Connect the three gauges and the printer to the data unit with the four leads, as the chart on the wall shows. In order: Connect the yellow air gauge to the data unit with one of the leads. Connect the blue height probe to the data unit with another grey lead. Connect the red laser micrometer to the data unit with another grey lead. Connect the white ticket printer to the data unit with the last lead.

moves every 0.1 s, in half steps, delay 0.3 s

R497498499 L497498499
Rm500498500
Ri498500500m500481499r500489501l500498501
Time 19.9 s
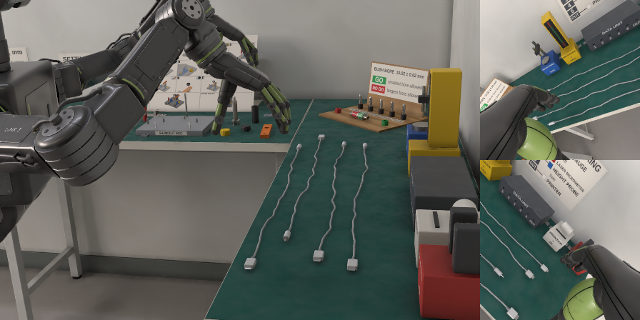C519 R500574510499600500600501502096t515488623i521606624m504606625r487607622l472604602e440561452 L490569640500600499400500497096t515512623i521394624m504394625r487393622l472396602e418564680

Ri496500500m500456485r500458494l502476507
Ri495500500m502444462r502436467l506446496
Rm502458456r503448447l507438468
Ri498500500m502481468r502475456l504461454
Rl502488462
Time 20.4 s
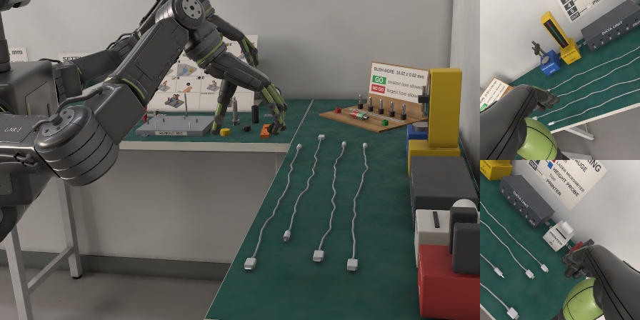C519 R500574510499600499600501502076t515488623i517605624m505553600r488551604l476564606e440561452 L490569640500600499400500497096t515512623i521394624m504394625r487393622l472396602e418564680

Rm500499494l500500484
Rm500500495r500501495l501500495
hold
R497500503504500501500
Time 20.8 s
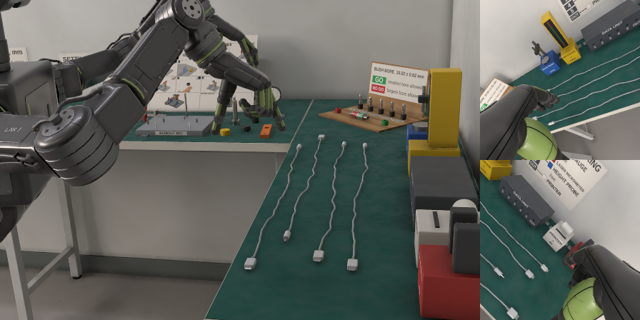C519 R500574510499600499600501502071t515488623i516605624m506543578r490539571l479539562e440561452 L490569640500600499400500497096t515512623i521394624m504394625r487393622l472396602e418564680

R498502511509500501500l500501499
R496506520513502502500e500500500
R493508530520502504500e497498497
R492508537527502505500e496502495
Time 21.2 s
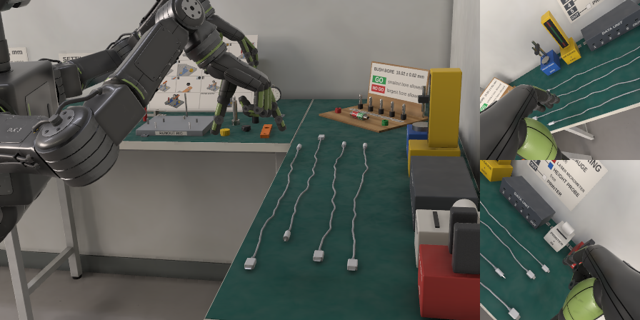C519 R500574511499600503600501502072t515488623i516605624m506543574r490540567l479539560e440562452 L490569640500600499400500497096t515512623i521394624m504394625r487393622l472396602e418564680

R490508544534504507500e496504495
R486508551539506510500e496504495
R482506559545506514500e496506495
R480502564551508520500e496506495
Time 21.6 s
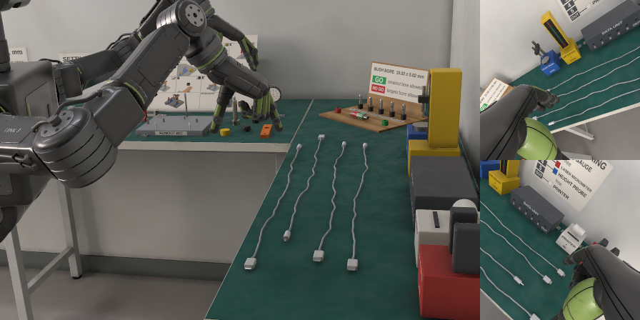C519 R498576520495598522600505500072t515488623i516605624m506543574r490540566l479539560e439562451 L490569640500600499400500497096t515512623i521394624m504394625r487393622l472396602e418564680

R476498565556512527500e492506490
R474490566562516532500e493504492
R473482564566520537500e489508487
R474476560569522546500e489510487
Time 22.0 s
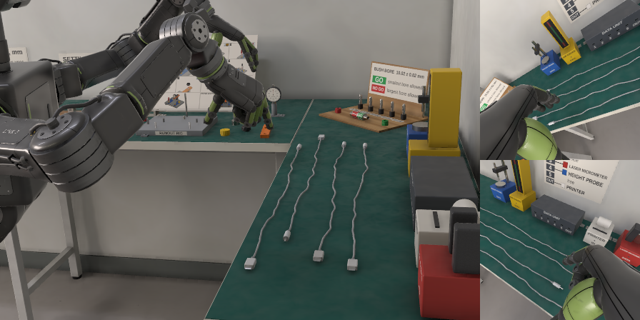C519 R494577535485581556598520498072t515488623i516605624m506543574r490540566l479539560e438563449 L490569640500600499400500497096t515512623i521394624m504394625r487393622l472396602e418564680

R477466555574526555500e490508489
R486458545577530562500e490510489
R497452533579532570500e490512489
R508450518580534578500e490508491
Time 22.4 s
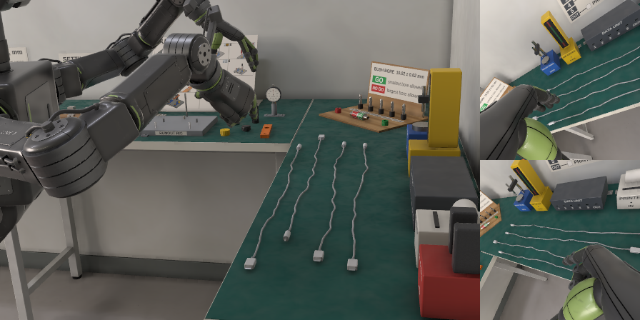C519 R489570550477536590585552500072t515488623i516605624m506543574r490540566l479539560e436564447 L490569640500600499400500497096t515512623i521394624m504394625r487393622l472396602e418564680

R522454503582534584500e487506487
R537462485583536588500e487510487
R550472472581538595500
R552486474579534602500
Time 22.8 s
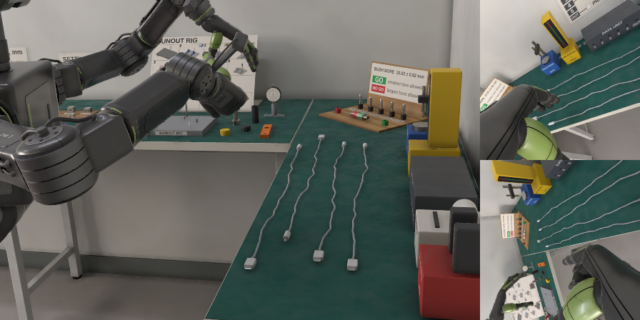C519 R492558555501471596547584526072t515488623i516605624m506543574r490540566l479539560e433565444 L490569640500600499400500497096t515512623i521394624m504394625r487393622l472396602e418564680

R549502487577528607500
R544510504573522606500
R546504512576524603500
R550490504576530590500
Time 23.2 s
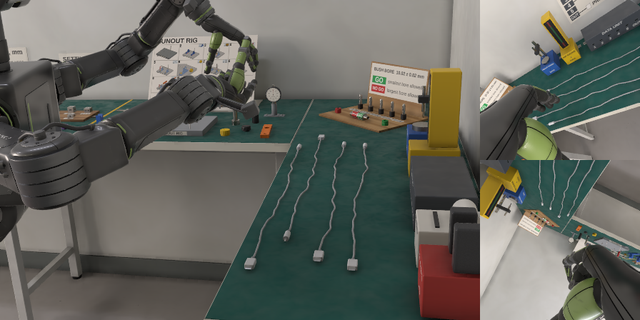C519 R505554549557445561497572569072t515488623i516605624m506543574r490540566l479539560e433566444 L490569640500600499400500497096t515512623i521394624m504394625r487393622l472396602e418564680

R549484494572536579500
R543488485567542572500e522462535
R533500480561544568500e521460537
R524514477558546563500e517456537
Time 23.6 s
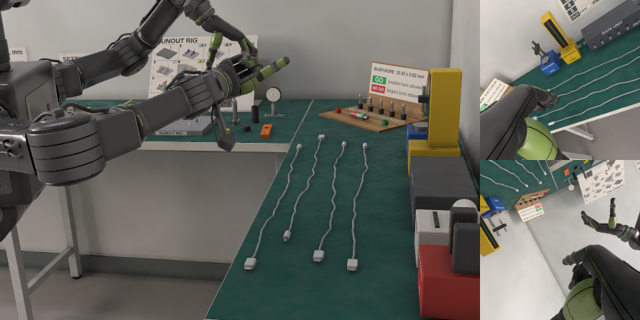C519 R518554549595477520483514597072t515488623i516605624m506543574r490540566l479539560e438559450 L491569640500600499400500497096t515512623i521394624m504394625r487393622l472396602e418564680

R512530473552550560500e514460535
R503548465547552558500e512464534
R492562458540554556500e508466529
R482570447535560553500e505464528
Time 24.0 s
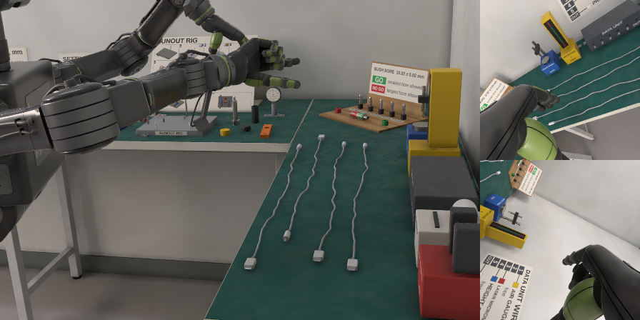C519 R524560543596524486521472594072t515488623i516605624m506543574r490540566l479539560e442550457 L490569640500600499400500497096t515512623i521394624m504394625r487393622l472396602e418564680

R470570443529560547500e505470526
R463564441520560540500e503474522
R459558436509556533500e503480520
R458550434500550525500e503486516
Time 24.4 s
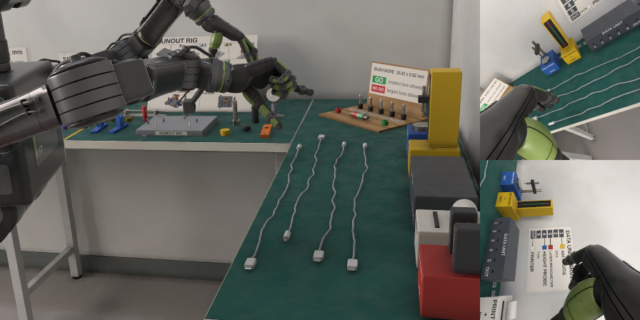C519 R518578530562568460573469560072t515488623i516605624m506543574r490540566l479539560e443543463 L490569640500600499400500497096t515512623i521394624m504394625r487393622l472396602e418564680

R457544437493544523500e505492513
R456536441490540520500e504494511
R458528445489536517500e504496511
R461520454488530515500
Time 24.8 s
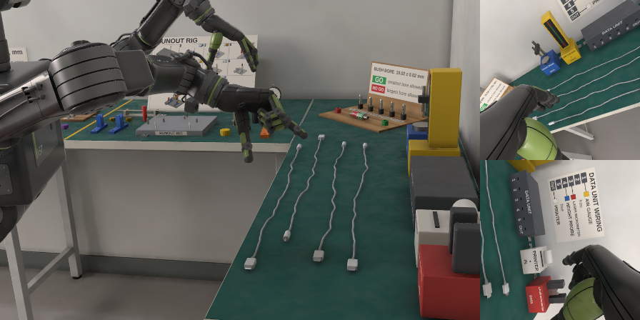C519 R509589518534576445593483533072t515488623i516605624m506543574r490540566l479539560e443540466 L490569640500600499400500497096t515512623i521394624m504394625r487393622l472396602e418564680

R465514461489524512500
R470512468491520510500
R474508475492516507500
R481504483494512506500
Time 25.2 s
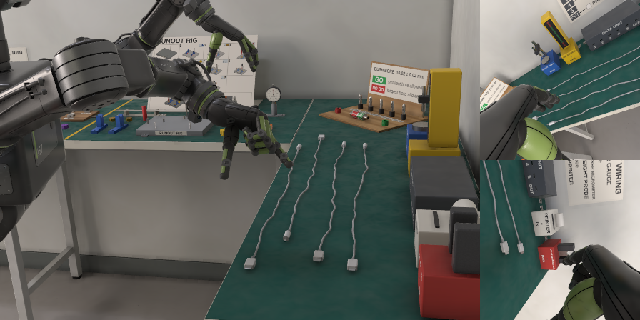C519 R500594507511574433599495511072t515488623i516605624m506543574r490540566l479539560e444540467 L490569640500600499400500497096t515512623i521394624m504394625r487393622l472396602e418564680

R490500489
R494498494498502501500
R497498497
hold
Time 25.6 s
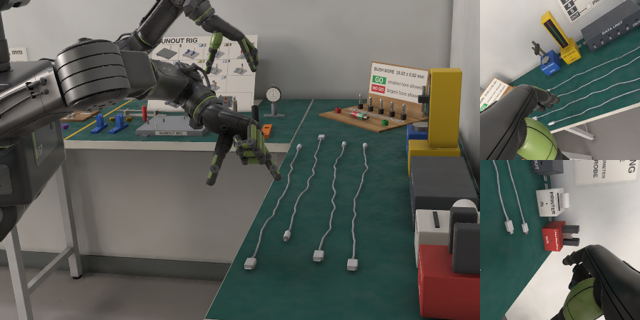C519 R496595504502571430600500503072t515488623i516605624m506543574r490540566l479539560e444540467 L490569640500600499400500497096t515512623i521394624m504394625r487393622l472396602e418564680

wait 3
R497498497
R497496497
R497496497
hold
R497498497
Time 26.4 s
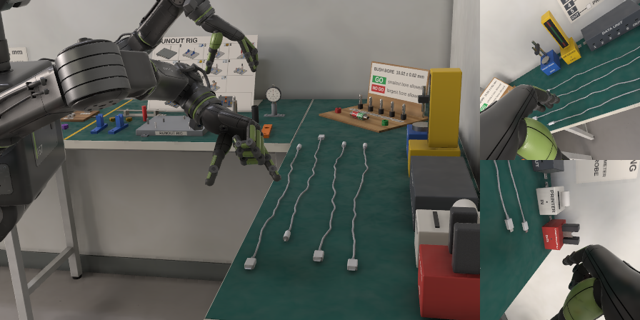C519 R496595503502571429600500502072t515488623i516605624m506543574r490540566l479539560e444540467 L490569640500600499400500497096t515512623i521394624m504394625r487393622l472396602e418564680

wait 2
Li499500500m500513500r500505501
Li497500500m500539491r500528499l501515506
Li495500500m501557468r501560478l505546502
Li495500500m502547453r502559452l507563478
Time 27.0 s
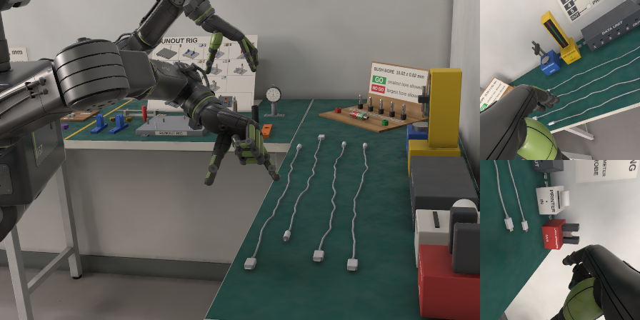C519 R496595503502571429600500502072t515488623i516605624m506543574r490540566l479539560e444540467 L490569640500600499400500497096t515512623i521394624m504396625r488394622l472396602e418564680

Lm502524459r504535447l506548454
Ll503520458
Lr500500488l500500479
Ll500498494
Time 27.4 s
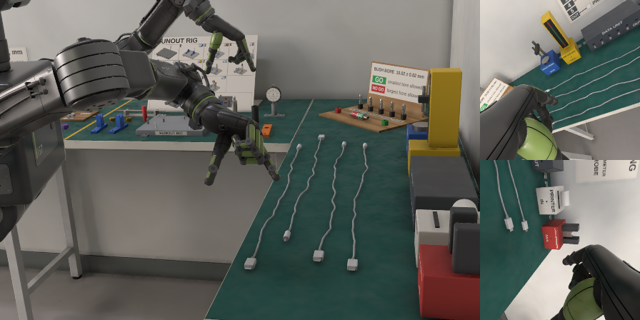C519 R496595503502571429600500502072t515488623i516605624m506543574r490540566l479539560e444540467 L490569640500600499400500497072t515512623i515395624m506456581r490460579l478460584e418564680

Lr500500499l500499497
Ll501500498
hold
Ll501501499 B502502499
B508507494
B518514487
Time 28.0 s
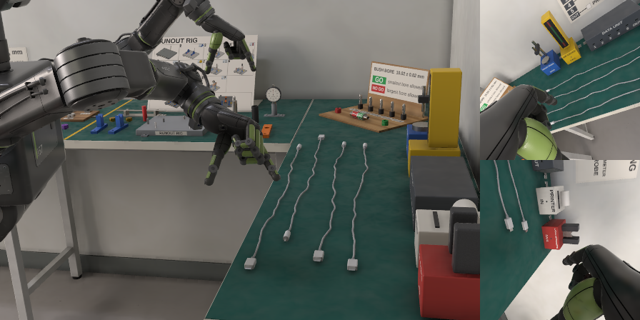C519 R496595503502571429600500502072t515488623i516605624m506543574r490540566l479539560e444540467 L490569640500600499400500497072t515512623i515395624m506457574r490460566l478460561e418564680

B529522480
B538529475
B544534470
B549538467
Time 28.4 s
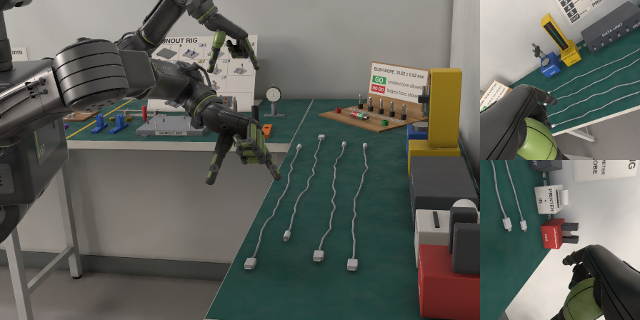C519 R498594503500571429600499500072t515488623i516605624m506543574r490540566l479539560e448540470 L496568640500600500400500500072t515512623i515395624m506457574r490460566l479461560e430564683

B551539466
B550538466
B547535468
B543533471
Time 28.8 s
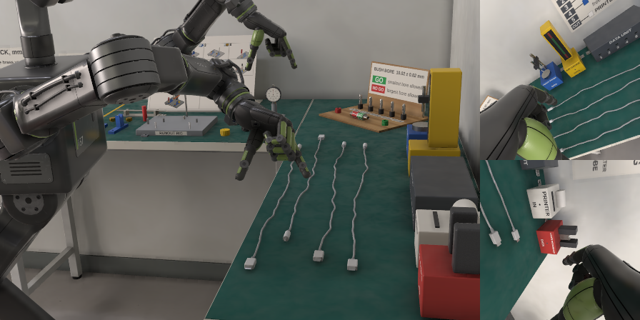C519 R514595507493571429600500491072t515488623i516605624m506543574r490540566l479539560e460540479 L525569644500600499400500509072t515512623i515395624m506457574r490460566l479461560e462564693

B536528476
B527521481
B516513488
B507506495
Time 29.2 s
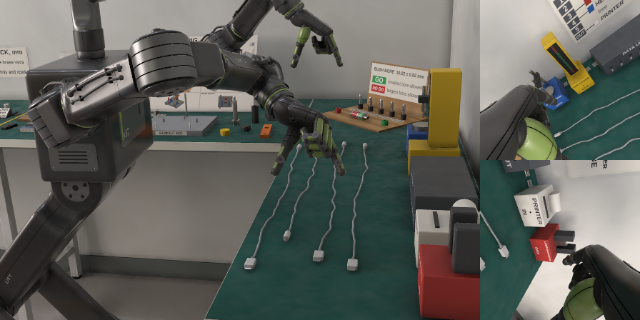C519 R529595509487571430598500481072t515488623i516605624m506543574r490540566l479539560e471540485 L552570644499600499402500518072t515512623i515395624m506457574r490460566l479461560e492564698

hold
hold
hold
hold
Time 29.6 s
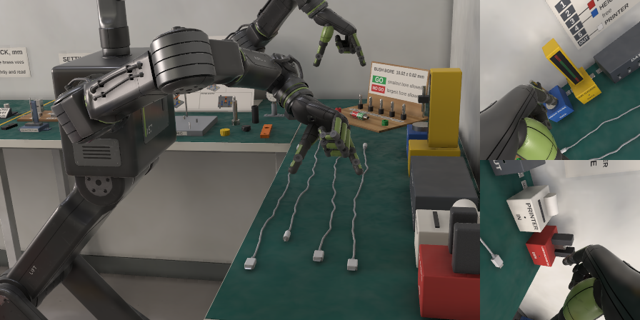C519 R533595509485571431598500479072t515488623i516605624m506543574r490540566l479539560e473540486 L560569644500600499402500521072t515512623i515395624m506457574r490460566l479461560e500564699

hold
hold
hold
hold
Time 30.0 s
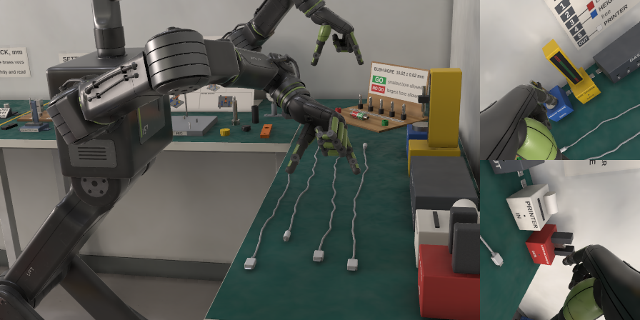C519 R533595509485571431598500479072t515488623i516605624m506543574r490540566l479539560e474540487 L560569644500600499402500521072t515512623i515395624m506457574r490460566l479461560e499564699

hold
hold
hold
hold
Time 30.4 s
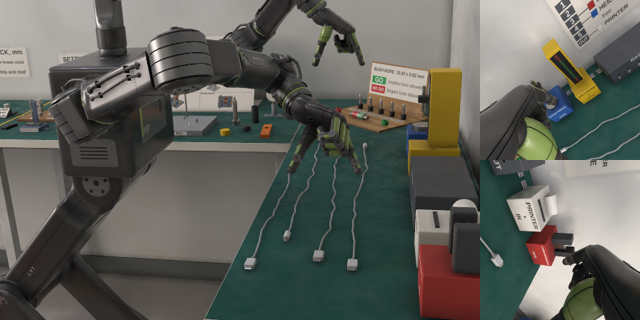C519 R533595509485571431598500479072t515488623i516605624m506543574r490540566l479539560e474540487 L560569644500600499402500521072t515512623i515395624m506457574r490460566l479461560e499564699

hold
hold
hold
hold
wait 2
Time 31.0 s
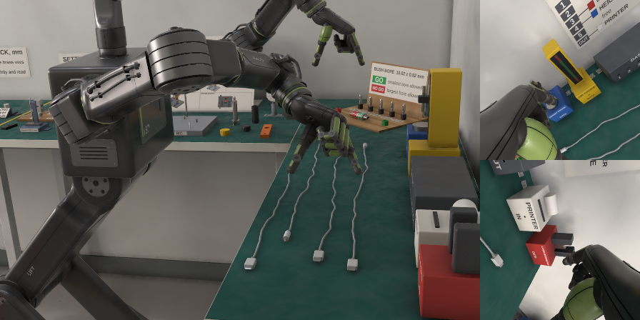C519 R533595509485571431598500479072t515488623i516605624m506543574r490540566l479539560e474540487 L560569644500600499402500521072t515512623i515395624m506457574r490460566l479461560e499564699

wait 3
R501510497t500509501i500491501 L501506504504500499500t500491502i500515502
R507526496t500512501i500489501 L505518509508500497500t500488502i500517502
R514548493t500513501i500487501 L513536519515500495500t500488501i500515501
R522568490t500512500i500487500 L518550528521500493500t500489500i500511500
R528584488500502500500t500513500i500486500 L524566534526500491500t500491500i500511500
R530592488t500513500i500487500e528548514 L526574540530500490500t500490500i500511500
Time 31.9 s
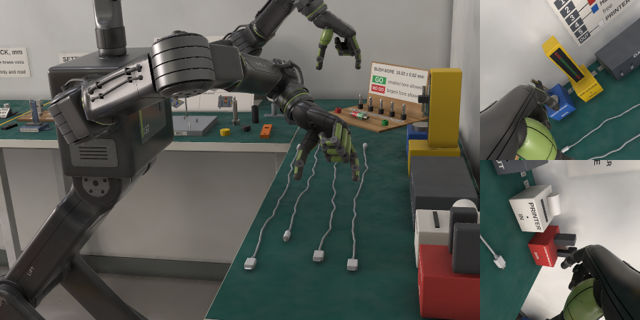C519 R535601509485571431598500479055t515499624i516594625m506543574r490540566l479539560e476543487 L562574646502600505402500521052t515501625i515411626m506457574r490460566l479461560e499566700

R526588489t500512500i500487500e524542513 L529578541533500491500t500490500i500511500
R520572491t500511500i500490500 L528578543532500489500t500491500i500512500
R514548493t500509500i500495500 L527578541532500489500t500492500i500506500
R507528496t500498500 L527580541532500489500t500491500i500505500
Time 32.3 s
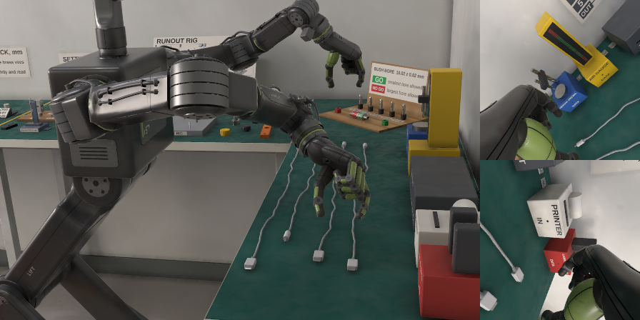C519 R541620506484570431597500477032t515514624i516578625m506543574r490540566l479539560e482553490 L568590656508596527402502521034t515489625i515424626m506457574r490460566l479461560e496571703

R501510497t501509498i501487497m500500499r500500498l500500499 L529578541532500489500t500490500
R499502498t500502500i499498500m500500501r500500499l501500500 L529576541530500490500t500496499i500508499
Rt501513498i501490498m500500499r500500499l500500499 L526572538526500491500t501483495i502520494m500500498r500500497l500499498
Rt499498500i499504501m500500501r500500501l500500501 L525568536523500492500t500497500i500500499m500499500r499500500l500499500e502520495
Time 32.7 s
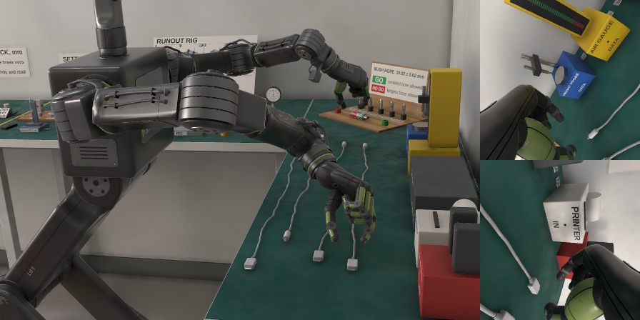C519 R543627506484571431597500478022t515520624i516570625m506543574r490540566l479539559e483558491 L575607666514586549402504522020t515479625i515431626m506457574r490460566l479461560e494576704

Rt499498501i499504501 L522562533519500493500i499494501r500500501e502518495
Rt499495501 L518550528514500493500t499505502l500500501e504512494
L510534518511500494500e504512494
L506518511508500497500
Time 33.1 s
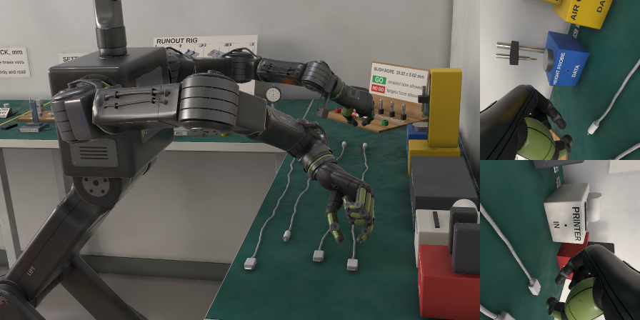C519 R544627506484571431597500478015t515525624i516568625m506543574r490540566l478539560e483558491 L582622675519575563403505522010t515472624i516437624m506456574r490460566l479460559e494581703

Li500499500
hold
L497496499
hold
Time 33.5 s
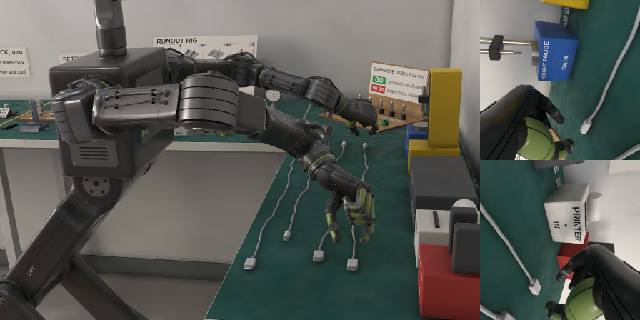C519 R544627506484571431597500478019t515523624i515570626m506543574r490540566l478539560e483558491 L584627678520571568403506523014t515473624i515433625m506456574r490460566l479460560e495582702

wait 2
L497496499
L497494497
hold
L497494499
L497496499
hold
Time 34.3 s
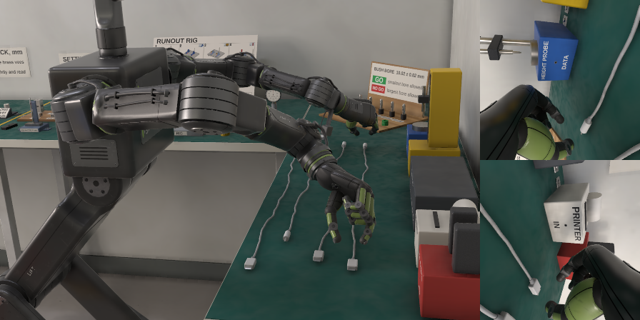C519 R544627506484571431597500478019t515523624i515570626m506543574r490540566l478539560e483558491 L584627678520571568403506523014t515474624i515433625m506456574r490460566l479460560e495582702

R497504497t500504499i500496499m500500499l501500499 L497504497t500496499i500503499r500500499
R498514494t501508498i501492498m500500497r500500498l501500498 L496514493501498497500t501489498i501510498m500501498r500500498l500500498
R500526494t500503500i500497500m500500499r500500499l501500500 L496524493t500495499i500503499m500501500r500500499l500501500
R502534493t501506499i501494499m500500499r500500498l500500499 L496532493500498500500t501489497i502510497m500500498r500500498l500500498
R500534494t500509498i501491498m500500497r500500497l500500497 L496534495500498500500t499505501i499496501m500500501r500500501l501500501
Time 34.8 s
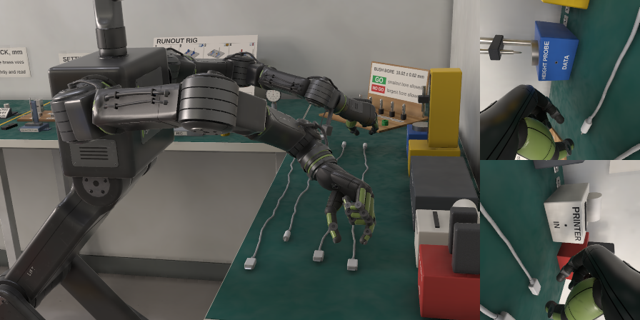C519 R544628505484571431597500478016t515525624i515569625m506543574r490540566l479539559e484559491 L583628678520571568403506523012t515472624i515435625m506456574r490460566l479461560e495583702

R499530496t499496501i499503501m500500502r500500501l500500501 L497528497
R497522499t499493502m500500502 L497520499
R497514499i499509502m500500502r500500502l500500502e504504505 L497510499t500503501
R497506499m500501501r500500501l500500501 L497506499
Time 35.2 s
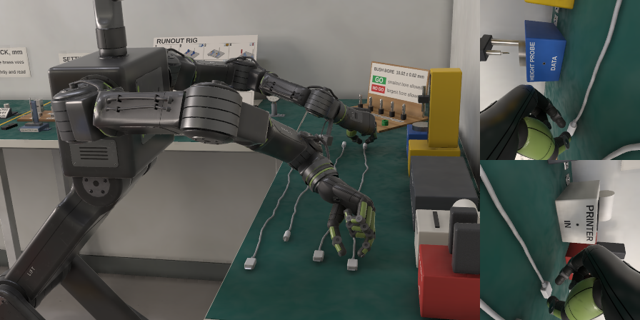C519 R544635504484571431597500477003t516534622i516560623m506543571r490540563l479539557e485564491 L583635677519570568402507521003t515466623i516440624m507457573r490460565l479461559e496586701

R497504499502500499500i500503500 Lt502502501
Rt501498500i500503500m500500501 Lt503502501
Rt502498500 Lt504502501
hold
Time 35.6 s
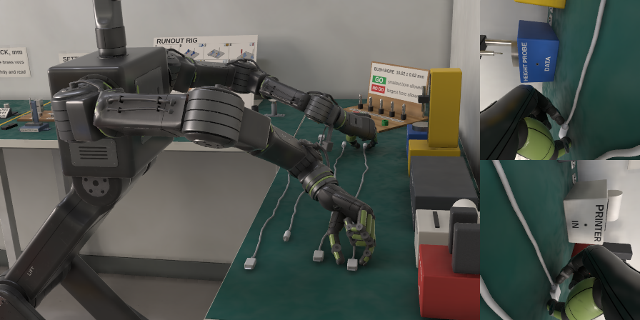C519 R544638504484571431597500478014t514526624i515567625m506544574r490540566l478539560e485564492 L583637677520570568402507521009t513470624i515436625m507457574r490460566l479461559e496586700

R499502498t502504500i500497500 Lt503495500i500503500
hold
Ri500497500 Lt503495500
Rt501505500i500496500 L498504501t503494500i500503500
Ri501495500 Li500503500
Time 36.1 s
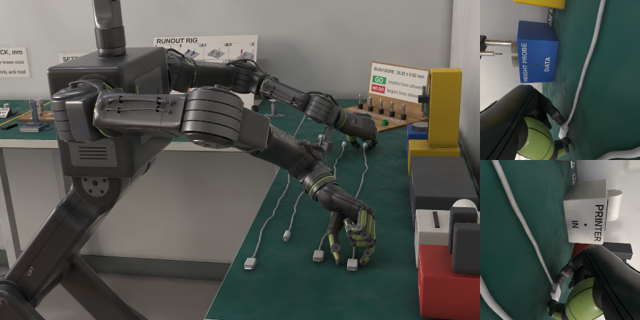C519 R544638504484571431597500478014t514526624i515567625m506543575r490540566l478539560e485564492 L583637677520570568402507521007t512469624i515437625m507457574r490460566l479461559e496587700

Rt502505500 Lt503494500i500504501
Rt502505500i501494500 Lt503494500i501504500
Rt501505500i501493500
R495502498t501505500i501493500 Lt503494498i501505498
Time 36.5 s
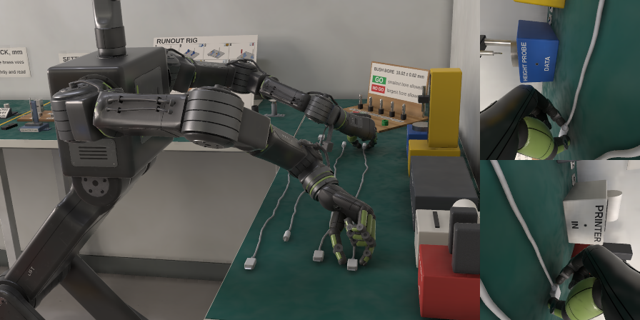C519 R544638504485571431598500478009t514530624i515565626m506543574r490540566l478539560e485564492 L583637677520570569402507521002t512465625i515439625m507457574r490460566l479461559e496587700

Rt501501500i501495499 Lt503490496i501510496m500500497r500500497l500500498
Rt501505498i501490497m500500499r500501499l500500499 Lt503486495i502514495
Rt502510496i503486495m500500497r500500497l501500497 Lt503487495m500500497r500500497l501500497
Rt502514495i503484494 Lt503488496m500500497r500500497l501500497
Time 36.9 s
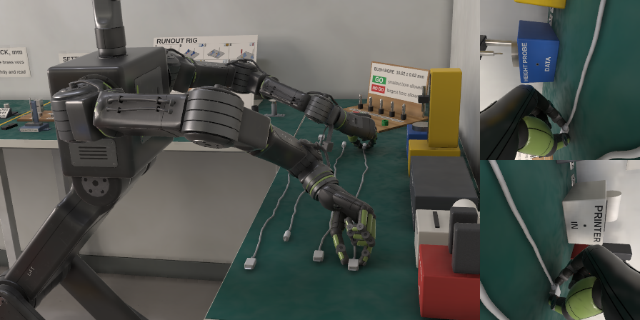C519 R544638504485571431598499478005t514533625i515564627m506543574r490540566l478539560e485564492 L583637677520570568403507521000t512463625i516440626m507457574r490460566l479461559e496587700

Rm500500497r500500497 Lm500500497r500500497
R496500499m500500497r500500497l501500497 L496502499
R496496499m500500497r500500497 L496498499m500500497r500500497l500500498
R498486505500496500500m500500497r500500497 L495488498499504503500
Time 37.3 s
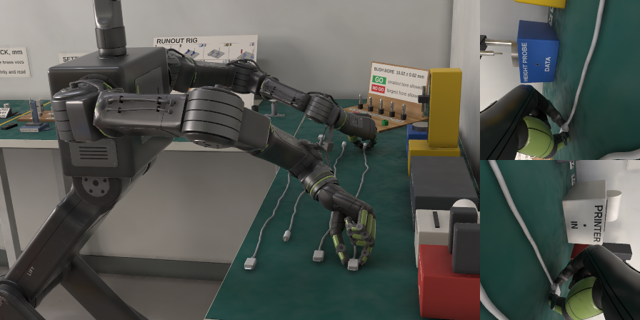C519 R544638504485571431598499478003t515534624i515562626m506543572r490540563l479539557e485564492 L583637677520570568403508521000t513462624i516441625m507456570r490460561l479461555e496587700

R502474512500492500500t501510497i502487496m500500497r500500497l500500498 L495474491501510502500
R507460525500484500500t501507499i501491498m500500497l500500498 L495458485502516499500t502492498i502510497m500500497r500499498l500499498
R510452541500476500500t501506499i501493499m500500497r500501498l500501498 L496450476500524500500t501495499i501506498
R514450554500470500500m500501498e501466510 L496450470500532500500m500499498r499498499l500499499
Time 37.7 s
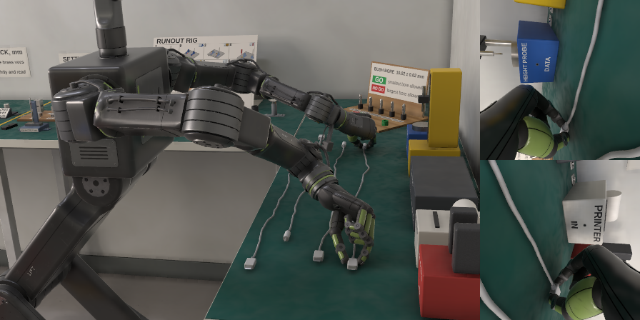C519 R545636505486571431598500480004t515534624i516562626m507544568r490540560l479539554e485562491 L583636676521571568403506523000t513462624i516441625m507456567r491460559l479461554e495585701

R518458564500466500500t501507498r499502500l500501500e506470517 L495456466503536501500m500499500
R518468572500464500500e510480522 L493466462503536501500r499499501l500500501
R521478579500462500500e513488525 L494476458501538502500
R522484581502462499500e514490527 L493482456500538500500
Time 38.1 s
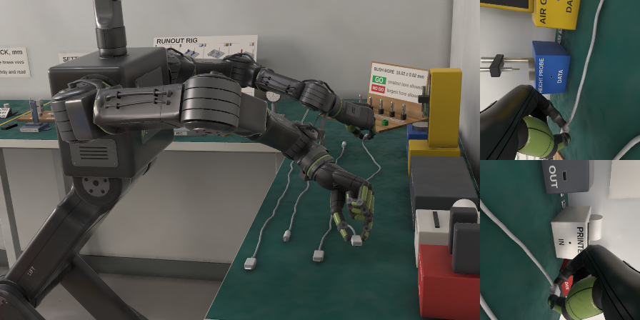C519 R548627515499571429600500498005t515533625i516562626m507544565r490540558l479540552e485556493 L583626671534570563409506542000t513463625i516441625m507456564r490459557l479459552e492581705

R520486584502462499500 L493486456500538500500
R520488584500464500500 L491488456503538501500
R520488584500464500500 L493486456503538501500
R520488582500462500500e512494530 L493486456500538500500
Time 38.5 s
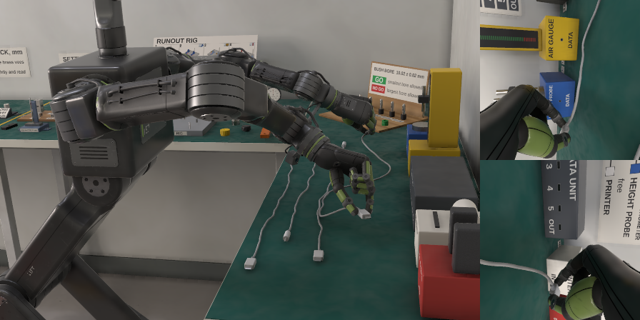C519 R554622532519571432597500526005t515533625i516562626m507545565r490541559l478541553e488553499 L583622662549570552424505565000t513463625i516441625m507455565r490458558l478459553e489579707

R519488580502462499500e512494530 L494486458500536500500
R522486581502462499500t502508498i501491497m500500501e513496531 L493486456503538501500
R522488583502464499500t501507498i500493497r500501499 L495486455503538501500
R522488581500464500500t502508497i501491497 L496488457501538502500t501492497i501506498m500501501
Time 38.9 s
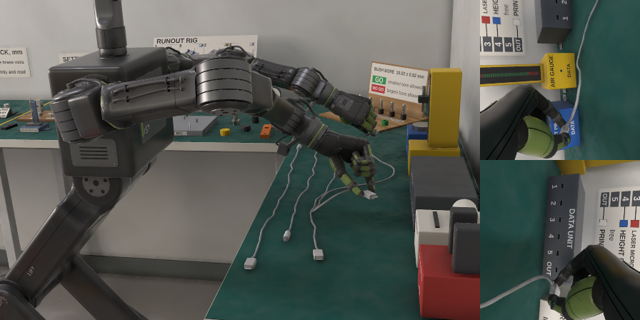C519 R559620551536571439586500552005t515533625i516562626m507545565r490541559l478541553e491552505 L582620652562569537446503584000t513463625i516441625m507455565r490458558l478459553e488577708

R522490577500462500500t501510497i501490497m500500499l500501499 L496488459501538502500t501493498
R525492572501462497500t502511497i502489497m500500498r500501499e511504532 L499492460502538499500
R529496566501462497500t502512497i502488497r500501498l500501499 L501496461502538499500t501492498i501508498m500500499
R535500560500462500500t502514496i502487496m500500498 L507502464503538501500t501490497i501509497m500499498r500499499l500499499
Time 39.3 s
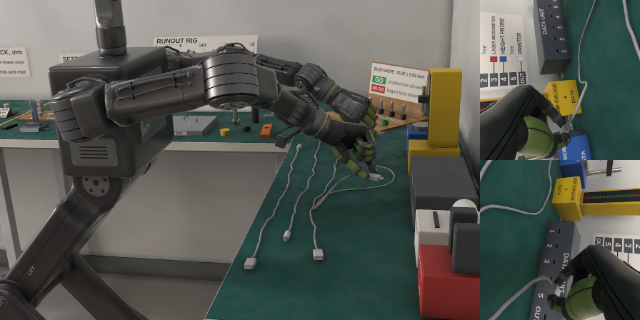C519 R565618570551571451568500573005t515533624i516561626m507545566r490542558l478541553e493553512 L582617642569570519471502596000t513463624i516441625m507456565r490458558l478459553e490575707

R539504552500462500500i502486496l500500499 L511504464501538502500t501492497i501508498
R537508546502466499500 L512506466501536502500t501494498i501506498
R533508540502470499500i502486495 L510504469500532500500m500500501l501500500
R526502531500476500500e505504534 L506502475502526499500r500500501
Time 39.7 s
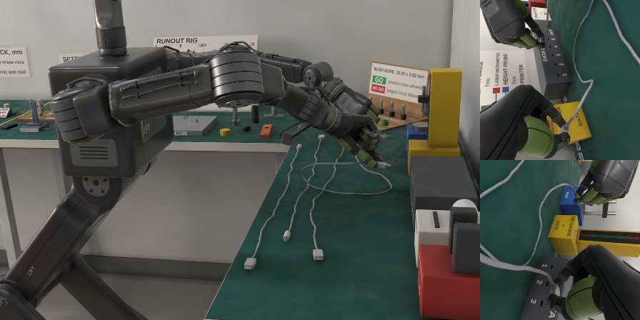C519 R573618585563571468545500589004t515534624i516561626m507545563r490543556l478542552e495554519 L584617634571570501499500600000t513463624i516441625m507456564r490458558l478459553e495576704

R515498520500482500500e504506524 L503502484502518499500l501501501
R506498511502490499500t501511496i501488496 L501498489500510500500m499500501e507502491
Rt501510497i501490497
Rt501506498i501494498
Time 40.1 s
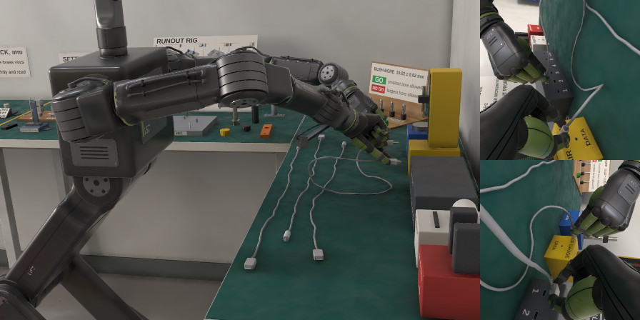C519 R581619594568571481526500597004t515533624i516561626m507545563r490543556l478542551e497555526 L586619628569571486520500598000t513463624i516441625m507455565r490458558l479459552e499579699

Rt501507498m500500501r500499501l501500501
Rm500500502r500499502
Rl501499502 L498498501
R499506496499500498500 L500504500
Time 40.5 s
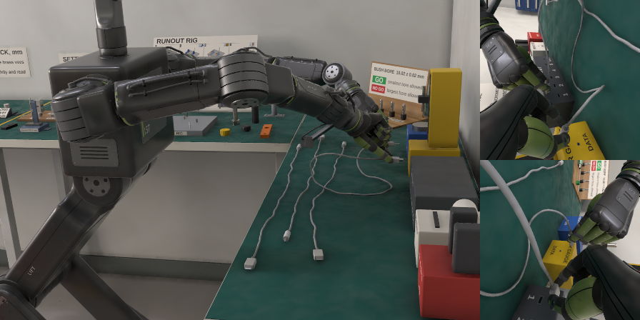C519 R581620595569571484523499597005t515533624i516561626m507545563r490543556l478542551e497556526 L587619627569571483523500597000t513463624i516441625m506455566r490458559l479459553e500579698

R501514496e503526497 L504512501500496500500
R500524494499500496500e506544492 L509524501500494500500
R502532493501500496500 L513532500501494502500
R504530492501500496500 L515530499501494502500
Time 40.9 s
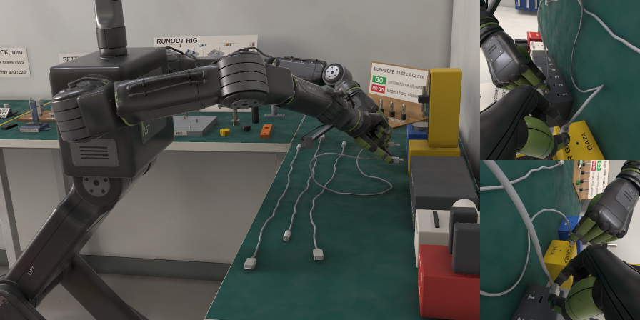C519 R582621594569570484523500597005t515533624i516562626m507545565r490542558l478541553e497558525 L587621627569571484522500598000t513463624i516441625m506455566r490458559l479459553e500579698

R506522494 L513522500502494499500
R504512494499500498500 L508514499
R503504497 L505506496
hold
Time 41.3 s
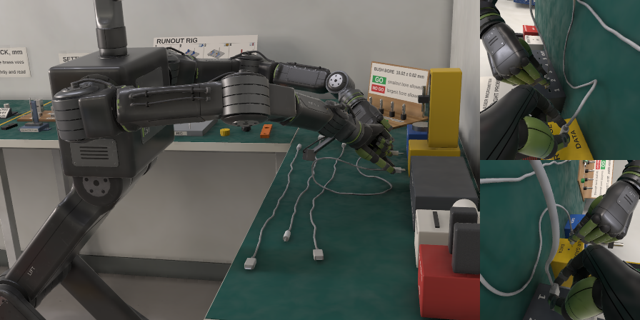C519 R583627593571569484523499597005t515533624i516562626m507545565r490542558l478541553e498566524 L590627628569571487518500598000t513463624i516441625m506455566r490458559l479459553e502582696

hold
hold
hold
hold
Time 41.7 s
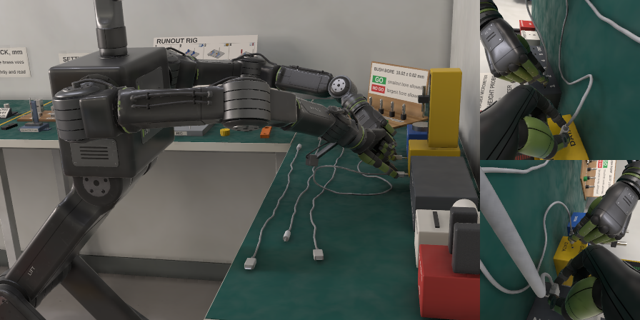C519 R584629593571568483523499597005t515533624i516562626m507545565r490542558l478541553e498567525 L592628627569571488517500599000t513463624i516441625m506455566r490458559l479459553e502582695

hold
hold
hold
hold
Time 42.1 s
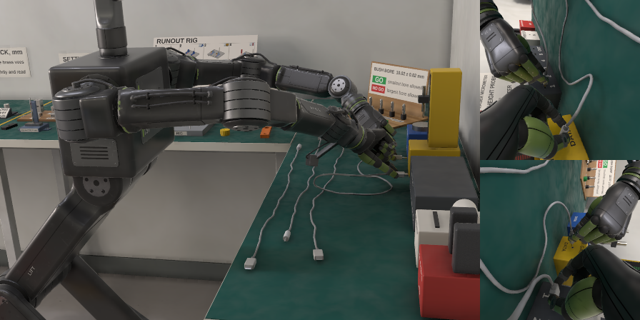C519 R584629593571568483523499597005t515533624i516562626m507545565r490542558l478541553e498567525 L592628627569571488517500599000t513463624i516441625m506455566r490458559l479459553e502582695

hold
hold
hold
hold
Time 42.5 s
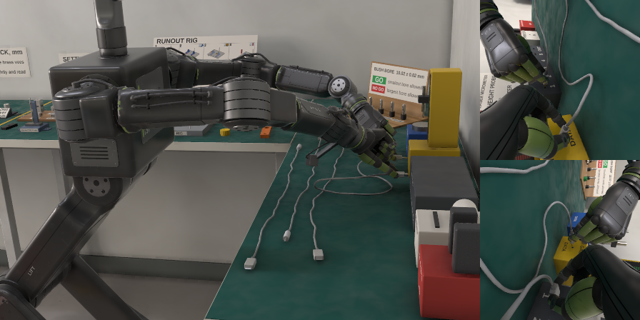C519 R584629593571568483523499597005t515533624i516562626m507545565r490542558l478541553e498567525 L592628627569571488517500599000t513463624i516441625m506455566r490458559l479459553e502582695

R497498499
hold
L497496499
L497494499
R499498498 L499494496
R501498497 L502496495
R504498499e503512508 L504498494
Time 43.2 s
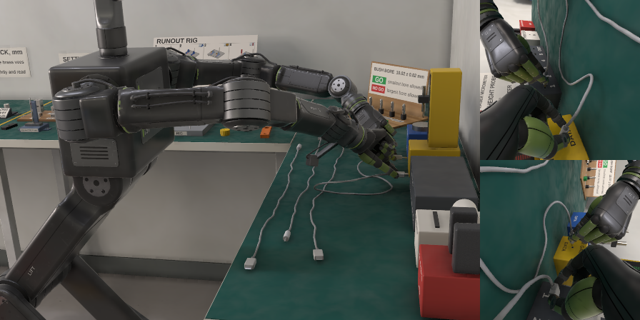C519 R584629593571568483523499597005t515533624i516562626m507545565r490542558l478541553e498567525 L592628627569571488517500599000t513463624i516441625m506455566r490458559l479459553e502582695

R504500501e503518508 L504498494
R502500499e501516504 L504498494t502493498
R501496497e501508502 L504498494
R501498496e501508502 L502498495500500500500
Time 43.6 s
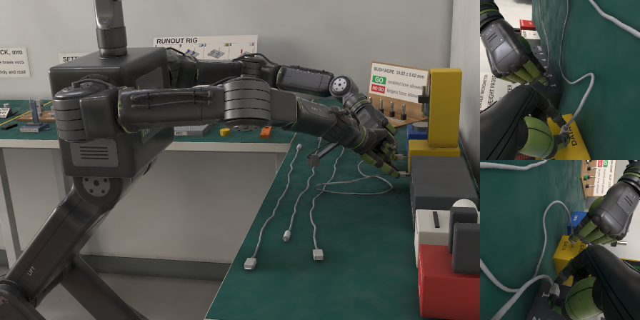C519 R585629593571568483523499597005t515533624i516562626m507545565r490542558l478541553e498569525 L593628627569571488517499598000t513463624i516441625m506455566r490458559l479459553e503583694

Rt499508498m500500501 L503498497t502491497i501507498
R501500496t499509498i500491498 Lt501490497i501508498m500500499r500500499l500499499
Rt499510497i501490497m500500499r500500499l500501499 Lt501489497i501510497m500500498r500500498
Rt500511497i501488497r500501499 Lt500488496i501511496r500499498l500499498
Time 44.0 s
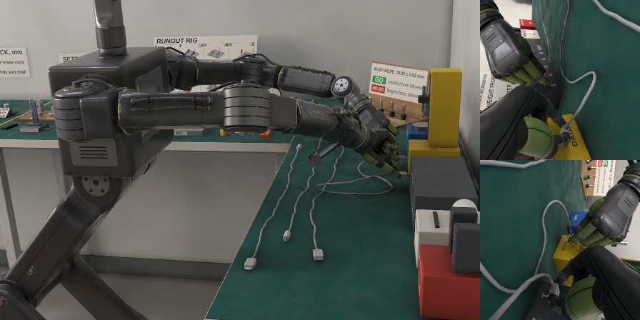C519 R586629593571568483523499597005t516533624i516562626m507545565r490542558l478541553e498570525 L593628626569572488517500598000t514463624i516441625m506455566r490458559l479459553e504583693

Rt500512496i502487496m500500498r500501498 Lt501487496i502513496r500499498
Rt500513496i502486496l500500499 Lm500500499
Rt500514496 Lt500487495i502512496
hold
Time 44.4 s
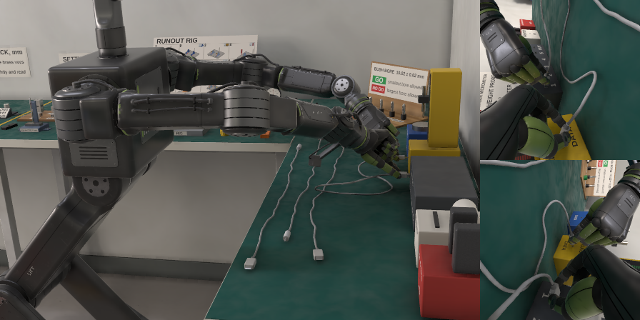C519 R586629593571568483523499597004t515534624i515562626m507545564r490543557l478541552e498570525 L594628626569572488517500598000t514463624i516442625m506455564r490457557l478458552e504583693

Rt500513496
hold
Rt501519493i503481493 Lt502481493i503517493
R501496496t502526489i505473489 L502496499t502473489i504524489
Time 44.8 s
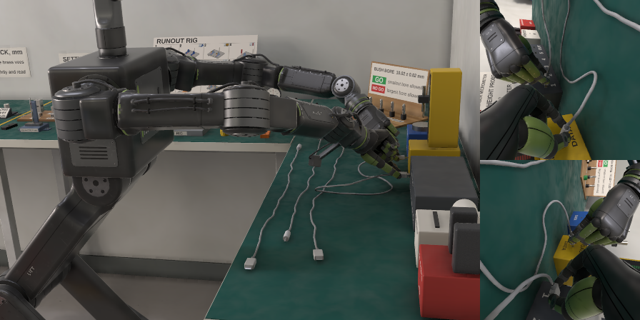C519 R586629593571568483523499597004t515534624i515561626m507545563r490543556l478541551e498570525 L594628626569572488517500598000t514463624i516442625m506455563r490457556l478458551e504583693

Rt502527489i505473488 L504494501t503473488
R504496492 L508494499i504524488
R507498489i505473488e501508502 L509496497
R509498489e500512500
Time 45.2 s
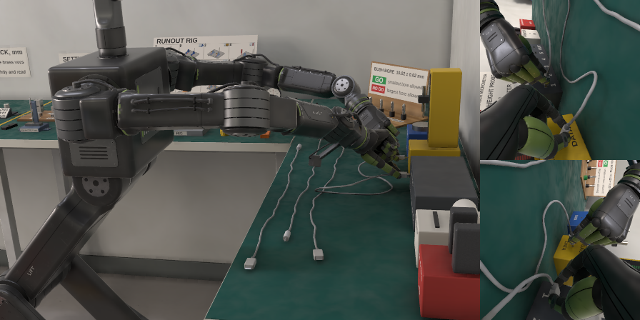C519 R586629593571568484523499597003t515535624i515561626m507545563r490543556l478541551e498570525 L594628626569572488517500598000t513462624i517443625m506455563r490457556l478458551e504583693

R511500488e501514502 L505498496
R513498487
R514500485 L506498498
R513500483
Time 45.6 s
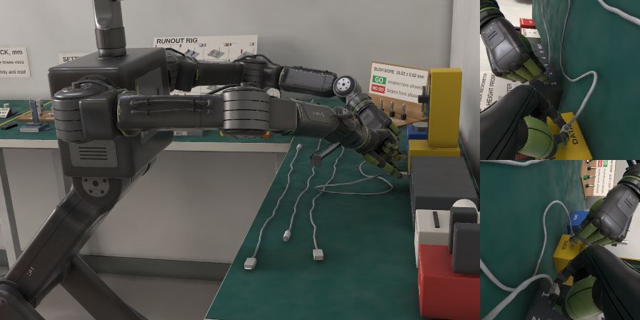C519 R587629592571568484523499597003t515534624i516561626m507545563r490543556l478541551e498572525 L595628626569572488517500598000t512462624i516443625m506455563r490457556l478458551e505583692

R515500482
hold
hold
hold
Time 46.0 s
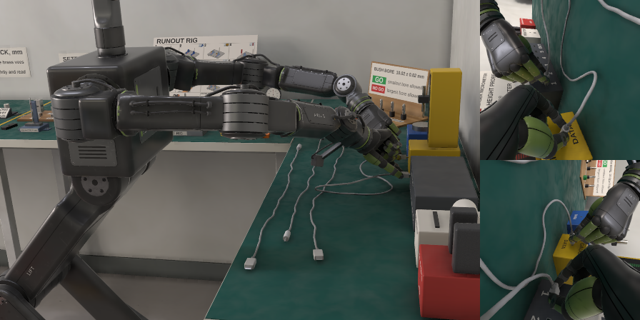C519 R587629592571568484522499597003t516534624i516561626m507545563r490543556l478541551e498572525 L595628627569572488517500598000t512461624i516443625m506455563r490457556l478458551e505583692

hold
hold
hold
R505498490t500514495i502486495 L501496497t502487495i502513495
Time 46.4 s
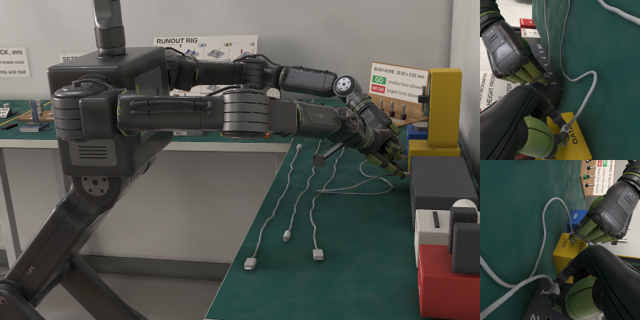C519 R588629592571568484522499597003t515534624i516561626m507545563r490543556l478541551e498572525 L595628627569572488517500598000t512462624i516443625m506455563r490457556l478458551e505583692

R499498496t500501500i500499500 L499494498t499500500i500501500
R494500500499502503500t500498500i500502500 L494500500499506498500t500502500i500498500
R491504503500500506500t500496500i500504500 L490504501497512499500t500503500i499496500
R491502503500500506500t501496500 L490504501497510499500t500503500i499496500
hold
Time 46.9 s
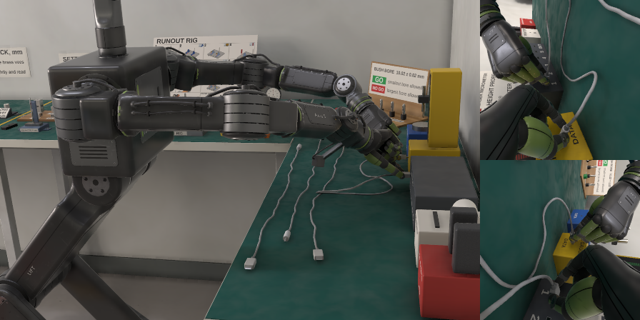C519 R587629592571569484523499597006t515533624i515563626m507545563r490543556l478541551e498572525 L595628626569571487519500598000t512464624i516442625m506455563r490457556l478458551e504583692

Rt500498500m500499504r500498502l501499502 Li500499500
Rm500499507r500499504l500499503 Li500501500
R496498499m500498505r500497505 Lt501502500i500501500m500500502r500501502l500501501
Rm499500506r500499506l501499505 Lt502503500i500499500m500501505r500500504l500500503
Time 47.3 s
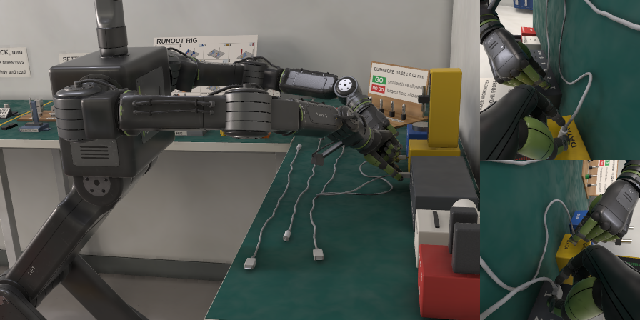C519 R587630592569571484523500597011t515529624i515566626m507544564r490542557l478541552e498571526 L594629626569571483523501597005t512467624i515438625m506455563r490457556l478458551e504585693

Rt500505500i500494500m499500505r500499506l501499506e501514502 Lt503495500i500504500m500501511r500503510l501503509
R499498496 L499496498t503495500r500502508
Rt500499500i500493500 L502498499
Rt500501500i500497499e500518500 Lt501500500i500501500l500500501
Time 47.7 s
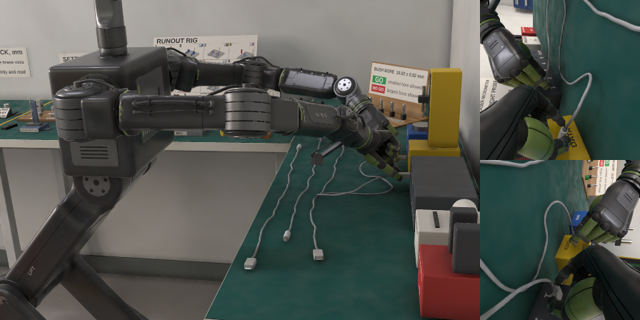C519 R586630593569571484523500597010t515529624i516565626m506543572r490540564l479539557e498572525 L594629627569571483523501597006t513468624i515438625m506457568r490458561l478459555e504585693

R499498496t501514496i502485495m500501499r500500499l500500499 Lt501487496i502514495m500500499r500500499l500499499
R501498496t503529489i505474488m500500497r500500497l500500497 Lt503475489i505526488m500500497r500500497l501500497
R501496496t504536483i507466482l501500497 L497496497t504466483i507534481l501500497
R502496495m500500497r500500497 L497494497m500500497r500500497l501500497
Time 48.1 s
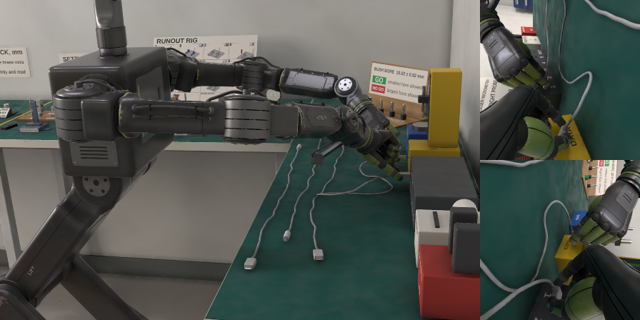C519 R587630592569571484523500597005t515531624i515560626m506543574r490540566l479539560e498575525 L594629627569571483523501597000t515464624i516441626m506456574r490460566l479461559e504585692

R504496492i507466482m500500497r500500497l501501498 L499494498m500500497r500500497l501500497
R507496489m500500497l501500498 L505496496m500500497
R512496485m500500497r500500497l500500498 L509496497m500500497r500500497l500500498
R516498484m500500497r500500497l500500498 L513496495
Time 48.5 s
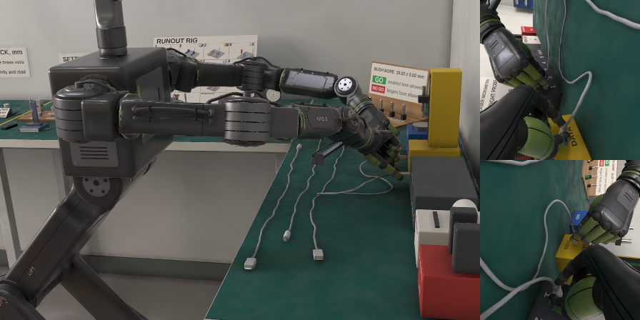C519 R587630592569571484523500597003t516534624i516560625m506544570r490540562l479539556e498575525 L594629627569571483523501597000t515462624i516442625m506456570r490460562l479461556e504585692

R516498484 L514498497m500500497r500499497l500500498
Ri507465481m500500497r500501498l500501498
L511498496
Lm500500497r499499498l500499499
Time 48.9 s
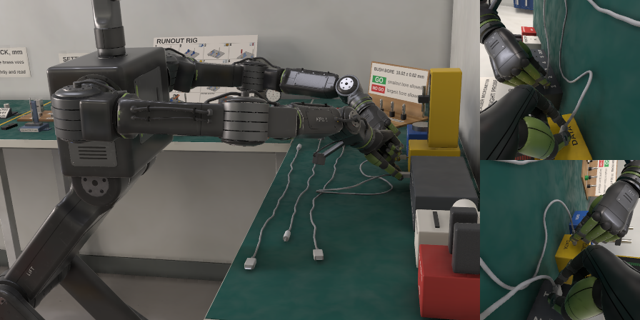C519 R587630592568571485522500598003t517534624i516560626m506544567r490540559l479540554e498575526 L595628627568571483524501597000t515462623i516442625m506456567r490460559l479461554e505585691

Rm500501498r500501499l500501499
hold
R515498482e501510502 L512498498m500499499r500498499l500499499
R517498481t501533484r499501499l500501499e497518499 L516496497
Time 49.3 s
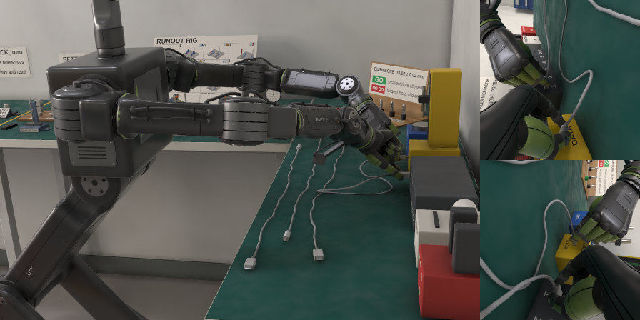C519 R587630592568571485522500598003t517534624i516560626m506544564r490541558l479541552e498575526 L595629627568571483524501597000t516462623i516442625m506456564r490459557l479460552e505585691

R518500479e497518499 L520498495
R521500476e501514504 L522498497
R525500474 L527498497
R526500472t502533484r500501499 L530498496
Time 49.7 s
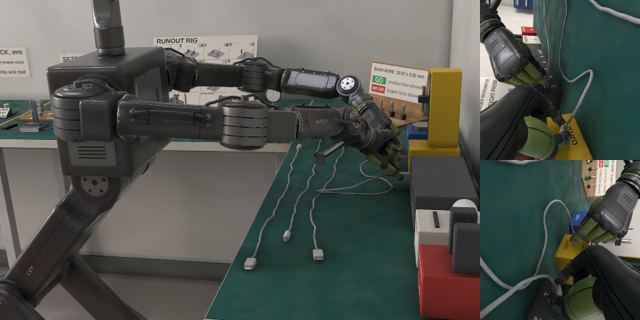C519 R588630592568571485522500598003t517535624i516560626m506545563r490542556l478542551e498578525 L595629626568571483524501597000t517462623i517442625m506455563r490457556l478459551e506585690

R526502472 L528500497
hold
R523502475
hold
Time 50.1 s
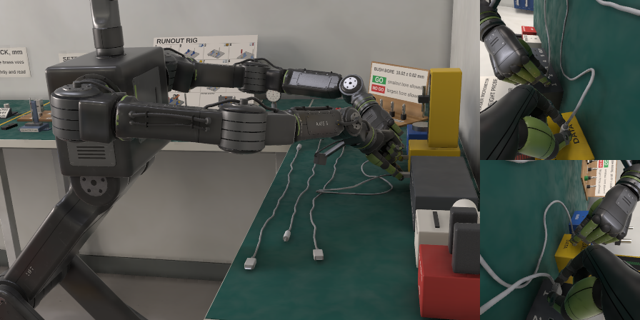C519 R588629592569571485521500598003t519536623i516562626m506545563r490543556l478542551e497579526 L596628626568571482524501597000t518462623i517442625m506455563r490457556l478459551e507586688

R521502476 L518500498
R508502487 L508498499e496490508
R495500498 L494494500
R491500499 L490494501
R490498497 L490494501t503468483l500499500
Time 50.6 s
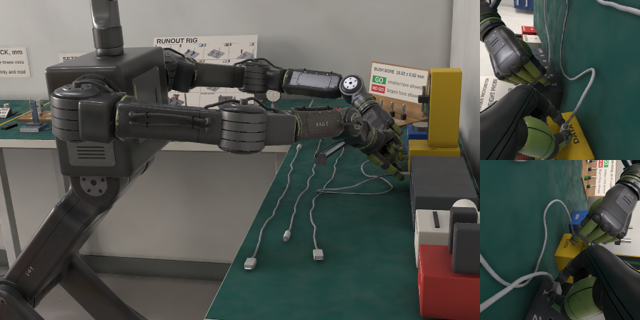C519 R588629592569571485522500598003t519536623i516562626m506545563r490543556l478542551e497579525 L596628626568571482524501597000t518462623i517442625m506455563r490457556l478459551e507585689

R490498497 L489494499
hold
hold
R494496496t502519493i504478492 L494494500t502481492i503520492
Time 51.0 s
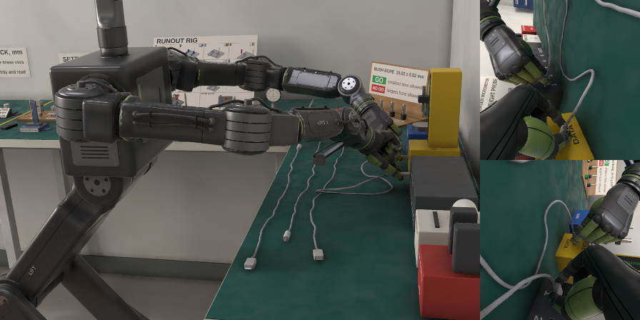C519 R587630592569571484523500597003t517536623i515562626m506545563r490543556l478542551e497578524 L596628626569571483523501597000t516462623i516442625m506455563r490457556l478459551e505584691

R497496497t500502500i500498500 L497494499t500498499i500502499
R497496497t500498500i500502500 L497492499t500502500i500498500
R497496499t500496500i499503500 L496492499t500504500i500497500
R497490499t500496499i500503499 L496488499t500510500i500492500m500500502r500501502l500501501
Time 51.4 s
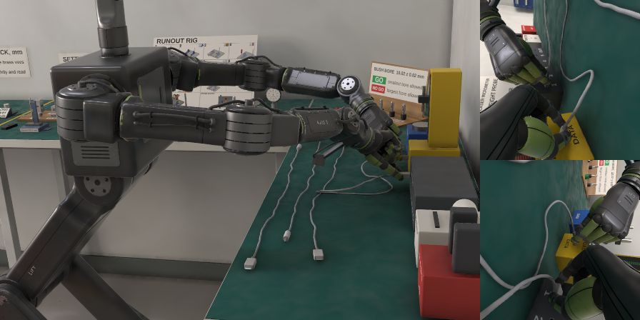C519 R587630592569571484523500597003t517535623i516562626m506545563r490543556l478542551e497578524 L596628626569571483523501597000t516462624i516442625m506455563r490457556l478458551e505584691

R493484498 L496486499i500491500m500502504r500502504l501502503
R483476489500506500500t500498500m500500502r500499501l500499501 L491478505500494500500t499507501i499495500m500503506r500503505l501502506
R469470479500512500500t499498501i499500500m500500504r500499502l501498504 L484470514500488500500m500501506r500501506l500500504
R453466463500522500500i500499500r500498506 L473466526500480500500m500500506l500500503
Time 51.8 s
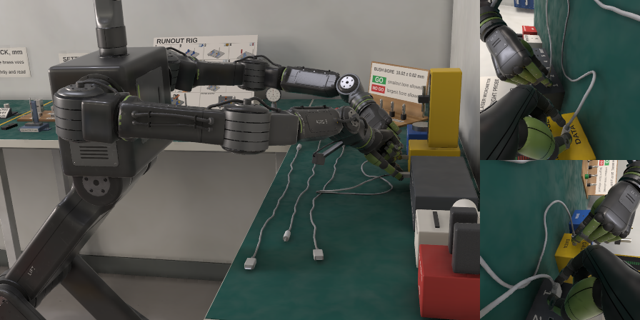C519 R587628592569571484523500597009t517531623i515566626m506545563r490543556l478542551e497577523 L595627626569571483523501597009t516469624i516436625m506455564r490457557l478459551e505583692

R443466450500530500500m500501504r500500504l500499503 L467468534500472500500m500499504r500499503l500500502
R439474441502536499500m500499506r500499503l500500503 L468472541499466498500m500499503r500500502
R442482435502538499500t499500500r500500502l500500503 L472480541499464498500m500500502r500500502l501500502
R447492432500538500500m500500503l500500502 L476490540500464500500m500500502
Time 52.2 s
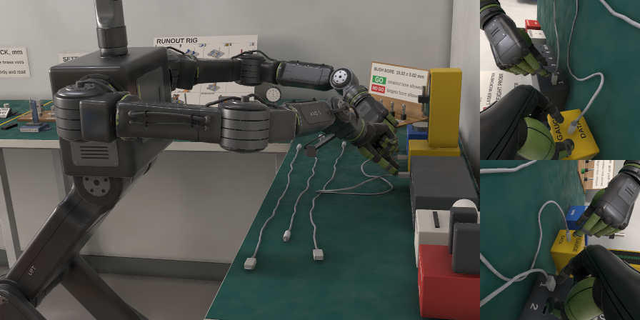C519 R580623586566571475534500594012t516529624i515567626m506545566r490541560l478540554e495575513 L592621631570571491512501599014t515474625i515432625m507457571r490459563l478460557e499578699

R451498432498538501500m500500502r500500502l500500502e487500469 L480496539498464501500r500501501
R454500433498540501500m500500502r500500502e490496476 L483498537498462501500r500501501l500501501
R454500433498540501500r500500502 L483498537498462501500
R453498432500538500500i500499500m500500502r500500502 L485498537499462498500
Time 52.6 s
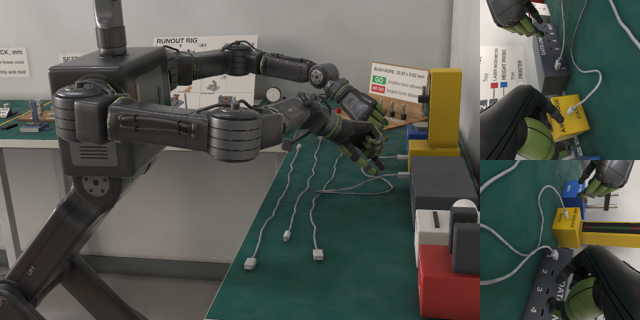C519 R568619571558571459559499581012t515529624i515566626m506544572r490541562l478540557e491576503 L586618641571570510486501599014t515474625i515432625m507457574r490459565l479460559e491574706

R453500432501538502500r500500502l501499501 L486498539499462498500
R453500432499540503500 L486496539499462498500
R453500432498540501500r500499501 L487496541499460498500
R453500432498540501500e490498482 L486500539499462498500
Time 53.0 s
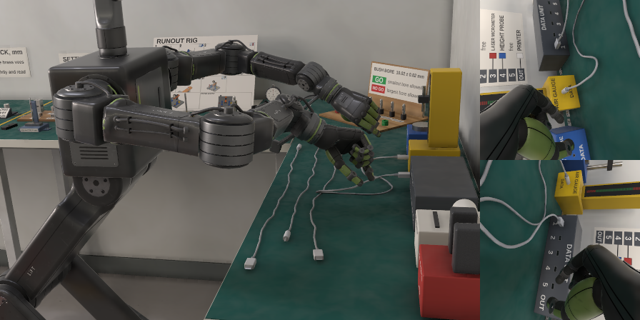C519 R558619556544571445579499561011t515529624i515566626m506544574r490541565l478540558e488576497 L583618650566570528459502591014t515474625i515433625m507457574r490460566l478461560e487575709

R453504432499538503500e487498479 L485498537497462499500e499496503
R452508430499536503500e483506474 L486498539497462499500
R452512430500534500500e481508475 L486498539499462498500
R451518430500532500500 L485504541500462500500
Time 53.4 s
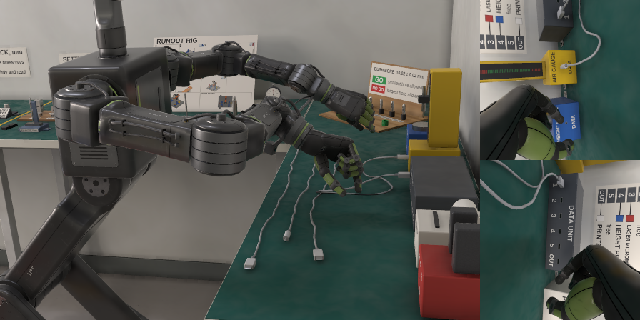C519 R547619541526571434593499536011t515529624i515566626m506544574r490540566l479539559e485576492 L580619660556570545435504576014t515474625i515433625m507457574r490460566l478461560e485575710

R451520430500530500500 L484508546500464500500
R453520438501528502500 L482516551500464500500
R461518448499524503500 L478520552500462500500
R472512461498516501500 L479520550500466500500
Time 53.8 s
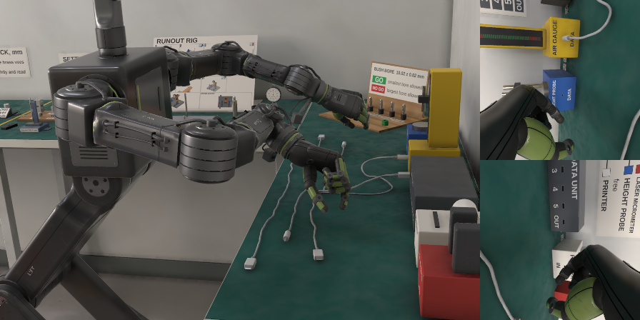C519 R537623526509571430599499512011t515529624i515566626m506544574r490540566l479539559e480579485 L576619669542570558416505554014t515474625i515433625m507457574r490460566l478461560e485575710

R481508475500510500500 L483518542500472500500
R490502489 L487512530500480500500
L489506518500486500500
L493502511
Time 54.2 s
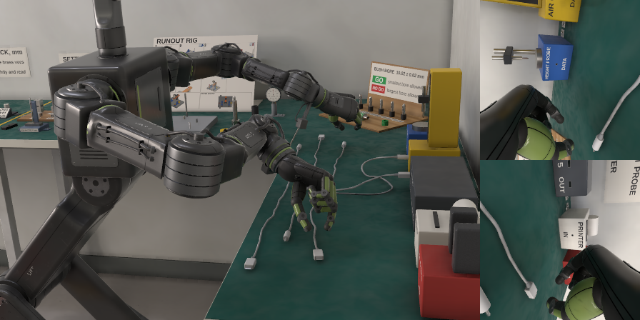C519 R529626516498571429600500497011t515529624i515566626m506544574r490540566l479539559e475582481 L572624681526570566405505531014t515474625i515433625m507457574r490460566l478461560e484576711

hold
hold
hold
hold
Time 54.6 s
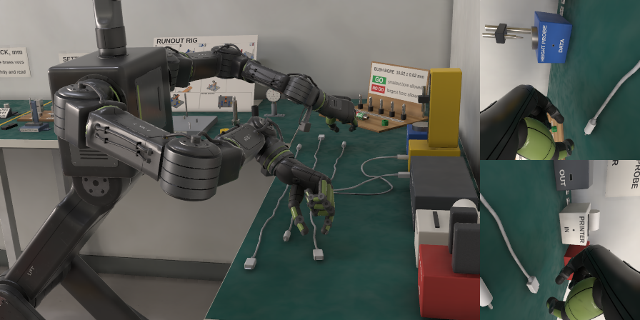C519 R528627516497571430600500496011t515529624i515566626m506544574r490540566l479539559e475582481 L570626685520571568403505523014t515474625i515433625m507457574r490460566l478461560e484577711

R499510498t500496500i500503499 L497508492499500498500t500498500i500501500
R501522497 L494522489499498498500t500492498i501507498m500500499r500500499l501500499
R504532499i500503500 L494534489t500498500i500501500m499500500r500499500l501500500
R504538499500498500500 L495540491t500492498i501508498m500500499r500500499l500500499
R500536500e502512506 L496536493499498498500t501487496i502513496m500500497r500500497l500500498
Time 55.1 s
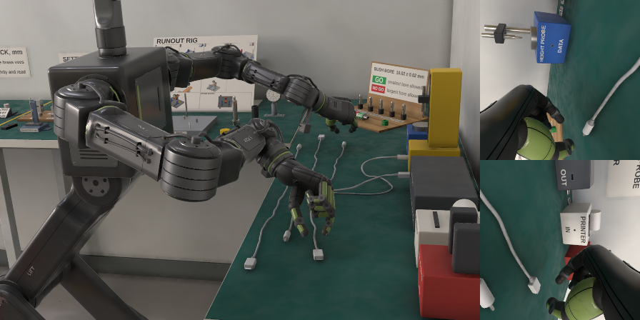C519 R529629515497571429600500495014t515526624i515567625m506544575r490540566l479539559e475583481 L570628684520571568403506522011t515472624i515434625m507457574r490460566l479461559e485578710

R498528501 L497528497t500498500i500502500m500499500r499500500l500500501
R497516499 L497518499t500506502i499494502m500499502r500500501l500500501
R497510499 L496514499t500511503i498490503m500500502
R499504498 Lt501509502i499494501m500500501
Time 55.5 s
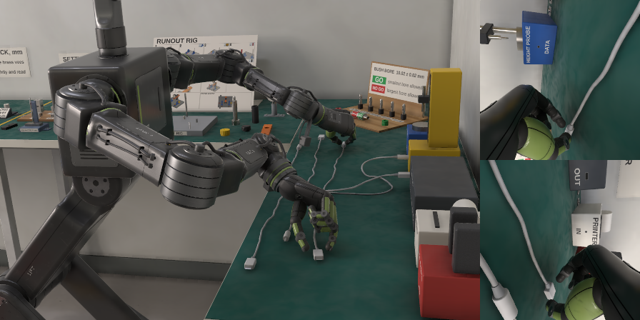C519 R529636516497571429600500496016t515525624i515569626m506544575r490540566l479539559e475586482 L570636683520571568403507521000t515462622i517444623m507457572r490460564l479461558e487580709

Lt503510502i500498500
Lt504509502
Rt501500501 L496504501501500502500t505510502
hold
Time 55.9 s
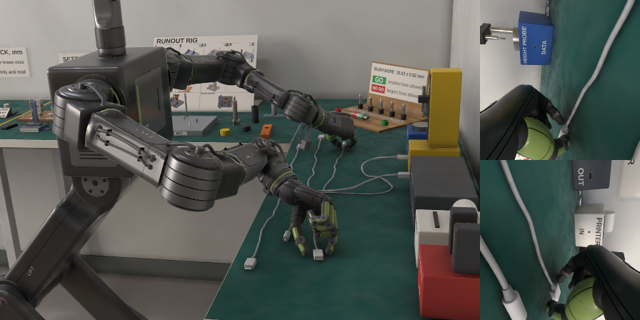C519 R529638516498571429600500496017t514525624i515568625m506544575r490540566l479539559e475586482 L570637682520571568403507521007t512467623i515435625m507456574r490460566l478461559e487581708

Rt501505500i500495500 Lt504500501i500504500
R497502499t501506500 Lt504497501
Rt501507500i500495500
Ri501493500 Lt504495500i501505500
Rt501505500 Lt504494500i501505500
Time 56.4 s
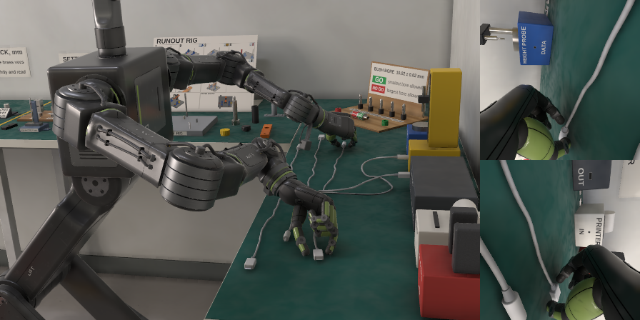C519 R530638516498571429600500496015t514526625i515567626m506544575r490540566l479539559e476587482 L570637682520570568403507521009t512470624i515435625m507456574r490460566l478461559e487581708

Rt501506500i501492500 Li501506500
Rt501506500i501490499 Lt503494500i501507500
Rt501501500i501490499 Lt503494500i501508500
R495502498t501505498i501490497m500500499 Lt502494500i501509499
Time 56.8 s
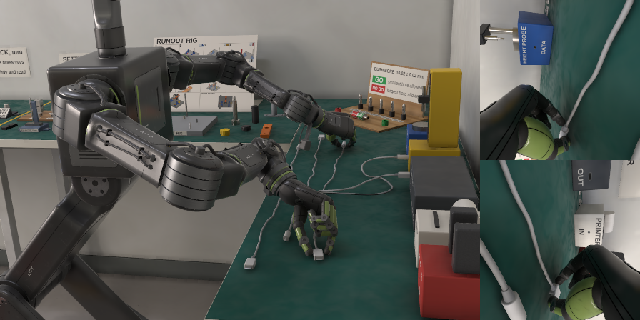C519 R530637516498571429600499496007t514532625i515564627m506544575r490540566l479539559e476586482 L569637682520570568403507521004t512466625i515438626m506456574r490460566l478461559e487581708

Rt502510496i503486495m500500497r500501498l500500498 Lt502495499i501507498
Rt502516495i503483494r500500497l501500497 Lt503491497i502512496m500500498r500500499l501500499
Rm500500497r500500497 Lt504486495i503517494m500500497r500500497l501500497
Rm500500497r500500497l501501497 Lt504486494i503518493m500500497
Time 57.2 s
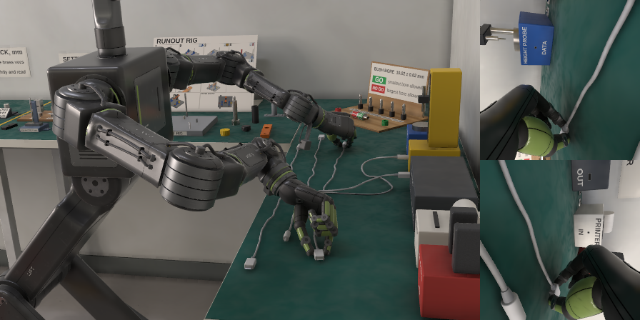C519 R530637516498571429600499496005t514532625i515561627m506544574r490540566l479539559e475586482 L569637682520570568403507521000t512463625i515441627m506456574r490460566l478461559e487581708

R496498499t502514496m500500497r500500497 L494502502t503485495i503519493m500500497r500500497
R498492501m500500497r500500497l500500498 L496496501501502502500m500500497r500500497l501499497
R502480506500494500500m500500497r500500497l500500498 L498484501501506502500m500500497
R506464511500488500500t501510497i502488496m500500497l500500498 L501468497500512500500m500500497r500500497
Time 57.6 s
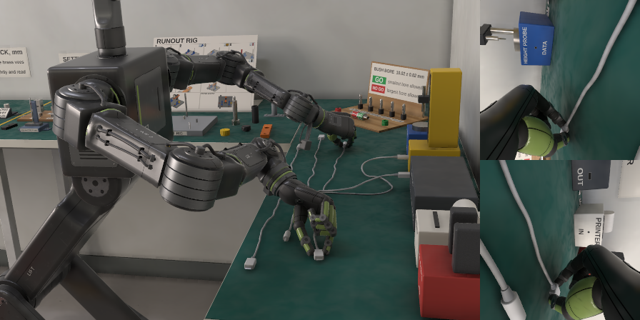C519 R530637515498571429600499496004t515534624i515562627m507544570r490540562l479540556e475586482 L570637682520570568403508521000t513462624i515441627m506456571r490460563l479461557e487581708

R513454519500482500500t500507498i501492497m500500497r500501498l500501498 L504452492500520500500t502488497i502513496m500500497r500500497l500500498
R520450527500474500500 L507448489503528501500t502491498i501510498m500500497
R525452536500468500500t501508498i501492498r500502499l500501500 L513452487503534501500r499499499l500499499
R529462541500466500500e506472500 L514460487502538499500i502510497r499498500l500499500
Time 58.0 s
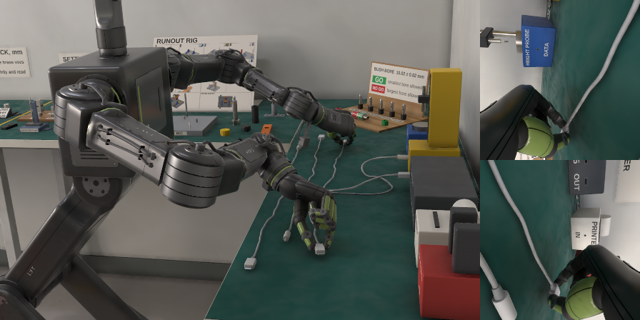C519 R531632517502571429600500502004t515533625i516561626m507544567r490540559l479540553e476583482 L570633682524570567404507528000t513463625i516443626m507456568r490460560l479460554e484579711

R532474544500464500500e508476504 L516470484500538500500t502490497i502511496
R535482545500464500500t501509497i501491497m500500501r499500501e508480506 L518480483501538502500t502487496i502511496r500498499
R537486546500464500500t502510497i502490497m500501500r499500500 L518484483503538501500t503486496i502513496m500499499l500499499
R537488546502464499500t502512497i502488497m500501499r500501499l500500499 L518486483502536499500t502485495i502514495m500499498r500499498
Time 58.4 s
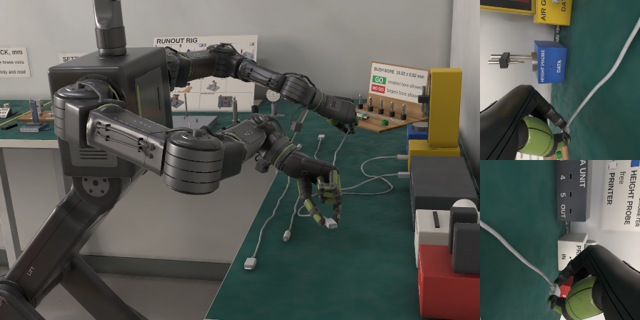C519 R539623527521570432596500529005t514533625i515561626m507544565r490542558l478541553e477577482 L574623679542570558416505554000t513464625i516443627m507456565r490459559l479459553e479575714

R535486547502464499500t502513496i502487496m500501498r500501498 L518488485500536500500t503484495i503516495l500499498
R535486547500464500500t502514496i502486496 L518488485501538502500t502486495i502515495
R537488546500464500500t502515495i502484494m500500499l500501499 L518486485503538501500t502485495i502516495r500499499
R537488546502464499500m500500499 L518488483502538499500t503484494i502517493
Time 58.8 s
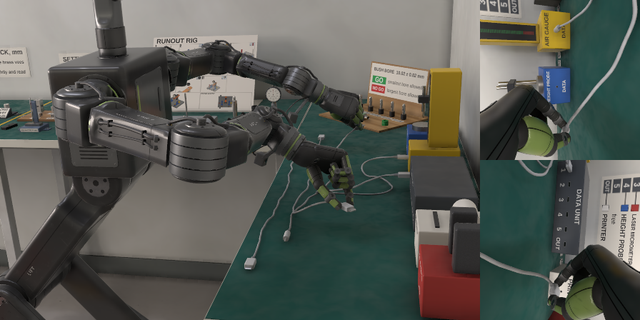C519 R547621536536571439586500551005t515533625i516561626m507545565r490542558l478541552e479575484 L579621675554569547432504573000t513463625i516443627m507455564r490458557l478458552e477574715

R537488546502464499500 L518488483502538499500i503517494
R537488545502464499500i503486495e510484511 L518486485503538501500
R535492541502464499500 L521486487503538501500t503487496i502512496m500500499
R534498537500464500500 L520490485501538502500t503489497i502511497
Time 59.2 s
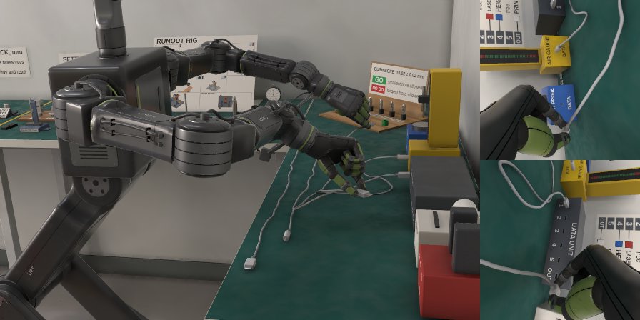C519 R556619548551571450570501572005t514533625i515560626m507545563r490543556l478542551e481574487 L584619672565570531455503589000t513463625i516443627m507455563r490457556l478458551e478573714

R535504534500462500500 L520496485501540502500t502491498i501509497m500500501r500501501l500501501
R536506530500464500500 L521500482502540499500t502490497m500501502e538510476
R532506525502468499500 L522502484502540499500m500501503r500501502l501501502
R526504521502472499500 L523502486502538499500
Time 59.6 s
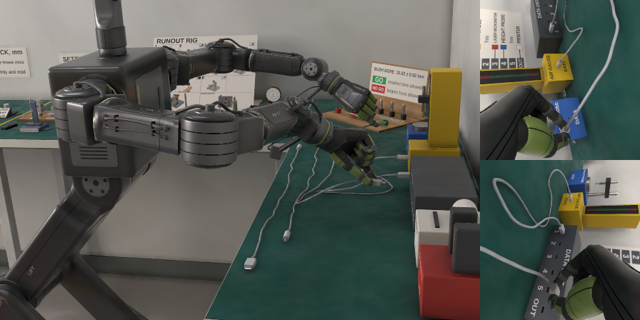C519 R566618558563571468545501589005t515533624i517561626m507545563r490543556l478542551e484571490 L590617668570570510484501599000t513463625i516442627m507455563r490457556l478458551e484574711

R518502515500480500500 L519504487502534499500
R510500509499488498500t502510497i500489497r500501499 L515506488502528499500
R501500504t502507498i500492498 L510502492500520500500
R497498499502498499500m500499501r500500501l501499501 L506500494500512500500
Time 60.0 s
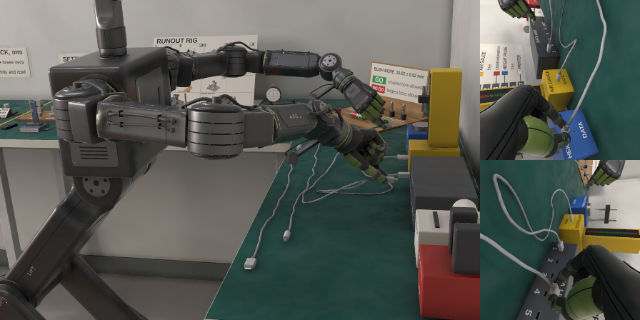C519 R572620563568571481527500596005t515533624i517561626m507545563r490543556l478542551e486568493 L594618665571570493509500600000t513463625i516442627m507456566r490458558l479459553e493577704

Rm500499502r500499502
Rt501508498l501499502 L497496499502502499500
R497498499
L497496499500500500500
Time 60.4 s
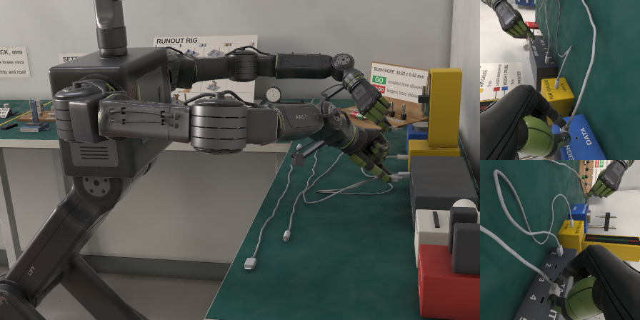C519 R573620564569571484523500597005t515533624i516561626m507545563r490543557l478542552e486568494 L597619663569570484523500597000t513463625i516442627m507456566r490458558l479459553e498579700

R497500499 L497500499
R501506497 L497506499501500502500
R503514497501500502500 L499512498
R507522496 L499522498501502502500
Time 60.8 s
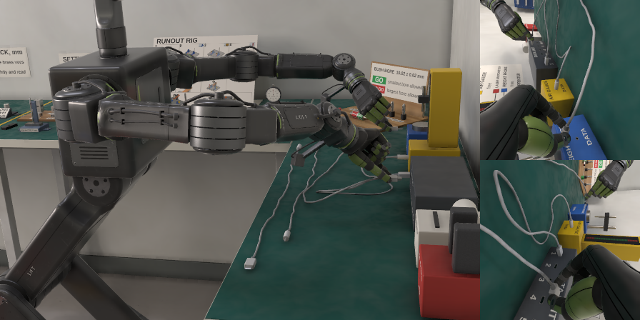C519 R573620564569571484523500597005t515533624i516561626m507544565r490542558l479541553e486568494 L597620663569570483523500597000t513463625i516442627m507456566r490458558l479459553e498579700

R510528492503500501500 L500528500501502504500
R510526492 L502524499501502504500
R511520494 L503516497
R507510496 L503508497
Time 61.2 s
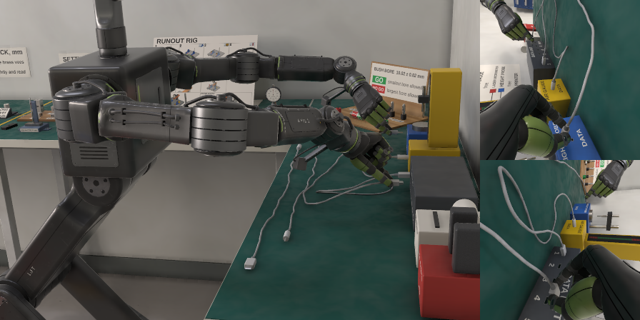C519 R575624564568571484523500597005t515533624i516561626m507544565r490542558l479541553e487570495 L597624663568571483524500597000t513463625i516442627m507456566r490458558l479459553e500581698

R503504497 L504502499t501491497i502511497
Re504490507
R499498498501500502500
hold
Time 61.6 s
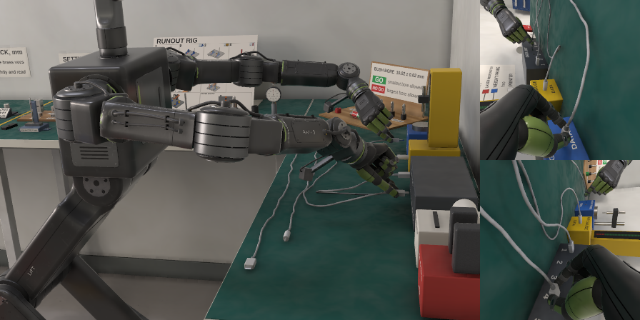C519 R577628563568572484523499597005t515533624i516561626m507544565r490542558l479541553e488572496 L598627663567572483524500597000t513463625i516442627m507456566r490458558l479459553e501582696

hold
L497496497
R498496501 L498494494
hold
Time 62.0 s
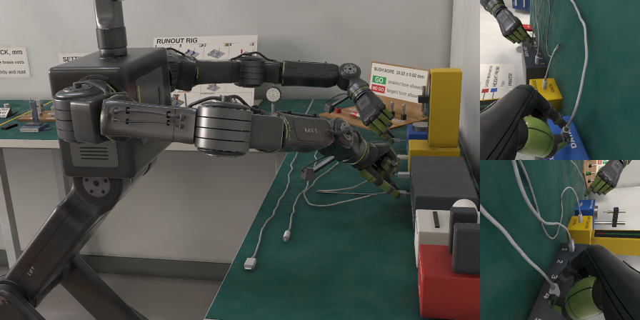C519 R578628563567572485523499597005t515533624i516561626m507544565r490542558l479541553e488570497 L599627663567572483524500597000t513464625i516442627m507456566r490458558l479459553e502582696

R500498500 L501498496
R503500501 L502500495
R504500501 L504500492
R504500499 L502498495
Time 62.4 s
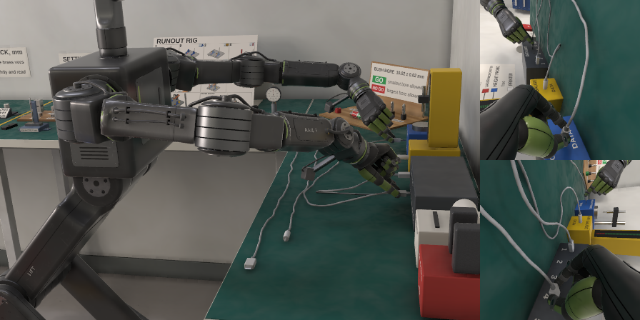C519 R578628563567572485523499597005t515533624i516561626m507544565r490542558l479541553e489570497 L599627663567572483524500597000t513464625i516442627m507456566r490458558l479459553e502582695

R501498496 L503496497
Rt499509498m500500501r500500501
Rt499510497i501490497r499500500
Rt500512497i502488497m500501499r500500499l500500499
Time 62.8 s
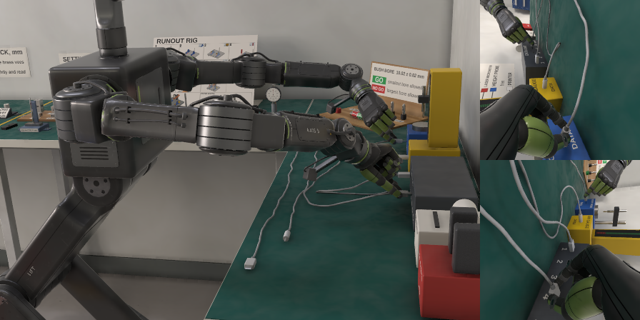C519 R579629563567573485523499597005t516533625i516561626m507544565r490542558l479541553e489570498 L600628662567572483524500597000t513464625i516442627m507456566r490458558l479459553e503582694

Ri502487496r500501498
Rt501514496i502486496m500501498l500501498
Rt501515495i502485495
Rr500500499 L497498497
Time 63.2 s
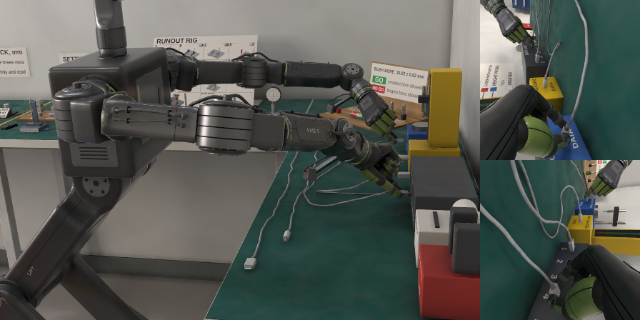C519 R579629563567572485523499597005t515533625i516561626m507545565r490542558l478541553e489570498 L600628662567572483524500597000t513464625i516442627m507456566r490458558l479459553e503582694

L499498496
hold
hold
hold
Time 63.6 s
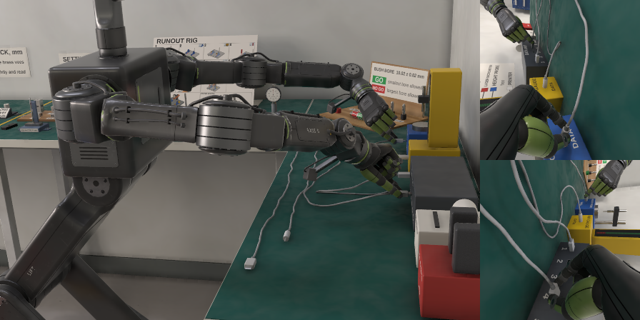C519 R579629563567572485523499597005t515534624i516561626m507545563r490543556l478542551e489570498 L600628662567572483524500597000t513464625i516442627m507456566r490458558l479459553e504582694

Rt501521492i503478491 L497496499t501486496i502514495
R501498497t502527489i504472488 L498496501t501484495i502516494m500499499r500500499l500500499
R505498496t503528488i505472487 L502496499m500499498r500499498l500499499
R507498491 L503498497
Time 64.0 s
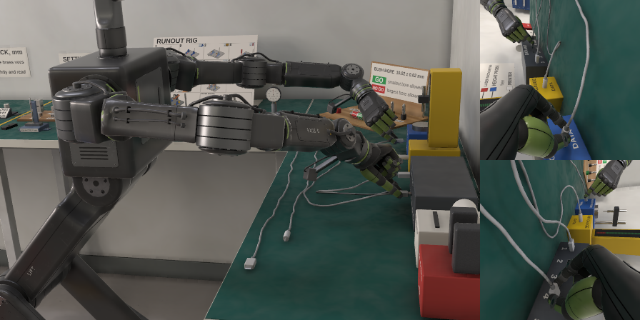C519 R579629563567572485523499597004t515534624i516561626m507545563r490543556l478542551e489570498 L601628662567572483524500597000t513463625i516443627m507456566r490458558l479459553e504582693

R509498490 L505498496t502482494i503517494m500500498l500499499
R513498487499500498500 L508498497t502480493i503520493
R514500487 L507498496t503477491i504522491
R516500484 Lt503475490i505525489
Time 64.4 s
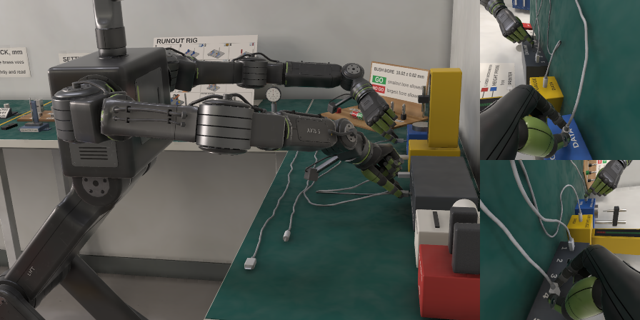C519 R580629563567573485523499597004t516534624i515561626m507545563r490543556l478542551e489570499 L601628662567572483524500597000t513463625i516443626m507455564r490457557l478458552e504582692

Rt500527489 Lt504473488i506528487
Lt504470487i506530486r499500499
Li506529486
hold
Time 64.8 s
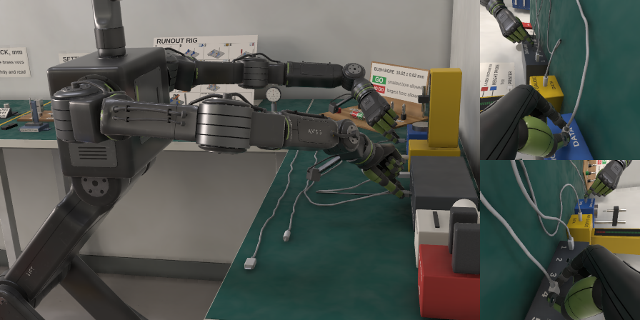C519 R581628562567572486522499598003t518535624i515561626m507545563r490543556l478542551e490570499 L602627662567572483524500597000t513463625i516444626m507455563r490457557l478458551e505583691

R511500488t498520492i504477491 Lt503477491i504523490
R506500492t499507498i501492498 L501498496t501492498i501508498
R499502498t500499500i500501500 Lt500501500i500499500e500494500
R494502500t500497500i499503500 L497502497499500498500t500503500i499497500
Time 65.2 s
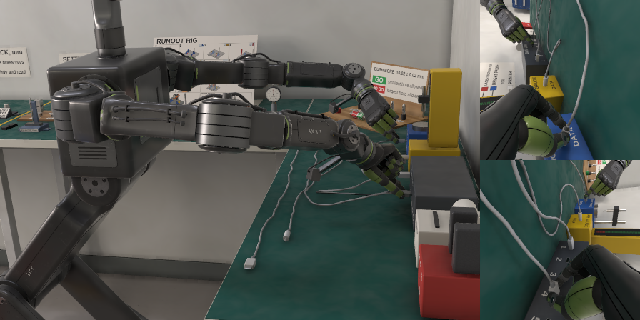C519 R581628562567572486522499598003t518535624i515561626m507545563r490543556l478542551e490570499 L602627662567572483524500597000t513462625i516443627m507455563r490457556l478458551e505583691

R490504501499500498500t500495500i499505500 L493506498499498496500t499505499i499496499
R486504503497500497500t499495500i500504499m500498503r500499502l501498502 L491504499499498496500t501508499i499492498m500501505r500501504l501502503
R484500503t498496500i500502499m500499503r500498506l500499503 Lt502508499i499494498m500501504l500501503
R486498503499500498500i500499499m499499507r500499504l501498506 Lt502504500i500497500m500501508r500502507l501502505
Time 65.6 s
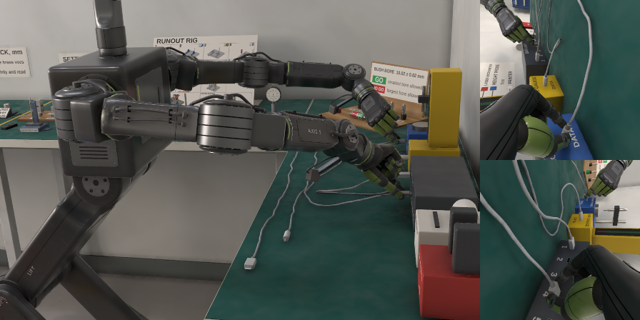C519 R580629562568572485523499597008t518532624i515565626m507545563r490543556l478542551e489570498 L602629661568571483524500597003t513466625i516440627m507455563r489457556l478458551e504582693

Rt498500500m499500504r500499503l500499504 Lt501500500i500501500r500500504l500501503
Rr500500502 L497498499t501498500m499499504r500499503l500500502
Ri500499500m500500502l500500502 Lm500500502r500500502l500500502
Rt500504500i501495500m500500505r500499505l501500503 Lt500495500i500504500m500500503r500501503l501501503
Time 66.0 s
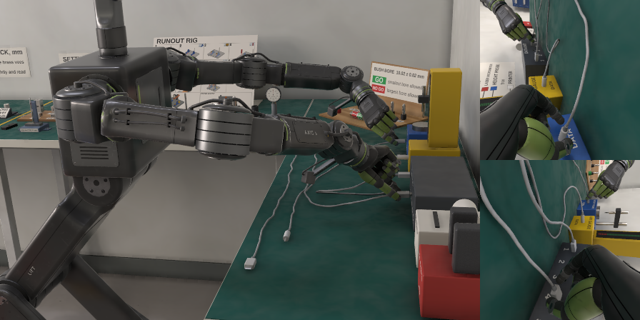C519 R578630563569571484523500597012t516528624i515566625m506543569r490541561l479540556e489572497 L601629661569571483523500597011t515472624i515435626m507457570r490459562l478460556e503583694

R500500500t500504500r500499504 L499496498t500496500l501501503
R504500499t500504500i500495500 L501496497i500504500
R502502499t500504500i500495500 L501496497t500497500i501505500
R501498497t500505498i500494498 L499498498t500497500
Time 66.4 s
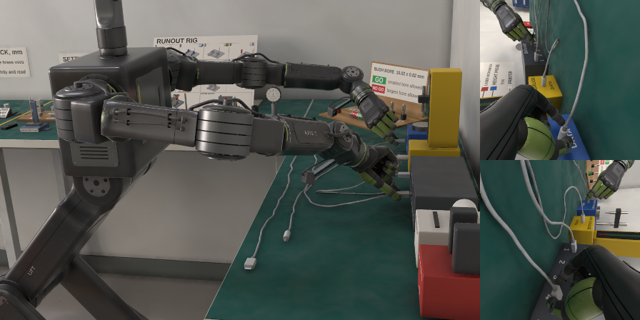C519 R578630563569571484523500597007t515531624i516563625m506543573r490540565l479539559e489572497 L601629662569571483523500597005t515468624i515439625m507457574r490459565l479461559e503583694

Rt501519493i503481492m500500498r500500498l500500498 Lt500497500i501505500
R501494496t503531486i506470485m500500497r500500497 Lt501495499i501506498
R500494494t504534484i507468483l500500497 L498494501t502481493i503519492m500500497r500500498l500500498
R502492493m500500497r500500497 L501494502t504469485i506530483r500500497l501500497
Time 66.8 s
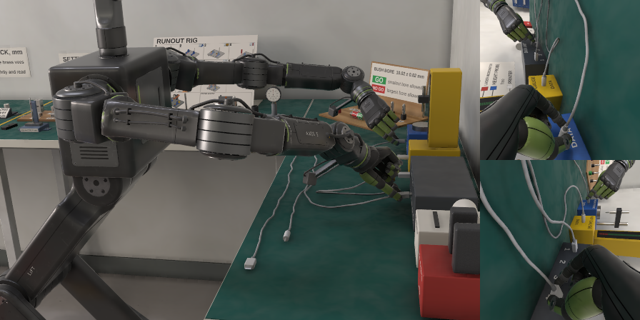C519 R579630563569571484523500597005t515532624i516560625m506544574r490540566l479539559e489572498 L602629661569571483524500597002t515466624i516442626m507456574r490459566l479461560e504583693

R505494490m500500497r500500497l501501498 L504494499t504466483i506532482m500500497
R509496489m500500497r500500497l501501498 L508496497t504466483i507533481m500500497r500500497l501499497
R512498485m500500497r500500497l501501498 L511496496m500500497r500500497
R516498484499502498500 L513498495m500500497l501500498
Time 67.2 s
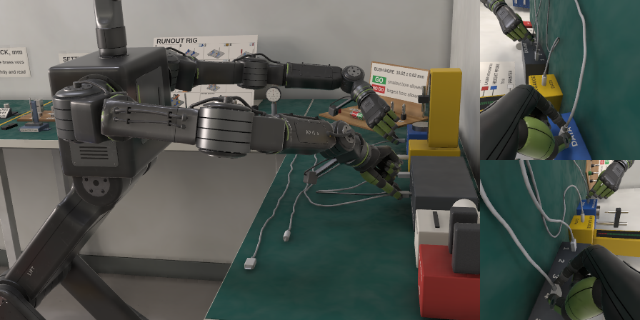C519 R579629563569571484522500598003t516534624i516560625m506544570r490540562l479540556e489571498 L602628662569571483524500597000t515464624i516444625m507456571r490459563l479461557e505583692

Rm500500497r500501497l500500498 Lm500500497r500500497l500500498
hold
Rt501532485m500500497l500500498 Lm500500497r500499497l500500498
hold
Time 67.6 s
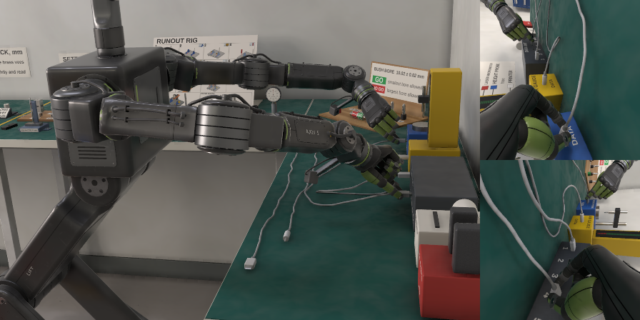C519 R580629563569571485522500598003t517534623i516560625m506544567r491540559l479541554e489570499 L603628662568571483524500597000t516463624i517444625m507456568r490460560l479460554e506583690

Rm500501498r499501499 Lm500500497r500499498l500499498
R513500483m500501498l500501499 L511498494
R517500481 L514498491
R520500478r500501499 L516498492m500499499r500499499l500499499
R524502477e504494505 L518498492
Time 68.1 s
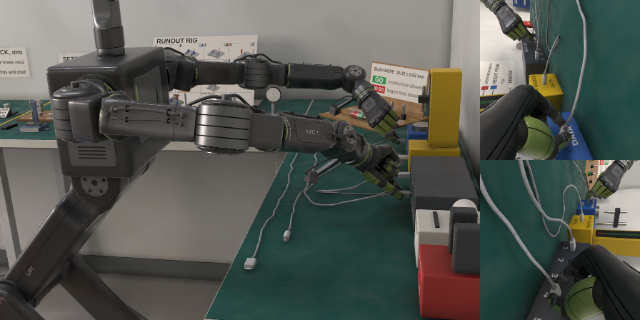C519 R580629562569571485522500598003t517534623i516560625m506545563r490541557l479541552e489570499 L603628662568571483524500597000t516463624i517444625m507456564r490459557l478460552e506583690

R520502478e505494509 L518498492
R522500478t503532485r500501499e504498507 L521498493
Re501500504 L521498493
hold
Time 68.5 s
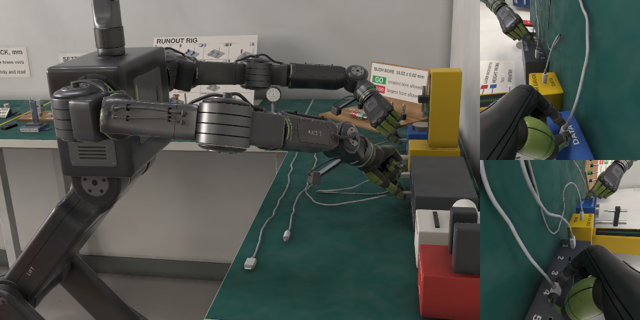C519 R581629562569571485521500598003t517535623i516561625m506545563r490542556l478542551e490569500 L604628661568571483524500597000t517463624i517444625m507455563r490458556l478459551e508583687

R520504478
hold
R517504481 L516500492
R507502489 L505498496
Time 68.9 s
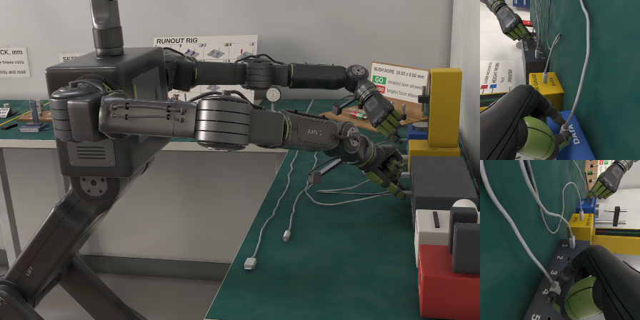C519 R581629562569571485521500598003t519536623i515562625m506545563r490543556l478542551e490569500 L604628661568571483524500597000t518463623i517443625m507455563r490458556l478459551e509583686

R497498497 L494498500
R494498500 L489498499
R493498498 L489496499
R492496496
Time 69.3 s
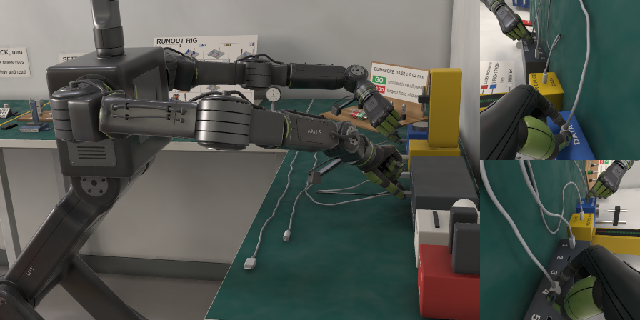C519 R581629562569571484522500597003t518536623i515562625m506545563r490543556l478542551e490569499 L604628661569571483524500597000t517463624i516443625m507455563r490458556l478459551e507583689

hold
hold
R496496495t501517494i503482494 L495494498t502483493i503518492
R499496496t501500500i500499500 L497494499t501500500i500501500
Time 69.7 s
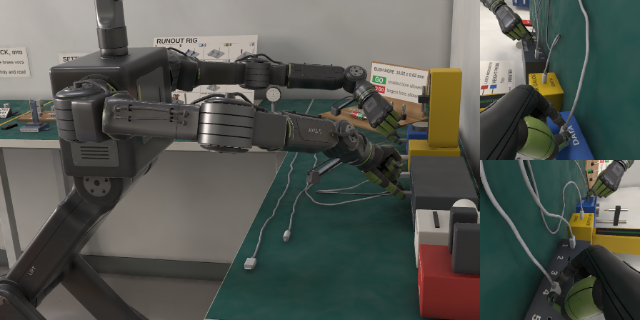C519 R581629562569571484523500597003t518535623i515562625m506545562r490543556l478542551e489569498 L604628661569571483524500597000t516463624i516443625m507455563r490458556l478459551e505583691

Rt500498500i500502500 L497494499t500502500i500498500
R497494499t500497500i500503500 L497492499t500504500i500496500
R497490499 L497488499t500510500i500490499m500500502r500501502l500501501
R494486500 L496484501500498500500t499513500i499486499m500500504r500503503l501502505
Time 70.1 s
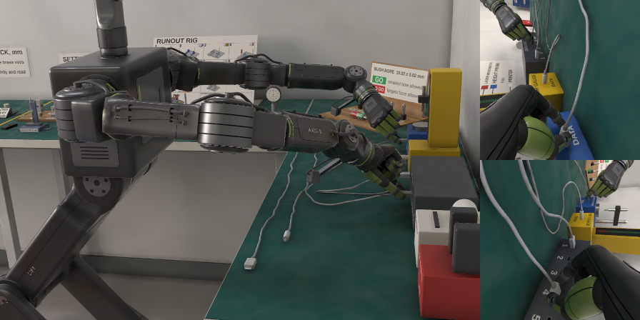C519 R581629562569570484523500597006t518533624i515565626m506545562r490543556l478542551e489569499 L604628661569571483524500597003t516465624i516441626m507455563r490458556l478459551e505583691

R487480498500506500500t500498500m500500501r500500501 L489478506500494500500t499509500i499491500m500501504r500501506l500501504
R477472495500512500500t498497501i500499500m500499505r500499502l501498503 L481470511500488500500t499504500m499502508r500501504
R461468492502520499500m500497505r500498506l501498506 L472466516502480499500m499501507r500500503l501501504e462472549
R451470487502526499500t498498501m500500505r500499504l500499504 L465466522502472499500r500500502l501501504e449470556
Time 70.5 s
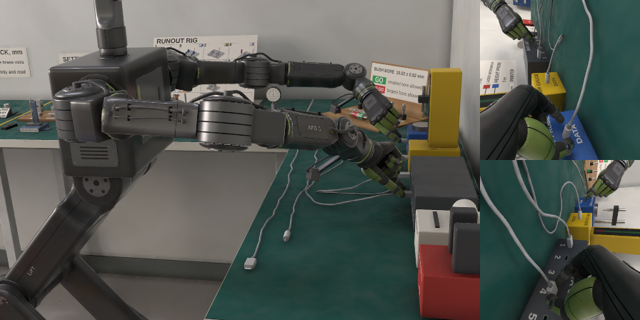C519 R580626561569570482524500597008t518532624i515566625m506545563r490543556l478542551e489568498 L603625662569571485522500598019t515477624i515429625m507455566r490460559l478460554e504582693

R448476484501532497500m500500503r500499506l500499502 L460472526500468500500r500500502l501501504
R447482482501536497500t499499500i499500500m500500503r500499505l500500502 L460482531500464500500m500500502r500500502
R450490483501538497500i500501500m500500502 L462490530500464500500r500500502
R452494483499538498500m500500502l500500502 L462494530500462500500r500500502
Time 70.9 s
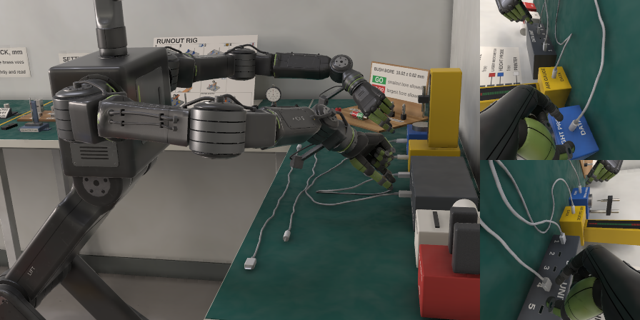C519 R571620559565570471542499591010t516529625i515565626m507544568r490541561l479540556e485570492 L597619668570571499502499600020t515477624i515429625m506457573r490460563l479461558e493576705

R452498483500538500500m500500502l500500502e504502505 L462496530500462500500
R454498482502538499500i500499500m500500502r500500501 L463496528497464499500m500499500
R454498482501538497500m500500502 L464496529498462501500
R452500483499538498500m500500502 L464498529500462500500
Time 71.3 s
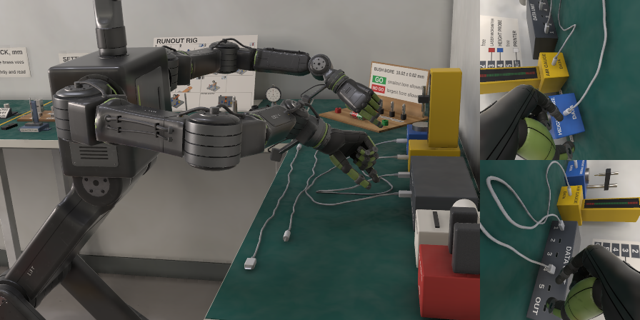C519 R560619555555570454565498576012t516528625i515566626m507543571r490540565l478539558e484573491 L589618675568571518475499597019t515477624i515429625m506457574r490460565l479461559e481572713

R451498481499538498500m500500502 L464498529500462500500
R453498480500538500500 L464498531500462500500
R454500482500538500500 L466498531500462500500
R454500482500538500500 L466498531500462500500
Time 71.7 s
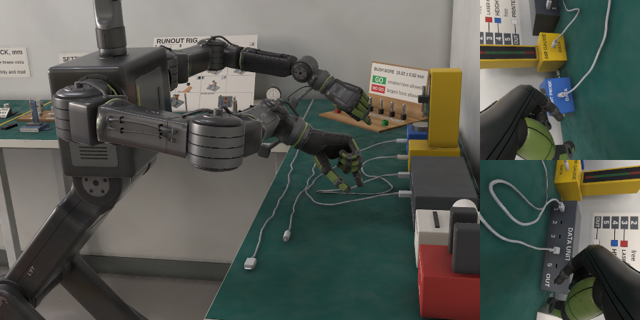C519 R550619550541569441584496555011t516528625i515565626m507543573r490540566l478539559e486575493 L581619682561571536449500586020t515477624i515429625m506456574r490460566l479461559e473571717

R453498480499538498500e512508523 L466496531500462500500
R453500480499536498500e512504521 L467498533502462499500
R450504479500536500500e510502518 L465502533502462499500
R448510478502538499500e513480519 L461508535500462500500
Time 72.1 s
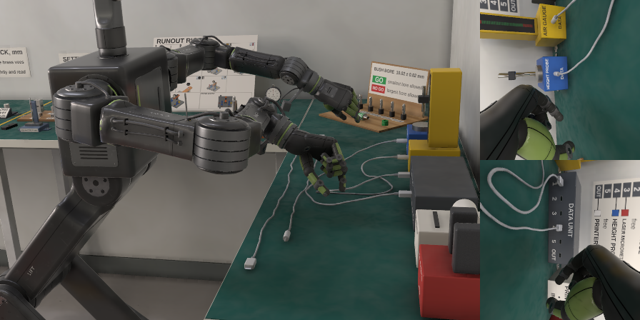C519 R538619546522570432596495526011t516528625i515565626m507543574r490540566l478539559e488577497 L572619691547571553425500566020t515477624i515429625m506456574r490460566l479461559e468571718

R443514477502538499500e518438528 L459512540500462500500
R441518476500536500500e517416537 L457520542500462500500
R445518475499534498500e513424538 L461520539500466500500
R452520476500530500500e509450531 L464520531500472500500
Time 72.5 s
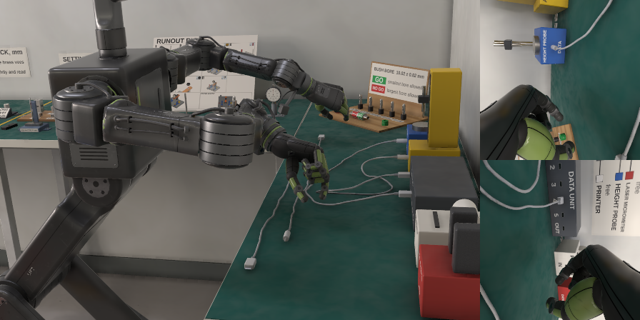C519 R528622542506570429600494502011t516528625i515565626m507543574r490540566l478539559e491572501 L565621699532571563411500546020t515477624i515429625m506456574r490460566l479461559e465571719

R464514483502522499500e505470521 L474512522500480500500
R477508489502514499500e503486509 L483506512500488500500
R487504494e502496506 L491502505
hold
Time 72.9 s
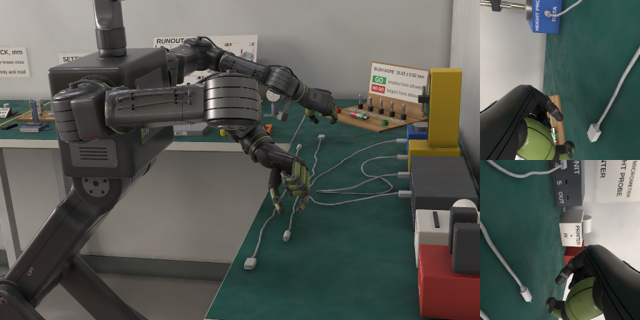C519 R517626537491570430598493481011t516528625i515565626m507543574r490540566l478539559e492560507 L557625706518571568403500526020t515477624i515429625m506456574r490460566l479461559e463571720

hold
hold
R501510502t500501500e504494511 L497506497500498500500t500501500
R501524504e508492523 L496518493500496500500t501492499i501508499m500500499r500500499l500500499
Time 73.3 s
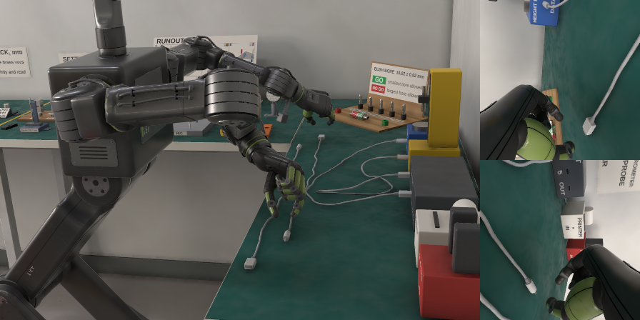C519 R516626537489571430597493478011t516528625i515565626m507543574r490540566l478539559e493559507 L556626707517571568403500524020t515477624i515429625m506456574r490460566l479461559e463571720

R501534504501500502500e508504525 L497532492502496499500t500498500i500503500m500500501r500500501l500499500
R501540502 L497538492502496499500t501489498i502512498m500500499r500500499l500499499
R498538501 L496534495t499502501i499499501m500500501r500500501l500500501
R497528499t499500500 L497526497i499497501
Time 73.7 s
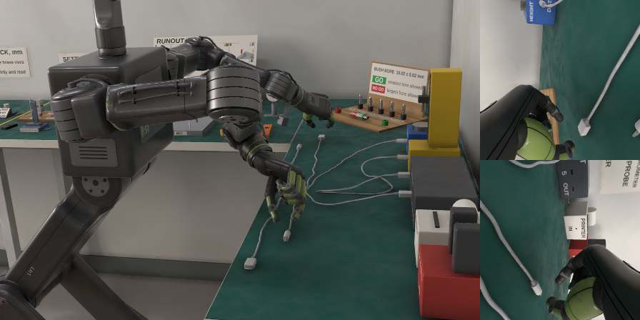C519 R516631538489571430597494478010t516529625i515565626m507543574r490540566l478539559e494559511 L556630706515571569402500522013t516473624i516433625m506457574r490460565l479461559e465571719

R497518499 L497516499
R497510499 L497508497
Rt502499500 L497502497t500501500
hold
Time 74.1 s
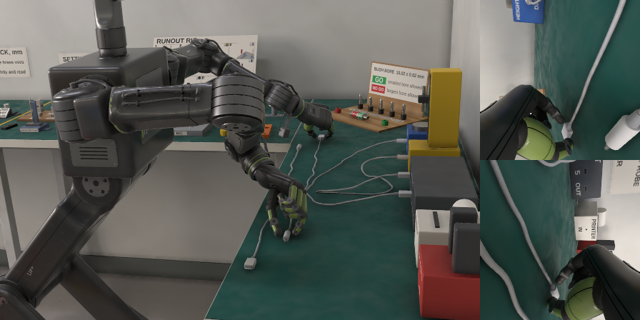C519 R516638538489571430597494478009t513530624i515565626m507543574r490540566l478539559e495564512 L556637706515570569402500520015t515474624i515432626m506456574r490460566l479461560e468573719

R499504496t505498501 L499502498t501501500i500500499
Rt505498501
Rt504504501i500494500 Lt501495500i501506500
R497506497 L497500499i500504500
Rt503505500
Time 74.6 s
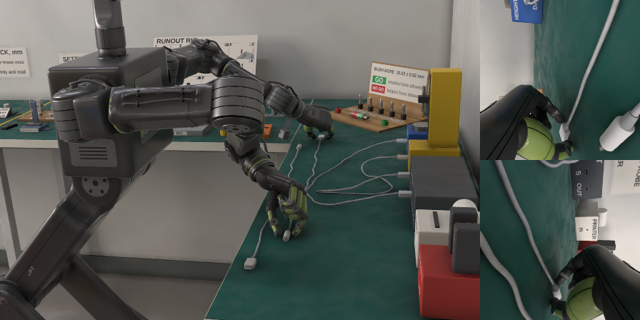C519 R516638538489571430597494478009t512530624i515565626m507543574r490540566l478539559e495564512 L556637706515570570402500520016t514475624i515432625m506456574r490460566l479461560e468573718

Rt503507500i501492500 L497500499t501495500i501507500
Rt503508499i501491499 Li501506500
Ri501490499 Lt501496500i501506500
Rt503506500i502490498 Lt500496500i501509499
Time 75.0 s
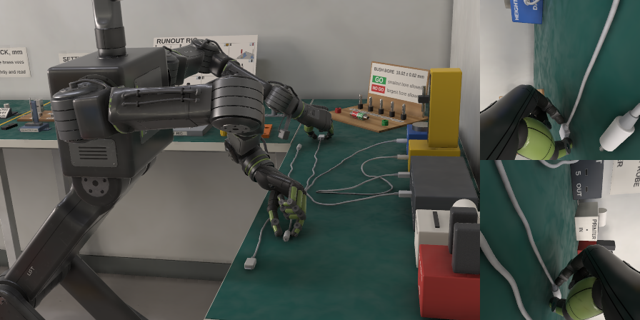C519 R517638538489571430597494478005t512532625i515562627m507543574r490540566l478539559e495564512 L555637706515570570402501521010t514471624i515434626m506457574r490460566l479461560e468573719

Rt503504499i502490497 Lt500495500
Rt503509497i502486495m500501498r500500498l501500499 Lt501499500i501505499
Rt504513495i504481493m500500497r500500497l501500497 Lt501494498i502509497m500500499r500500499l500500499
Ri503481493m500500497 Lt501489496i502514495m500500497r500500497l501500497
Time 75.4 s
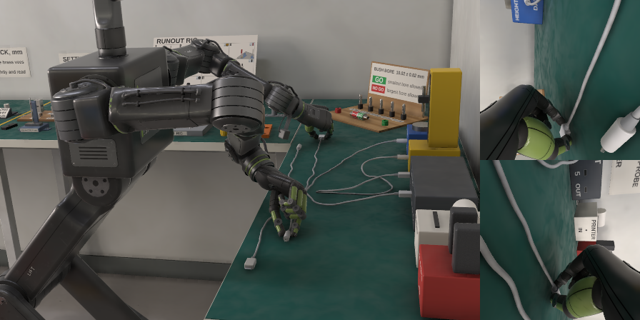C519 R517638538489571430597493478000t512537625i515560627m507543574r490540566l478539559e495564512 L556637706515570569402501521005t515467625i515437627m506457574r490460566l479461560e468573718

Rt503512496m500500497r500500497 Lt502486495i503516494
Rm500500497r500500497l500500498 Lm500500497r500500497
R494504496 L496496499m500500497r500500497l501500497
R494498496501498502500m500500497r500500497l500501498 L497490497499502503500m500500497
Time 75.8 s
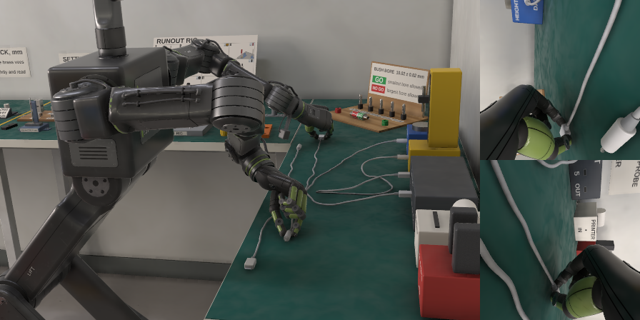C519 R517638538489570430597493478000t513538624i515559627m507543571r490540563l479539556e495564512 L556637706515570570402501521004t515467624i515439626m506456572r490460564l479461558e468573718

R497486491501494502500 L499478485501506502500i502515495m500500497r500500497
R500470483501488502500t502512496i503482494m500500497r500500497l500501498 L502464470500512500500t501491497i501511497m500500497r500500497l500500498
R508454474501480502500t501509497i502487496m500500497l500501498 L502454451500520500500t501494499i501507499m500500497
R514450466501472502500t501506498i502491497r499501498 L504450433500528500500m500500497r499499498l500499499
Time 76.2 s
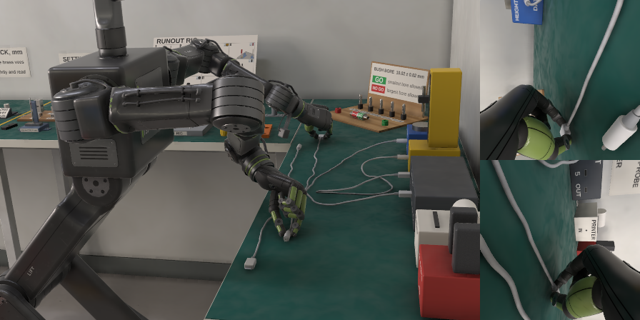C519 R517637537490570430598494480000t514537624i516558626m507544567r491540560l479540554e494563511 L556635705516571569403500523004t515467624i516439626m506456569r491460561l480461555e467572719

R519454457500468500500m500501499e461440443 L507452417500532500500i501507498
R521462450498466501500t501508498i501492498r499502500 L509462408500534500500t501492498r499498500l500499500
R523472445499464503500t502510498i501491498m500500501l500500501 L511474403500534500500
R526480440501462502500e430480414 L513484396500534500500
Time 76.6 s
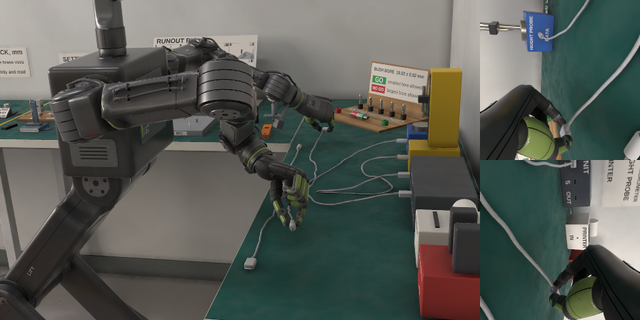C519 R520627530503570429600495499000t513535625i516557626m507544564r490541557l478541552e488552501 L558626691528571565409500541005t515468625i516439626m506456565r490460558l479460553e467571719

R526484440501462502500t502510497i502489497e420510403 L512486394500534500500
R525486438500462500500t502512496i502488496m500501499r500501499l500500499e411530402 L512488394499534498500e550500479
R525488438500464500500t502513495i502487495m500501498e405540408 L513488396499532498500e553496475
R526488440498464501500t502514495i502485494r500501498e403542421 L512488399500532500500
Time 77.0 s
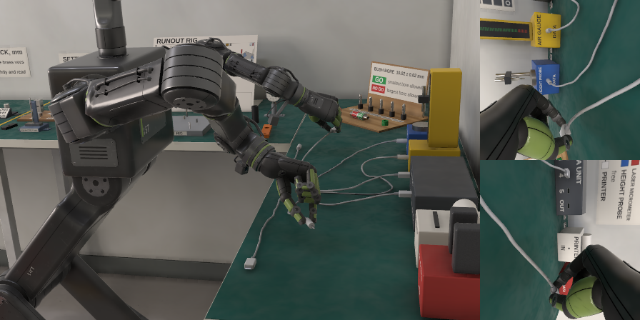C519 R527623519521570432596497527000t513536625i516557627m507544565r490542558l478541553e474547483 L562622669544571556422499562005t515468625i515439626m506456565r490459559l479460553e475573716

R527488438498462501500t502515495i502484494l500500499e402542437 L512492399498532501500
R529488437501462502500t502514495e409534451 L512490399498532501500
R527488438501464502500e422522465 L513488396500534500500
R527486438501462502500m500500499e437514477 L513488396500534500500
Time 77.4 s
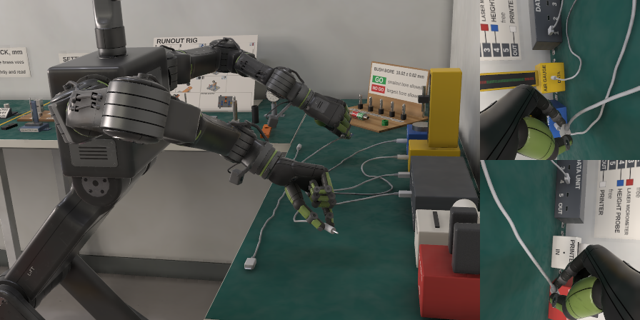C519 R534620506539570440585498552000t513536624i516557626m507545563r490543556l478541552e453556465 L565620646556571543439500579005t515468625i515439626m506456565r490459559l479460553e487573709

R528488440501462502500e452510485 L513492398500534500500
R526490447500464500500e472500493 L514490404499532498500
R518494460498470501500e487488498 L509492423497526499500
R512496473497478499500e499482503 L506494449498518501500
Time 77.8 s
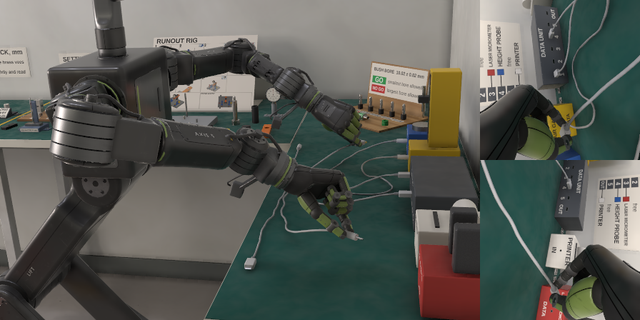C519 R541619493552571452568499573000t513536624i516556626m507545563r490543556l478541551e439559460 L569618623565571528461499592005t515468625i515439626m506456565r490458559l479460553e499572700

R509498482500482500500t502511497i502489496e506480504 L504496463500514500500
R507498485501484502500t502507498i501492498m500500501l501500500e508480506 L505496465500512500500
R510498480498486501500m500500502r500500501l501500501e510490505 L503496459498514501500
R513500476498484501500t501509498r500499502e503524497 L506498456498518501500
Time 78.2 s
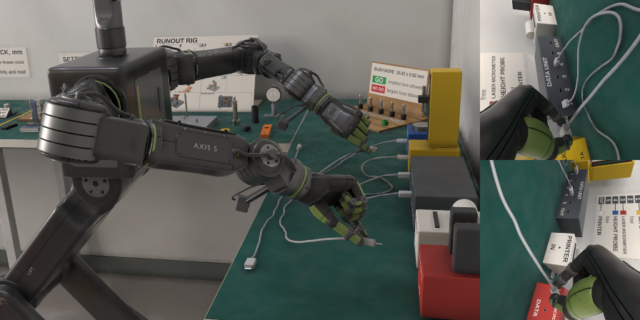C519 R545618486560571462554499584000t513536624i516557626m507545563r490543556l478541551e437556460 L571617609568571518475499597005t515468625i515439626m506456565r490458559l479460553e505571693

R512502475500478500500t501509498m500499502l501499502e499550492 L508498449499522498500
R510504473500474500500t501510497i502490497 L508500444499522498500
R512504473500472500500t501509497i501491497 L508504436500528500500
R512504473500474500500 L509506429500534500500
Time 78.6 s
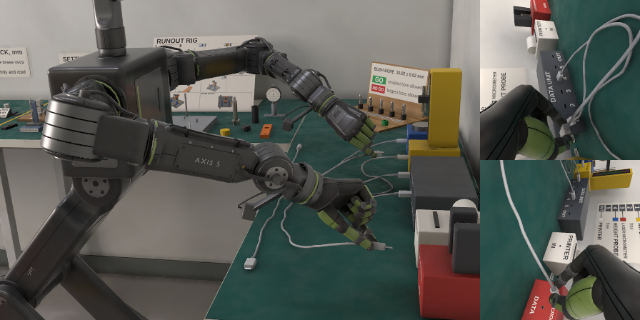C519 R548619481563571470543500590000t513536625i516557627m507545565r490542558l478541552e438560460 L573617599570571508488500599005t515468625i515439626m506456565r490458559l479460553e509570687

R510502480499478498500 L509508429500534500500t501492498i501508498m500500501
R506498487499486498500 L508506438500530500500i501507498
R503498497t501508498 L507502458499522498500
R501496502498498501500 L504500475497514499500
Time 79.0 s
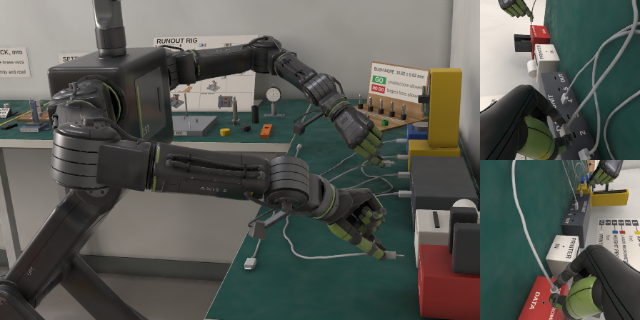C519 R551620475568571482526500596000t513536624i516557627m507544565r490542558l479540553e441568460 L576619583570571493511499599005t515468625i515439626m506456565r490458559l479460553e515568677

L501500489
R497496503
L497498503500500500500
hold
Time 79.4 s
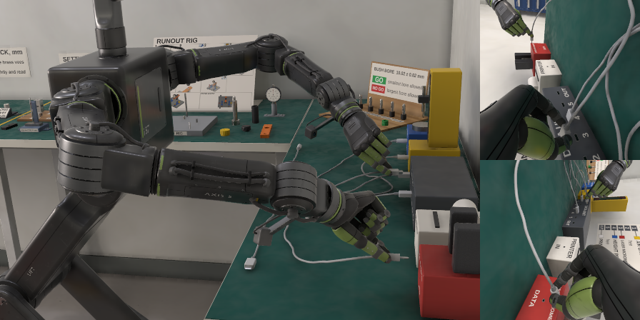C519 R551620474568571484523500597000t513535625i516557627m507544565r490542558l479540553e442568460 L577619575569571484523500597005t515467625i515439626m506456566r490458559l479460553e518566671

hold
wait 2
R500496506 L498498507
hold
hold
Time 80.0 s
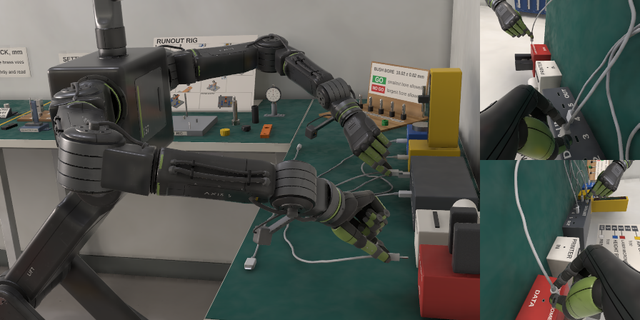C519 R551620474568571483523500597000t513535625i516557627m507544565r490542558l479540553e442568460 L577619576569571484523500597005t515467625i515439626m506456566r490458559l479460553e518566671

hold
R498504501 L500506500
R500514500 L504514499
R504524499501500502500 L506524498501500502500
R508528497501502502500 L507528496
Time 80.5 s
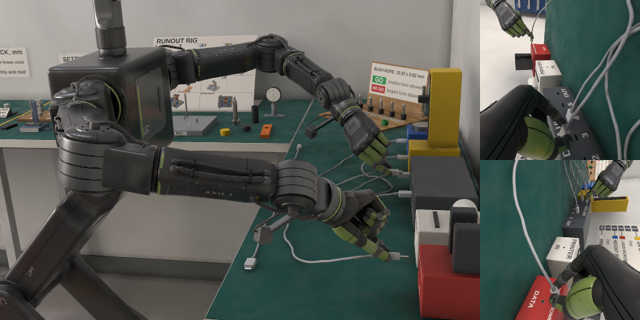C519 R551620475568571483523500597000t513535625i516557627m507544565r490542558l479540553e442569460 L577620576569571484523500597005t515467625i515439626m506456566r490458559l479460553e518567671

R508526497 L509526495
R508518499 L509520497500498500500
R506510500 L508510499
R504502501 L504504501
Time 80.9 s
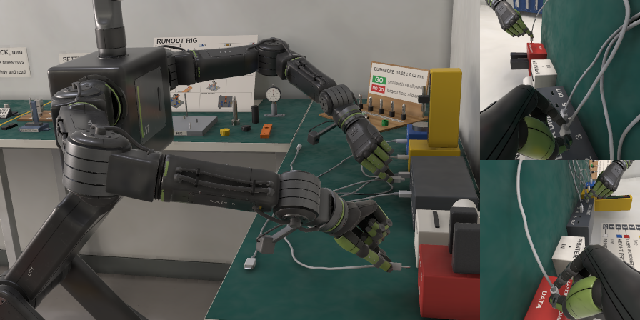C519 R553626474568572483524500597000t513535625i516557627m507544565r490542558l479540553e445572461 L579625575568572484523500597005t515467625i515439626m506456566r490458559l479460553e519570669

hold
hold
hold
hold
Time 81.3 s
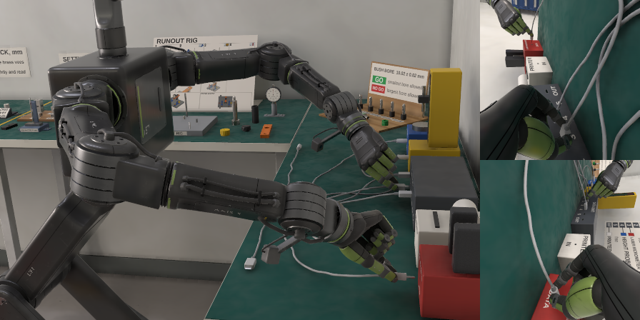C519 R554628473568572483524500597000t513535625i516557627m507544565r490542558l479540553e446573461 L581628575568572485522500598005t515467625i515439626m506456566r490458559l479460553e519571667

R499498503
L498496501
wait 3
R499496503
L499498503
R503496501 L501498502
R505498502 L502500499
R506500504 L503500497
R505500502 L504500499
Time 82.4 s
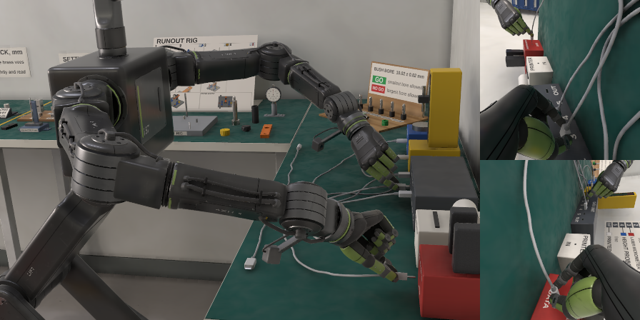C519 R554628473568572483524500597000t513535625i516557627m507544565r490542558l479540553e446573461 L581628574568572485522500598005t515467625i515439626m506456566r490458559l479460553e519571667

R505498502 L504498501
R505498502 L503498503t500491497
R503498501 L503498503t499490497i501509498m500500499r500499499l500499499
Lt499489496i501510497m500499498r500499498
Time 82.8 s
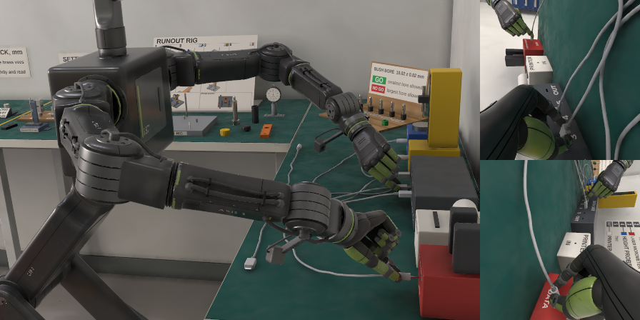C519 R556629473568572483524500597000t513535625i516557627m507544565r490542558l479540553e448573462 L582628574568572485522500598005t516468625i515439626m506456566r490458559l479460553e520572666

Lt500488496i502512496l500499498
Lt500488496i502514496m500499498r500499498
Lt500486496i502515496
R501498504
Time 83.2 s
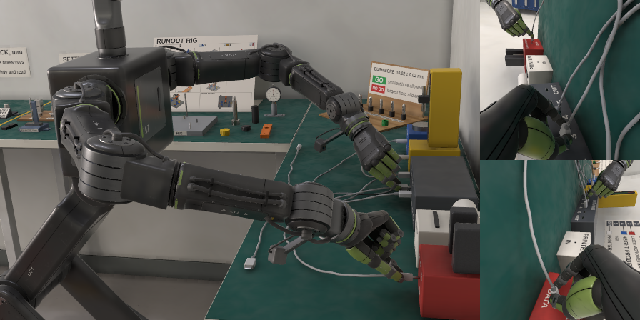C519 R556629473568572483524500597000t513535625i516557627m507544565r490542558l479540553e449573462 L582628574568572485522500598005t516466624i515439626m507455565r490458558l478459552e520572666

hold
R503500503 L501498504500500500500i503515495
R505500502
R503498503
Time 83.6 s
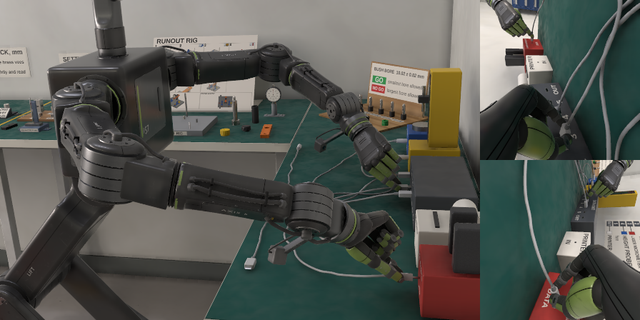C519 R557629473568572483524500597000t513535625i516557627m507544565r490542558l479540553e449573462 L582628574568572485522500598005t516466624i515439626m507455563r490457556l478458551e520572666

Rt500511497i502491497
Rt500512496i502490497m500500499r500501499l500501499
Rt500513496i502488496m500501498
Rt500516494i502484494 Lt501483494i502517494
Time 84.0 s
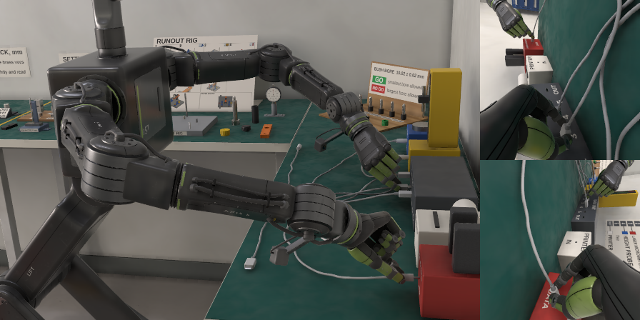C519 R557629474567572483524500597000t514535625i516557627m507544565r490542558l479540553e449574463 L582628574568572485522500598005t516467624i516439626m507455563r490457556l478458551e520572666

R500494500t501524491i504476490 Lt502475490i504525489
R501492497t503528487i506471486r500500499l500500499 L503498503t502473489i504527488
R503494497 L506498504
R506496498 L510498505t502473488
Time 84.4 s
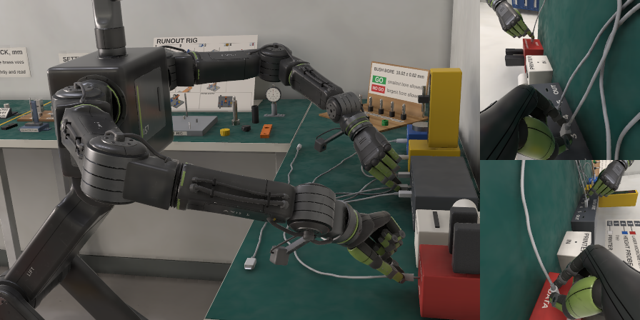C519 R557629474567572483524500597000t514537624i516557626m507545564r490543557l478541552e449574463 L582628574568572485522500598005t516467624i516439626m507455563r490457556l478458551e520572666

R508498499t503527488r500501499 L515500506
R508500499t505516493i504480490m500500499 L516500505
Rt506518493i504478489 L517498507
Rt504498503i499504501m499499511r500497510l501498508 L519498506
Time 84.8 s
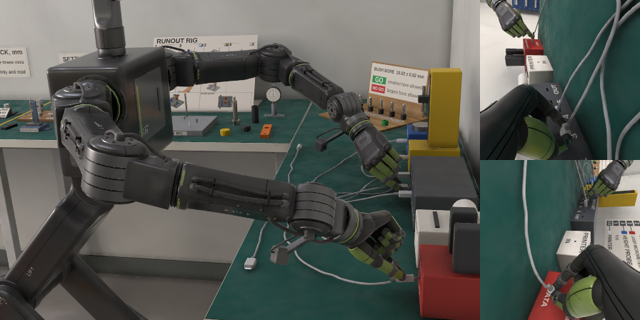C519 R558628473568572483524500597000t511544621i517551624m507545564r490543557l478541551e450574463 L583628574568572485522500597004t516466624i515439626m507455563r490457556l478458551e520573666

R502500499 Lt500475490i505529487e501498496
Rt503499501i499500500
Rt503504498i501492497m500500501r500500501l500500501 L508500506
Rt502505498i502491498m500500498r500500498l500500498
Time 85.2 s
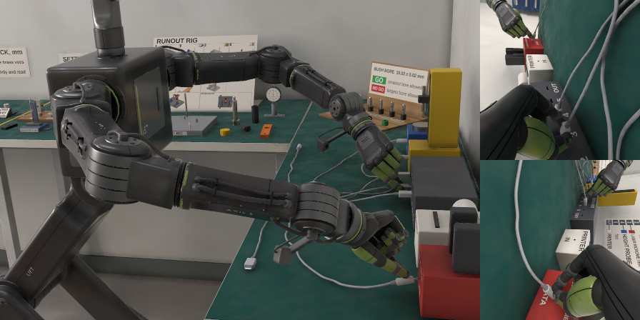C519 R559629472568572483524500597000t513542624i516554625m506543571r490540563l479539557e451574464 L585628574568572485522500597003t517464623i516438626m507455563r490457556l478458551e520573665

Rm500500497r500500497
Rm500500497 L499498503500500500500
Rt502508498i501491497r500501498l500501498
Rt502509497i501490496m500500498r500501498
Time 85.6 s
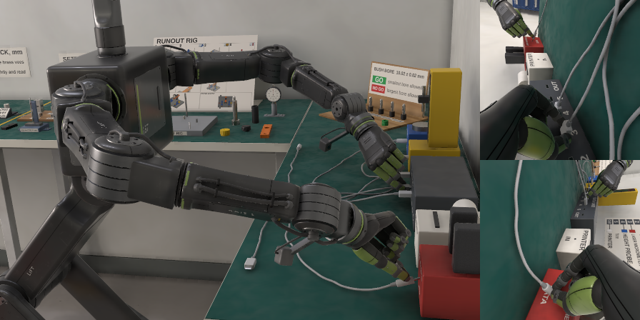C519 R559629472568572483524500597000t514542624i517552626m506544572r490540564l478539558e451574463 L585628574568572484522500597003t515465624i517439626m507455563r490457556l478458551e520573665

Rt502507498i501492497m500500498r500501498
Rm500500499
Rt502508497i501491497 Lt504474489
Rt502509497i501490496
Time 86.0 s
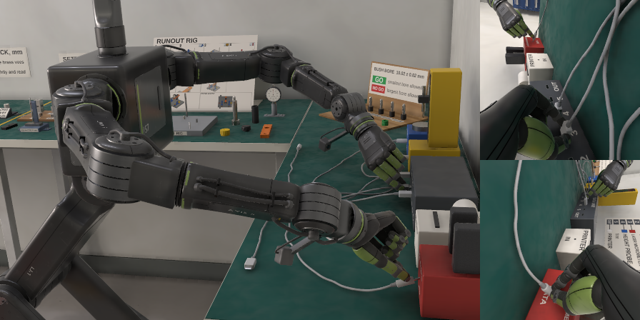C519 R559629472568572483524500597000t514541624i517551625m506544569r490541562l478540556e451574463 L585628574567572484522500597004t514466624i517439626m507455563r490457556l478458551e520573665

Rt502510497i502489496m500500499l501500499
Rt502511496i502488495r500500499
Rt502513496i502487495m500500498
Rt502513495i502486494r500500499l500500499
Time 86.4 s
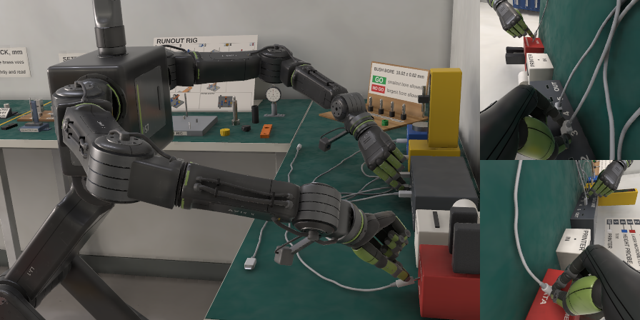C519 R559629472568572483524500597000t514541624i517551625m506544569r490541561l478540555e451574463 L585628574567572484523500597004t515466624i517439626m507455563r490457556l478458551e520573665

Rt503514495i503485494r500501499
Rt503515494i503483493
Rt503516493i501482492m500500499r500501499l500500499
Rt503517493i500482492r499500499
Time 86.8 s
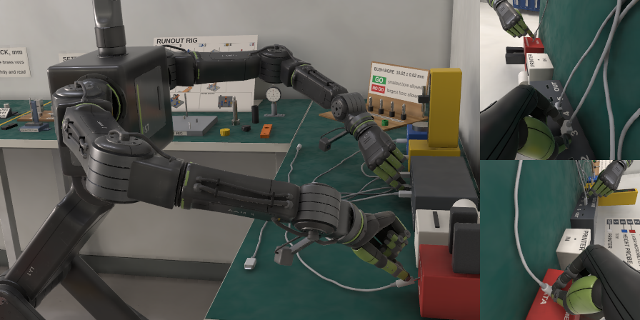C519 R559629472568572483524500597000t514543624i519551626m506544567r490541560l479540554e451574463 L585628574567572484523500597004t515466624i517439626m507455563r490457556l478458551e520573665

Rt504518492i502480491m500501499l500501499
Rt504519492i502479490r500500499
Rt505520491i504478489m500500499
Rt505521491i504477489m500500499r500501499
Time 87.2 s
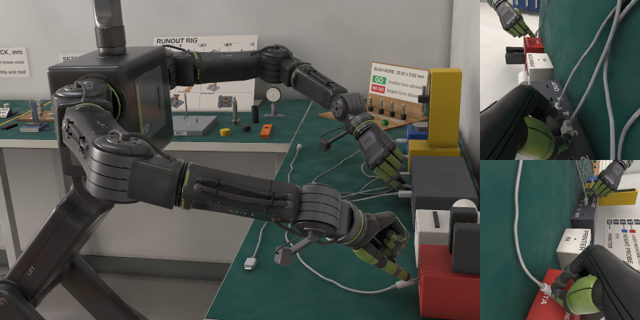C519 R559629472568572483524500597000t513543624i517551626m506544566r490542559l478541553e451574463 L585628574567572484523500597004t515466624i517439626m507455563r490457556l478458551e520573665

Rt505522490i504477489l500500499
Rt504513494i503486494m500500497r500501498l500501498
Rt503504498i501495498r500501498
Rt502500499i498499499m500501498
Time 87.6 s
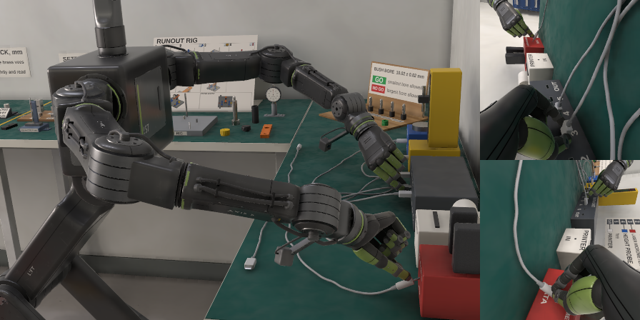C519 R559629472568572483524500597000t512543623i517550625m506544565r490543558l478541552e451574463 L585628574567572484523500597004t515466624i517439626m507455563r490457556l478458551e520573665

Ri495504501m500500502r500499501l501499501 Lt505474489i504528488
Rt504497501m500500504r500499503l501499502 L504498505
Rm500499504r500499503l501499503 L508498506
Rm500499503r500499502l500499502 L513498508
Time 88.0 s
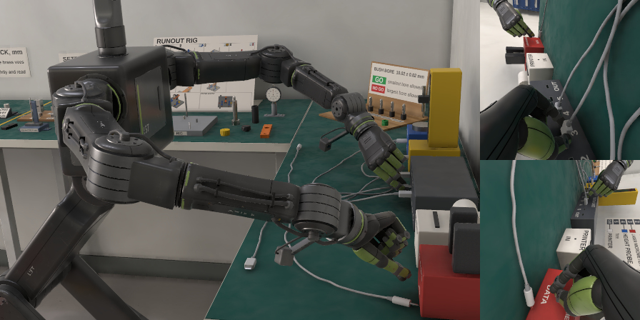C519 R559629472568572483524500597000t509545621i519548624m506545563r490543556l478542551e451574463 L585628574567572484523500597004t515466624i516439626m507455563r490457556l478458551e520573665

Ri501502501r500499501l500499502 L516498509
Rt505498501m500500501r500499501
Rm500500501
Rt504497500 Lt501475490
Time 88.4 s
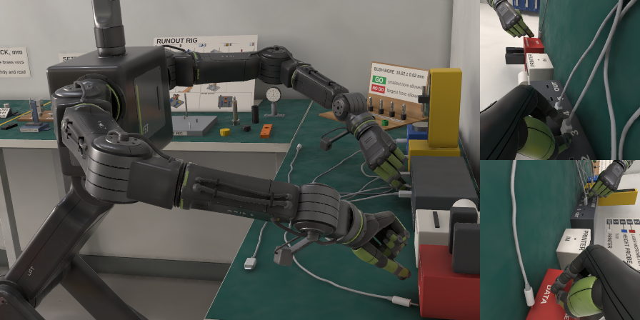C519 R559629472568572483524500597000t509544621i519548625m506544567r490542559l478540554e451574463 L585628573567572484523500597003t517465624i515439626m507455563r490457556l478458551e520574664

hold
Ri501502501 Lt501473488i506532485
R503498501t503493502i500507502m500500502r500500502l501500501 Lt502472487i507533484
R505498502t502485502i499514502m500500505r500499503l501499503 L512500511t502471487
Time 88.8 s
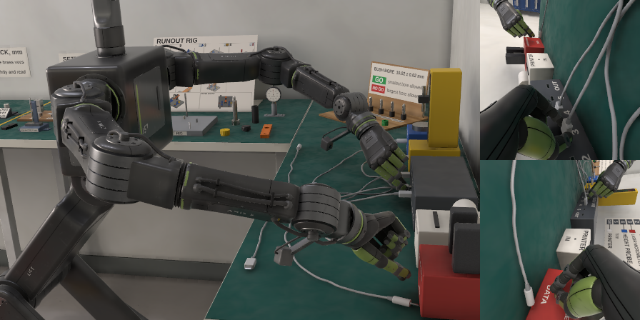C519 R559629472568572483524500597000t510544621i520549625m506544568r490541560l478540555e451574464 L585628574567572484523500597003t518465624i515438626m507455563r490457556l478458551e520574664

Rt501483502i498519501m500500506r500498504l501498503e501508502 Lt501471487i506534483
Rt501487501i498518501l500499503 L515500512
R500498500i498509498r500500502 L517500511
Rt501499500i498502498
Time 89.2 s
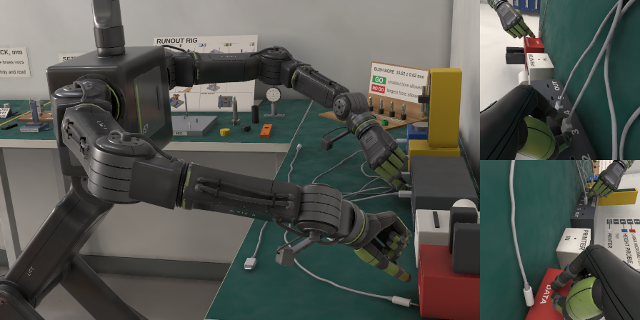C519 R560629472568572483524500597006t513530623i519560628m506543572r490540563l479539557e452575464 L585628574567573484523500597003t517464624i515438626m507455563r490457556l478458551e520574664

R501496504i498499499r500501501l500500501
R501494504t501501501 L516502509
R499490503r500500501
R494484502
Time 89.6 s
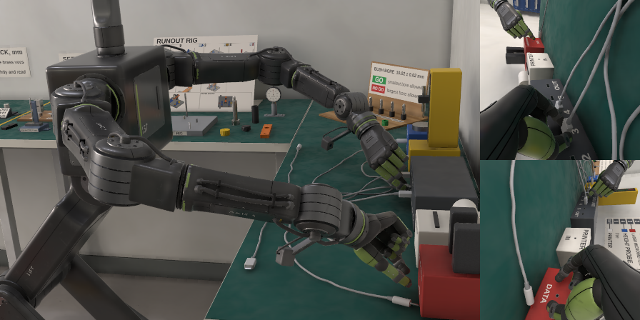C519 R559629472568572483524500597016t514525623i516569626m506544574r490540565l479539559e452575464 L586628574567573483524500597003t517464624i516438626m507455563r490457556l478458551e520574664

R485474505500502500500i499499500
R473466507502506499500
R468464505502512499500
R473470501502520499500
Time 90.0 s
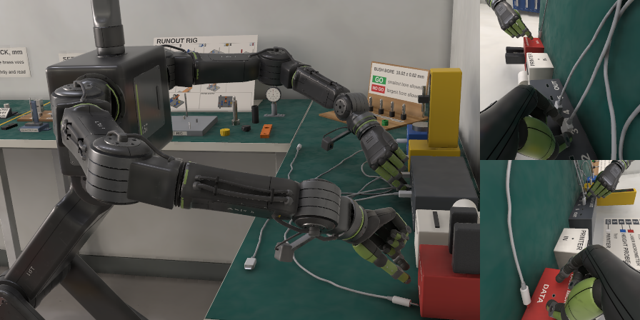C519 R557625473568572482525500597016t514525624i515569626m506544574r490540566l479539559e450573463 L586628574567573483524500597003t517464624i516438626m507455563r490457556l478458551e520574664

R492484496503526497500t501501500
R507500491505528496500
R513516489505526496500
R514526491503522497500
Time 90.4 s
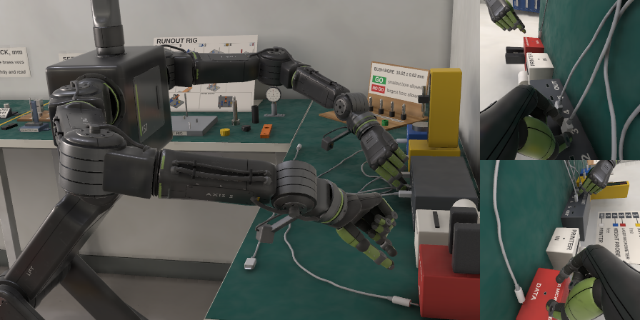C519 R553620471565571474540497591015t515526624i515568626m506544574r490540566l479539559e442569460 L586628574567573483524500597003t517464624i516438626m507455563r490457556l478458551e520575664

R509526495501516497500 Lt500472487
R503520497499510498500
R500510500500504500500
hold
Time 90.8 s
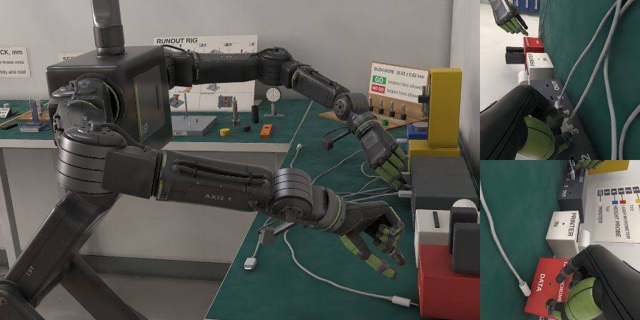C519 R555625469563570466552494585015t515526624i515568626m506544574r490540566l479539559e443569460 L586628574567573483524500597003t517464624i516438626m507455563r490457556l478458551e520575664

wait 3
R503498503
hold
hold
R501502502t500501500i500498500 Lt499473488i505533484
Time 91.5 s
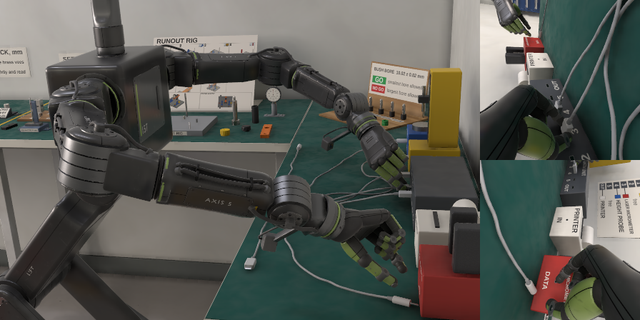C519 R555626469562570465554494584015t515526624i515568626m506544574r490540566l479539559e443569460 L586628574567573483524500597003t517464624i516438626m507455563r490457556l478458551e520575664

R501512502t500503500i500495499 L508500506t500487495i502517494
R501522502t500508498i501490497m500500498r500501498l500501499 L503502501t500501500i500499500
R499534503t500502500i500499500m500500501r499500500l500501500 L502502499t500502500i500498500
R497540503m500500501r500500501 L501502502t500504500i500496500
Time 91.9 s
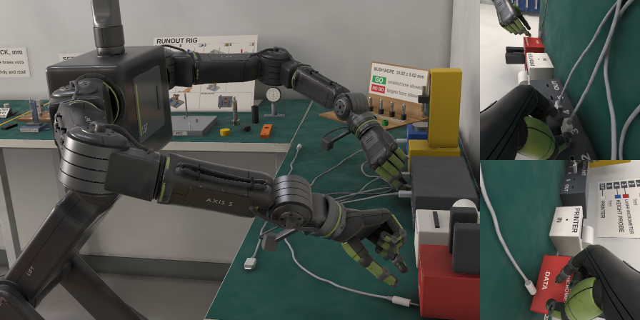C519 R555627469562570465554494584014t515527624i515567626m506544574r490540566l479539559e444570460 L586628574567573484523500597003t517464624i516438626m507455563r490457556l478458551e520574664

R496536501m500500501r500500501 L491500503499500498500t499505500i499496499m500501503r500501502l500501501
R496526501 L481500507t499505500i499498499m500501506r500503504l501503503
R497516503 L477500508501500496500i499500499r500502507l501502505
R497510503 L477502508t499501501m500499504r500500504l500501503
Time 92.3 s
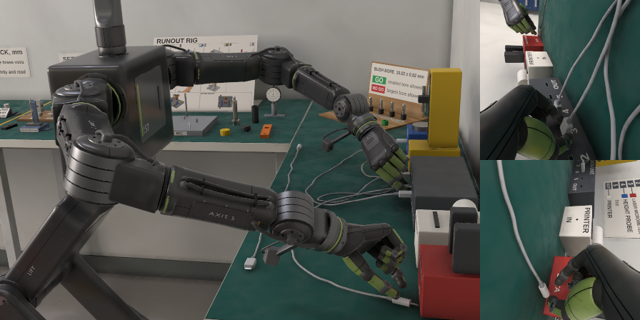C519 R556635469562571466554494584009t515530624i515565626m506543575r490540566l478539559e444575461 L586629574567572484522500597008t517468624i516435626m507455563r490457556l478458551e520573665

L487500505m500499503r500500503l500500502
Li500501500m500500502r500500502l500500502
Rt504498500i500500499 Lm500500502
Lm500500502r500500502
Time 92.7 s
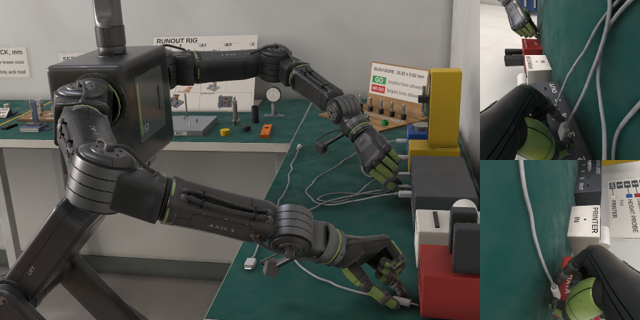C519 R555638469562570465554494584010t512530624i515566626m506543574r490540566l478540559e444577461 L582629575569570484523499597012t516472624i515433625m507455569r490459562l478461556e519572667

Rt505498501 Lr500500502l501500502
Rt506498501 Lm499500502
Rt504503501i500497500
Rt503503501 Lm500501501l500500501
R499508503t503504501i500497501 Lm500501501
R499508503t503505500i500495500
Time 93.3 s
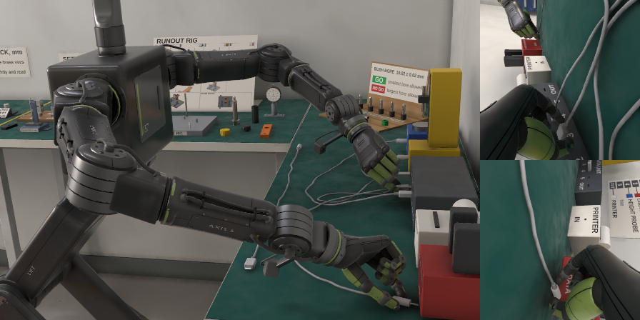C519 R555638469562570465554494584010t512530624i515565625m506543574r490540566l478540559e444577461 L582629575569571484523499597012t515472625i515434625m506456573r490459565l479461559e519572667

Rt503506500i500495500
Rt503507500i501493500
Rt503506500i501493500
Rt503506499i501492499
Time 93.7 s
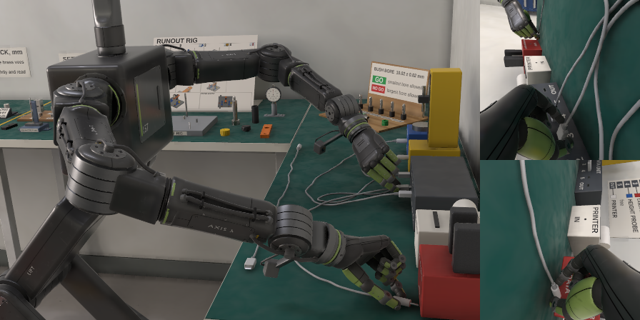C519 R555638469562570465554494584006t512532625i515562626m506543574r490540566l478540559e444577461 L582629575569571484523499597011t515472625i515434625m506457574r490459566l479461560e519572667

Ri501493497
Rt503510497i502489496m500500498r500500498l501500498
Rt504514495i503484494m500500497r500500497
Rm500500497l501500497
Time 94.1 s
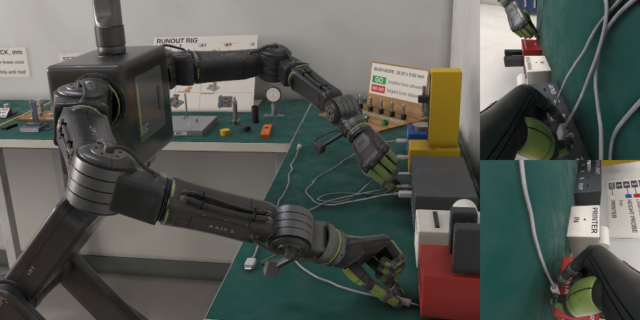C519 R556637469563570465554493584000t513536625i515559627m506543574r490540566l478540559e444577461 L582629575569571484523499597011t515472625i515434625m506457574r490459566l479461560e519572667

R496506499t503514495m500500497r500500497
R496502499m500500497r500500497l500500498
R494494502499498503500t503513496m500500497l500500498e502486499
R492478503499494503500m500500497r500500497l500500498 Le501496497
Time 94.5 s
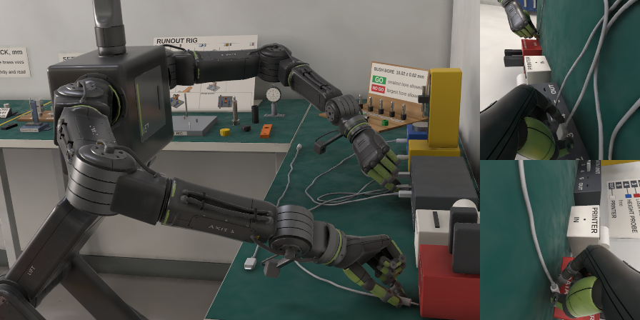C519 R556637469563570465554493584000t513538624i516559626m506544571r490540563l479540556e444577461 L582629575569571484523499597011t515472625i515434625m506457574r490459566l479461560e519572667

R492460507497490503500t502511496i502486495m500500497l500501498
R493444509496484501500t501508498i501490497m500500497r500501497l500501498
R490440514496478501500t501507498i501492498m500500497l500501498
R489444517496474501500r499501499
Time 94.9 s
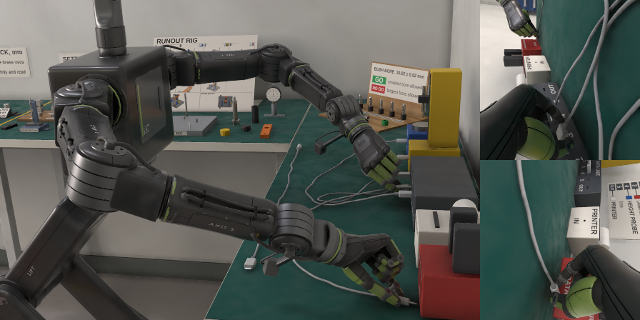C519 R555635469563571467551494586000t514537625i516558626m506544568r490540560l479540554e443574460 L582629575569571485522499597011t515472625i515434625m506457574r490459566l479461560e519571667

R489454517496474501500m500501500r499501500
R490468514497476503500m500500501l500500501
R491478511497480503500
R493486511496486501500
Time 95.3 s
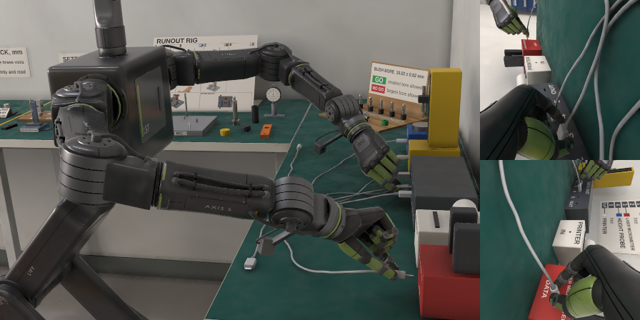C519 R553624472567570476536498593000t513536625i516558626m506544565r490541558l478541552e441572460 L582629575569571485523499597011t515472625i515434625m506457574r490459566l479461560e519571667

R496494506498492501500
R497496503500496500500
hold
hold
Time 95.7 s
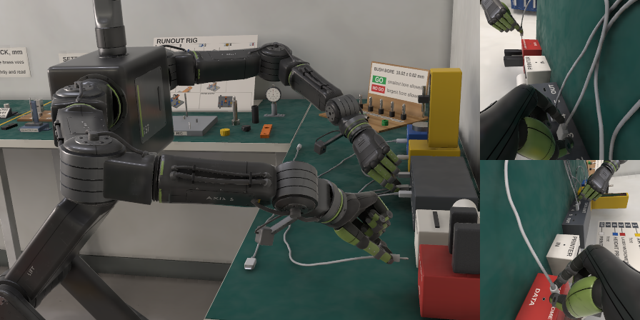C519 R552620474568571483524500597000t513536625i516558626m506544566r490542558l478541553e442572460 L582629575569571485523499597011t515472625i515434625m506457574r490459566l479461560e519571667

hold
hold
hold
R496496501
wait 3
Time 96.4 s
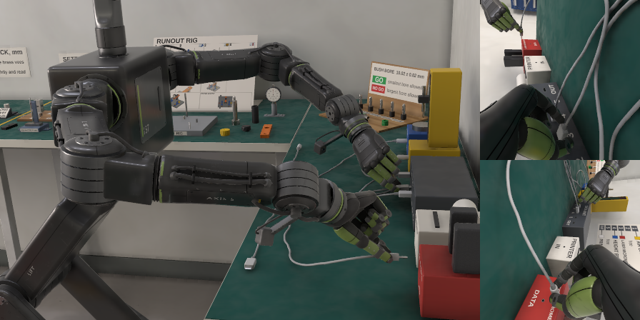C519 R552620474569571484523500597000t513536625i516558626m506544566r490542558l478541553e442572460 L582629575569571485523499597011t515472625i515434625m506457574r490459566l479461560e519571667

R501504502
R503514501
R506522500501502502500
R508528499e519506506
R510526499
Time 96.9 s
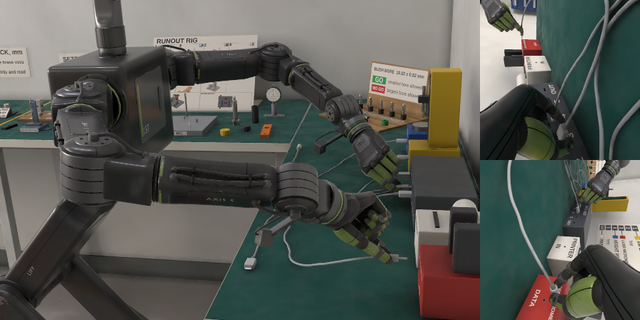C519 R552622474569571484523500597000t513536625i516558626m506544566r490542558l478541553e442573460 L582629575569571485523499597011t515472625i515434625m506457574r490459566l479461560e519571667

R510518499498502501500
R506510498
R504502501500500500500
hold
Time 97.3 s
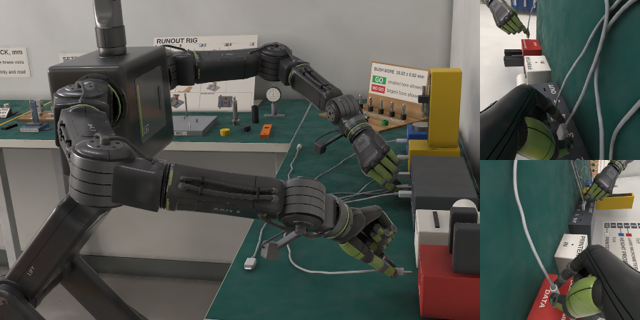C519 R554628473567572483525500597000t513536625i516558626m506544566r490542558l478541553e446575461 L582629575569571485523499597011t515472625i515434625m506457574r490459566l479461560e519571667

hold
hold
R501498504
R506500504
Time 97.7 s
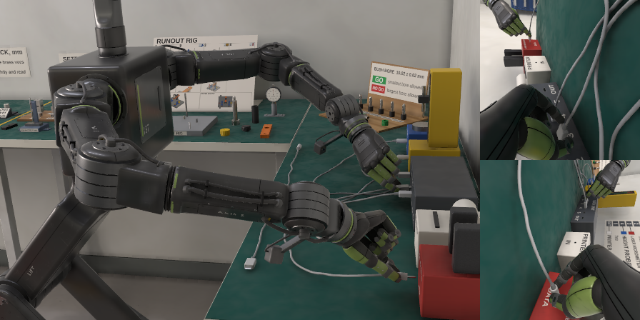C519 R555628473567572483525500597000t513536625i516558626m506544566r490542558l478541553e447575462 L582629575569571485523499597011t515472625i515434625m506457574r490459566l479461560e519571667

R506500504
R506498504
R505496502
R504496501
R504496501
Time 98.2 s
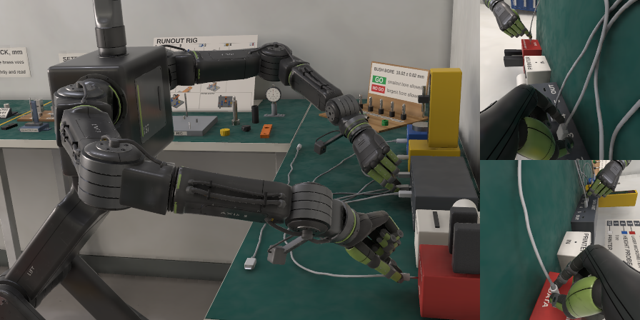C519 R557629473567572483525500597000t513536625i516558626m506544566r490542558l478541553e448576462 L582629575569571485523499597011t515472625i515434625m506457574r490459566l479461560e519571667

R504498501
hold
R501496502t501509497i501491497
Rt501510497i502490496
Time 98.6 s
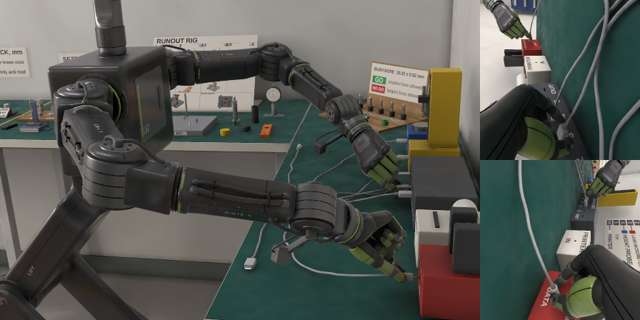C519 R558629473567572483524500597000t514536625i516558626m506544566r490542558l478541553e449576463 L582629575569571485523499597011t515472625i515434625m506457574r490459566l479461560e519571667

Rt501511497i502489496m500501499r500501499l501500499
Rt501513496i502488496m500501498r500501498
Rl500501498
R499498503t501516494i502484494m500500498
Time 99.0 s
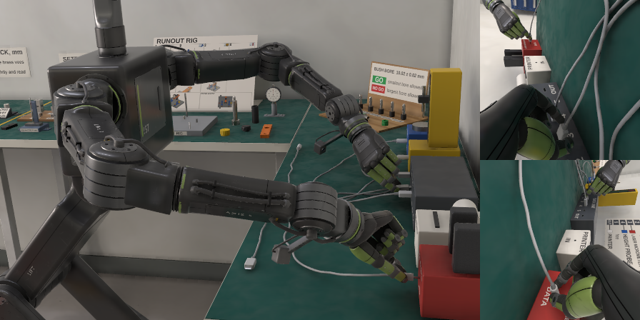C519 R558629473567572483525500597000t514536625i517558626m506544566r490542558l478541553e449576463 L582629575569571485523499597011t515472625i515434625m506457574r490459566l479461560e519571667

R501498502t502519493i503480492r500501499
R504498501t502518494i503481493
R506498500t501514495i501484494
R507498502t501517494i499482493
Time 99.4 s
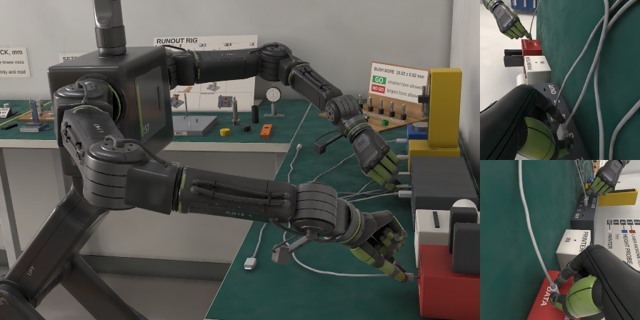C519 R558629473567572483525500597000t514537624i518558626m506545563r490543556l478542551e450576463 L582629575569571485523499597011t515472625i515434625m506457574r490459566l479461560e519571667

R507498502t502520492i500479491
Rt504523491i503477490
Rt504525490i504475488
Rt504527488i504472486
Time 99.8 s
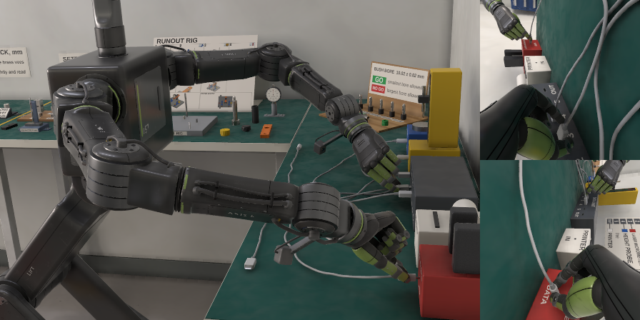C519 R559629472567572483525500597000t513537624i517557626m506545563r490543556l478542551e451576463 L582629575569571485523499597011t515472625i515434625m506457574r490459566l479461560e519571667

hold
Rt503516494i503484494 Lt500494500i500505500
R502496499t500501500i499499500 L497500499
R498498501t500498500i499502500 Lt500494500i500505500
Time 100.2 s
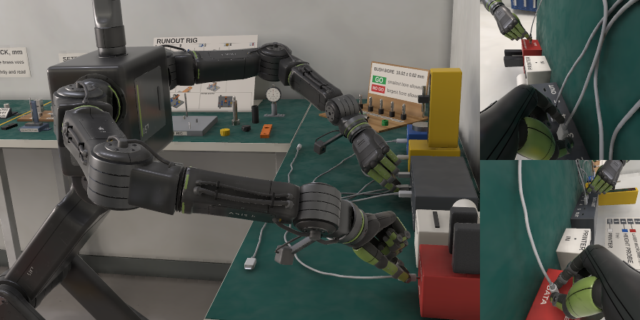C519 R559629472567572483525500597000t513537624i516557626m506545563r490543556l478542551e451576464 L582629575569571485523499597011t515472625i515434625m506457574r490459566l479461560e519571667

R491500505499498496500t500496500i499504500 L500500500t500499500i500501500
R487502506499496496500t500493500i499506499m500500502r500499502l500499501 L501498502t501487496i502513496m500500499r500500499l500500499
R489502506t501494500i499506499m500498504r500498503l501498503 L501494502t502474489i504525489m500500497r500500497l501500497
Rt502496500i500503500m500499507r500497505l501498506 L501492504t504464482i507535482
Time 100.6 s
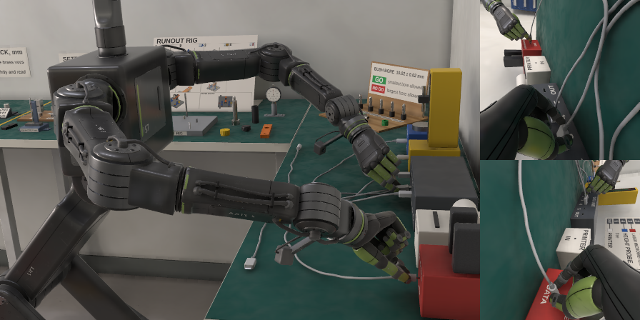C519 R559629473568571483524500597002t513535625i516559626m507545563r490543556l478542551e450577463 L582630574569571485522499597006t516467625i515437626m506457574r490459566l479461560e519572666

Rt501499500m500500504r500499506l500500504 L501492504m500500497r500500497l501499497
Rt501501500i500499500m500500502r500500504l500499502 L504492505m500500497r500500497l501499497
R500498500m500500502r500501503l500500502 L508494506m500500497
Rr500500502 L511496507499500498500m500500497r500500497l500500498
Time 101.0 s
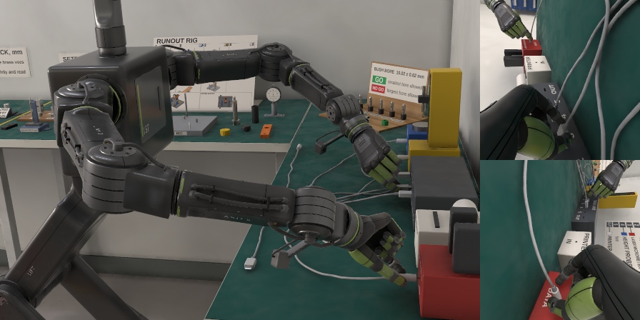C519 R558629473569571484523500597010t515529624i515565626m507544569r490540561l478540556e449577463 L582629574569571484523499597002t516465624i515439625m506456571r490459563l479461556e519571666

Rm500500502r500500502 L515496507t503467483m500500497l500500498
R501498504m500500502l501500502 L517496507m500500497r500499497l500500498
Rm500500502r500499501
Rm500500502r500499501 Lt502467484m500500497r500499498l500499499
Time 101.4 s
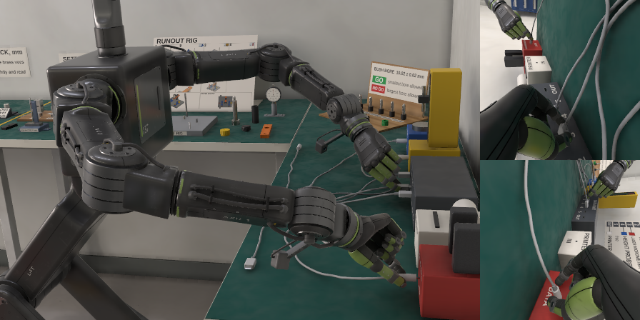C519 R557629473569571484523500597008t515530625i515564625m507543571r490541565l478540558e449577463 L583629574569571484524499597002t517464624i516438625m506456567r490459559l479460554e519572666

Rm499500502l500499501
Lm500499498r499499499l500499499
hold
hold
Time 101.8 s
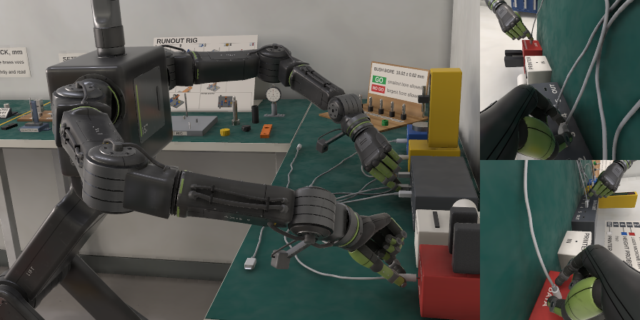C519 R558630473569571484523500597008t515530625i515564625m506543573r490540566l479539560e450577463 L583629574568571484524499597002t517464624i516438625m506456564r490458557l479459552e519573666

R501498502
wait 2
R503498503t500505500i500495500 L515496507t501468484i507535482m500500499r500499499l500499499
L517496507
R503498501t500505500i501494500 L522496509
Rt500505500i501494500 L527494510
Rt500506498i501494498 L529494509t503467483
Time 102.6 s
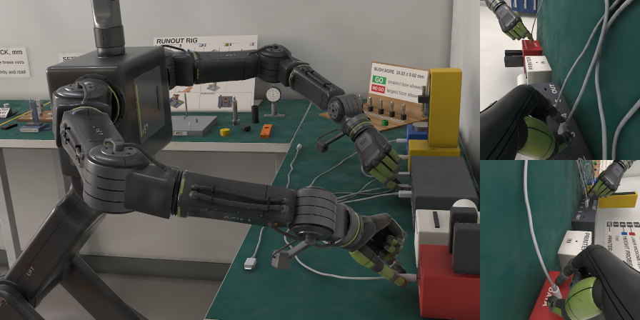C519 R558630473569571484523500597005t515532625i515562626m506543574r490540566l478539560e450577463 L583629574568571484524499597002t517464624i516438625m506455563r490457556l478458551e519573666

Rt502519493i503481492m500500498r500501498l501501498 L517502507
R501494502t504531485i506470484m501500497r500500497 L513500508
R501492502t505535482i507467481l501500497
R504494501i507466481m500500497r500500497l501500497
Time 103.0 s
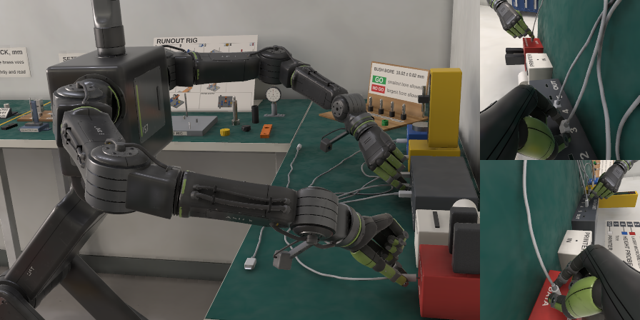C519 R558630473569571484523500597000t515535625i516558626m506543574r490540566l478539560e450577463 L586628574569571483524500597002t515464624i516438625m506455562r490457556l478458550e520574665

R508496499m500500497r500500497 L511500509
R510496499m500500497r500500497l500500498
R512494498m500500497r500500497l500500498
R511496496
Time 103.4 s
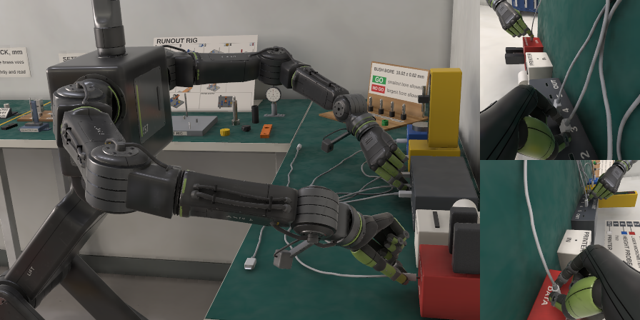C519 R559629472568571484523500597000t516537624i516557625m506544570r490540562l479540556e451577464 L587628574569571483524500597002t516463623i515437626m506455562r490457556l478458550e520574665

Rt503533483m500500497r500501497l500501498
hold
Rm500500497l500501498
R510494499
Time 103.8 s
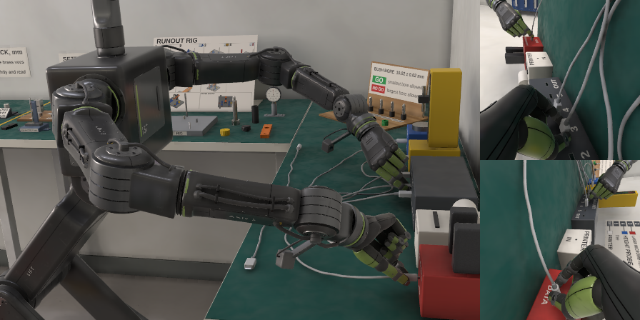C519 R559630472568571484522500597000t516538624i517557625m506544567r490540559l479540554e452578464 L586628574569570483524500597002t516463623i515437626m506455562r490457556l478458550e520574665

Rm500501498r500501499 L509500507
R513494500 L511500507
R514496497m500501499l500501499 L513500506
R518496496r499501499 L515500506
R520496495 L515500506
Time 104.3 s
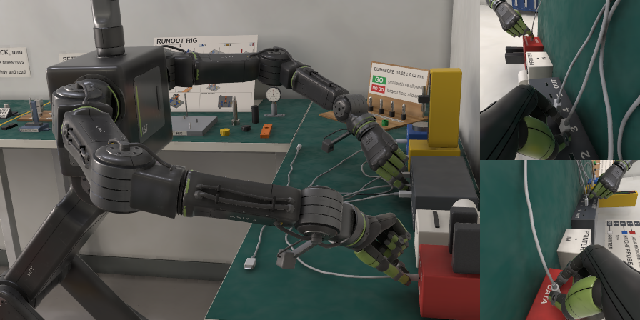C519 R560629472568571484522500597000t516538624i517557625m507544563r490541557l478541552e452578464 L587628574569571483524500597002t516463623i515437626m506455562r490457556l478458550e520575664

R523496494 L516500505
hold
hold
hold
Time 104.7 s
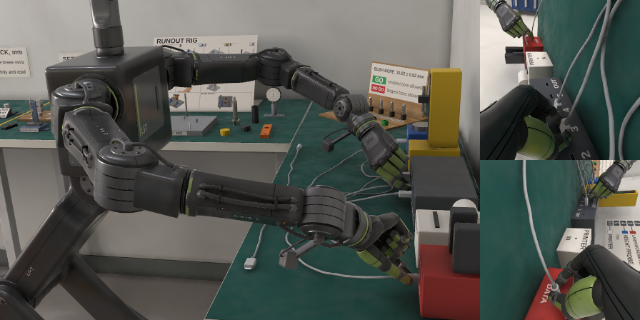C519 R561629472568572485522500598000t517538624i517557625m507545563r490542556l478542551e454578465 L587628574569571484524500597002t517463623i515437626m506455562r490457556l478458550e520575664

R510498499 L505498502
R498500501e489492493 L496496501
R496500501 L492494503
R495498504 L491494503
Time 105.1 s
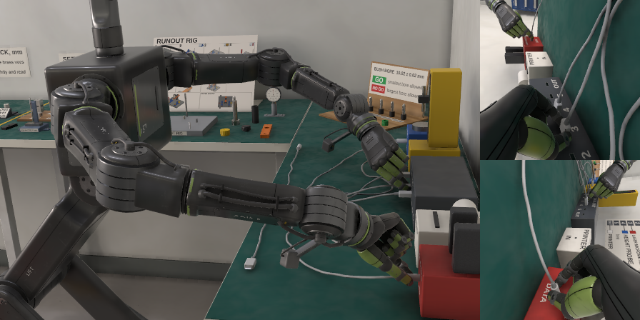C519 R561629472568571484522500598000t518538624i517557626m507545563r490542556l478542551e454578465 L587628574569571484524499597002t517463624i515437626m506455562r490457556l478458550e520575664

R495498504
L493494504
Rt504533483r500501500
Lt505468484
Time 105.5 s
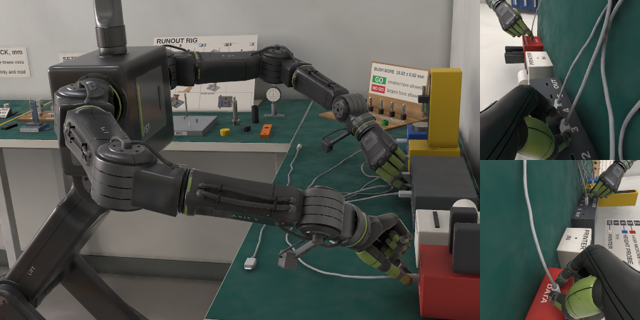C519 R560629472569571484523500597000t516538624i516558626m507545563r490542556l478542551e452577464 L586628574569570484523499597002t516463624i515437626m506455562r490457556l478458550e520573665

Rt503526488i505473487 Lt503476490i505528488
R499498503t501509497i502490497 L494494502t501491497i501510497
R503496501t500499500i500501500r500499500 L498494501t500501500i500499500
Rt500497500i500503500 Lt500503500i499497500
R501496502t500495500i499505500 L497492499t500504500i500496500
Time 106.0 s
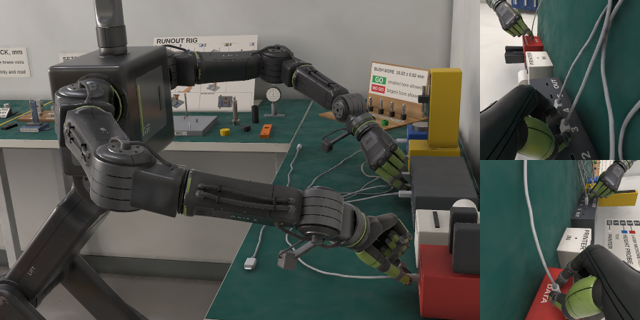C519 R560629472569571484523500597000t516537624i516558626m507545563r490543556l478542551e451577464 L586628574569570484523499597003t516464624i516437626m506455562r490457556l478458550e520573665

R501490502t499486500i499513499m500499505r500499502l500498504 L496490499
R498484505500502500500t499487500i499511499m500499504r500499506l500499503e504498499 L495486504i500499500e500486500
R489476510500506500500t499491500i499507499m500499508r500499506l501498506e485486493 L489480517500494500500t500503500i500501500m500501503r500502502l500501502
R479470513500512500500i500501500m500500506l501499504 L481472530498488501500t499503500i500502499m500501506r500501504l500501503
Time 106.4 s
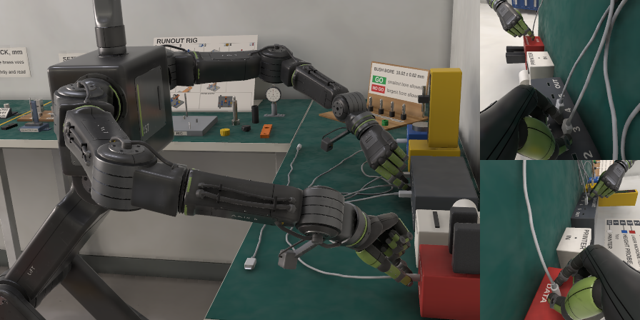C519 R560629472569571484523500597008t516531624i516564626m507545564r490542557l478541552e452577464 L586627574569570484523499597009t516468624i515433626m506455562r490457556l478458550e520572665

R469466519497520499500m500500506r500500502l500500503 L470468548498482501500r500503505l501502506
R462468526498524501500m500500502r500500502l500500502 L466470562500476500500i500501500m500500504r500501506l501501503
R462476526500526500500t500501500m500500502r500500502 L467478564500474500500i500501500m500500502r500500504
R466484524500526500500r500500502 L472486560497474499500m500500502r500500504l501501503
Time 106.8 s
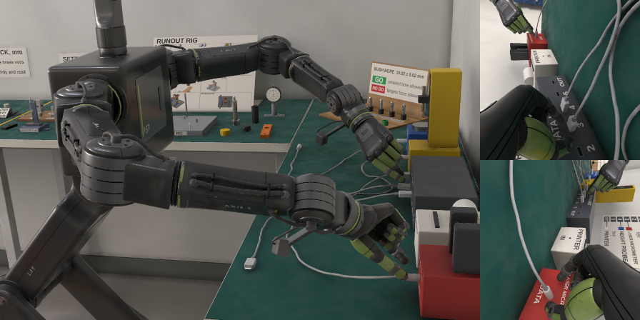C519 R557624474567571477532501595020t515522624i515571625m507544572r490541563l478539557e446572461 L583621580570570489515500599011t515471624i515434625m506457567r490459559l478459554e518565671

R468488524500524500500r500500502l501500501e482454498 L475490557497476499500m500500502r500500502l501502503
R469492521500524500500e487458500 L476494553498476501500m500500502r500500502
R471494521502522499500e482480498 L478496548500478500500m500500502r500500501l500500502
R471498521503520501500 L480498545500480500500m500500502r500500501
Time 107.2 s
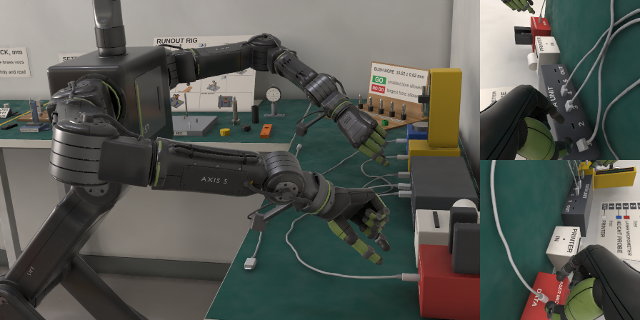C519 R549620479562570465548501588019t515523624i515571625m507543574r490541565l478539559e439563459 L576618593572570502496501600011t515471624i515434625m507457570r490460565l479461558e512568683

R473498520501522502500 L478498548499478498500m500500502
R466498524500528500500e483532493 L474500560499472498500m500500502
R459498529499536498500 L469500574498466501500m500500502
R455494530499538498500 L465500582498464501500
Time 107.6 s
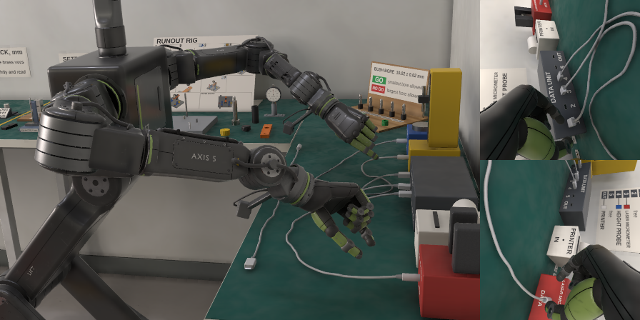C519 R543620483555571457561501579019t515523624i515571625m507543574r490541566l479539559e435562459 L572618604571570513480502598011t515471624i515434625m507457572r490460566l479461559e507571690

R456494532499538498500 L465500584499462498500
R456496532500538500500 L465502584499462498500
R456498532500538500500 L467502581498462501500
R455498530500538500500 L467500581498462501500
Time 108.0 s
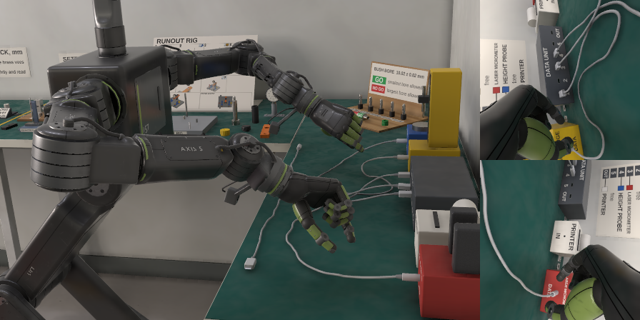C519 R532619489540571442582500557019t515523624i515571625m507543574r490541566l479539559e434567458 L564618623564569532452503588011t515471624i515434625m507457574r490460566l479461560e499573699

R454498531500538500500 L469500581500462500500
R454498531500538500500 L467502581500462500500e467492526
R453500529498538501500e563496523 L467502581500464500500
R453504529498538501500e569492527 L466502579499464498500
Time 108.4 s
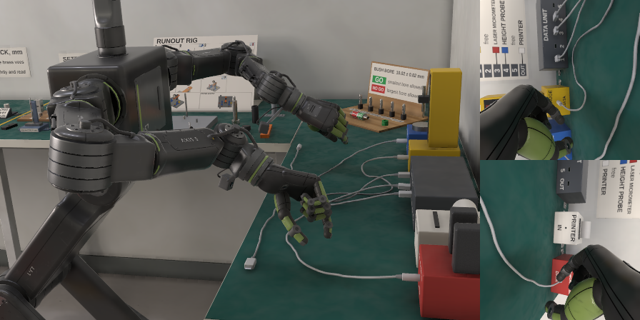C519 R522619496523571433595500532019t515523624i515571625m507543574r490541566l479539559e441568460 L556619642553570548429505571011t515471624i515434625m507457574r490460566l479461560e491574706

R450506532498538501500e573498534 L466506579499466498500
R445516536499540503500e576512535 L467512581500468500500
R443520537501538502500e572518543 L468514579500472500500
R447522535500534500500 L468516579500472500500
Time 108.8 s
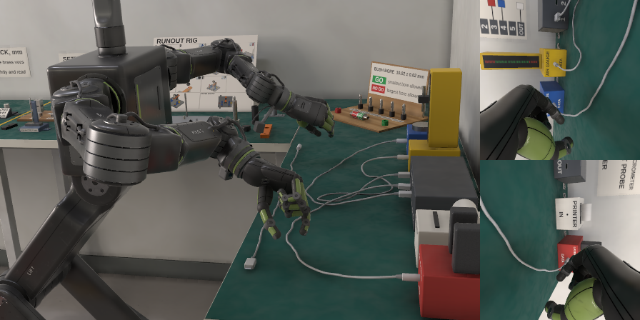C519 R512620501506571429600499508019t515523624i515571625m507543574r490541566l479539559e455568465 L549620657541570558415506553011t515471624i515434625m507457574r490460566l479461560e482573712

R451522530498530501500e577442558 L467518577498474501500
R464514519498522501500e561430553 L470516567498478501500
R477506508498514501500e533456535 L473514558500480500500
R488504502501508502500e514484516 L480508541500486500500
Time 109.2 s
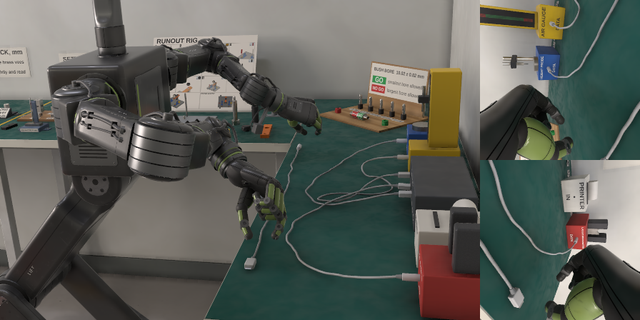C519 R501625509489571430599500484019t515523624i515571625m507543574r490541566l479539559e470566475 L542624675528571565406506534011t515471624i515434625m507457574r490460566l479461560e471572717

Re504492507 L489502523500492500500
L494500508502496499500
hold
hold
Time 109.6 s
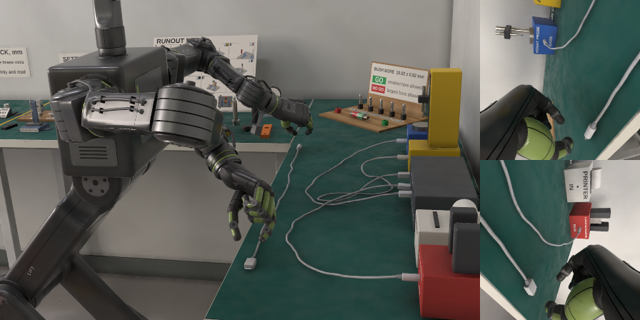C519 R498626510484570431597500477019t515523624i515571625m507543574r490541566l479539559e475560480 L538627685521571567403506523011t515471624i515434625m507457574r490460566l479461560e464571720

hold
hold
R497500497
R496500495 L499496496
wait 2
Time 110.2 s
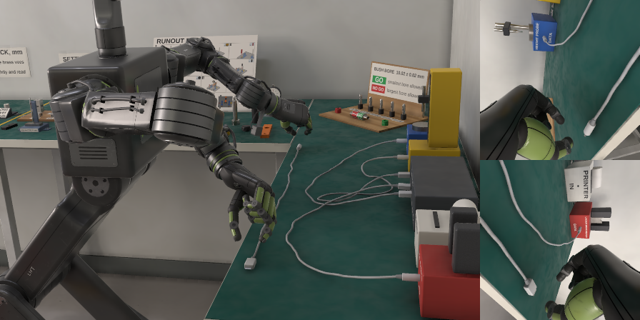C519 R498626510484570431597500477019t515523624i515571625m507543574r490541566l479539559e475560480 L538627685520571568403506523011t515471624i515434625m507457574r490460566l479461560e464571720

hold
R496510501500498500500t500502500i500498500e506502504 L496508493500498500500t500499500i500502500
R496522501t500512498i501488498m500500498r500500498l500500499e512500511 L490520489500496500500t501494499i501507499m500500499r500500499l500500499
R498534501502498499500t500505499i500495499m499500500r500499500l500499500e516498516 L489532487t500498500i500503500m500499500r500500499l501500500
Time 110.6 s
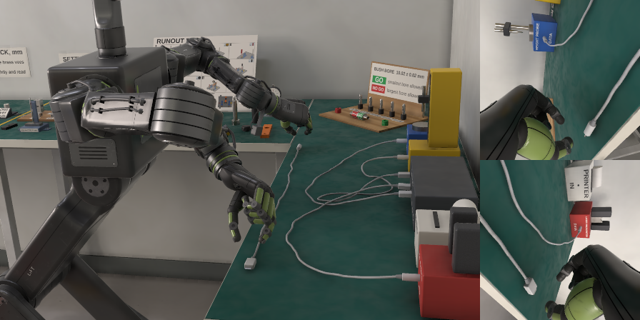C519 R497626510484570431597500477019t515523624i515571625m507543574r490541566l479539559e474560480 L538627685520571568403506523011t515471624i515434625m507457574r490460566l479461560e465571719

R501540502502498499500t501515496i502485496m500500498r500500498l500500498 L490536489500498500500t500501500i500499500m500499501r500500501l500500501
R498536501t500494501i499506501m500500502r500500501l500500501 L494534494t499503501r500500501l500500501
R497530499 L497526497
R497520499 L497518497
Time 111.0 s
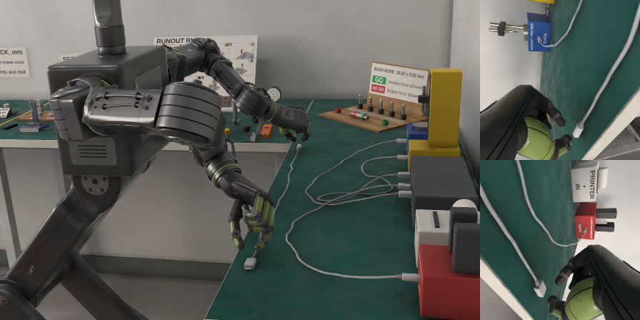C519 R497633510485571431598500478006t516532623i516562624m506543573r490540565l479539559e477561483 L536633683519571568402506521006t516469624i516438625m507456573r490460566l479461559e469572718

R497510499i499503501 L497510499
R497504499 Lt502501500
Lt504501500
Rt501498501 Li499499500
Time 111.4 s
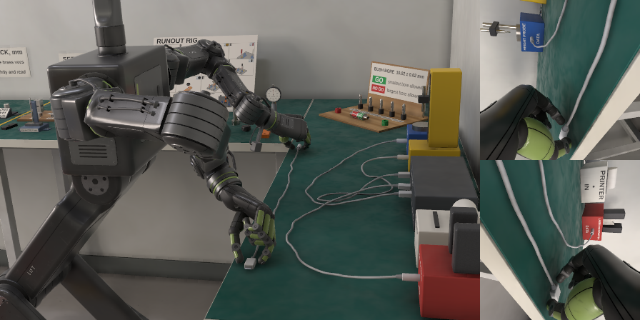C519 R497638510485571431598500479015t514526624i515568625m507543574r490540566l479539560e478564483 L536637682519571568402507521009t512470624i516436625m507456574r490460566l479461560e471574717

Lt505502501
Rt502502501i501495500 Lt504497501i500503501
R499502498t502503501 L498504501t503497501
Rt502504500i501494500 Lt503496500i501505500
Rt501506500i501493500 Lt503494500i501508499
Rt501507500i501492500 L499506503t503494500i501509499
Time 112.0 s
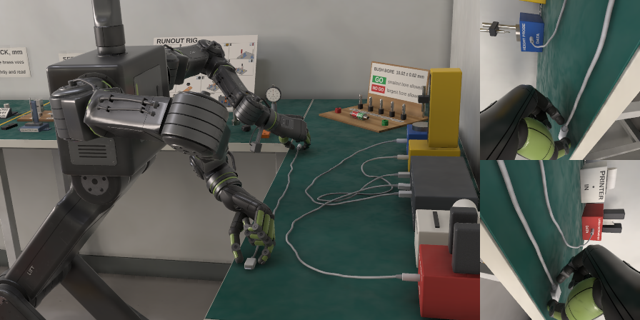C519 R497638511485571431598500479014t514526624i515568626m507543574r490540566l479539560e479564483 L536637682519571568402506521009t512470624i515436626m507456574r490460566l479461560e472574717

R497502497i501491499 Lt503494500
Rt501505500i501490499 Lt503494500i501509499
Rt501506500i502489499 Lt503494500i502510499
Rt501506498i501490497m500500499 L496506501499498503500t502497500
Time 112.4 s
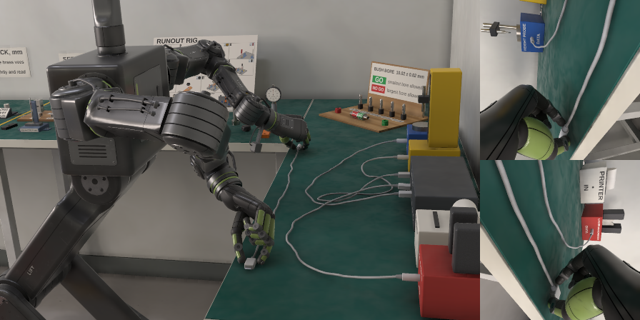C519 R498637511485571431598499479008t514531625i515565627m507543574r490540566l479539560e479564483 L536637682520570568402507521004t512466625i515439627m507456574r490460566l479461560e472574717

Rt502510496i503486495m500500497r500500498l500500498 Lt503494498i502510497m500501499r500500499l500500499
Rt502514494i503482493r500500497l501500497 Lt503489496i502515494m500500497r500500497l501500497
Rm500500497 Lt504485494i503517493
Rt501513496m500500497r500500497l501501497 L494506502t503486495m500500497r500500497l501499497
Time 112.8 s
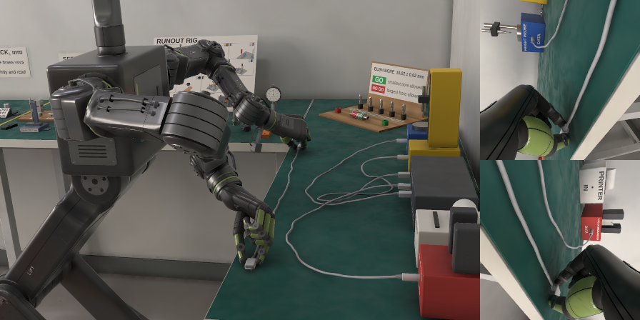C519 R498637511485571431598499479005t514533625i515562627m507544574r490540566l479539560e479564483 L536637682519571568402507520000t512464625i516441627m507456574r490460566l479461560e472574717

R496500499m500500497r500500497 L494502502i503519494m500500497r500500497l501499497
R497494499501498502500m500500497l500500498 L494496502501502502500m500500497r500500497
R503480503501494502500m500500497r500500497l500500498 L499484496501506502500m500500497r500500497l500500498
R511466507500488500500t501512497i502486496m500500497l500500498 L502468489501512502500t502488496i503516494m500500497r500500497l500500498
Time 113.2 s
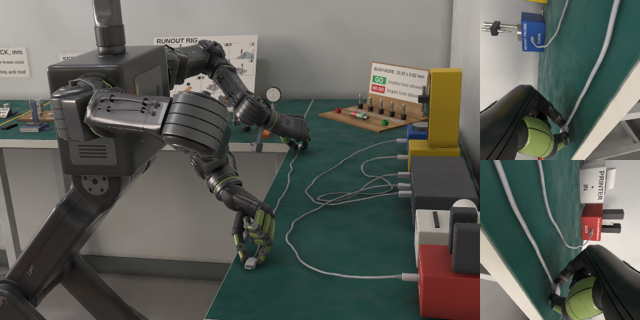C519 R498637510485571431598499479004t515534624i515562626m507544570r490540562l479540556e479564483 L537637682519571568402507520000t513462624i515441627m507456571r490460563l479461557e472574717

R521456512500480500500t501508498i501490497m500500497r500501497l500501498e491458499 L508452480500520500500t502491498i502511497m500500497l500500498
R531452517500472500500t501507499i501492498m500500497e489448498 L516446471500528500500t502492498i502509497m500500497r500499498l500499498
R541454522500468500500t501508498m500501499r500502499 L519450464503534501500l500499499
R548460524502464499500 L524458458503536501500t502490497r499498500l500499500
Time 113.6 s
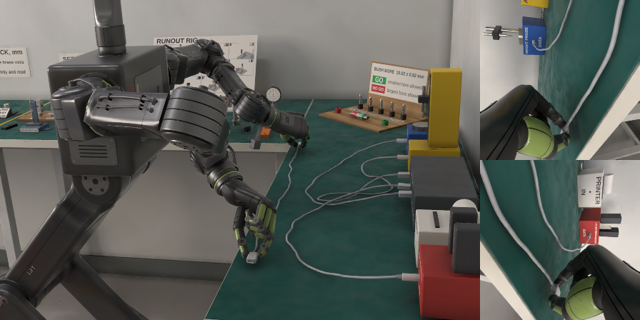C519 R500633512489571430599500485005t514533624i515560626m507544567r490540559l479540553e477558483 L537633681523571567404506526000t513464624i516443627m507456567r490460559l479460554e468572718

R555474525502464499500t502510497m500500501 L526472453500536500500t502489497i501510497
R558482528500464500500i502491497 L527480450500536500500t502488496i501511496r500499499
R561486530500462500500t502510497i502489497e494480502 L529482450502538499500t502487496i501513496m500499499r500499498l500499499
R560486528501462497500t501511497i502488496m500500499r499500499e491482499 L530484452502538499500t502486495i502514495
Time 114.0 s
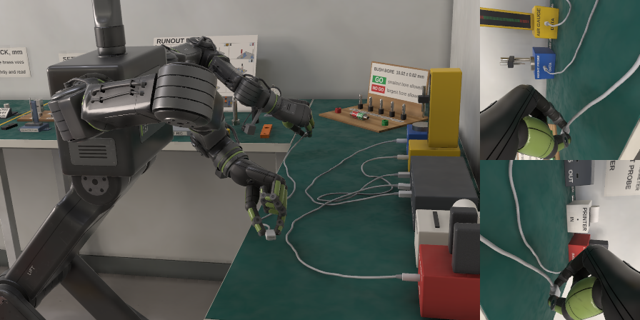C519 R510624517507571430600500510005t514532625i515561626m507545565r490542558l479541552e474550482 L543624673538570560413505549000t514464625i517443627m507456565r490458558l479459552e466571719

R560488528502462499500t502512497i502487496m500501498l500501499e489496493 L528484452500538500500t502484495i502515495m500499498
R560488528500464500500t502514496i502485495r499501499e488512483 L528484452501536502500i503516494l500500499
R560488528502464499500t502515495i502485495m500500498r500501499l500501499e492516488 L530482452503536501500
R560488528502462499500e493504492 L530484452502538499500
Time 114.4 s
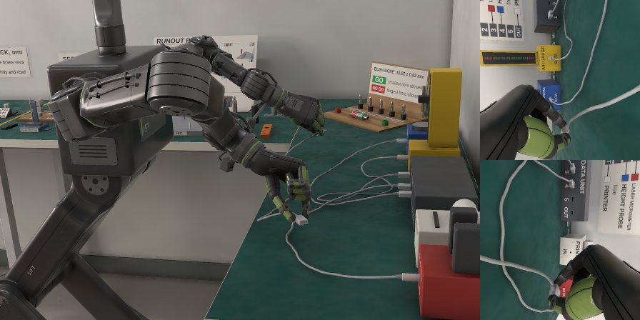C519 R525621524526571434593500537005t515533625i516561626m507544565r490542557l479541552e473547482 L550620662553570548430504572000t513464625i516443627m507455564r490457557l478458552e468571718

R560488528502462499500e497496499 L530484452500538500500r500499499
R560488528502464499500t502514496e501496502 L527488455501536502500
R560488526502464499500e504498507 L525490457503536501500
R558490527501462497500e508498510 L526496459502538499500
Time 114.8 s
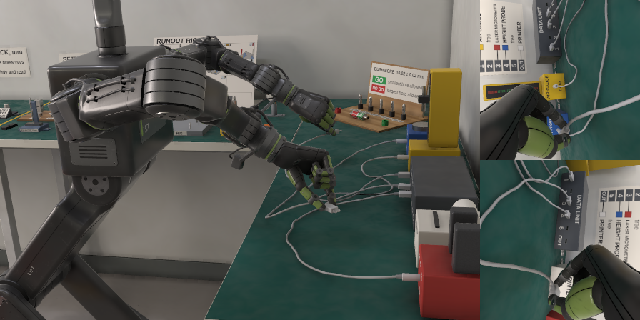C519 R539619530543571444579500561005t515533624i515561626m507545563r490543556l478542551e472548480 L557617651564570532453502588000t513464625i517444626m507455563r490457556l478458551e473571717

R555496523499462498500 L523502462500538500500
R550500521500462500500 L522504465500536500500
R547504520503462501500 L519506470502534499500
R544506519502464499500 L517504475502530499500t503488496i501511496
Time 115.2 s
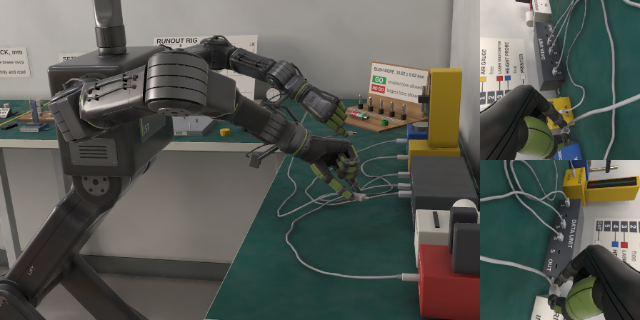C519 R553617537557570458560500580005t515533625i515560626m507545563r490543556l478542551e473547482 L564616641570570514478501598000t513464625i517444626m507455563r490457556l478458551e479571714

R537506517502468499500 L511502482500520500500t503489497i501510497
R530506513500472500500 L504500488500512500500t503491498i501508498m500501501r500501501l501500501
R522502509500478500500t501512496i502487496r500500499 L499498492500506500500m500501502r500501502
R512498504502486499500t501508498i501491498 L497498497l501501502
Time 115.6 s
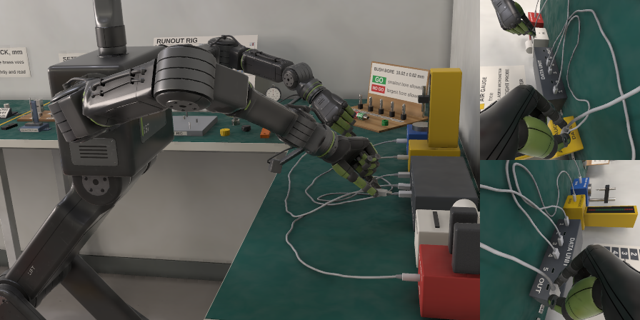C519 R564619542566571474536500593005t515533625i515560626m507545563r490543556l478542551e477545487 L569618635571570499501501600000t513464625i516443626m507455563r490457556l478458551e485571711

R503498501t501507498i501492498m500500501r500500501 Lt502491497i501509497m500500502
Rt501508498m500500502l501499501
Rr500499502
R497498499m499500502l501499502
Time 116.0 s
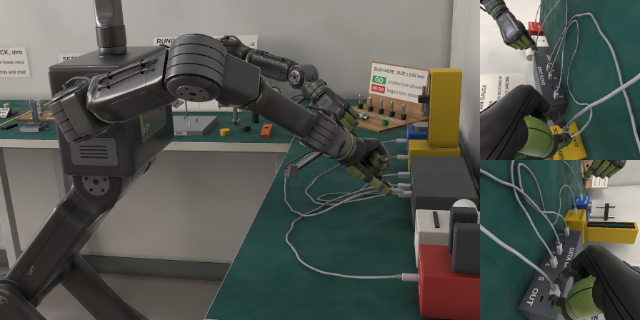C519 R569619544569571484523500597005t515533625i515561626m507545563r490543556l478542551e479543491 L569618634571570496505501600000t514464625i516443627m507456564r490458558l479459552e485571710

hold
hold
R499506498
R501516497
R504526494501500502500
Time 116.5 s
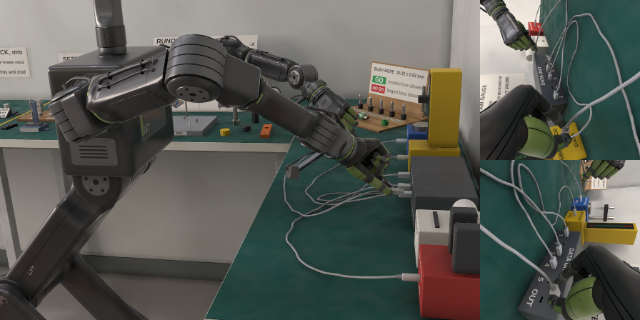C519 R569620545569571484523499597005t515532625i515561627m506544565r490542558l479541553e479543491 L569618634571570496505501600000t514464625i516443627m507456565r490458558l479459553e485571711

R506530494503502503500
R509528495
R509520495
R505510496 L497496499
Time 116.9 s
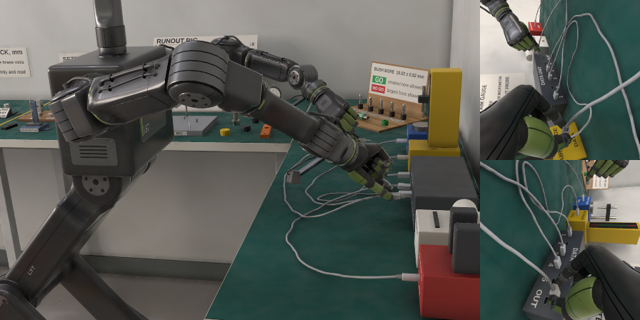C519 R570624544568572484523499597005t515532625i515561627m506544565r490542558l479541553e481548491 L569618634571570496505501600000t514464625i516443627m507456565r490458558l479459553e485571711

R503504497
R501500497
hold
hold
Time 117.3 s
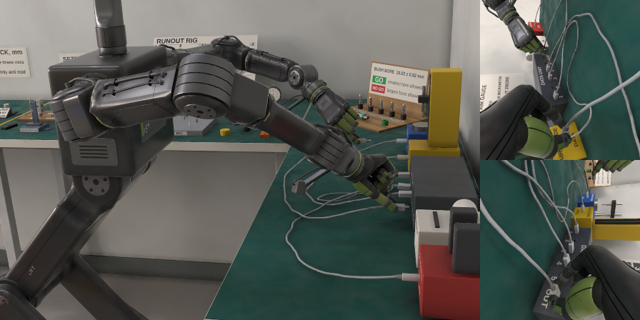C519 R572628543567572485524499597005t515532625i515561627m506544565r490542558l479541553e483551491 L569618634571571496505501600000t514464625i516443627m507456565r490458558l479459553e485571711

hold
R499498496
R503498497 Lt500491497r500501501
R506498498
R504500501
R504500501
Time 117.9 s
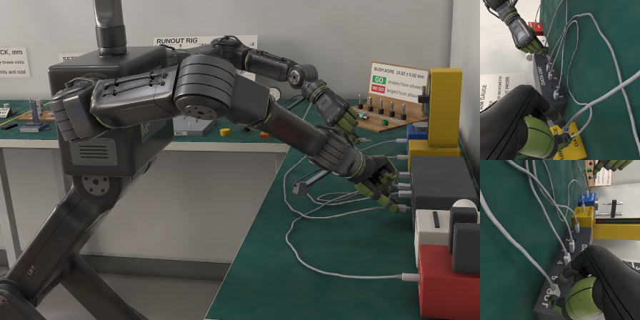C519 R572629543567572484524499597005t515532625i515561627m506544565r490542558l479541553e483551492 L569618634571570496505501600000t514464625i516443627m507456565r490458558l479459553e485571711

hold
R501498497
hold
Ri502491497
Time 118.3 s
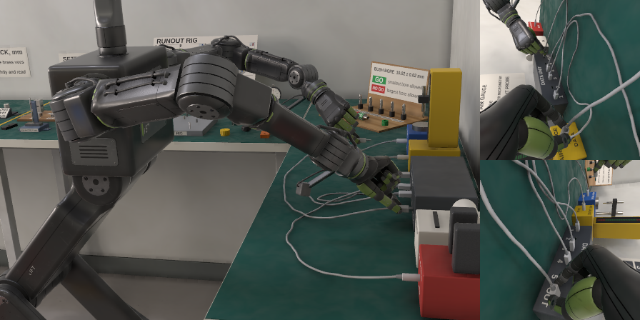C519 R574629543567572485524499597005t515532625i515561626m506544565r490542558l479541553e484551493 L569618634571570496505501600000t513464624i516443627m507456565r490459559l479459553e485571711

Rt500510497i502490497
Rt500512497i502488497m500500499r500501499l500501499
Rt500515495i502485495
R499498496t501521493i503478492
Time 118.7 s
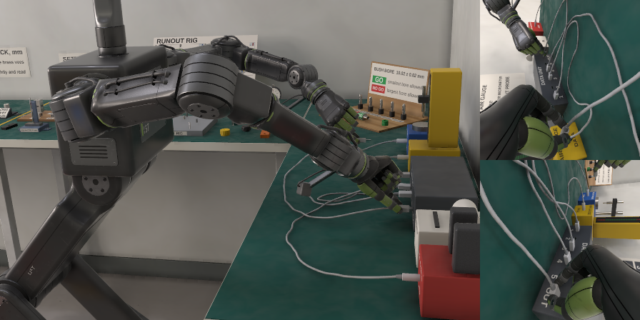C519 R574629543567572485524499597005t515532625i516561626m506544565r490542558l479541553e484551493 L569618634571570496505501600000t513464624i516443627m507456565r490459559l479459553e485571710

Rt502524490i504475489m500500499r500500499l500500499 Lt502491498
R502496493t503527489i505472488
R506496492t503528488i505471487m500501499r500500499
R509498489t503525490i505474489m500501499
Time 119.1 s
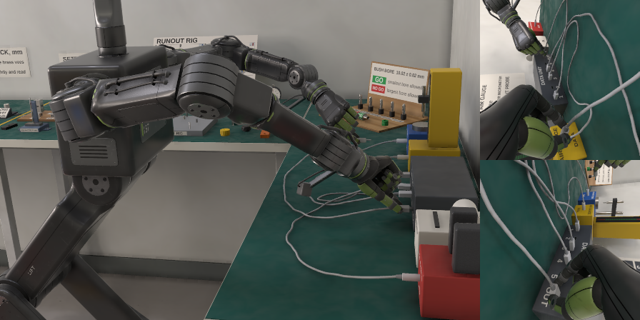C519 R574629543567572485524499597004t515533624i515560626m506544564r490543557l478542552e484551493 L569618634571570496505501600000t513464624i516443627m507456565r490459559l479459553e485571710

R511498488t503527489i505471487
R512498485
R514498485
hold
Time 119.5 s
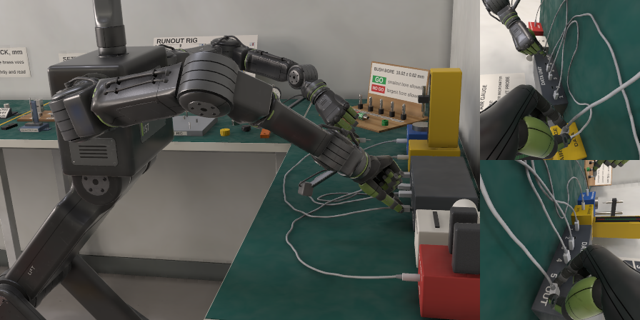C519 R575629543567572485523498597004t515534624i516560626m506545563r490543557l478541551e484551494 L569618634571570496505501600000t513464625i516443627m507456565r490459559l479459553e485571710

hold
hold
Rt503530487i506469485
R509500489t503532486i506467484
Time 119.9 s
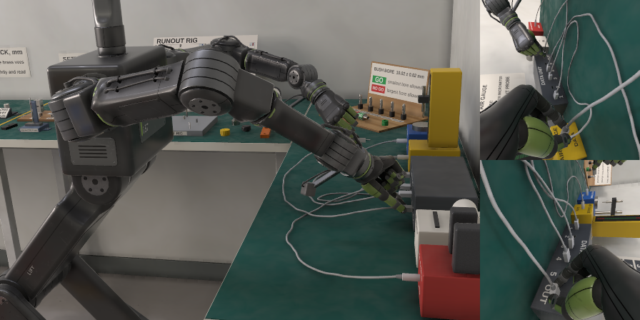C519 R576629542567573486523498597004t515534624i516560626m506546563r490543557l478541551e485550495 L569618634571570496505501600000t513464625i516443627m507456565r490459559l479459553e485571710

R511500488i506467483
R513500487t503532485
R512498485
R513498483
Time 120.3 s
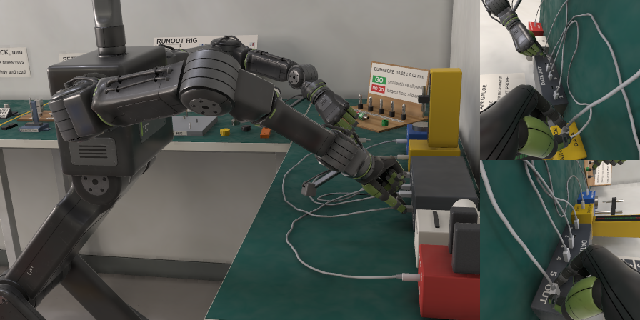C519 R576629542567573486523498597004t515534624i516560626m506546563r490543557l478541551e485551495 L569618634571570496505501600000t513464625i516443627m507456565r490459559l479459553e486571710

hold
hold
R505500490
R499500496
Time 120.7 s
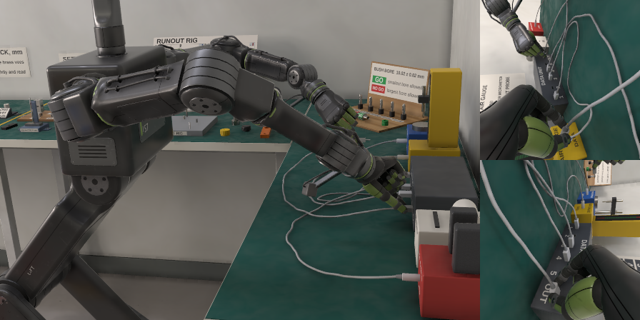C519 R576629542567573486523498597003t516535624i517561626m506546563r490543557l478541551e485550496 L569618634571570496505501600000t513464625i516443627m507456565r490459559l479459553e486571710

R497500497
R494498496
hold
R497498497500500500500t504530486i506465482
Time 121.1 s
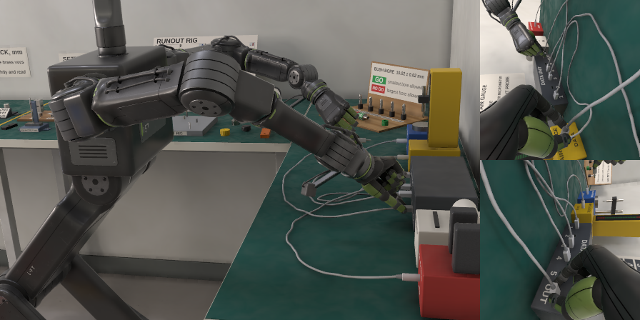C519 R576629542567572485523498597003t515535624i516561626m506546563r490543557l478541551e485551495 L569618634571571496505501600000t513464625i516443627m507456565r490459559l479459553e486571710

hold
hold
R501498496t503524491i504473489
R502498495t501508497i501490497
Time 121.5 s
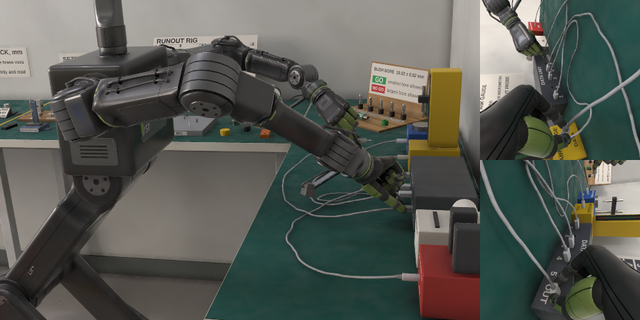C519 R576629542567572485523498597003t514535624i516561626m506545563r490543557l478541551e484551494 L569618634571570496505501600000t513464625i516443627m507456565r490459559l479459553e485571710

Rt500499500i500501500
R501498496t499497500i498503500 L499498496
R501492496t499495500i499504500 L497498486500502500500
R497486497t500494500i499504499m500498504r500499502l500499501 L495498472
R485476493500504500500t500496500i499502498m500499504r500498507l501498506 L489496449502504499500
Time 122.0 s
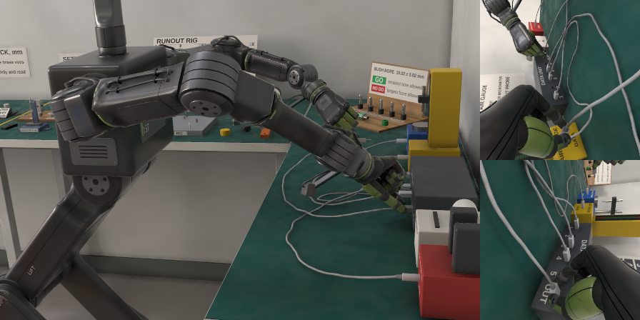C519 R576629542567572485523498597007t515533624i516564627m506545563r490543557l478541551e485551495 L569618634571570496505501600000t513464625i516443627m507456565r490459559l479459553e485571710

R471470483500506500500i500500499m500499507r500498506l501498505 L486496429502504499500e540494474
R455464469500510500500m500500503l500499502 L484496410500504500500e550494462
R445462456500514500500i500499500m500500502r500500502l500500502 L482496398500506500500
R438460443500518500500i500498500m500500502r500500502 L482496394500506500500
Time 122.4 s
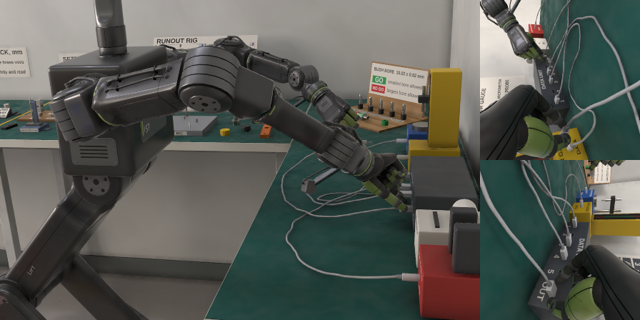C519 R574625541567572484525498597012t515528624i515567625m506544567r490541561l478540555e482547492 L568618626571571495507500600000t513464625i516443627m507456565r490459559l479459553e491570707

R435458436500520500500l501499502 L482496394500506500500
R439456432500522500500m500500502r500500502l500500502 L482496394500506500500
R442454429498522501500m500500502l500500502 L482496394500506500500
R445454428498522501500m500500502e426478462 L483498396500506500500t502490497i501508498e552508423
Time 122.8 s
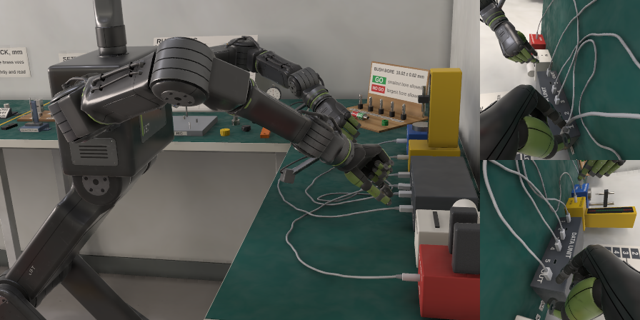C519 R561616528565572475538498593012t515528624i515566625m506544571r490540564l479539558e469541480 L565618601570571492512500599000t513464625i516443627m507456565r490459559l479459553e503571695

R445452428498524501500m500500502e421498455 L483496396499506498500e548506418
R444452428498524501500m500500502e419512454 L483494396499506498500
R446450430500522500500e417524457 L483496396500506500500
R446454430500522500500e418538458 L483498396500506500500
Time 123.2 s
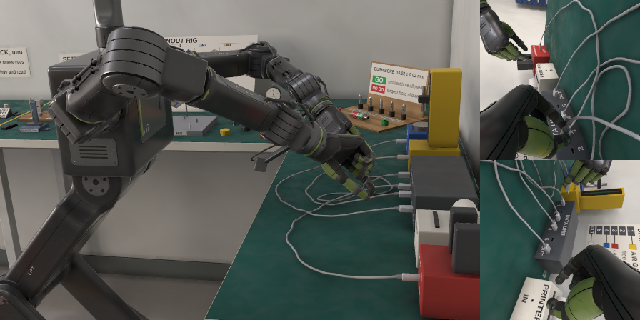C519 R551608514560572465551499586012t515528624i515565625m506543572r490540566l478539560e452538471 L562618581570571489516500599000t513464625i516442627m507456565r490459559l479459553e514574679

R447456432498522501500e424550463 L484496398499506498500
R446462434498522501500e428560468 L484496400
R446472434498520501500e432564475 L487498401500504500500t502490497i502511496
R446482436498518501500e437558484 L493500405500504500500t502488497i502512496m500500499r500499499
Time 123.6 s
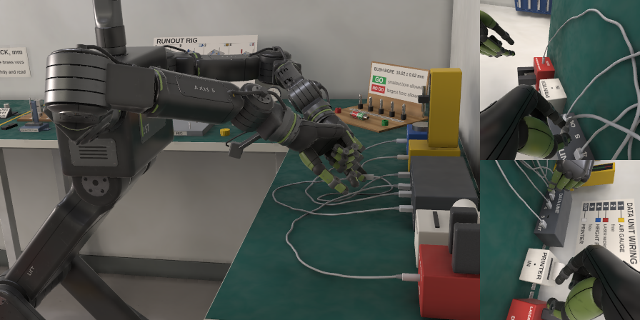C519 R537597496553571454566499575012t515528624i515565625m506543574r490540566l478539560e433546461 L559617555569571486520499598000t513464625i516442627m507456565r490459559l479459553e521575659

R448488440498516501500 L500500409500504500500t502487496i502513496m500500498r500499498l500499499
R451494445500514500500 L506504413t503485495i502514495
R461496454500512500500 L510504418t503484495i503515495r500499498l500499498
R472498469498510501500 L511506427497500499500t503484494i503516494
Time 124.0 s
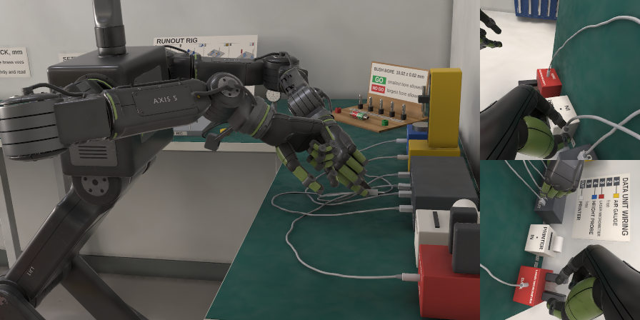C519 R527593483547571448575500566012t515528624i515565625m506543574r490540566l478539560e419559457 L558618536569571485523499597000t513464625i516443627m507455565r490458558l479459553e523576638

R481498483498506501500 L509506440m500499499
R492496494 L507504458
R496496501 L504500475t503487496i502514496
L501498491t502490497i501510497
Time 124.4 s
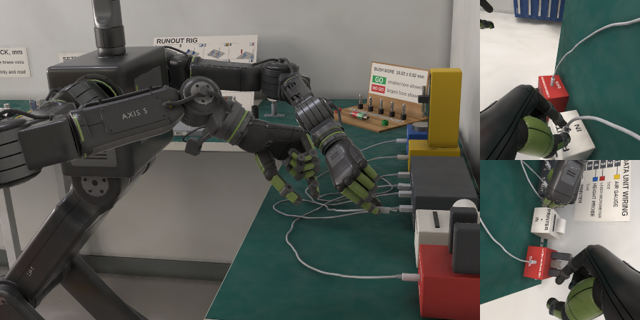C519 R519593474542571444580500560012t515528624i515565625m506543574r490540566l478539560e411564457 L560619518569571484523499597000t513463625i517443627m507455564r490457556l478458551e520577621

Lt502492498i500509497m500501501r500500501l500500501
L499496503t502491498m500501502r500501501l500501502
Lr500501502
Li501508498m500500502
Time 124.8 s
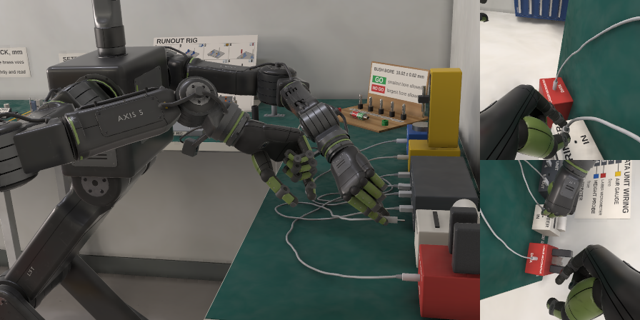C519 R519593473542571443580500560012t515528624i515565625m506543574r490540566l478539560e411564457 L561620513569571484523500597000t513464625i517443627m507455563r490457556l478458551e518577617

hold
L499498504
R499496504 L498498507
hold
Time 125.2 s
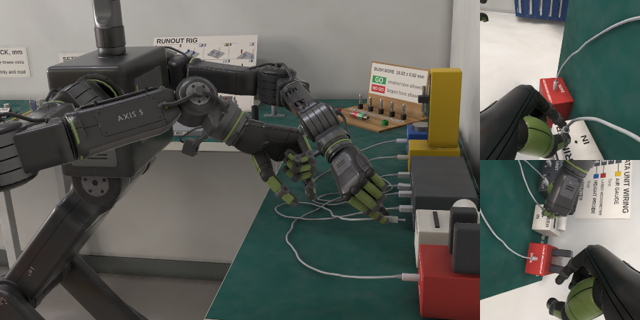C519 R519593473542571443580500560012t515528624i515565625m506543574r490540566l478539560e411564457 L561620513569571484523500597000t513464625i516442627m507455565r490458558l478459553e518577617

hold
hold
L501504502
L504512501501500502500
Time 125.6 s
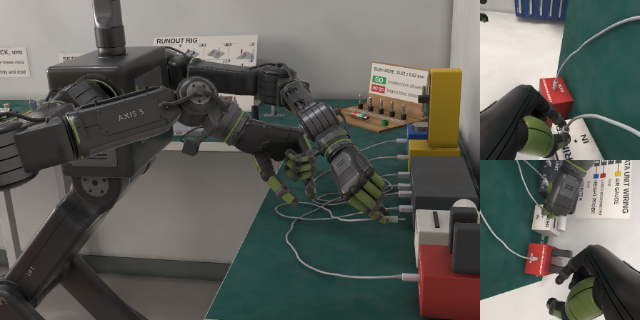C519 R519592474542571443580500560012t515528624i515565625m506543574r490540566l478539560e411564457 L561620514569571484523500597000t513463625i516442627m507455566r490458558l478459553e518577618

L507522502501498504500
L509526501501498504500
L510526499
L510518499499500503500
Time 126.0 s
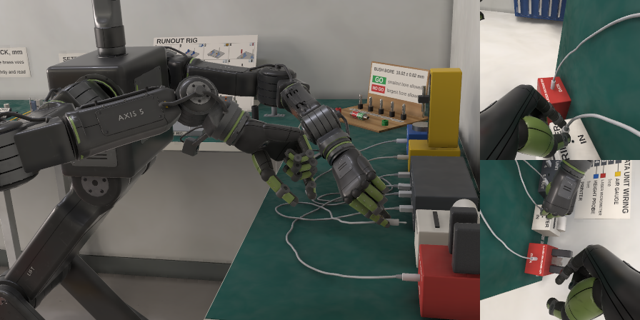C519 R519592473542571444580500560012t515528624i515565625m506543574r490540566l478539560e411564457 L562624514568572485522499597000t513463625i516442627m507455566r490458558l478459553e518579616

L509510501
L505502502
L501498502500500500500
hold
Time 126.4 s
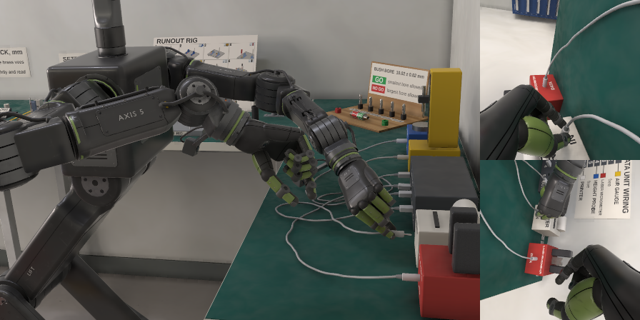C519 R519592473542571444580500560012t515528624i515565625m506543574r490540566l478539560e411564457 L565628513566573485522500597000t513463625i516442627m507455566r490458558l478459553e517581614

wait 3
L499496503
L501496502
L504496501
L504496501
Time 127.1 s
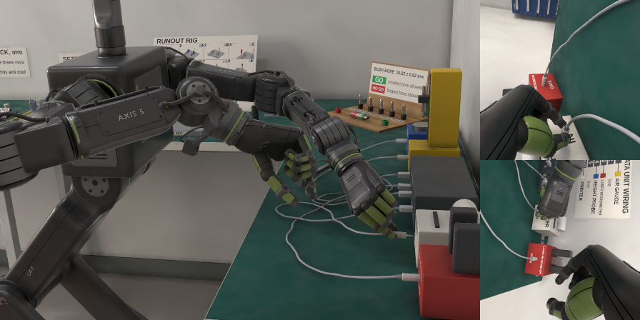C519 R519592473542571444580500560012t515528624i515565625m506543574r490540566l478539560e411564457 L565628513566573485522500597000t513463625i516442627m507455566r490458558l478459553e517581614

L503498501
L503498501
L503498501
hold
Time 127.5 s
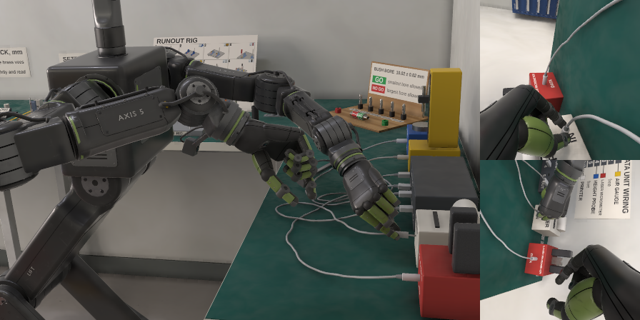C519 R519592473542571444580500560012t515528624i515565625m506543574r490540566l478539560e411564457 L566628513566573485522500597000t513463625i516442627m507455566r490458558l478459553e516581613

Lt501491497i502510497
hold
Lt501489496i502511496l501500501
Lt501485495i502515495m500500499l501500500
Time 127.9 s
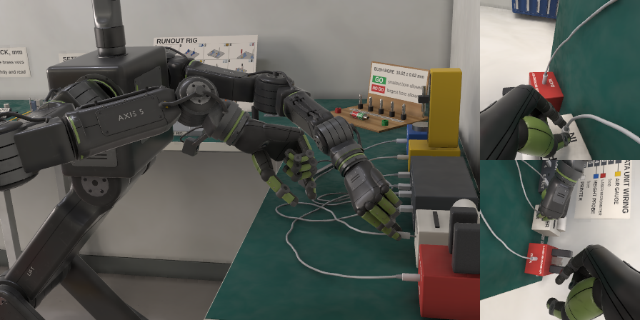C519 R519592473542571444580500560012t515528624i515565625m506543574r490540566l478539560e411564457 L567628512566573485522500597000t513464625i516442627m507455566r490458558l478459553e516581613

L499500503t502484495m500500498r499499499l500499499
L501500502i502515495r499499498l500499498
L505498502
L510498503
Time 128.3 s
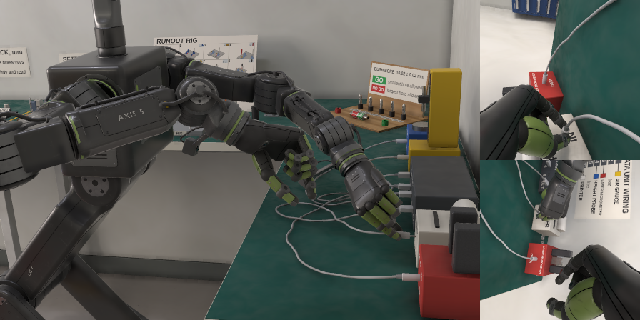C519 R519592473542571444580500560012t515528624i515565625m506543574r490540566l478539560e411564457 L567628512566573485522500597000t513463625i516443627m507455565r490458558l479459553e516581613

L510498503t502483494i503517494m500500499r500500499
L508498504t503481493i504520493
Lt503478492i504522491
Lt503476490i503525489
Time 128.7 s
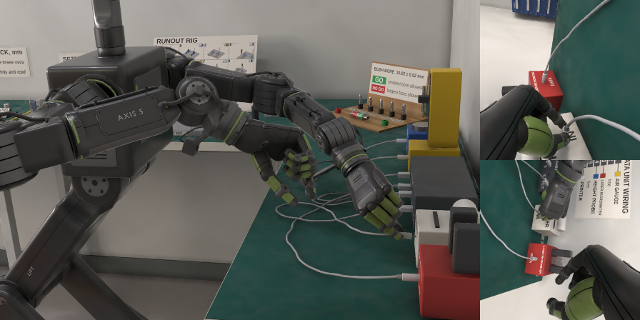C519 R519592473542571443580500560012t515528624i515565625m506543574r490540566l478539560e411564457 L568628512566573485522500597000t513463625i516443627m507455564r490457557l478458551e516582612

Lt503475489i502528487
L503498503t503480492i502522491
L503498501t502493498i502508498
L500498500t501501500i501499500
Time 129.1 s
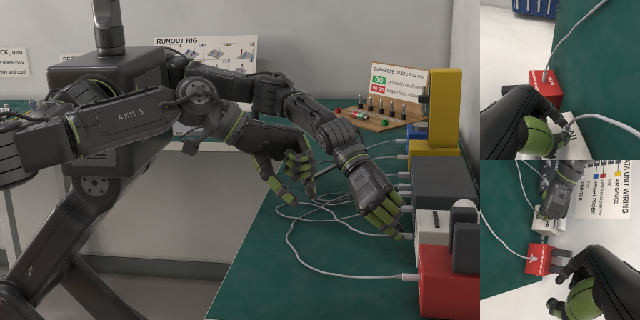C519 R519592473542571443580500560012t515528624i515565625m506543574r490540566l478539560e411564457 L568628512566573485522500597000t513462624i517443627m507455563r490457556l478458551e516582612

L496500501498500494500t501503500i501497500e502492499
L492502503497502492500t500505500i501495500e504496505
L493502504498502494500t501509500i500492499m500501505r500501502l501502502
R497496503 Lt501507500i498495499m500502507r500502506l500501503
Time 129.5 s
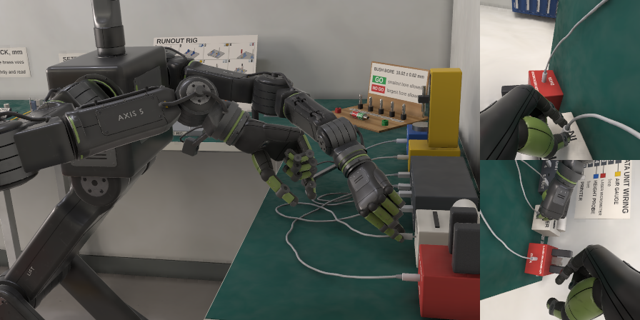C519 R519592473542571444580500560012t515528624i515565625m506543574r490540566l478539560e411564457 L568628512568572484522500597002t513464624i517440627m507455563r490457556l478458551e516581612

Lt501503500i498498499m499502508r500501504l501502506
Lt501499500i498502499m499500506r500501503l500501505
Lm500500502r500500502l500500503
Lm500500502l500500502
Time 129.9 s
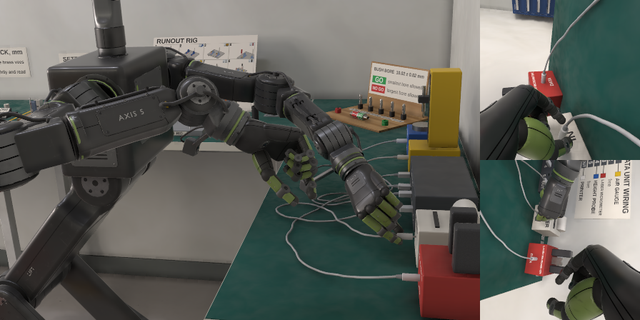C519 R519592474542571443580500560012t515528624i515565625m506543574r490540566l478539560e411564457 L568629512569571484523500597011t514471624i516434626m507457570r490459561l478460554e516581613

Lt500495500i500505500m500499502r500501504l501500502
L500498500t500495500r500501504l501501502
Lt500495500i500505500
Lt500495500i501506500
Lt500500499
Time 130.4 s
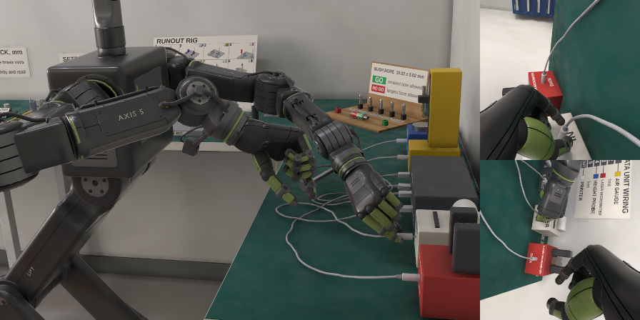C519 R519592473542571444580500560012t515528624i515565625m506543574r490540566l478539560e411564457 L568629512569571484523500597005t515468625i515438626m506457573r490460564l479461559e516581613

Lt501493498i501507498
L499496504t502479492i503520491m500500497r500499498l500499498
L499494503t504466484i506530483r500500497l501500497
L501494504t505464482i507532481m500500497l501500497
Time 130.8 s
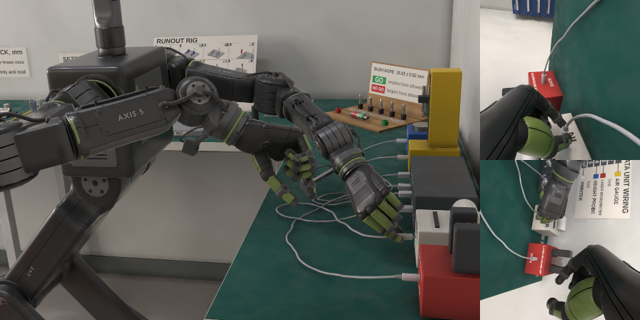C519 R519592473542571444580500560012t515528624i515565625m506543574r490540566l478539560e411564457 L568629512569571484523500597002t515466625i516442626m506456574r490460566l479461560e516581612

L508496504t505464482i507532482m500500497r500500497l501500497
L512496504m500500497r500500497
L516498505m500500497l500500498
L516498505m500500497r500500497l500500498
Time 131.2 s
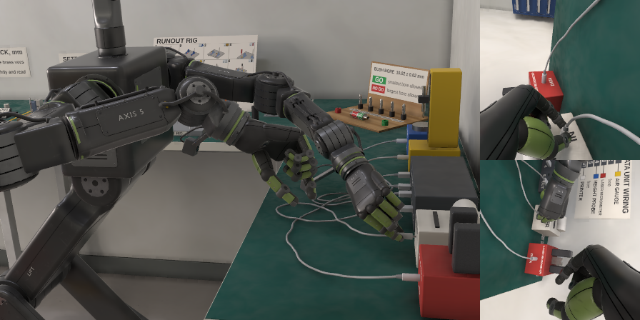C519 R519592474542571443580500560012t515528624i515565625m506543574r490540566l478539560e411564457 L568629512569571484523500597000t515464624i516444625m506456571r490460563l479461557e516581612

hold
Lm500500497r500499497l500499498
hold
Li507533481m500500497r500499498l500499498
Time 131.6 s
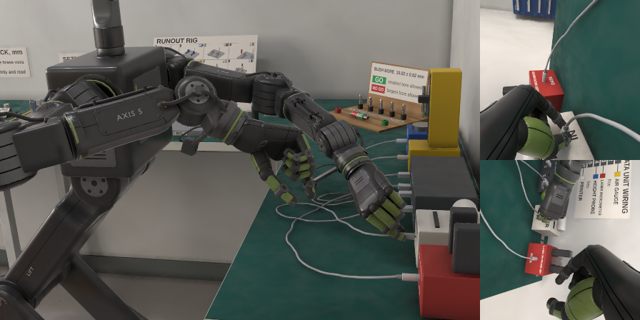C519 R518592473542571443580500560012t515528624i515565625m506543574r490540566l478539560e411564457 L569628512568571483524500597000t516463624i516444625m506456567r490460560l479461554e515582611

L511500507
L513500506
L515498506m500499499r500499499l500499499
L519498506
L522500507
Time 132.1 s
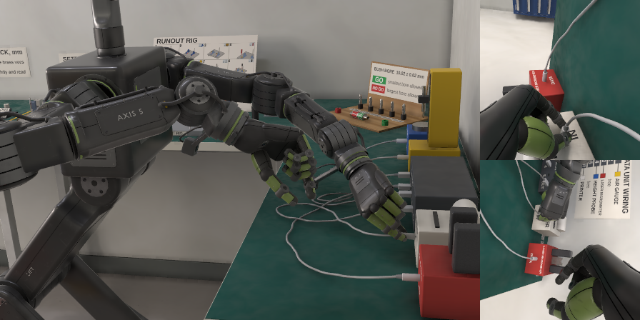C519 R518592474542571443580500560012t515528624i515565625m506543574r490540566l478539560e411564457 L570629511568571483524500597000t516463624i516444625m507456564r490459557l478459551e515582611

L527500510t503466482r499498499
L527502510
L527502510
hold
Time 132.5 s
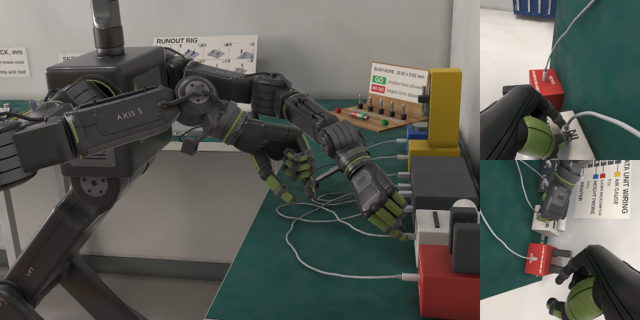C519 R518592474542571443580500560012t515528624i515565625m506543574r490540566l478539560e411564457 L570628511568571483524501597000t518463624i516443625m507455563r490458556l478458551e515582610

hold
hold
L510500505
L496498501
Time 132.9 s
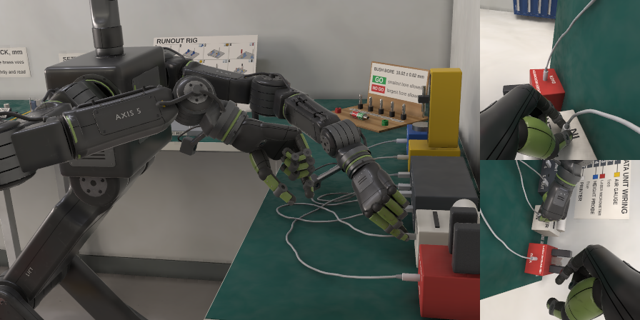C519 R518592474542571443580500560012t515528624i515565625m506543574r490540566l478539560e411564457 L571628511568571483524501597000t519462624i516443625m507455563r490457556l478458551e515582610

L494498502
L492498503
hold
hold
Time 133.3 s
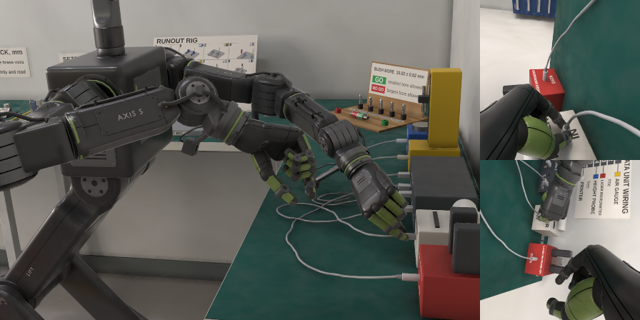C519 R519592474542571444580500560012t515528624i515565625m506543574r490540566l478539560e412564457 L570628511569571483523500597000t518463624i516443625m507455563r490457556l478458551e515581611

hold
hold
L497496503t502474488i505526487
L498496501t501491497i502509497
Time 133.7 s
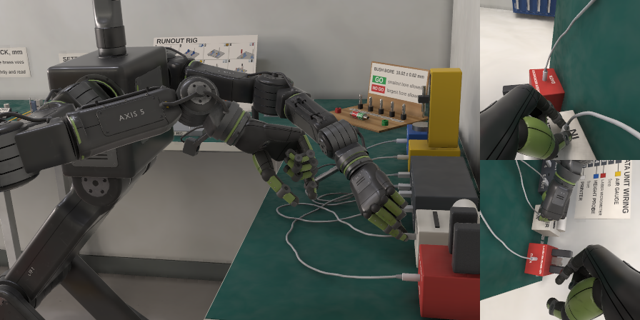C519 R519592473542571444580500560012t515528624i515565625m506543574r490540566l478539560e411564457 L570628511569571484523500597000t517463624i516443625m507455563r490457556l478458551e515581611

L500496500t500501500i500499500
L499494503t499503500i499497500
L497490503t499504500i499495500
L496484506t498507500i499492500m500502503r500502504l500501504
L487474517i499494500m500501503l500501503
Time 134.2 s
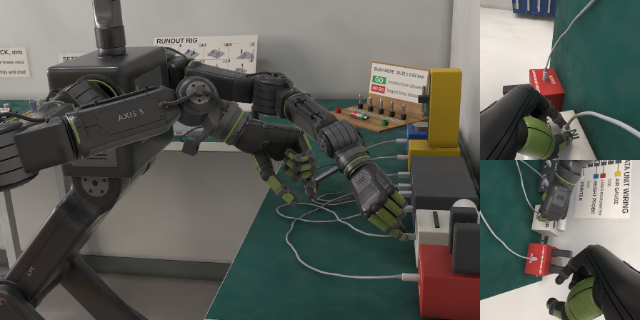C519 R519592474542571443580500560012t515528624i515565625m506543574r490540566l478539560e411564457 L570628511569571484523500597002t518465624i516442626m507455563r490457556l478458551e515581611

L477466531t499504500i500497500m500501507r500502507l501502506
L474464553t499501500m500500504r500500504l500500503e525472561
L474466572r500500504l500500503
L488472589m500500502l500500502
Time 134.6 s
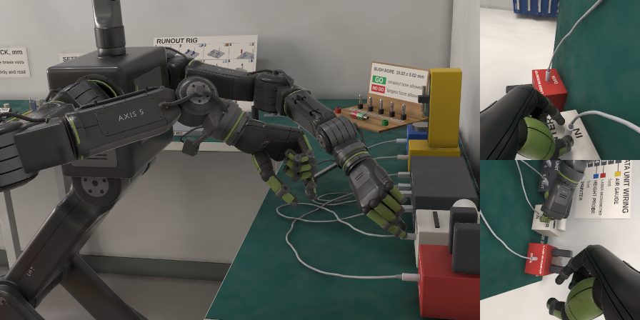C519 R519592473542571444580500560012t515528624i515565625m506543574r490540566l478539560e411564457 L568624513569571484523500597011t516471624i515434626m507456566r490459559l478459554e518579616

L506480597r500500502
L526486601m500500502r500500502
L540490603m500500502l501500501
L544492603m500500502r500501501e498482581
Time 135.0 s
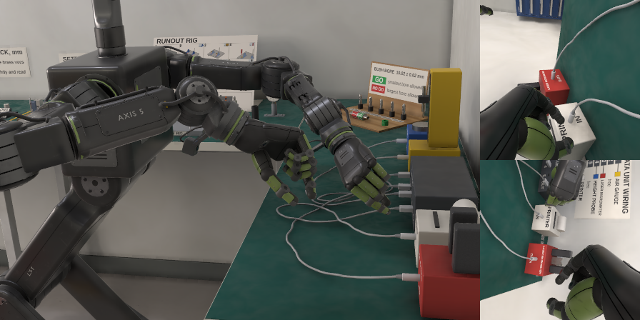C519 R519592474542571444580500560012t515528624i515565625m506543574r490540566l478539560e411564457 L565618529569570483523500597012t515472624i515434626m507456570r490459564l478460558e522575635

L542496602m499500502
L538502599m499500502l500501501
L531512591
L524518581m500500501
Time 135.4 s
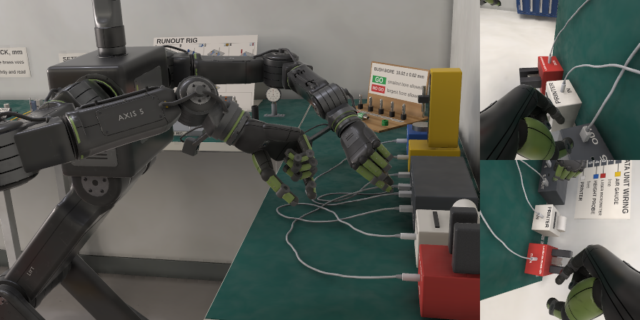C519 R519592474542571444580500560012t515528624i515565625m506543574r490540566l478539560e411564457 L574616553569570483523500597011t515472624i515434626m507457573r490460566l479460559e522572654

L517518568
L511514549l501500500
L504508530
L501502515
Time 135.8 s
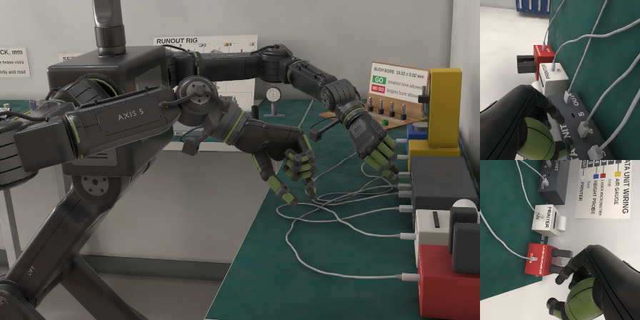C519 R519592474542571444580500560012t515528624i515565625m506543574r490540566l478539560e411564457 L579619569569570483523500597011t515472624i516434626m506457574r490460566l478461560e519574667

hold
hold
L502506499
L508516499
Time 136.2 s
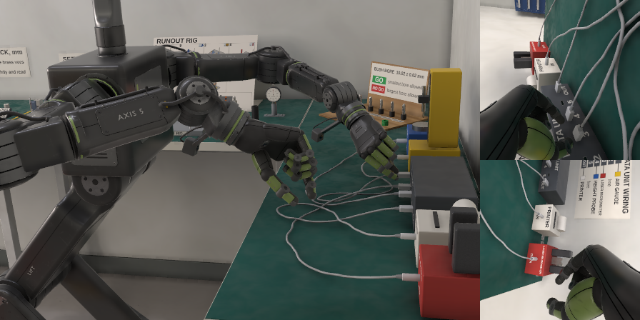C519 R519592474542571444580500560012t515528624i515565625m506543574r490540566l478539560e411564457 L581621575569570483523500597011t515472624i516434626m506457574r490460566l479461560e518574670

L511526501501498502500
L509528501
L503524501e503506490
L499516503
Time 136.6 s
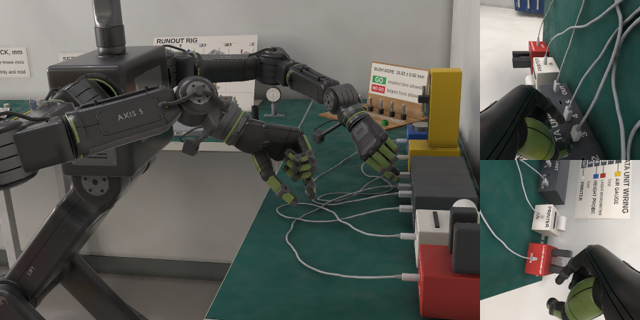C519 R519592474542571444580500560012t515528624i515565625m506543574r490540566l478539560e411564457 L582624574569571484523500597011t515472624i516434626m506457574r490460566l479461560e518576668

hold
hold
hold
Lt500496500i500505500
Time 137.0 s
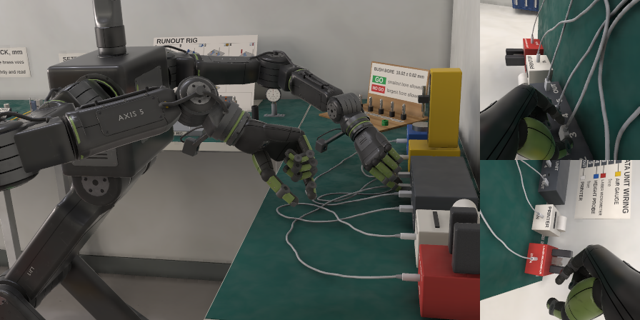C519 R519592474542571443580500560012t515528624i515565625m506543574r490540566l478539560e411564457 L583629574568571484522500597011t515472624i516434626m506457574r490460566l479461560e519577667

hold
L501498502t500496500i500506500
Lt500496500i500502500
Lt500495499i501508498
L499498503t502481493i504520492m500500498r500500498l500499498
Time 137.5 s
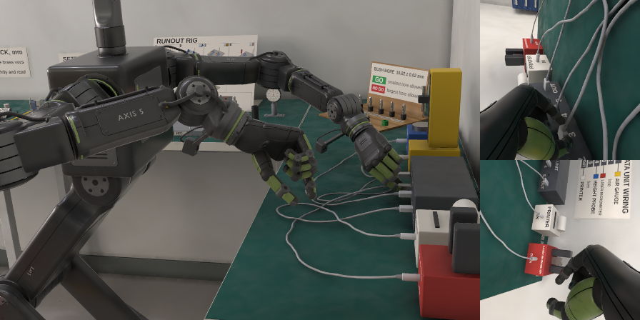C519 R519592474542571444580500560012t515528624i515565625m506543574r490540566l478539560e411564457 L583629574569571484522500597007t515469624i516437626m506457574r490460566l479461560e519577667

Lt503469486i506532484m500500497r500500497l501500497
Lt504467484i506534482m500500497
Lt504467484i505535481m500500497r500500497l501500497
Lm500500497r500500497
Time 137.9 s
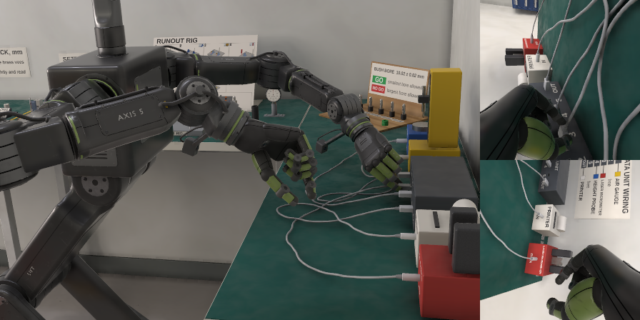C519 R519592473542571444580500560012t515528624i515565625m506543574r490540566l478539560e411564457 L583629574569571484522500597003t516467624i517440626m506457572r490460564l479461558e519577667

Lm500500497l500500498
L501498502m500500497r500500497l500500498
hold
L503498501m500500497r500499497l500499498
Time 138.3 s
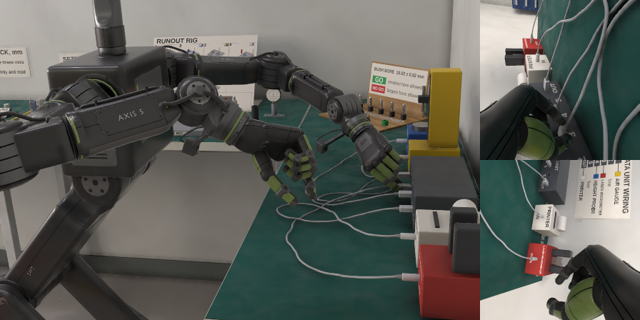C519 R519592474542571444580500560012t515528624i515565625m506543574r490540566l478539560e411564457 L583629574568571484522500597003t515466624i516440625m506456569r490460561l479461555e519577667

L504498501
L507498502m500500497r500499498l500499498
L510498503
L515498506
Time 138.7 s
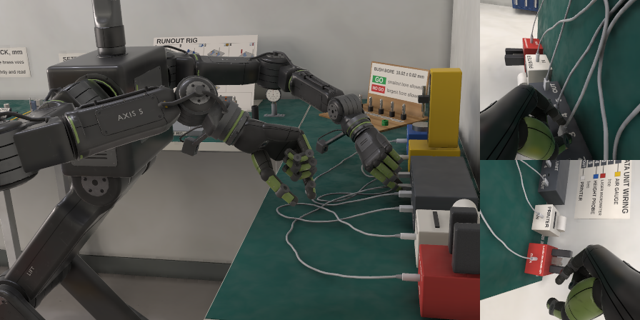C519 R519592474542571443580500560012t515528624i515565625m506543574r490540566l478539560e411564457 L583629574568571484522500597003t516466624i516440625m506456566r490459558l478460553e519578667

L516498505m500499499r500499499l500499499
L515498506
hold
Lr499498499
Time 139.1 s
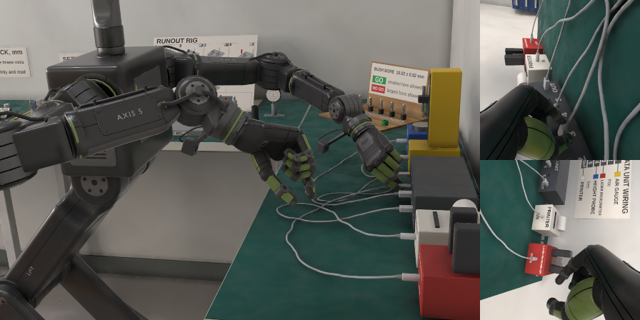C519 R518592474542571444580500560012t515528624i515565625m506543574r490540566l478539560e411564457 L584629574568572484523500597003t517466624i517440625m506456564r490459557l478459551e519578666

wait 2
L506500504
L498500501
L496500501
L494498502
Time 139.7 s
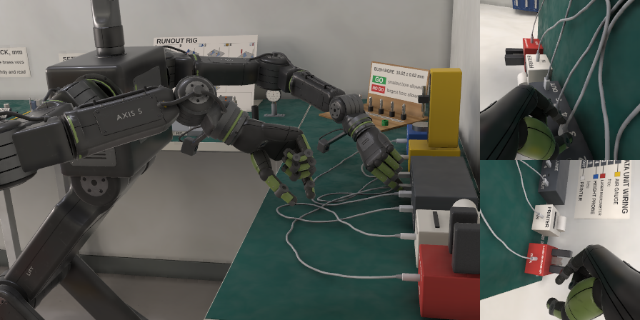C519 R518592474542571443580500560012t515528624i515565625m506543574r490540566l478539560e411564457 L584629574568572484523500597003t517466624i517440625m506455563r490457556l478458551e519578666

hold
hold
hold
hold
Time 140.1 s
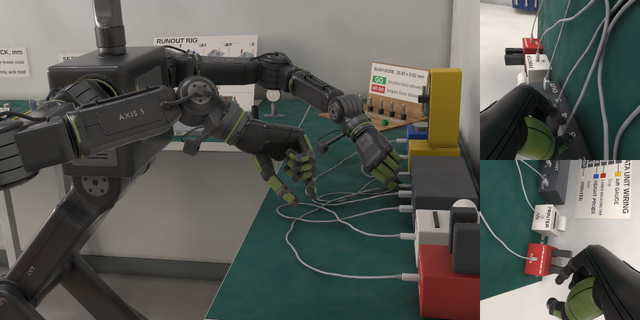C519 R519592474542571444580500560012t515528624i515565625m506543574r490540566l478539560e411564457 L583629574569571484522500597003t516466624i516440625m506455563r490457556l478458551e519578667

L501498502t502475490i504527488
L503498501t501491497i501510497
Lt500501500i500499500
L501496502t500503500i499497500
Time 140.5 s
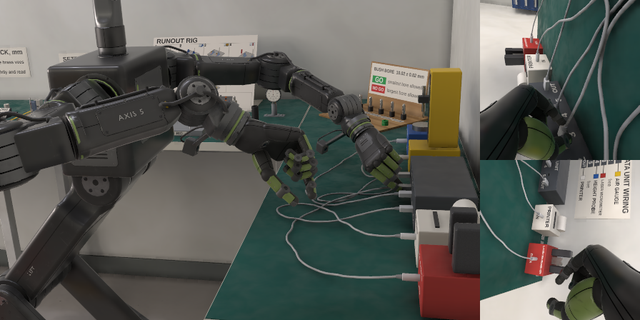C519 R519592474542571443580500560012t515528624i515565625m506543574r490540566l478539560e411564457 L583629574569571484522500597003t516466624i516440625m506455563r490457556l478458551e519578667

L501492502t500504500i500496500
L499486503
L489476506m500500501
L481464511t499501500i499500499m500501505r500501502l500501501
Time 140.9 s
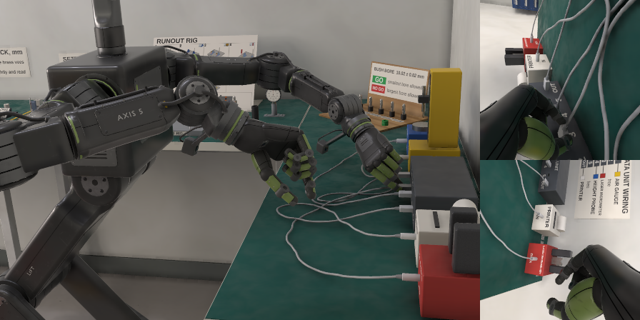C519 R519592474542571444580500560012t515528624i515565625m506543574r490540566l478539560e411564457 L584629574568571484522500597008t516469624i516437626m506455563r490457556l478458551e519578666

L466454518i499500500m500502507r500502506l501502505
L453450525i499500500m500502505r500502504l501501504
L445446530m500500506r500502507l501501506e482468546
L439446532t500501501m500499504e478468546
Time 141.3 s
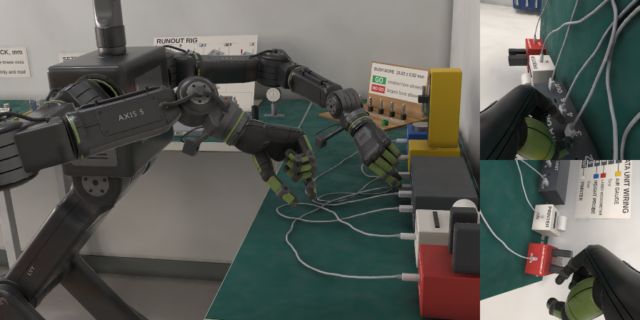C519 R519592473542571444580500560012t515528624i515565625m506543574r490540566l478539560e411564457 L581623575569571484522500597010t516471624i516435625m506456566r490458557l478459551e518574671

L442452528m500499504r500500505l500501504e478476546
L450460526r500500502l500500502e480478534
L465470521e486484522
L477482512r500500501
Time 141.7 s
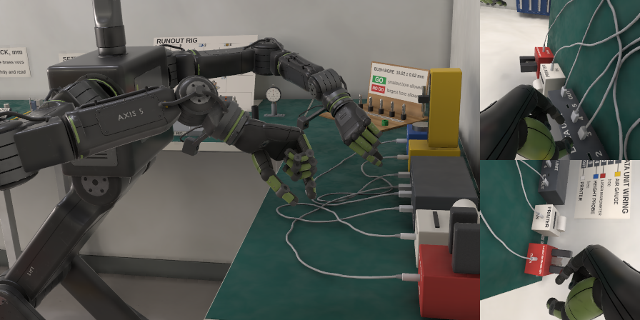C519 R519592474542571444580500560012t515528624i515565625m506543574r490540566l478539560e411564457 L569612581569571484522500597011t515472624i515434626m506457573r490460564l479461558e513568681

L489486506
hold
hold
hold
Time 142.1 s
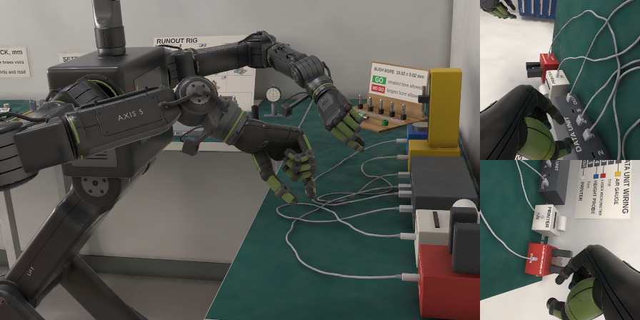C519 R519592474542571443580500560012t515528624i515565625m506543574r490540566l478539560e411565457 L562606584569571484522500597012t515472625i515435626m506457574r490460566l478461559e511566685

hold
hold
hold
hold
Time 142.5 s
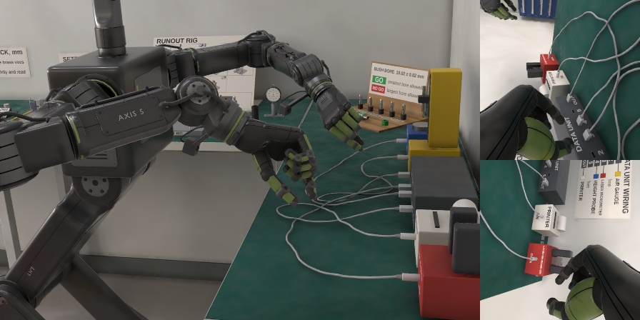C519 R519592474542571443580500560012t515528624i515565625m506543574r490540566l478539560e411565457 L562606584568571484522500597012t515472625i515435626m506457574r490460566l478461559e511566685

hold
hold
hold
hold
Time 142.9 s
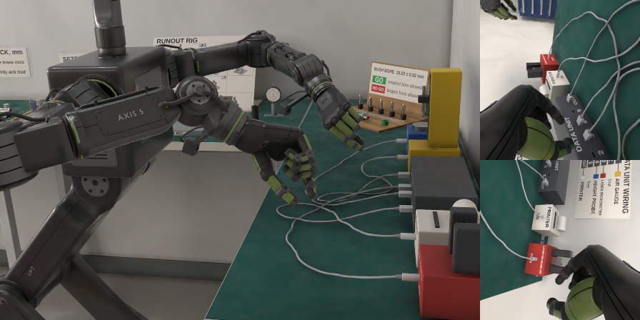C519 R519592474542571443580500560012t515528624i515565625m506543574r490540566l478539560e411565457 L562606584568571484522500597012t515472625i515435626m506457574r490460566l478461559e511566685

done
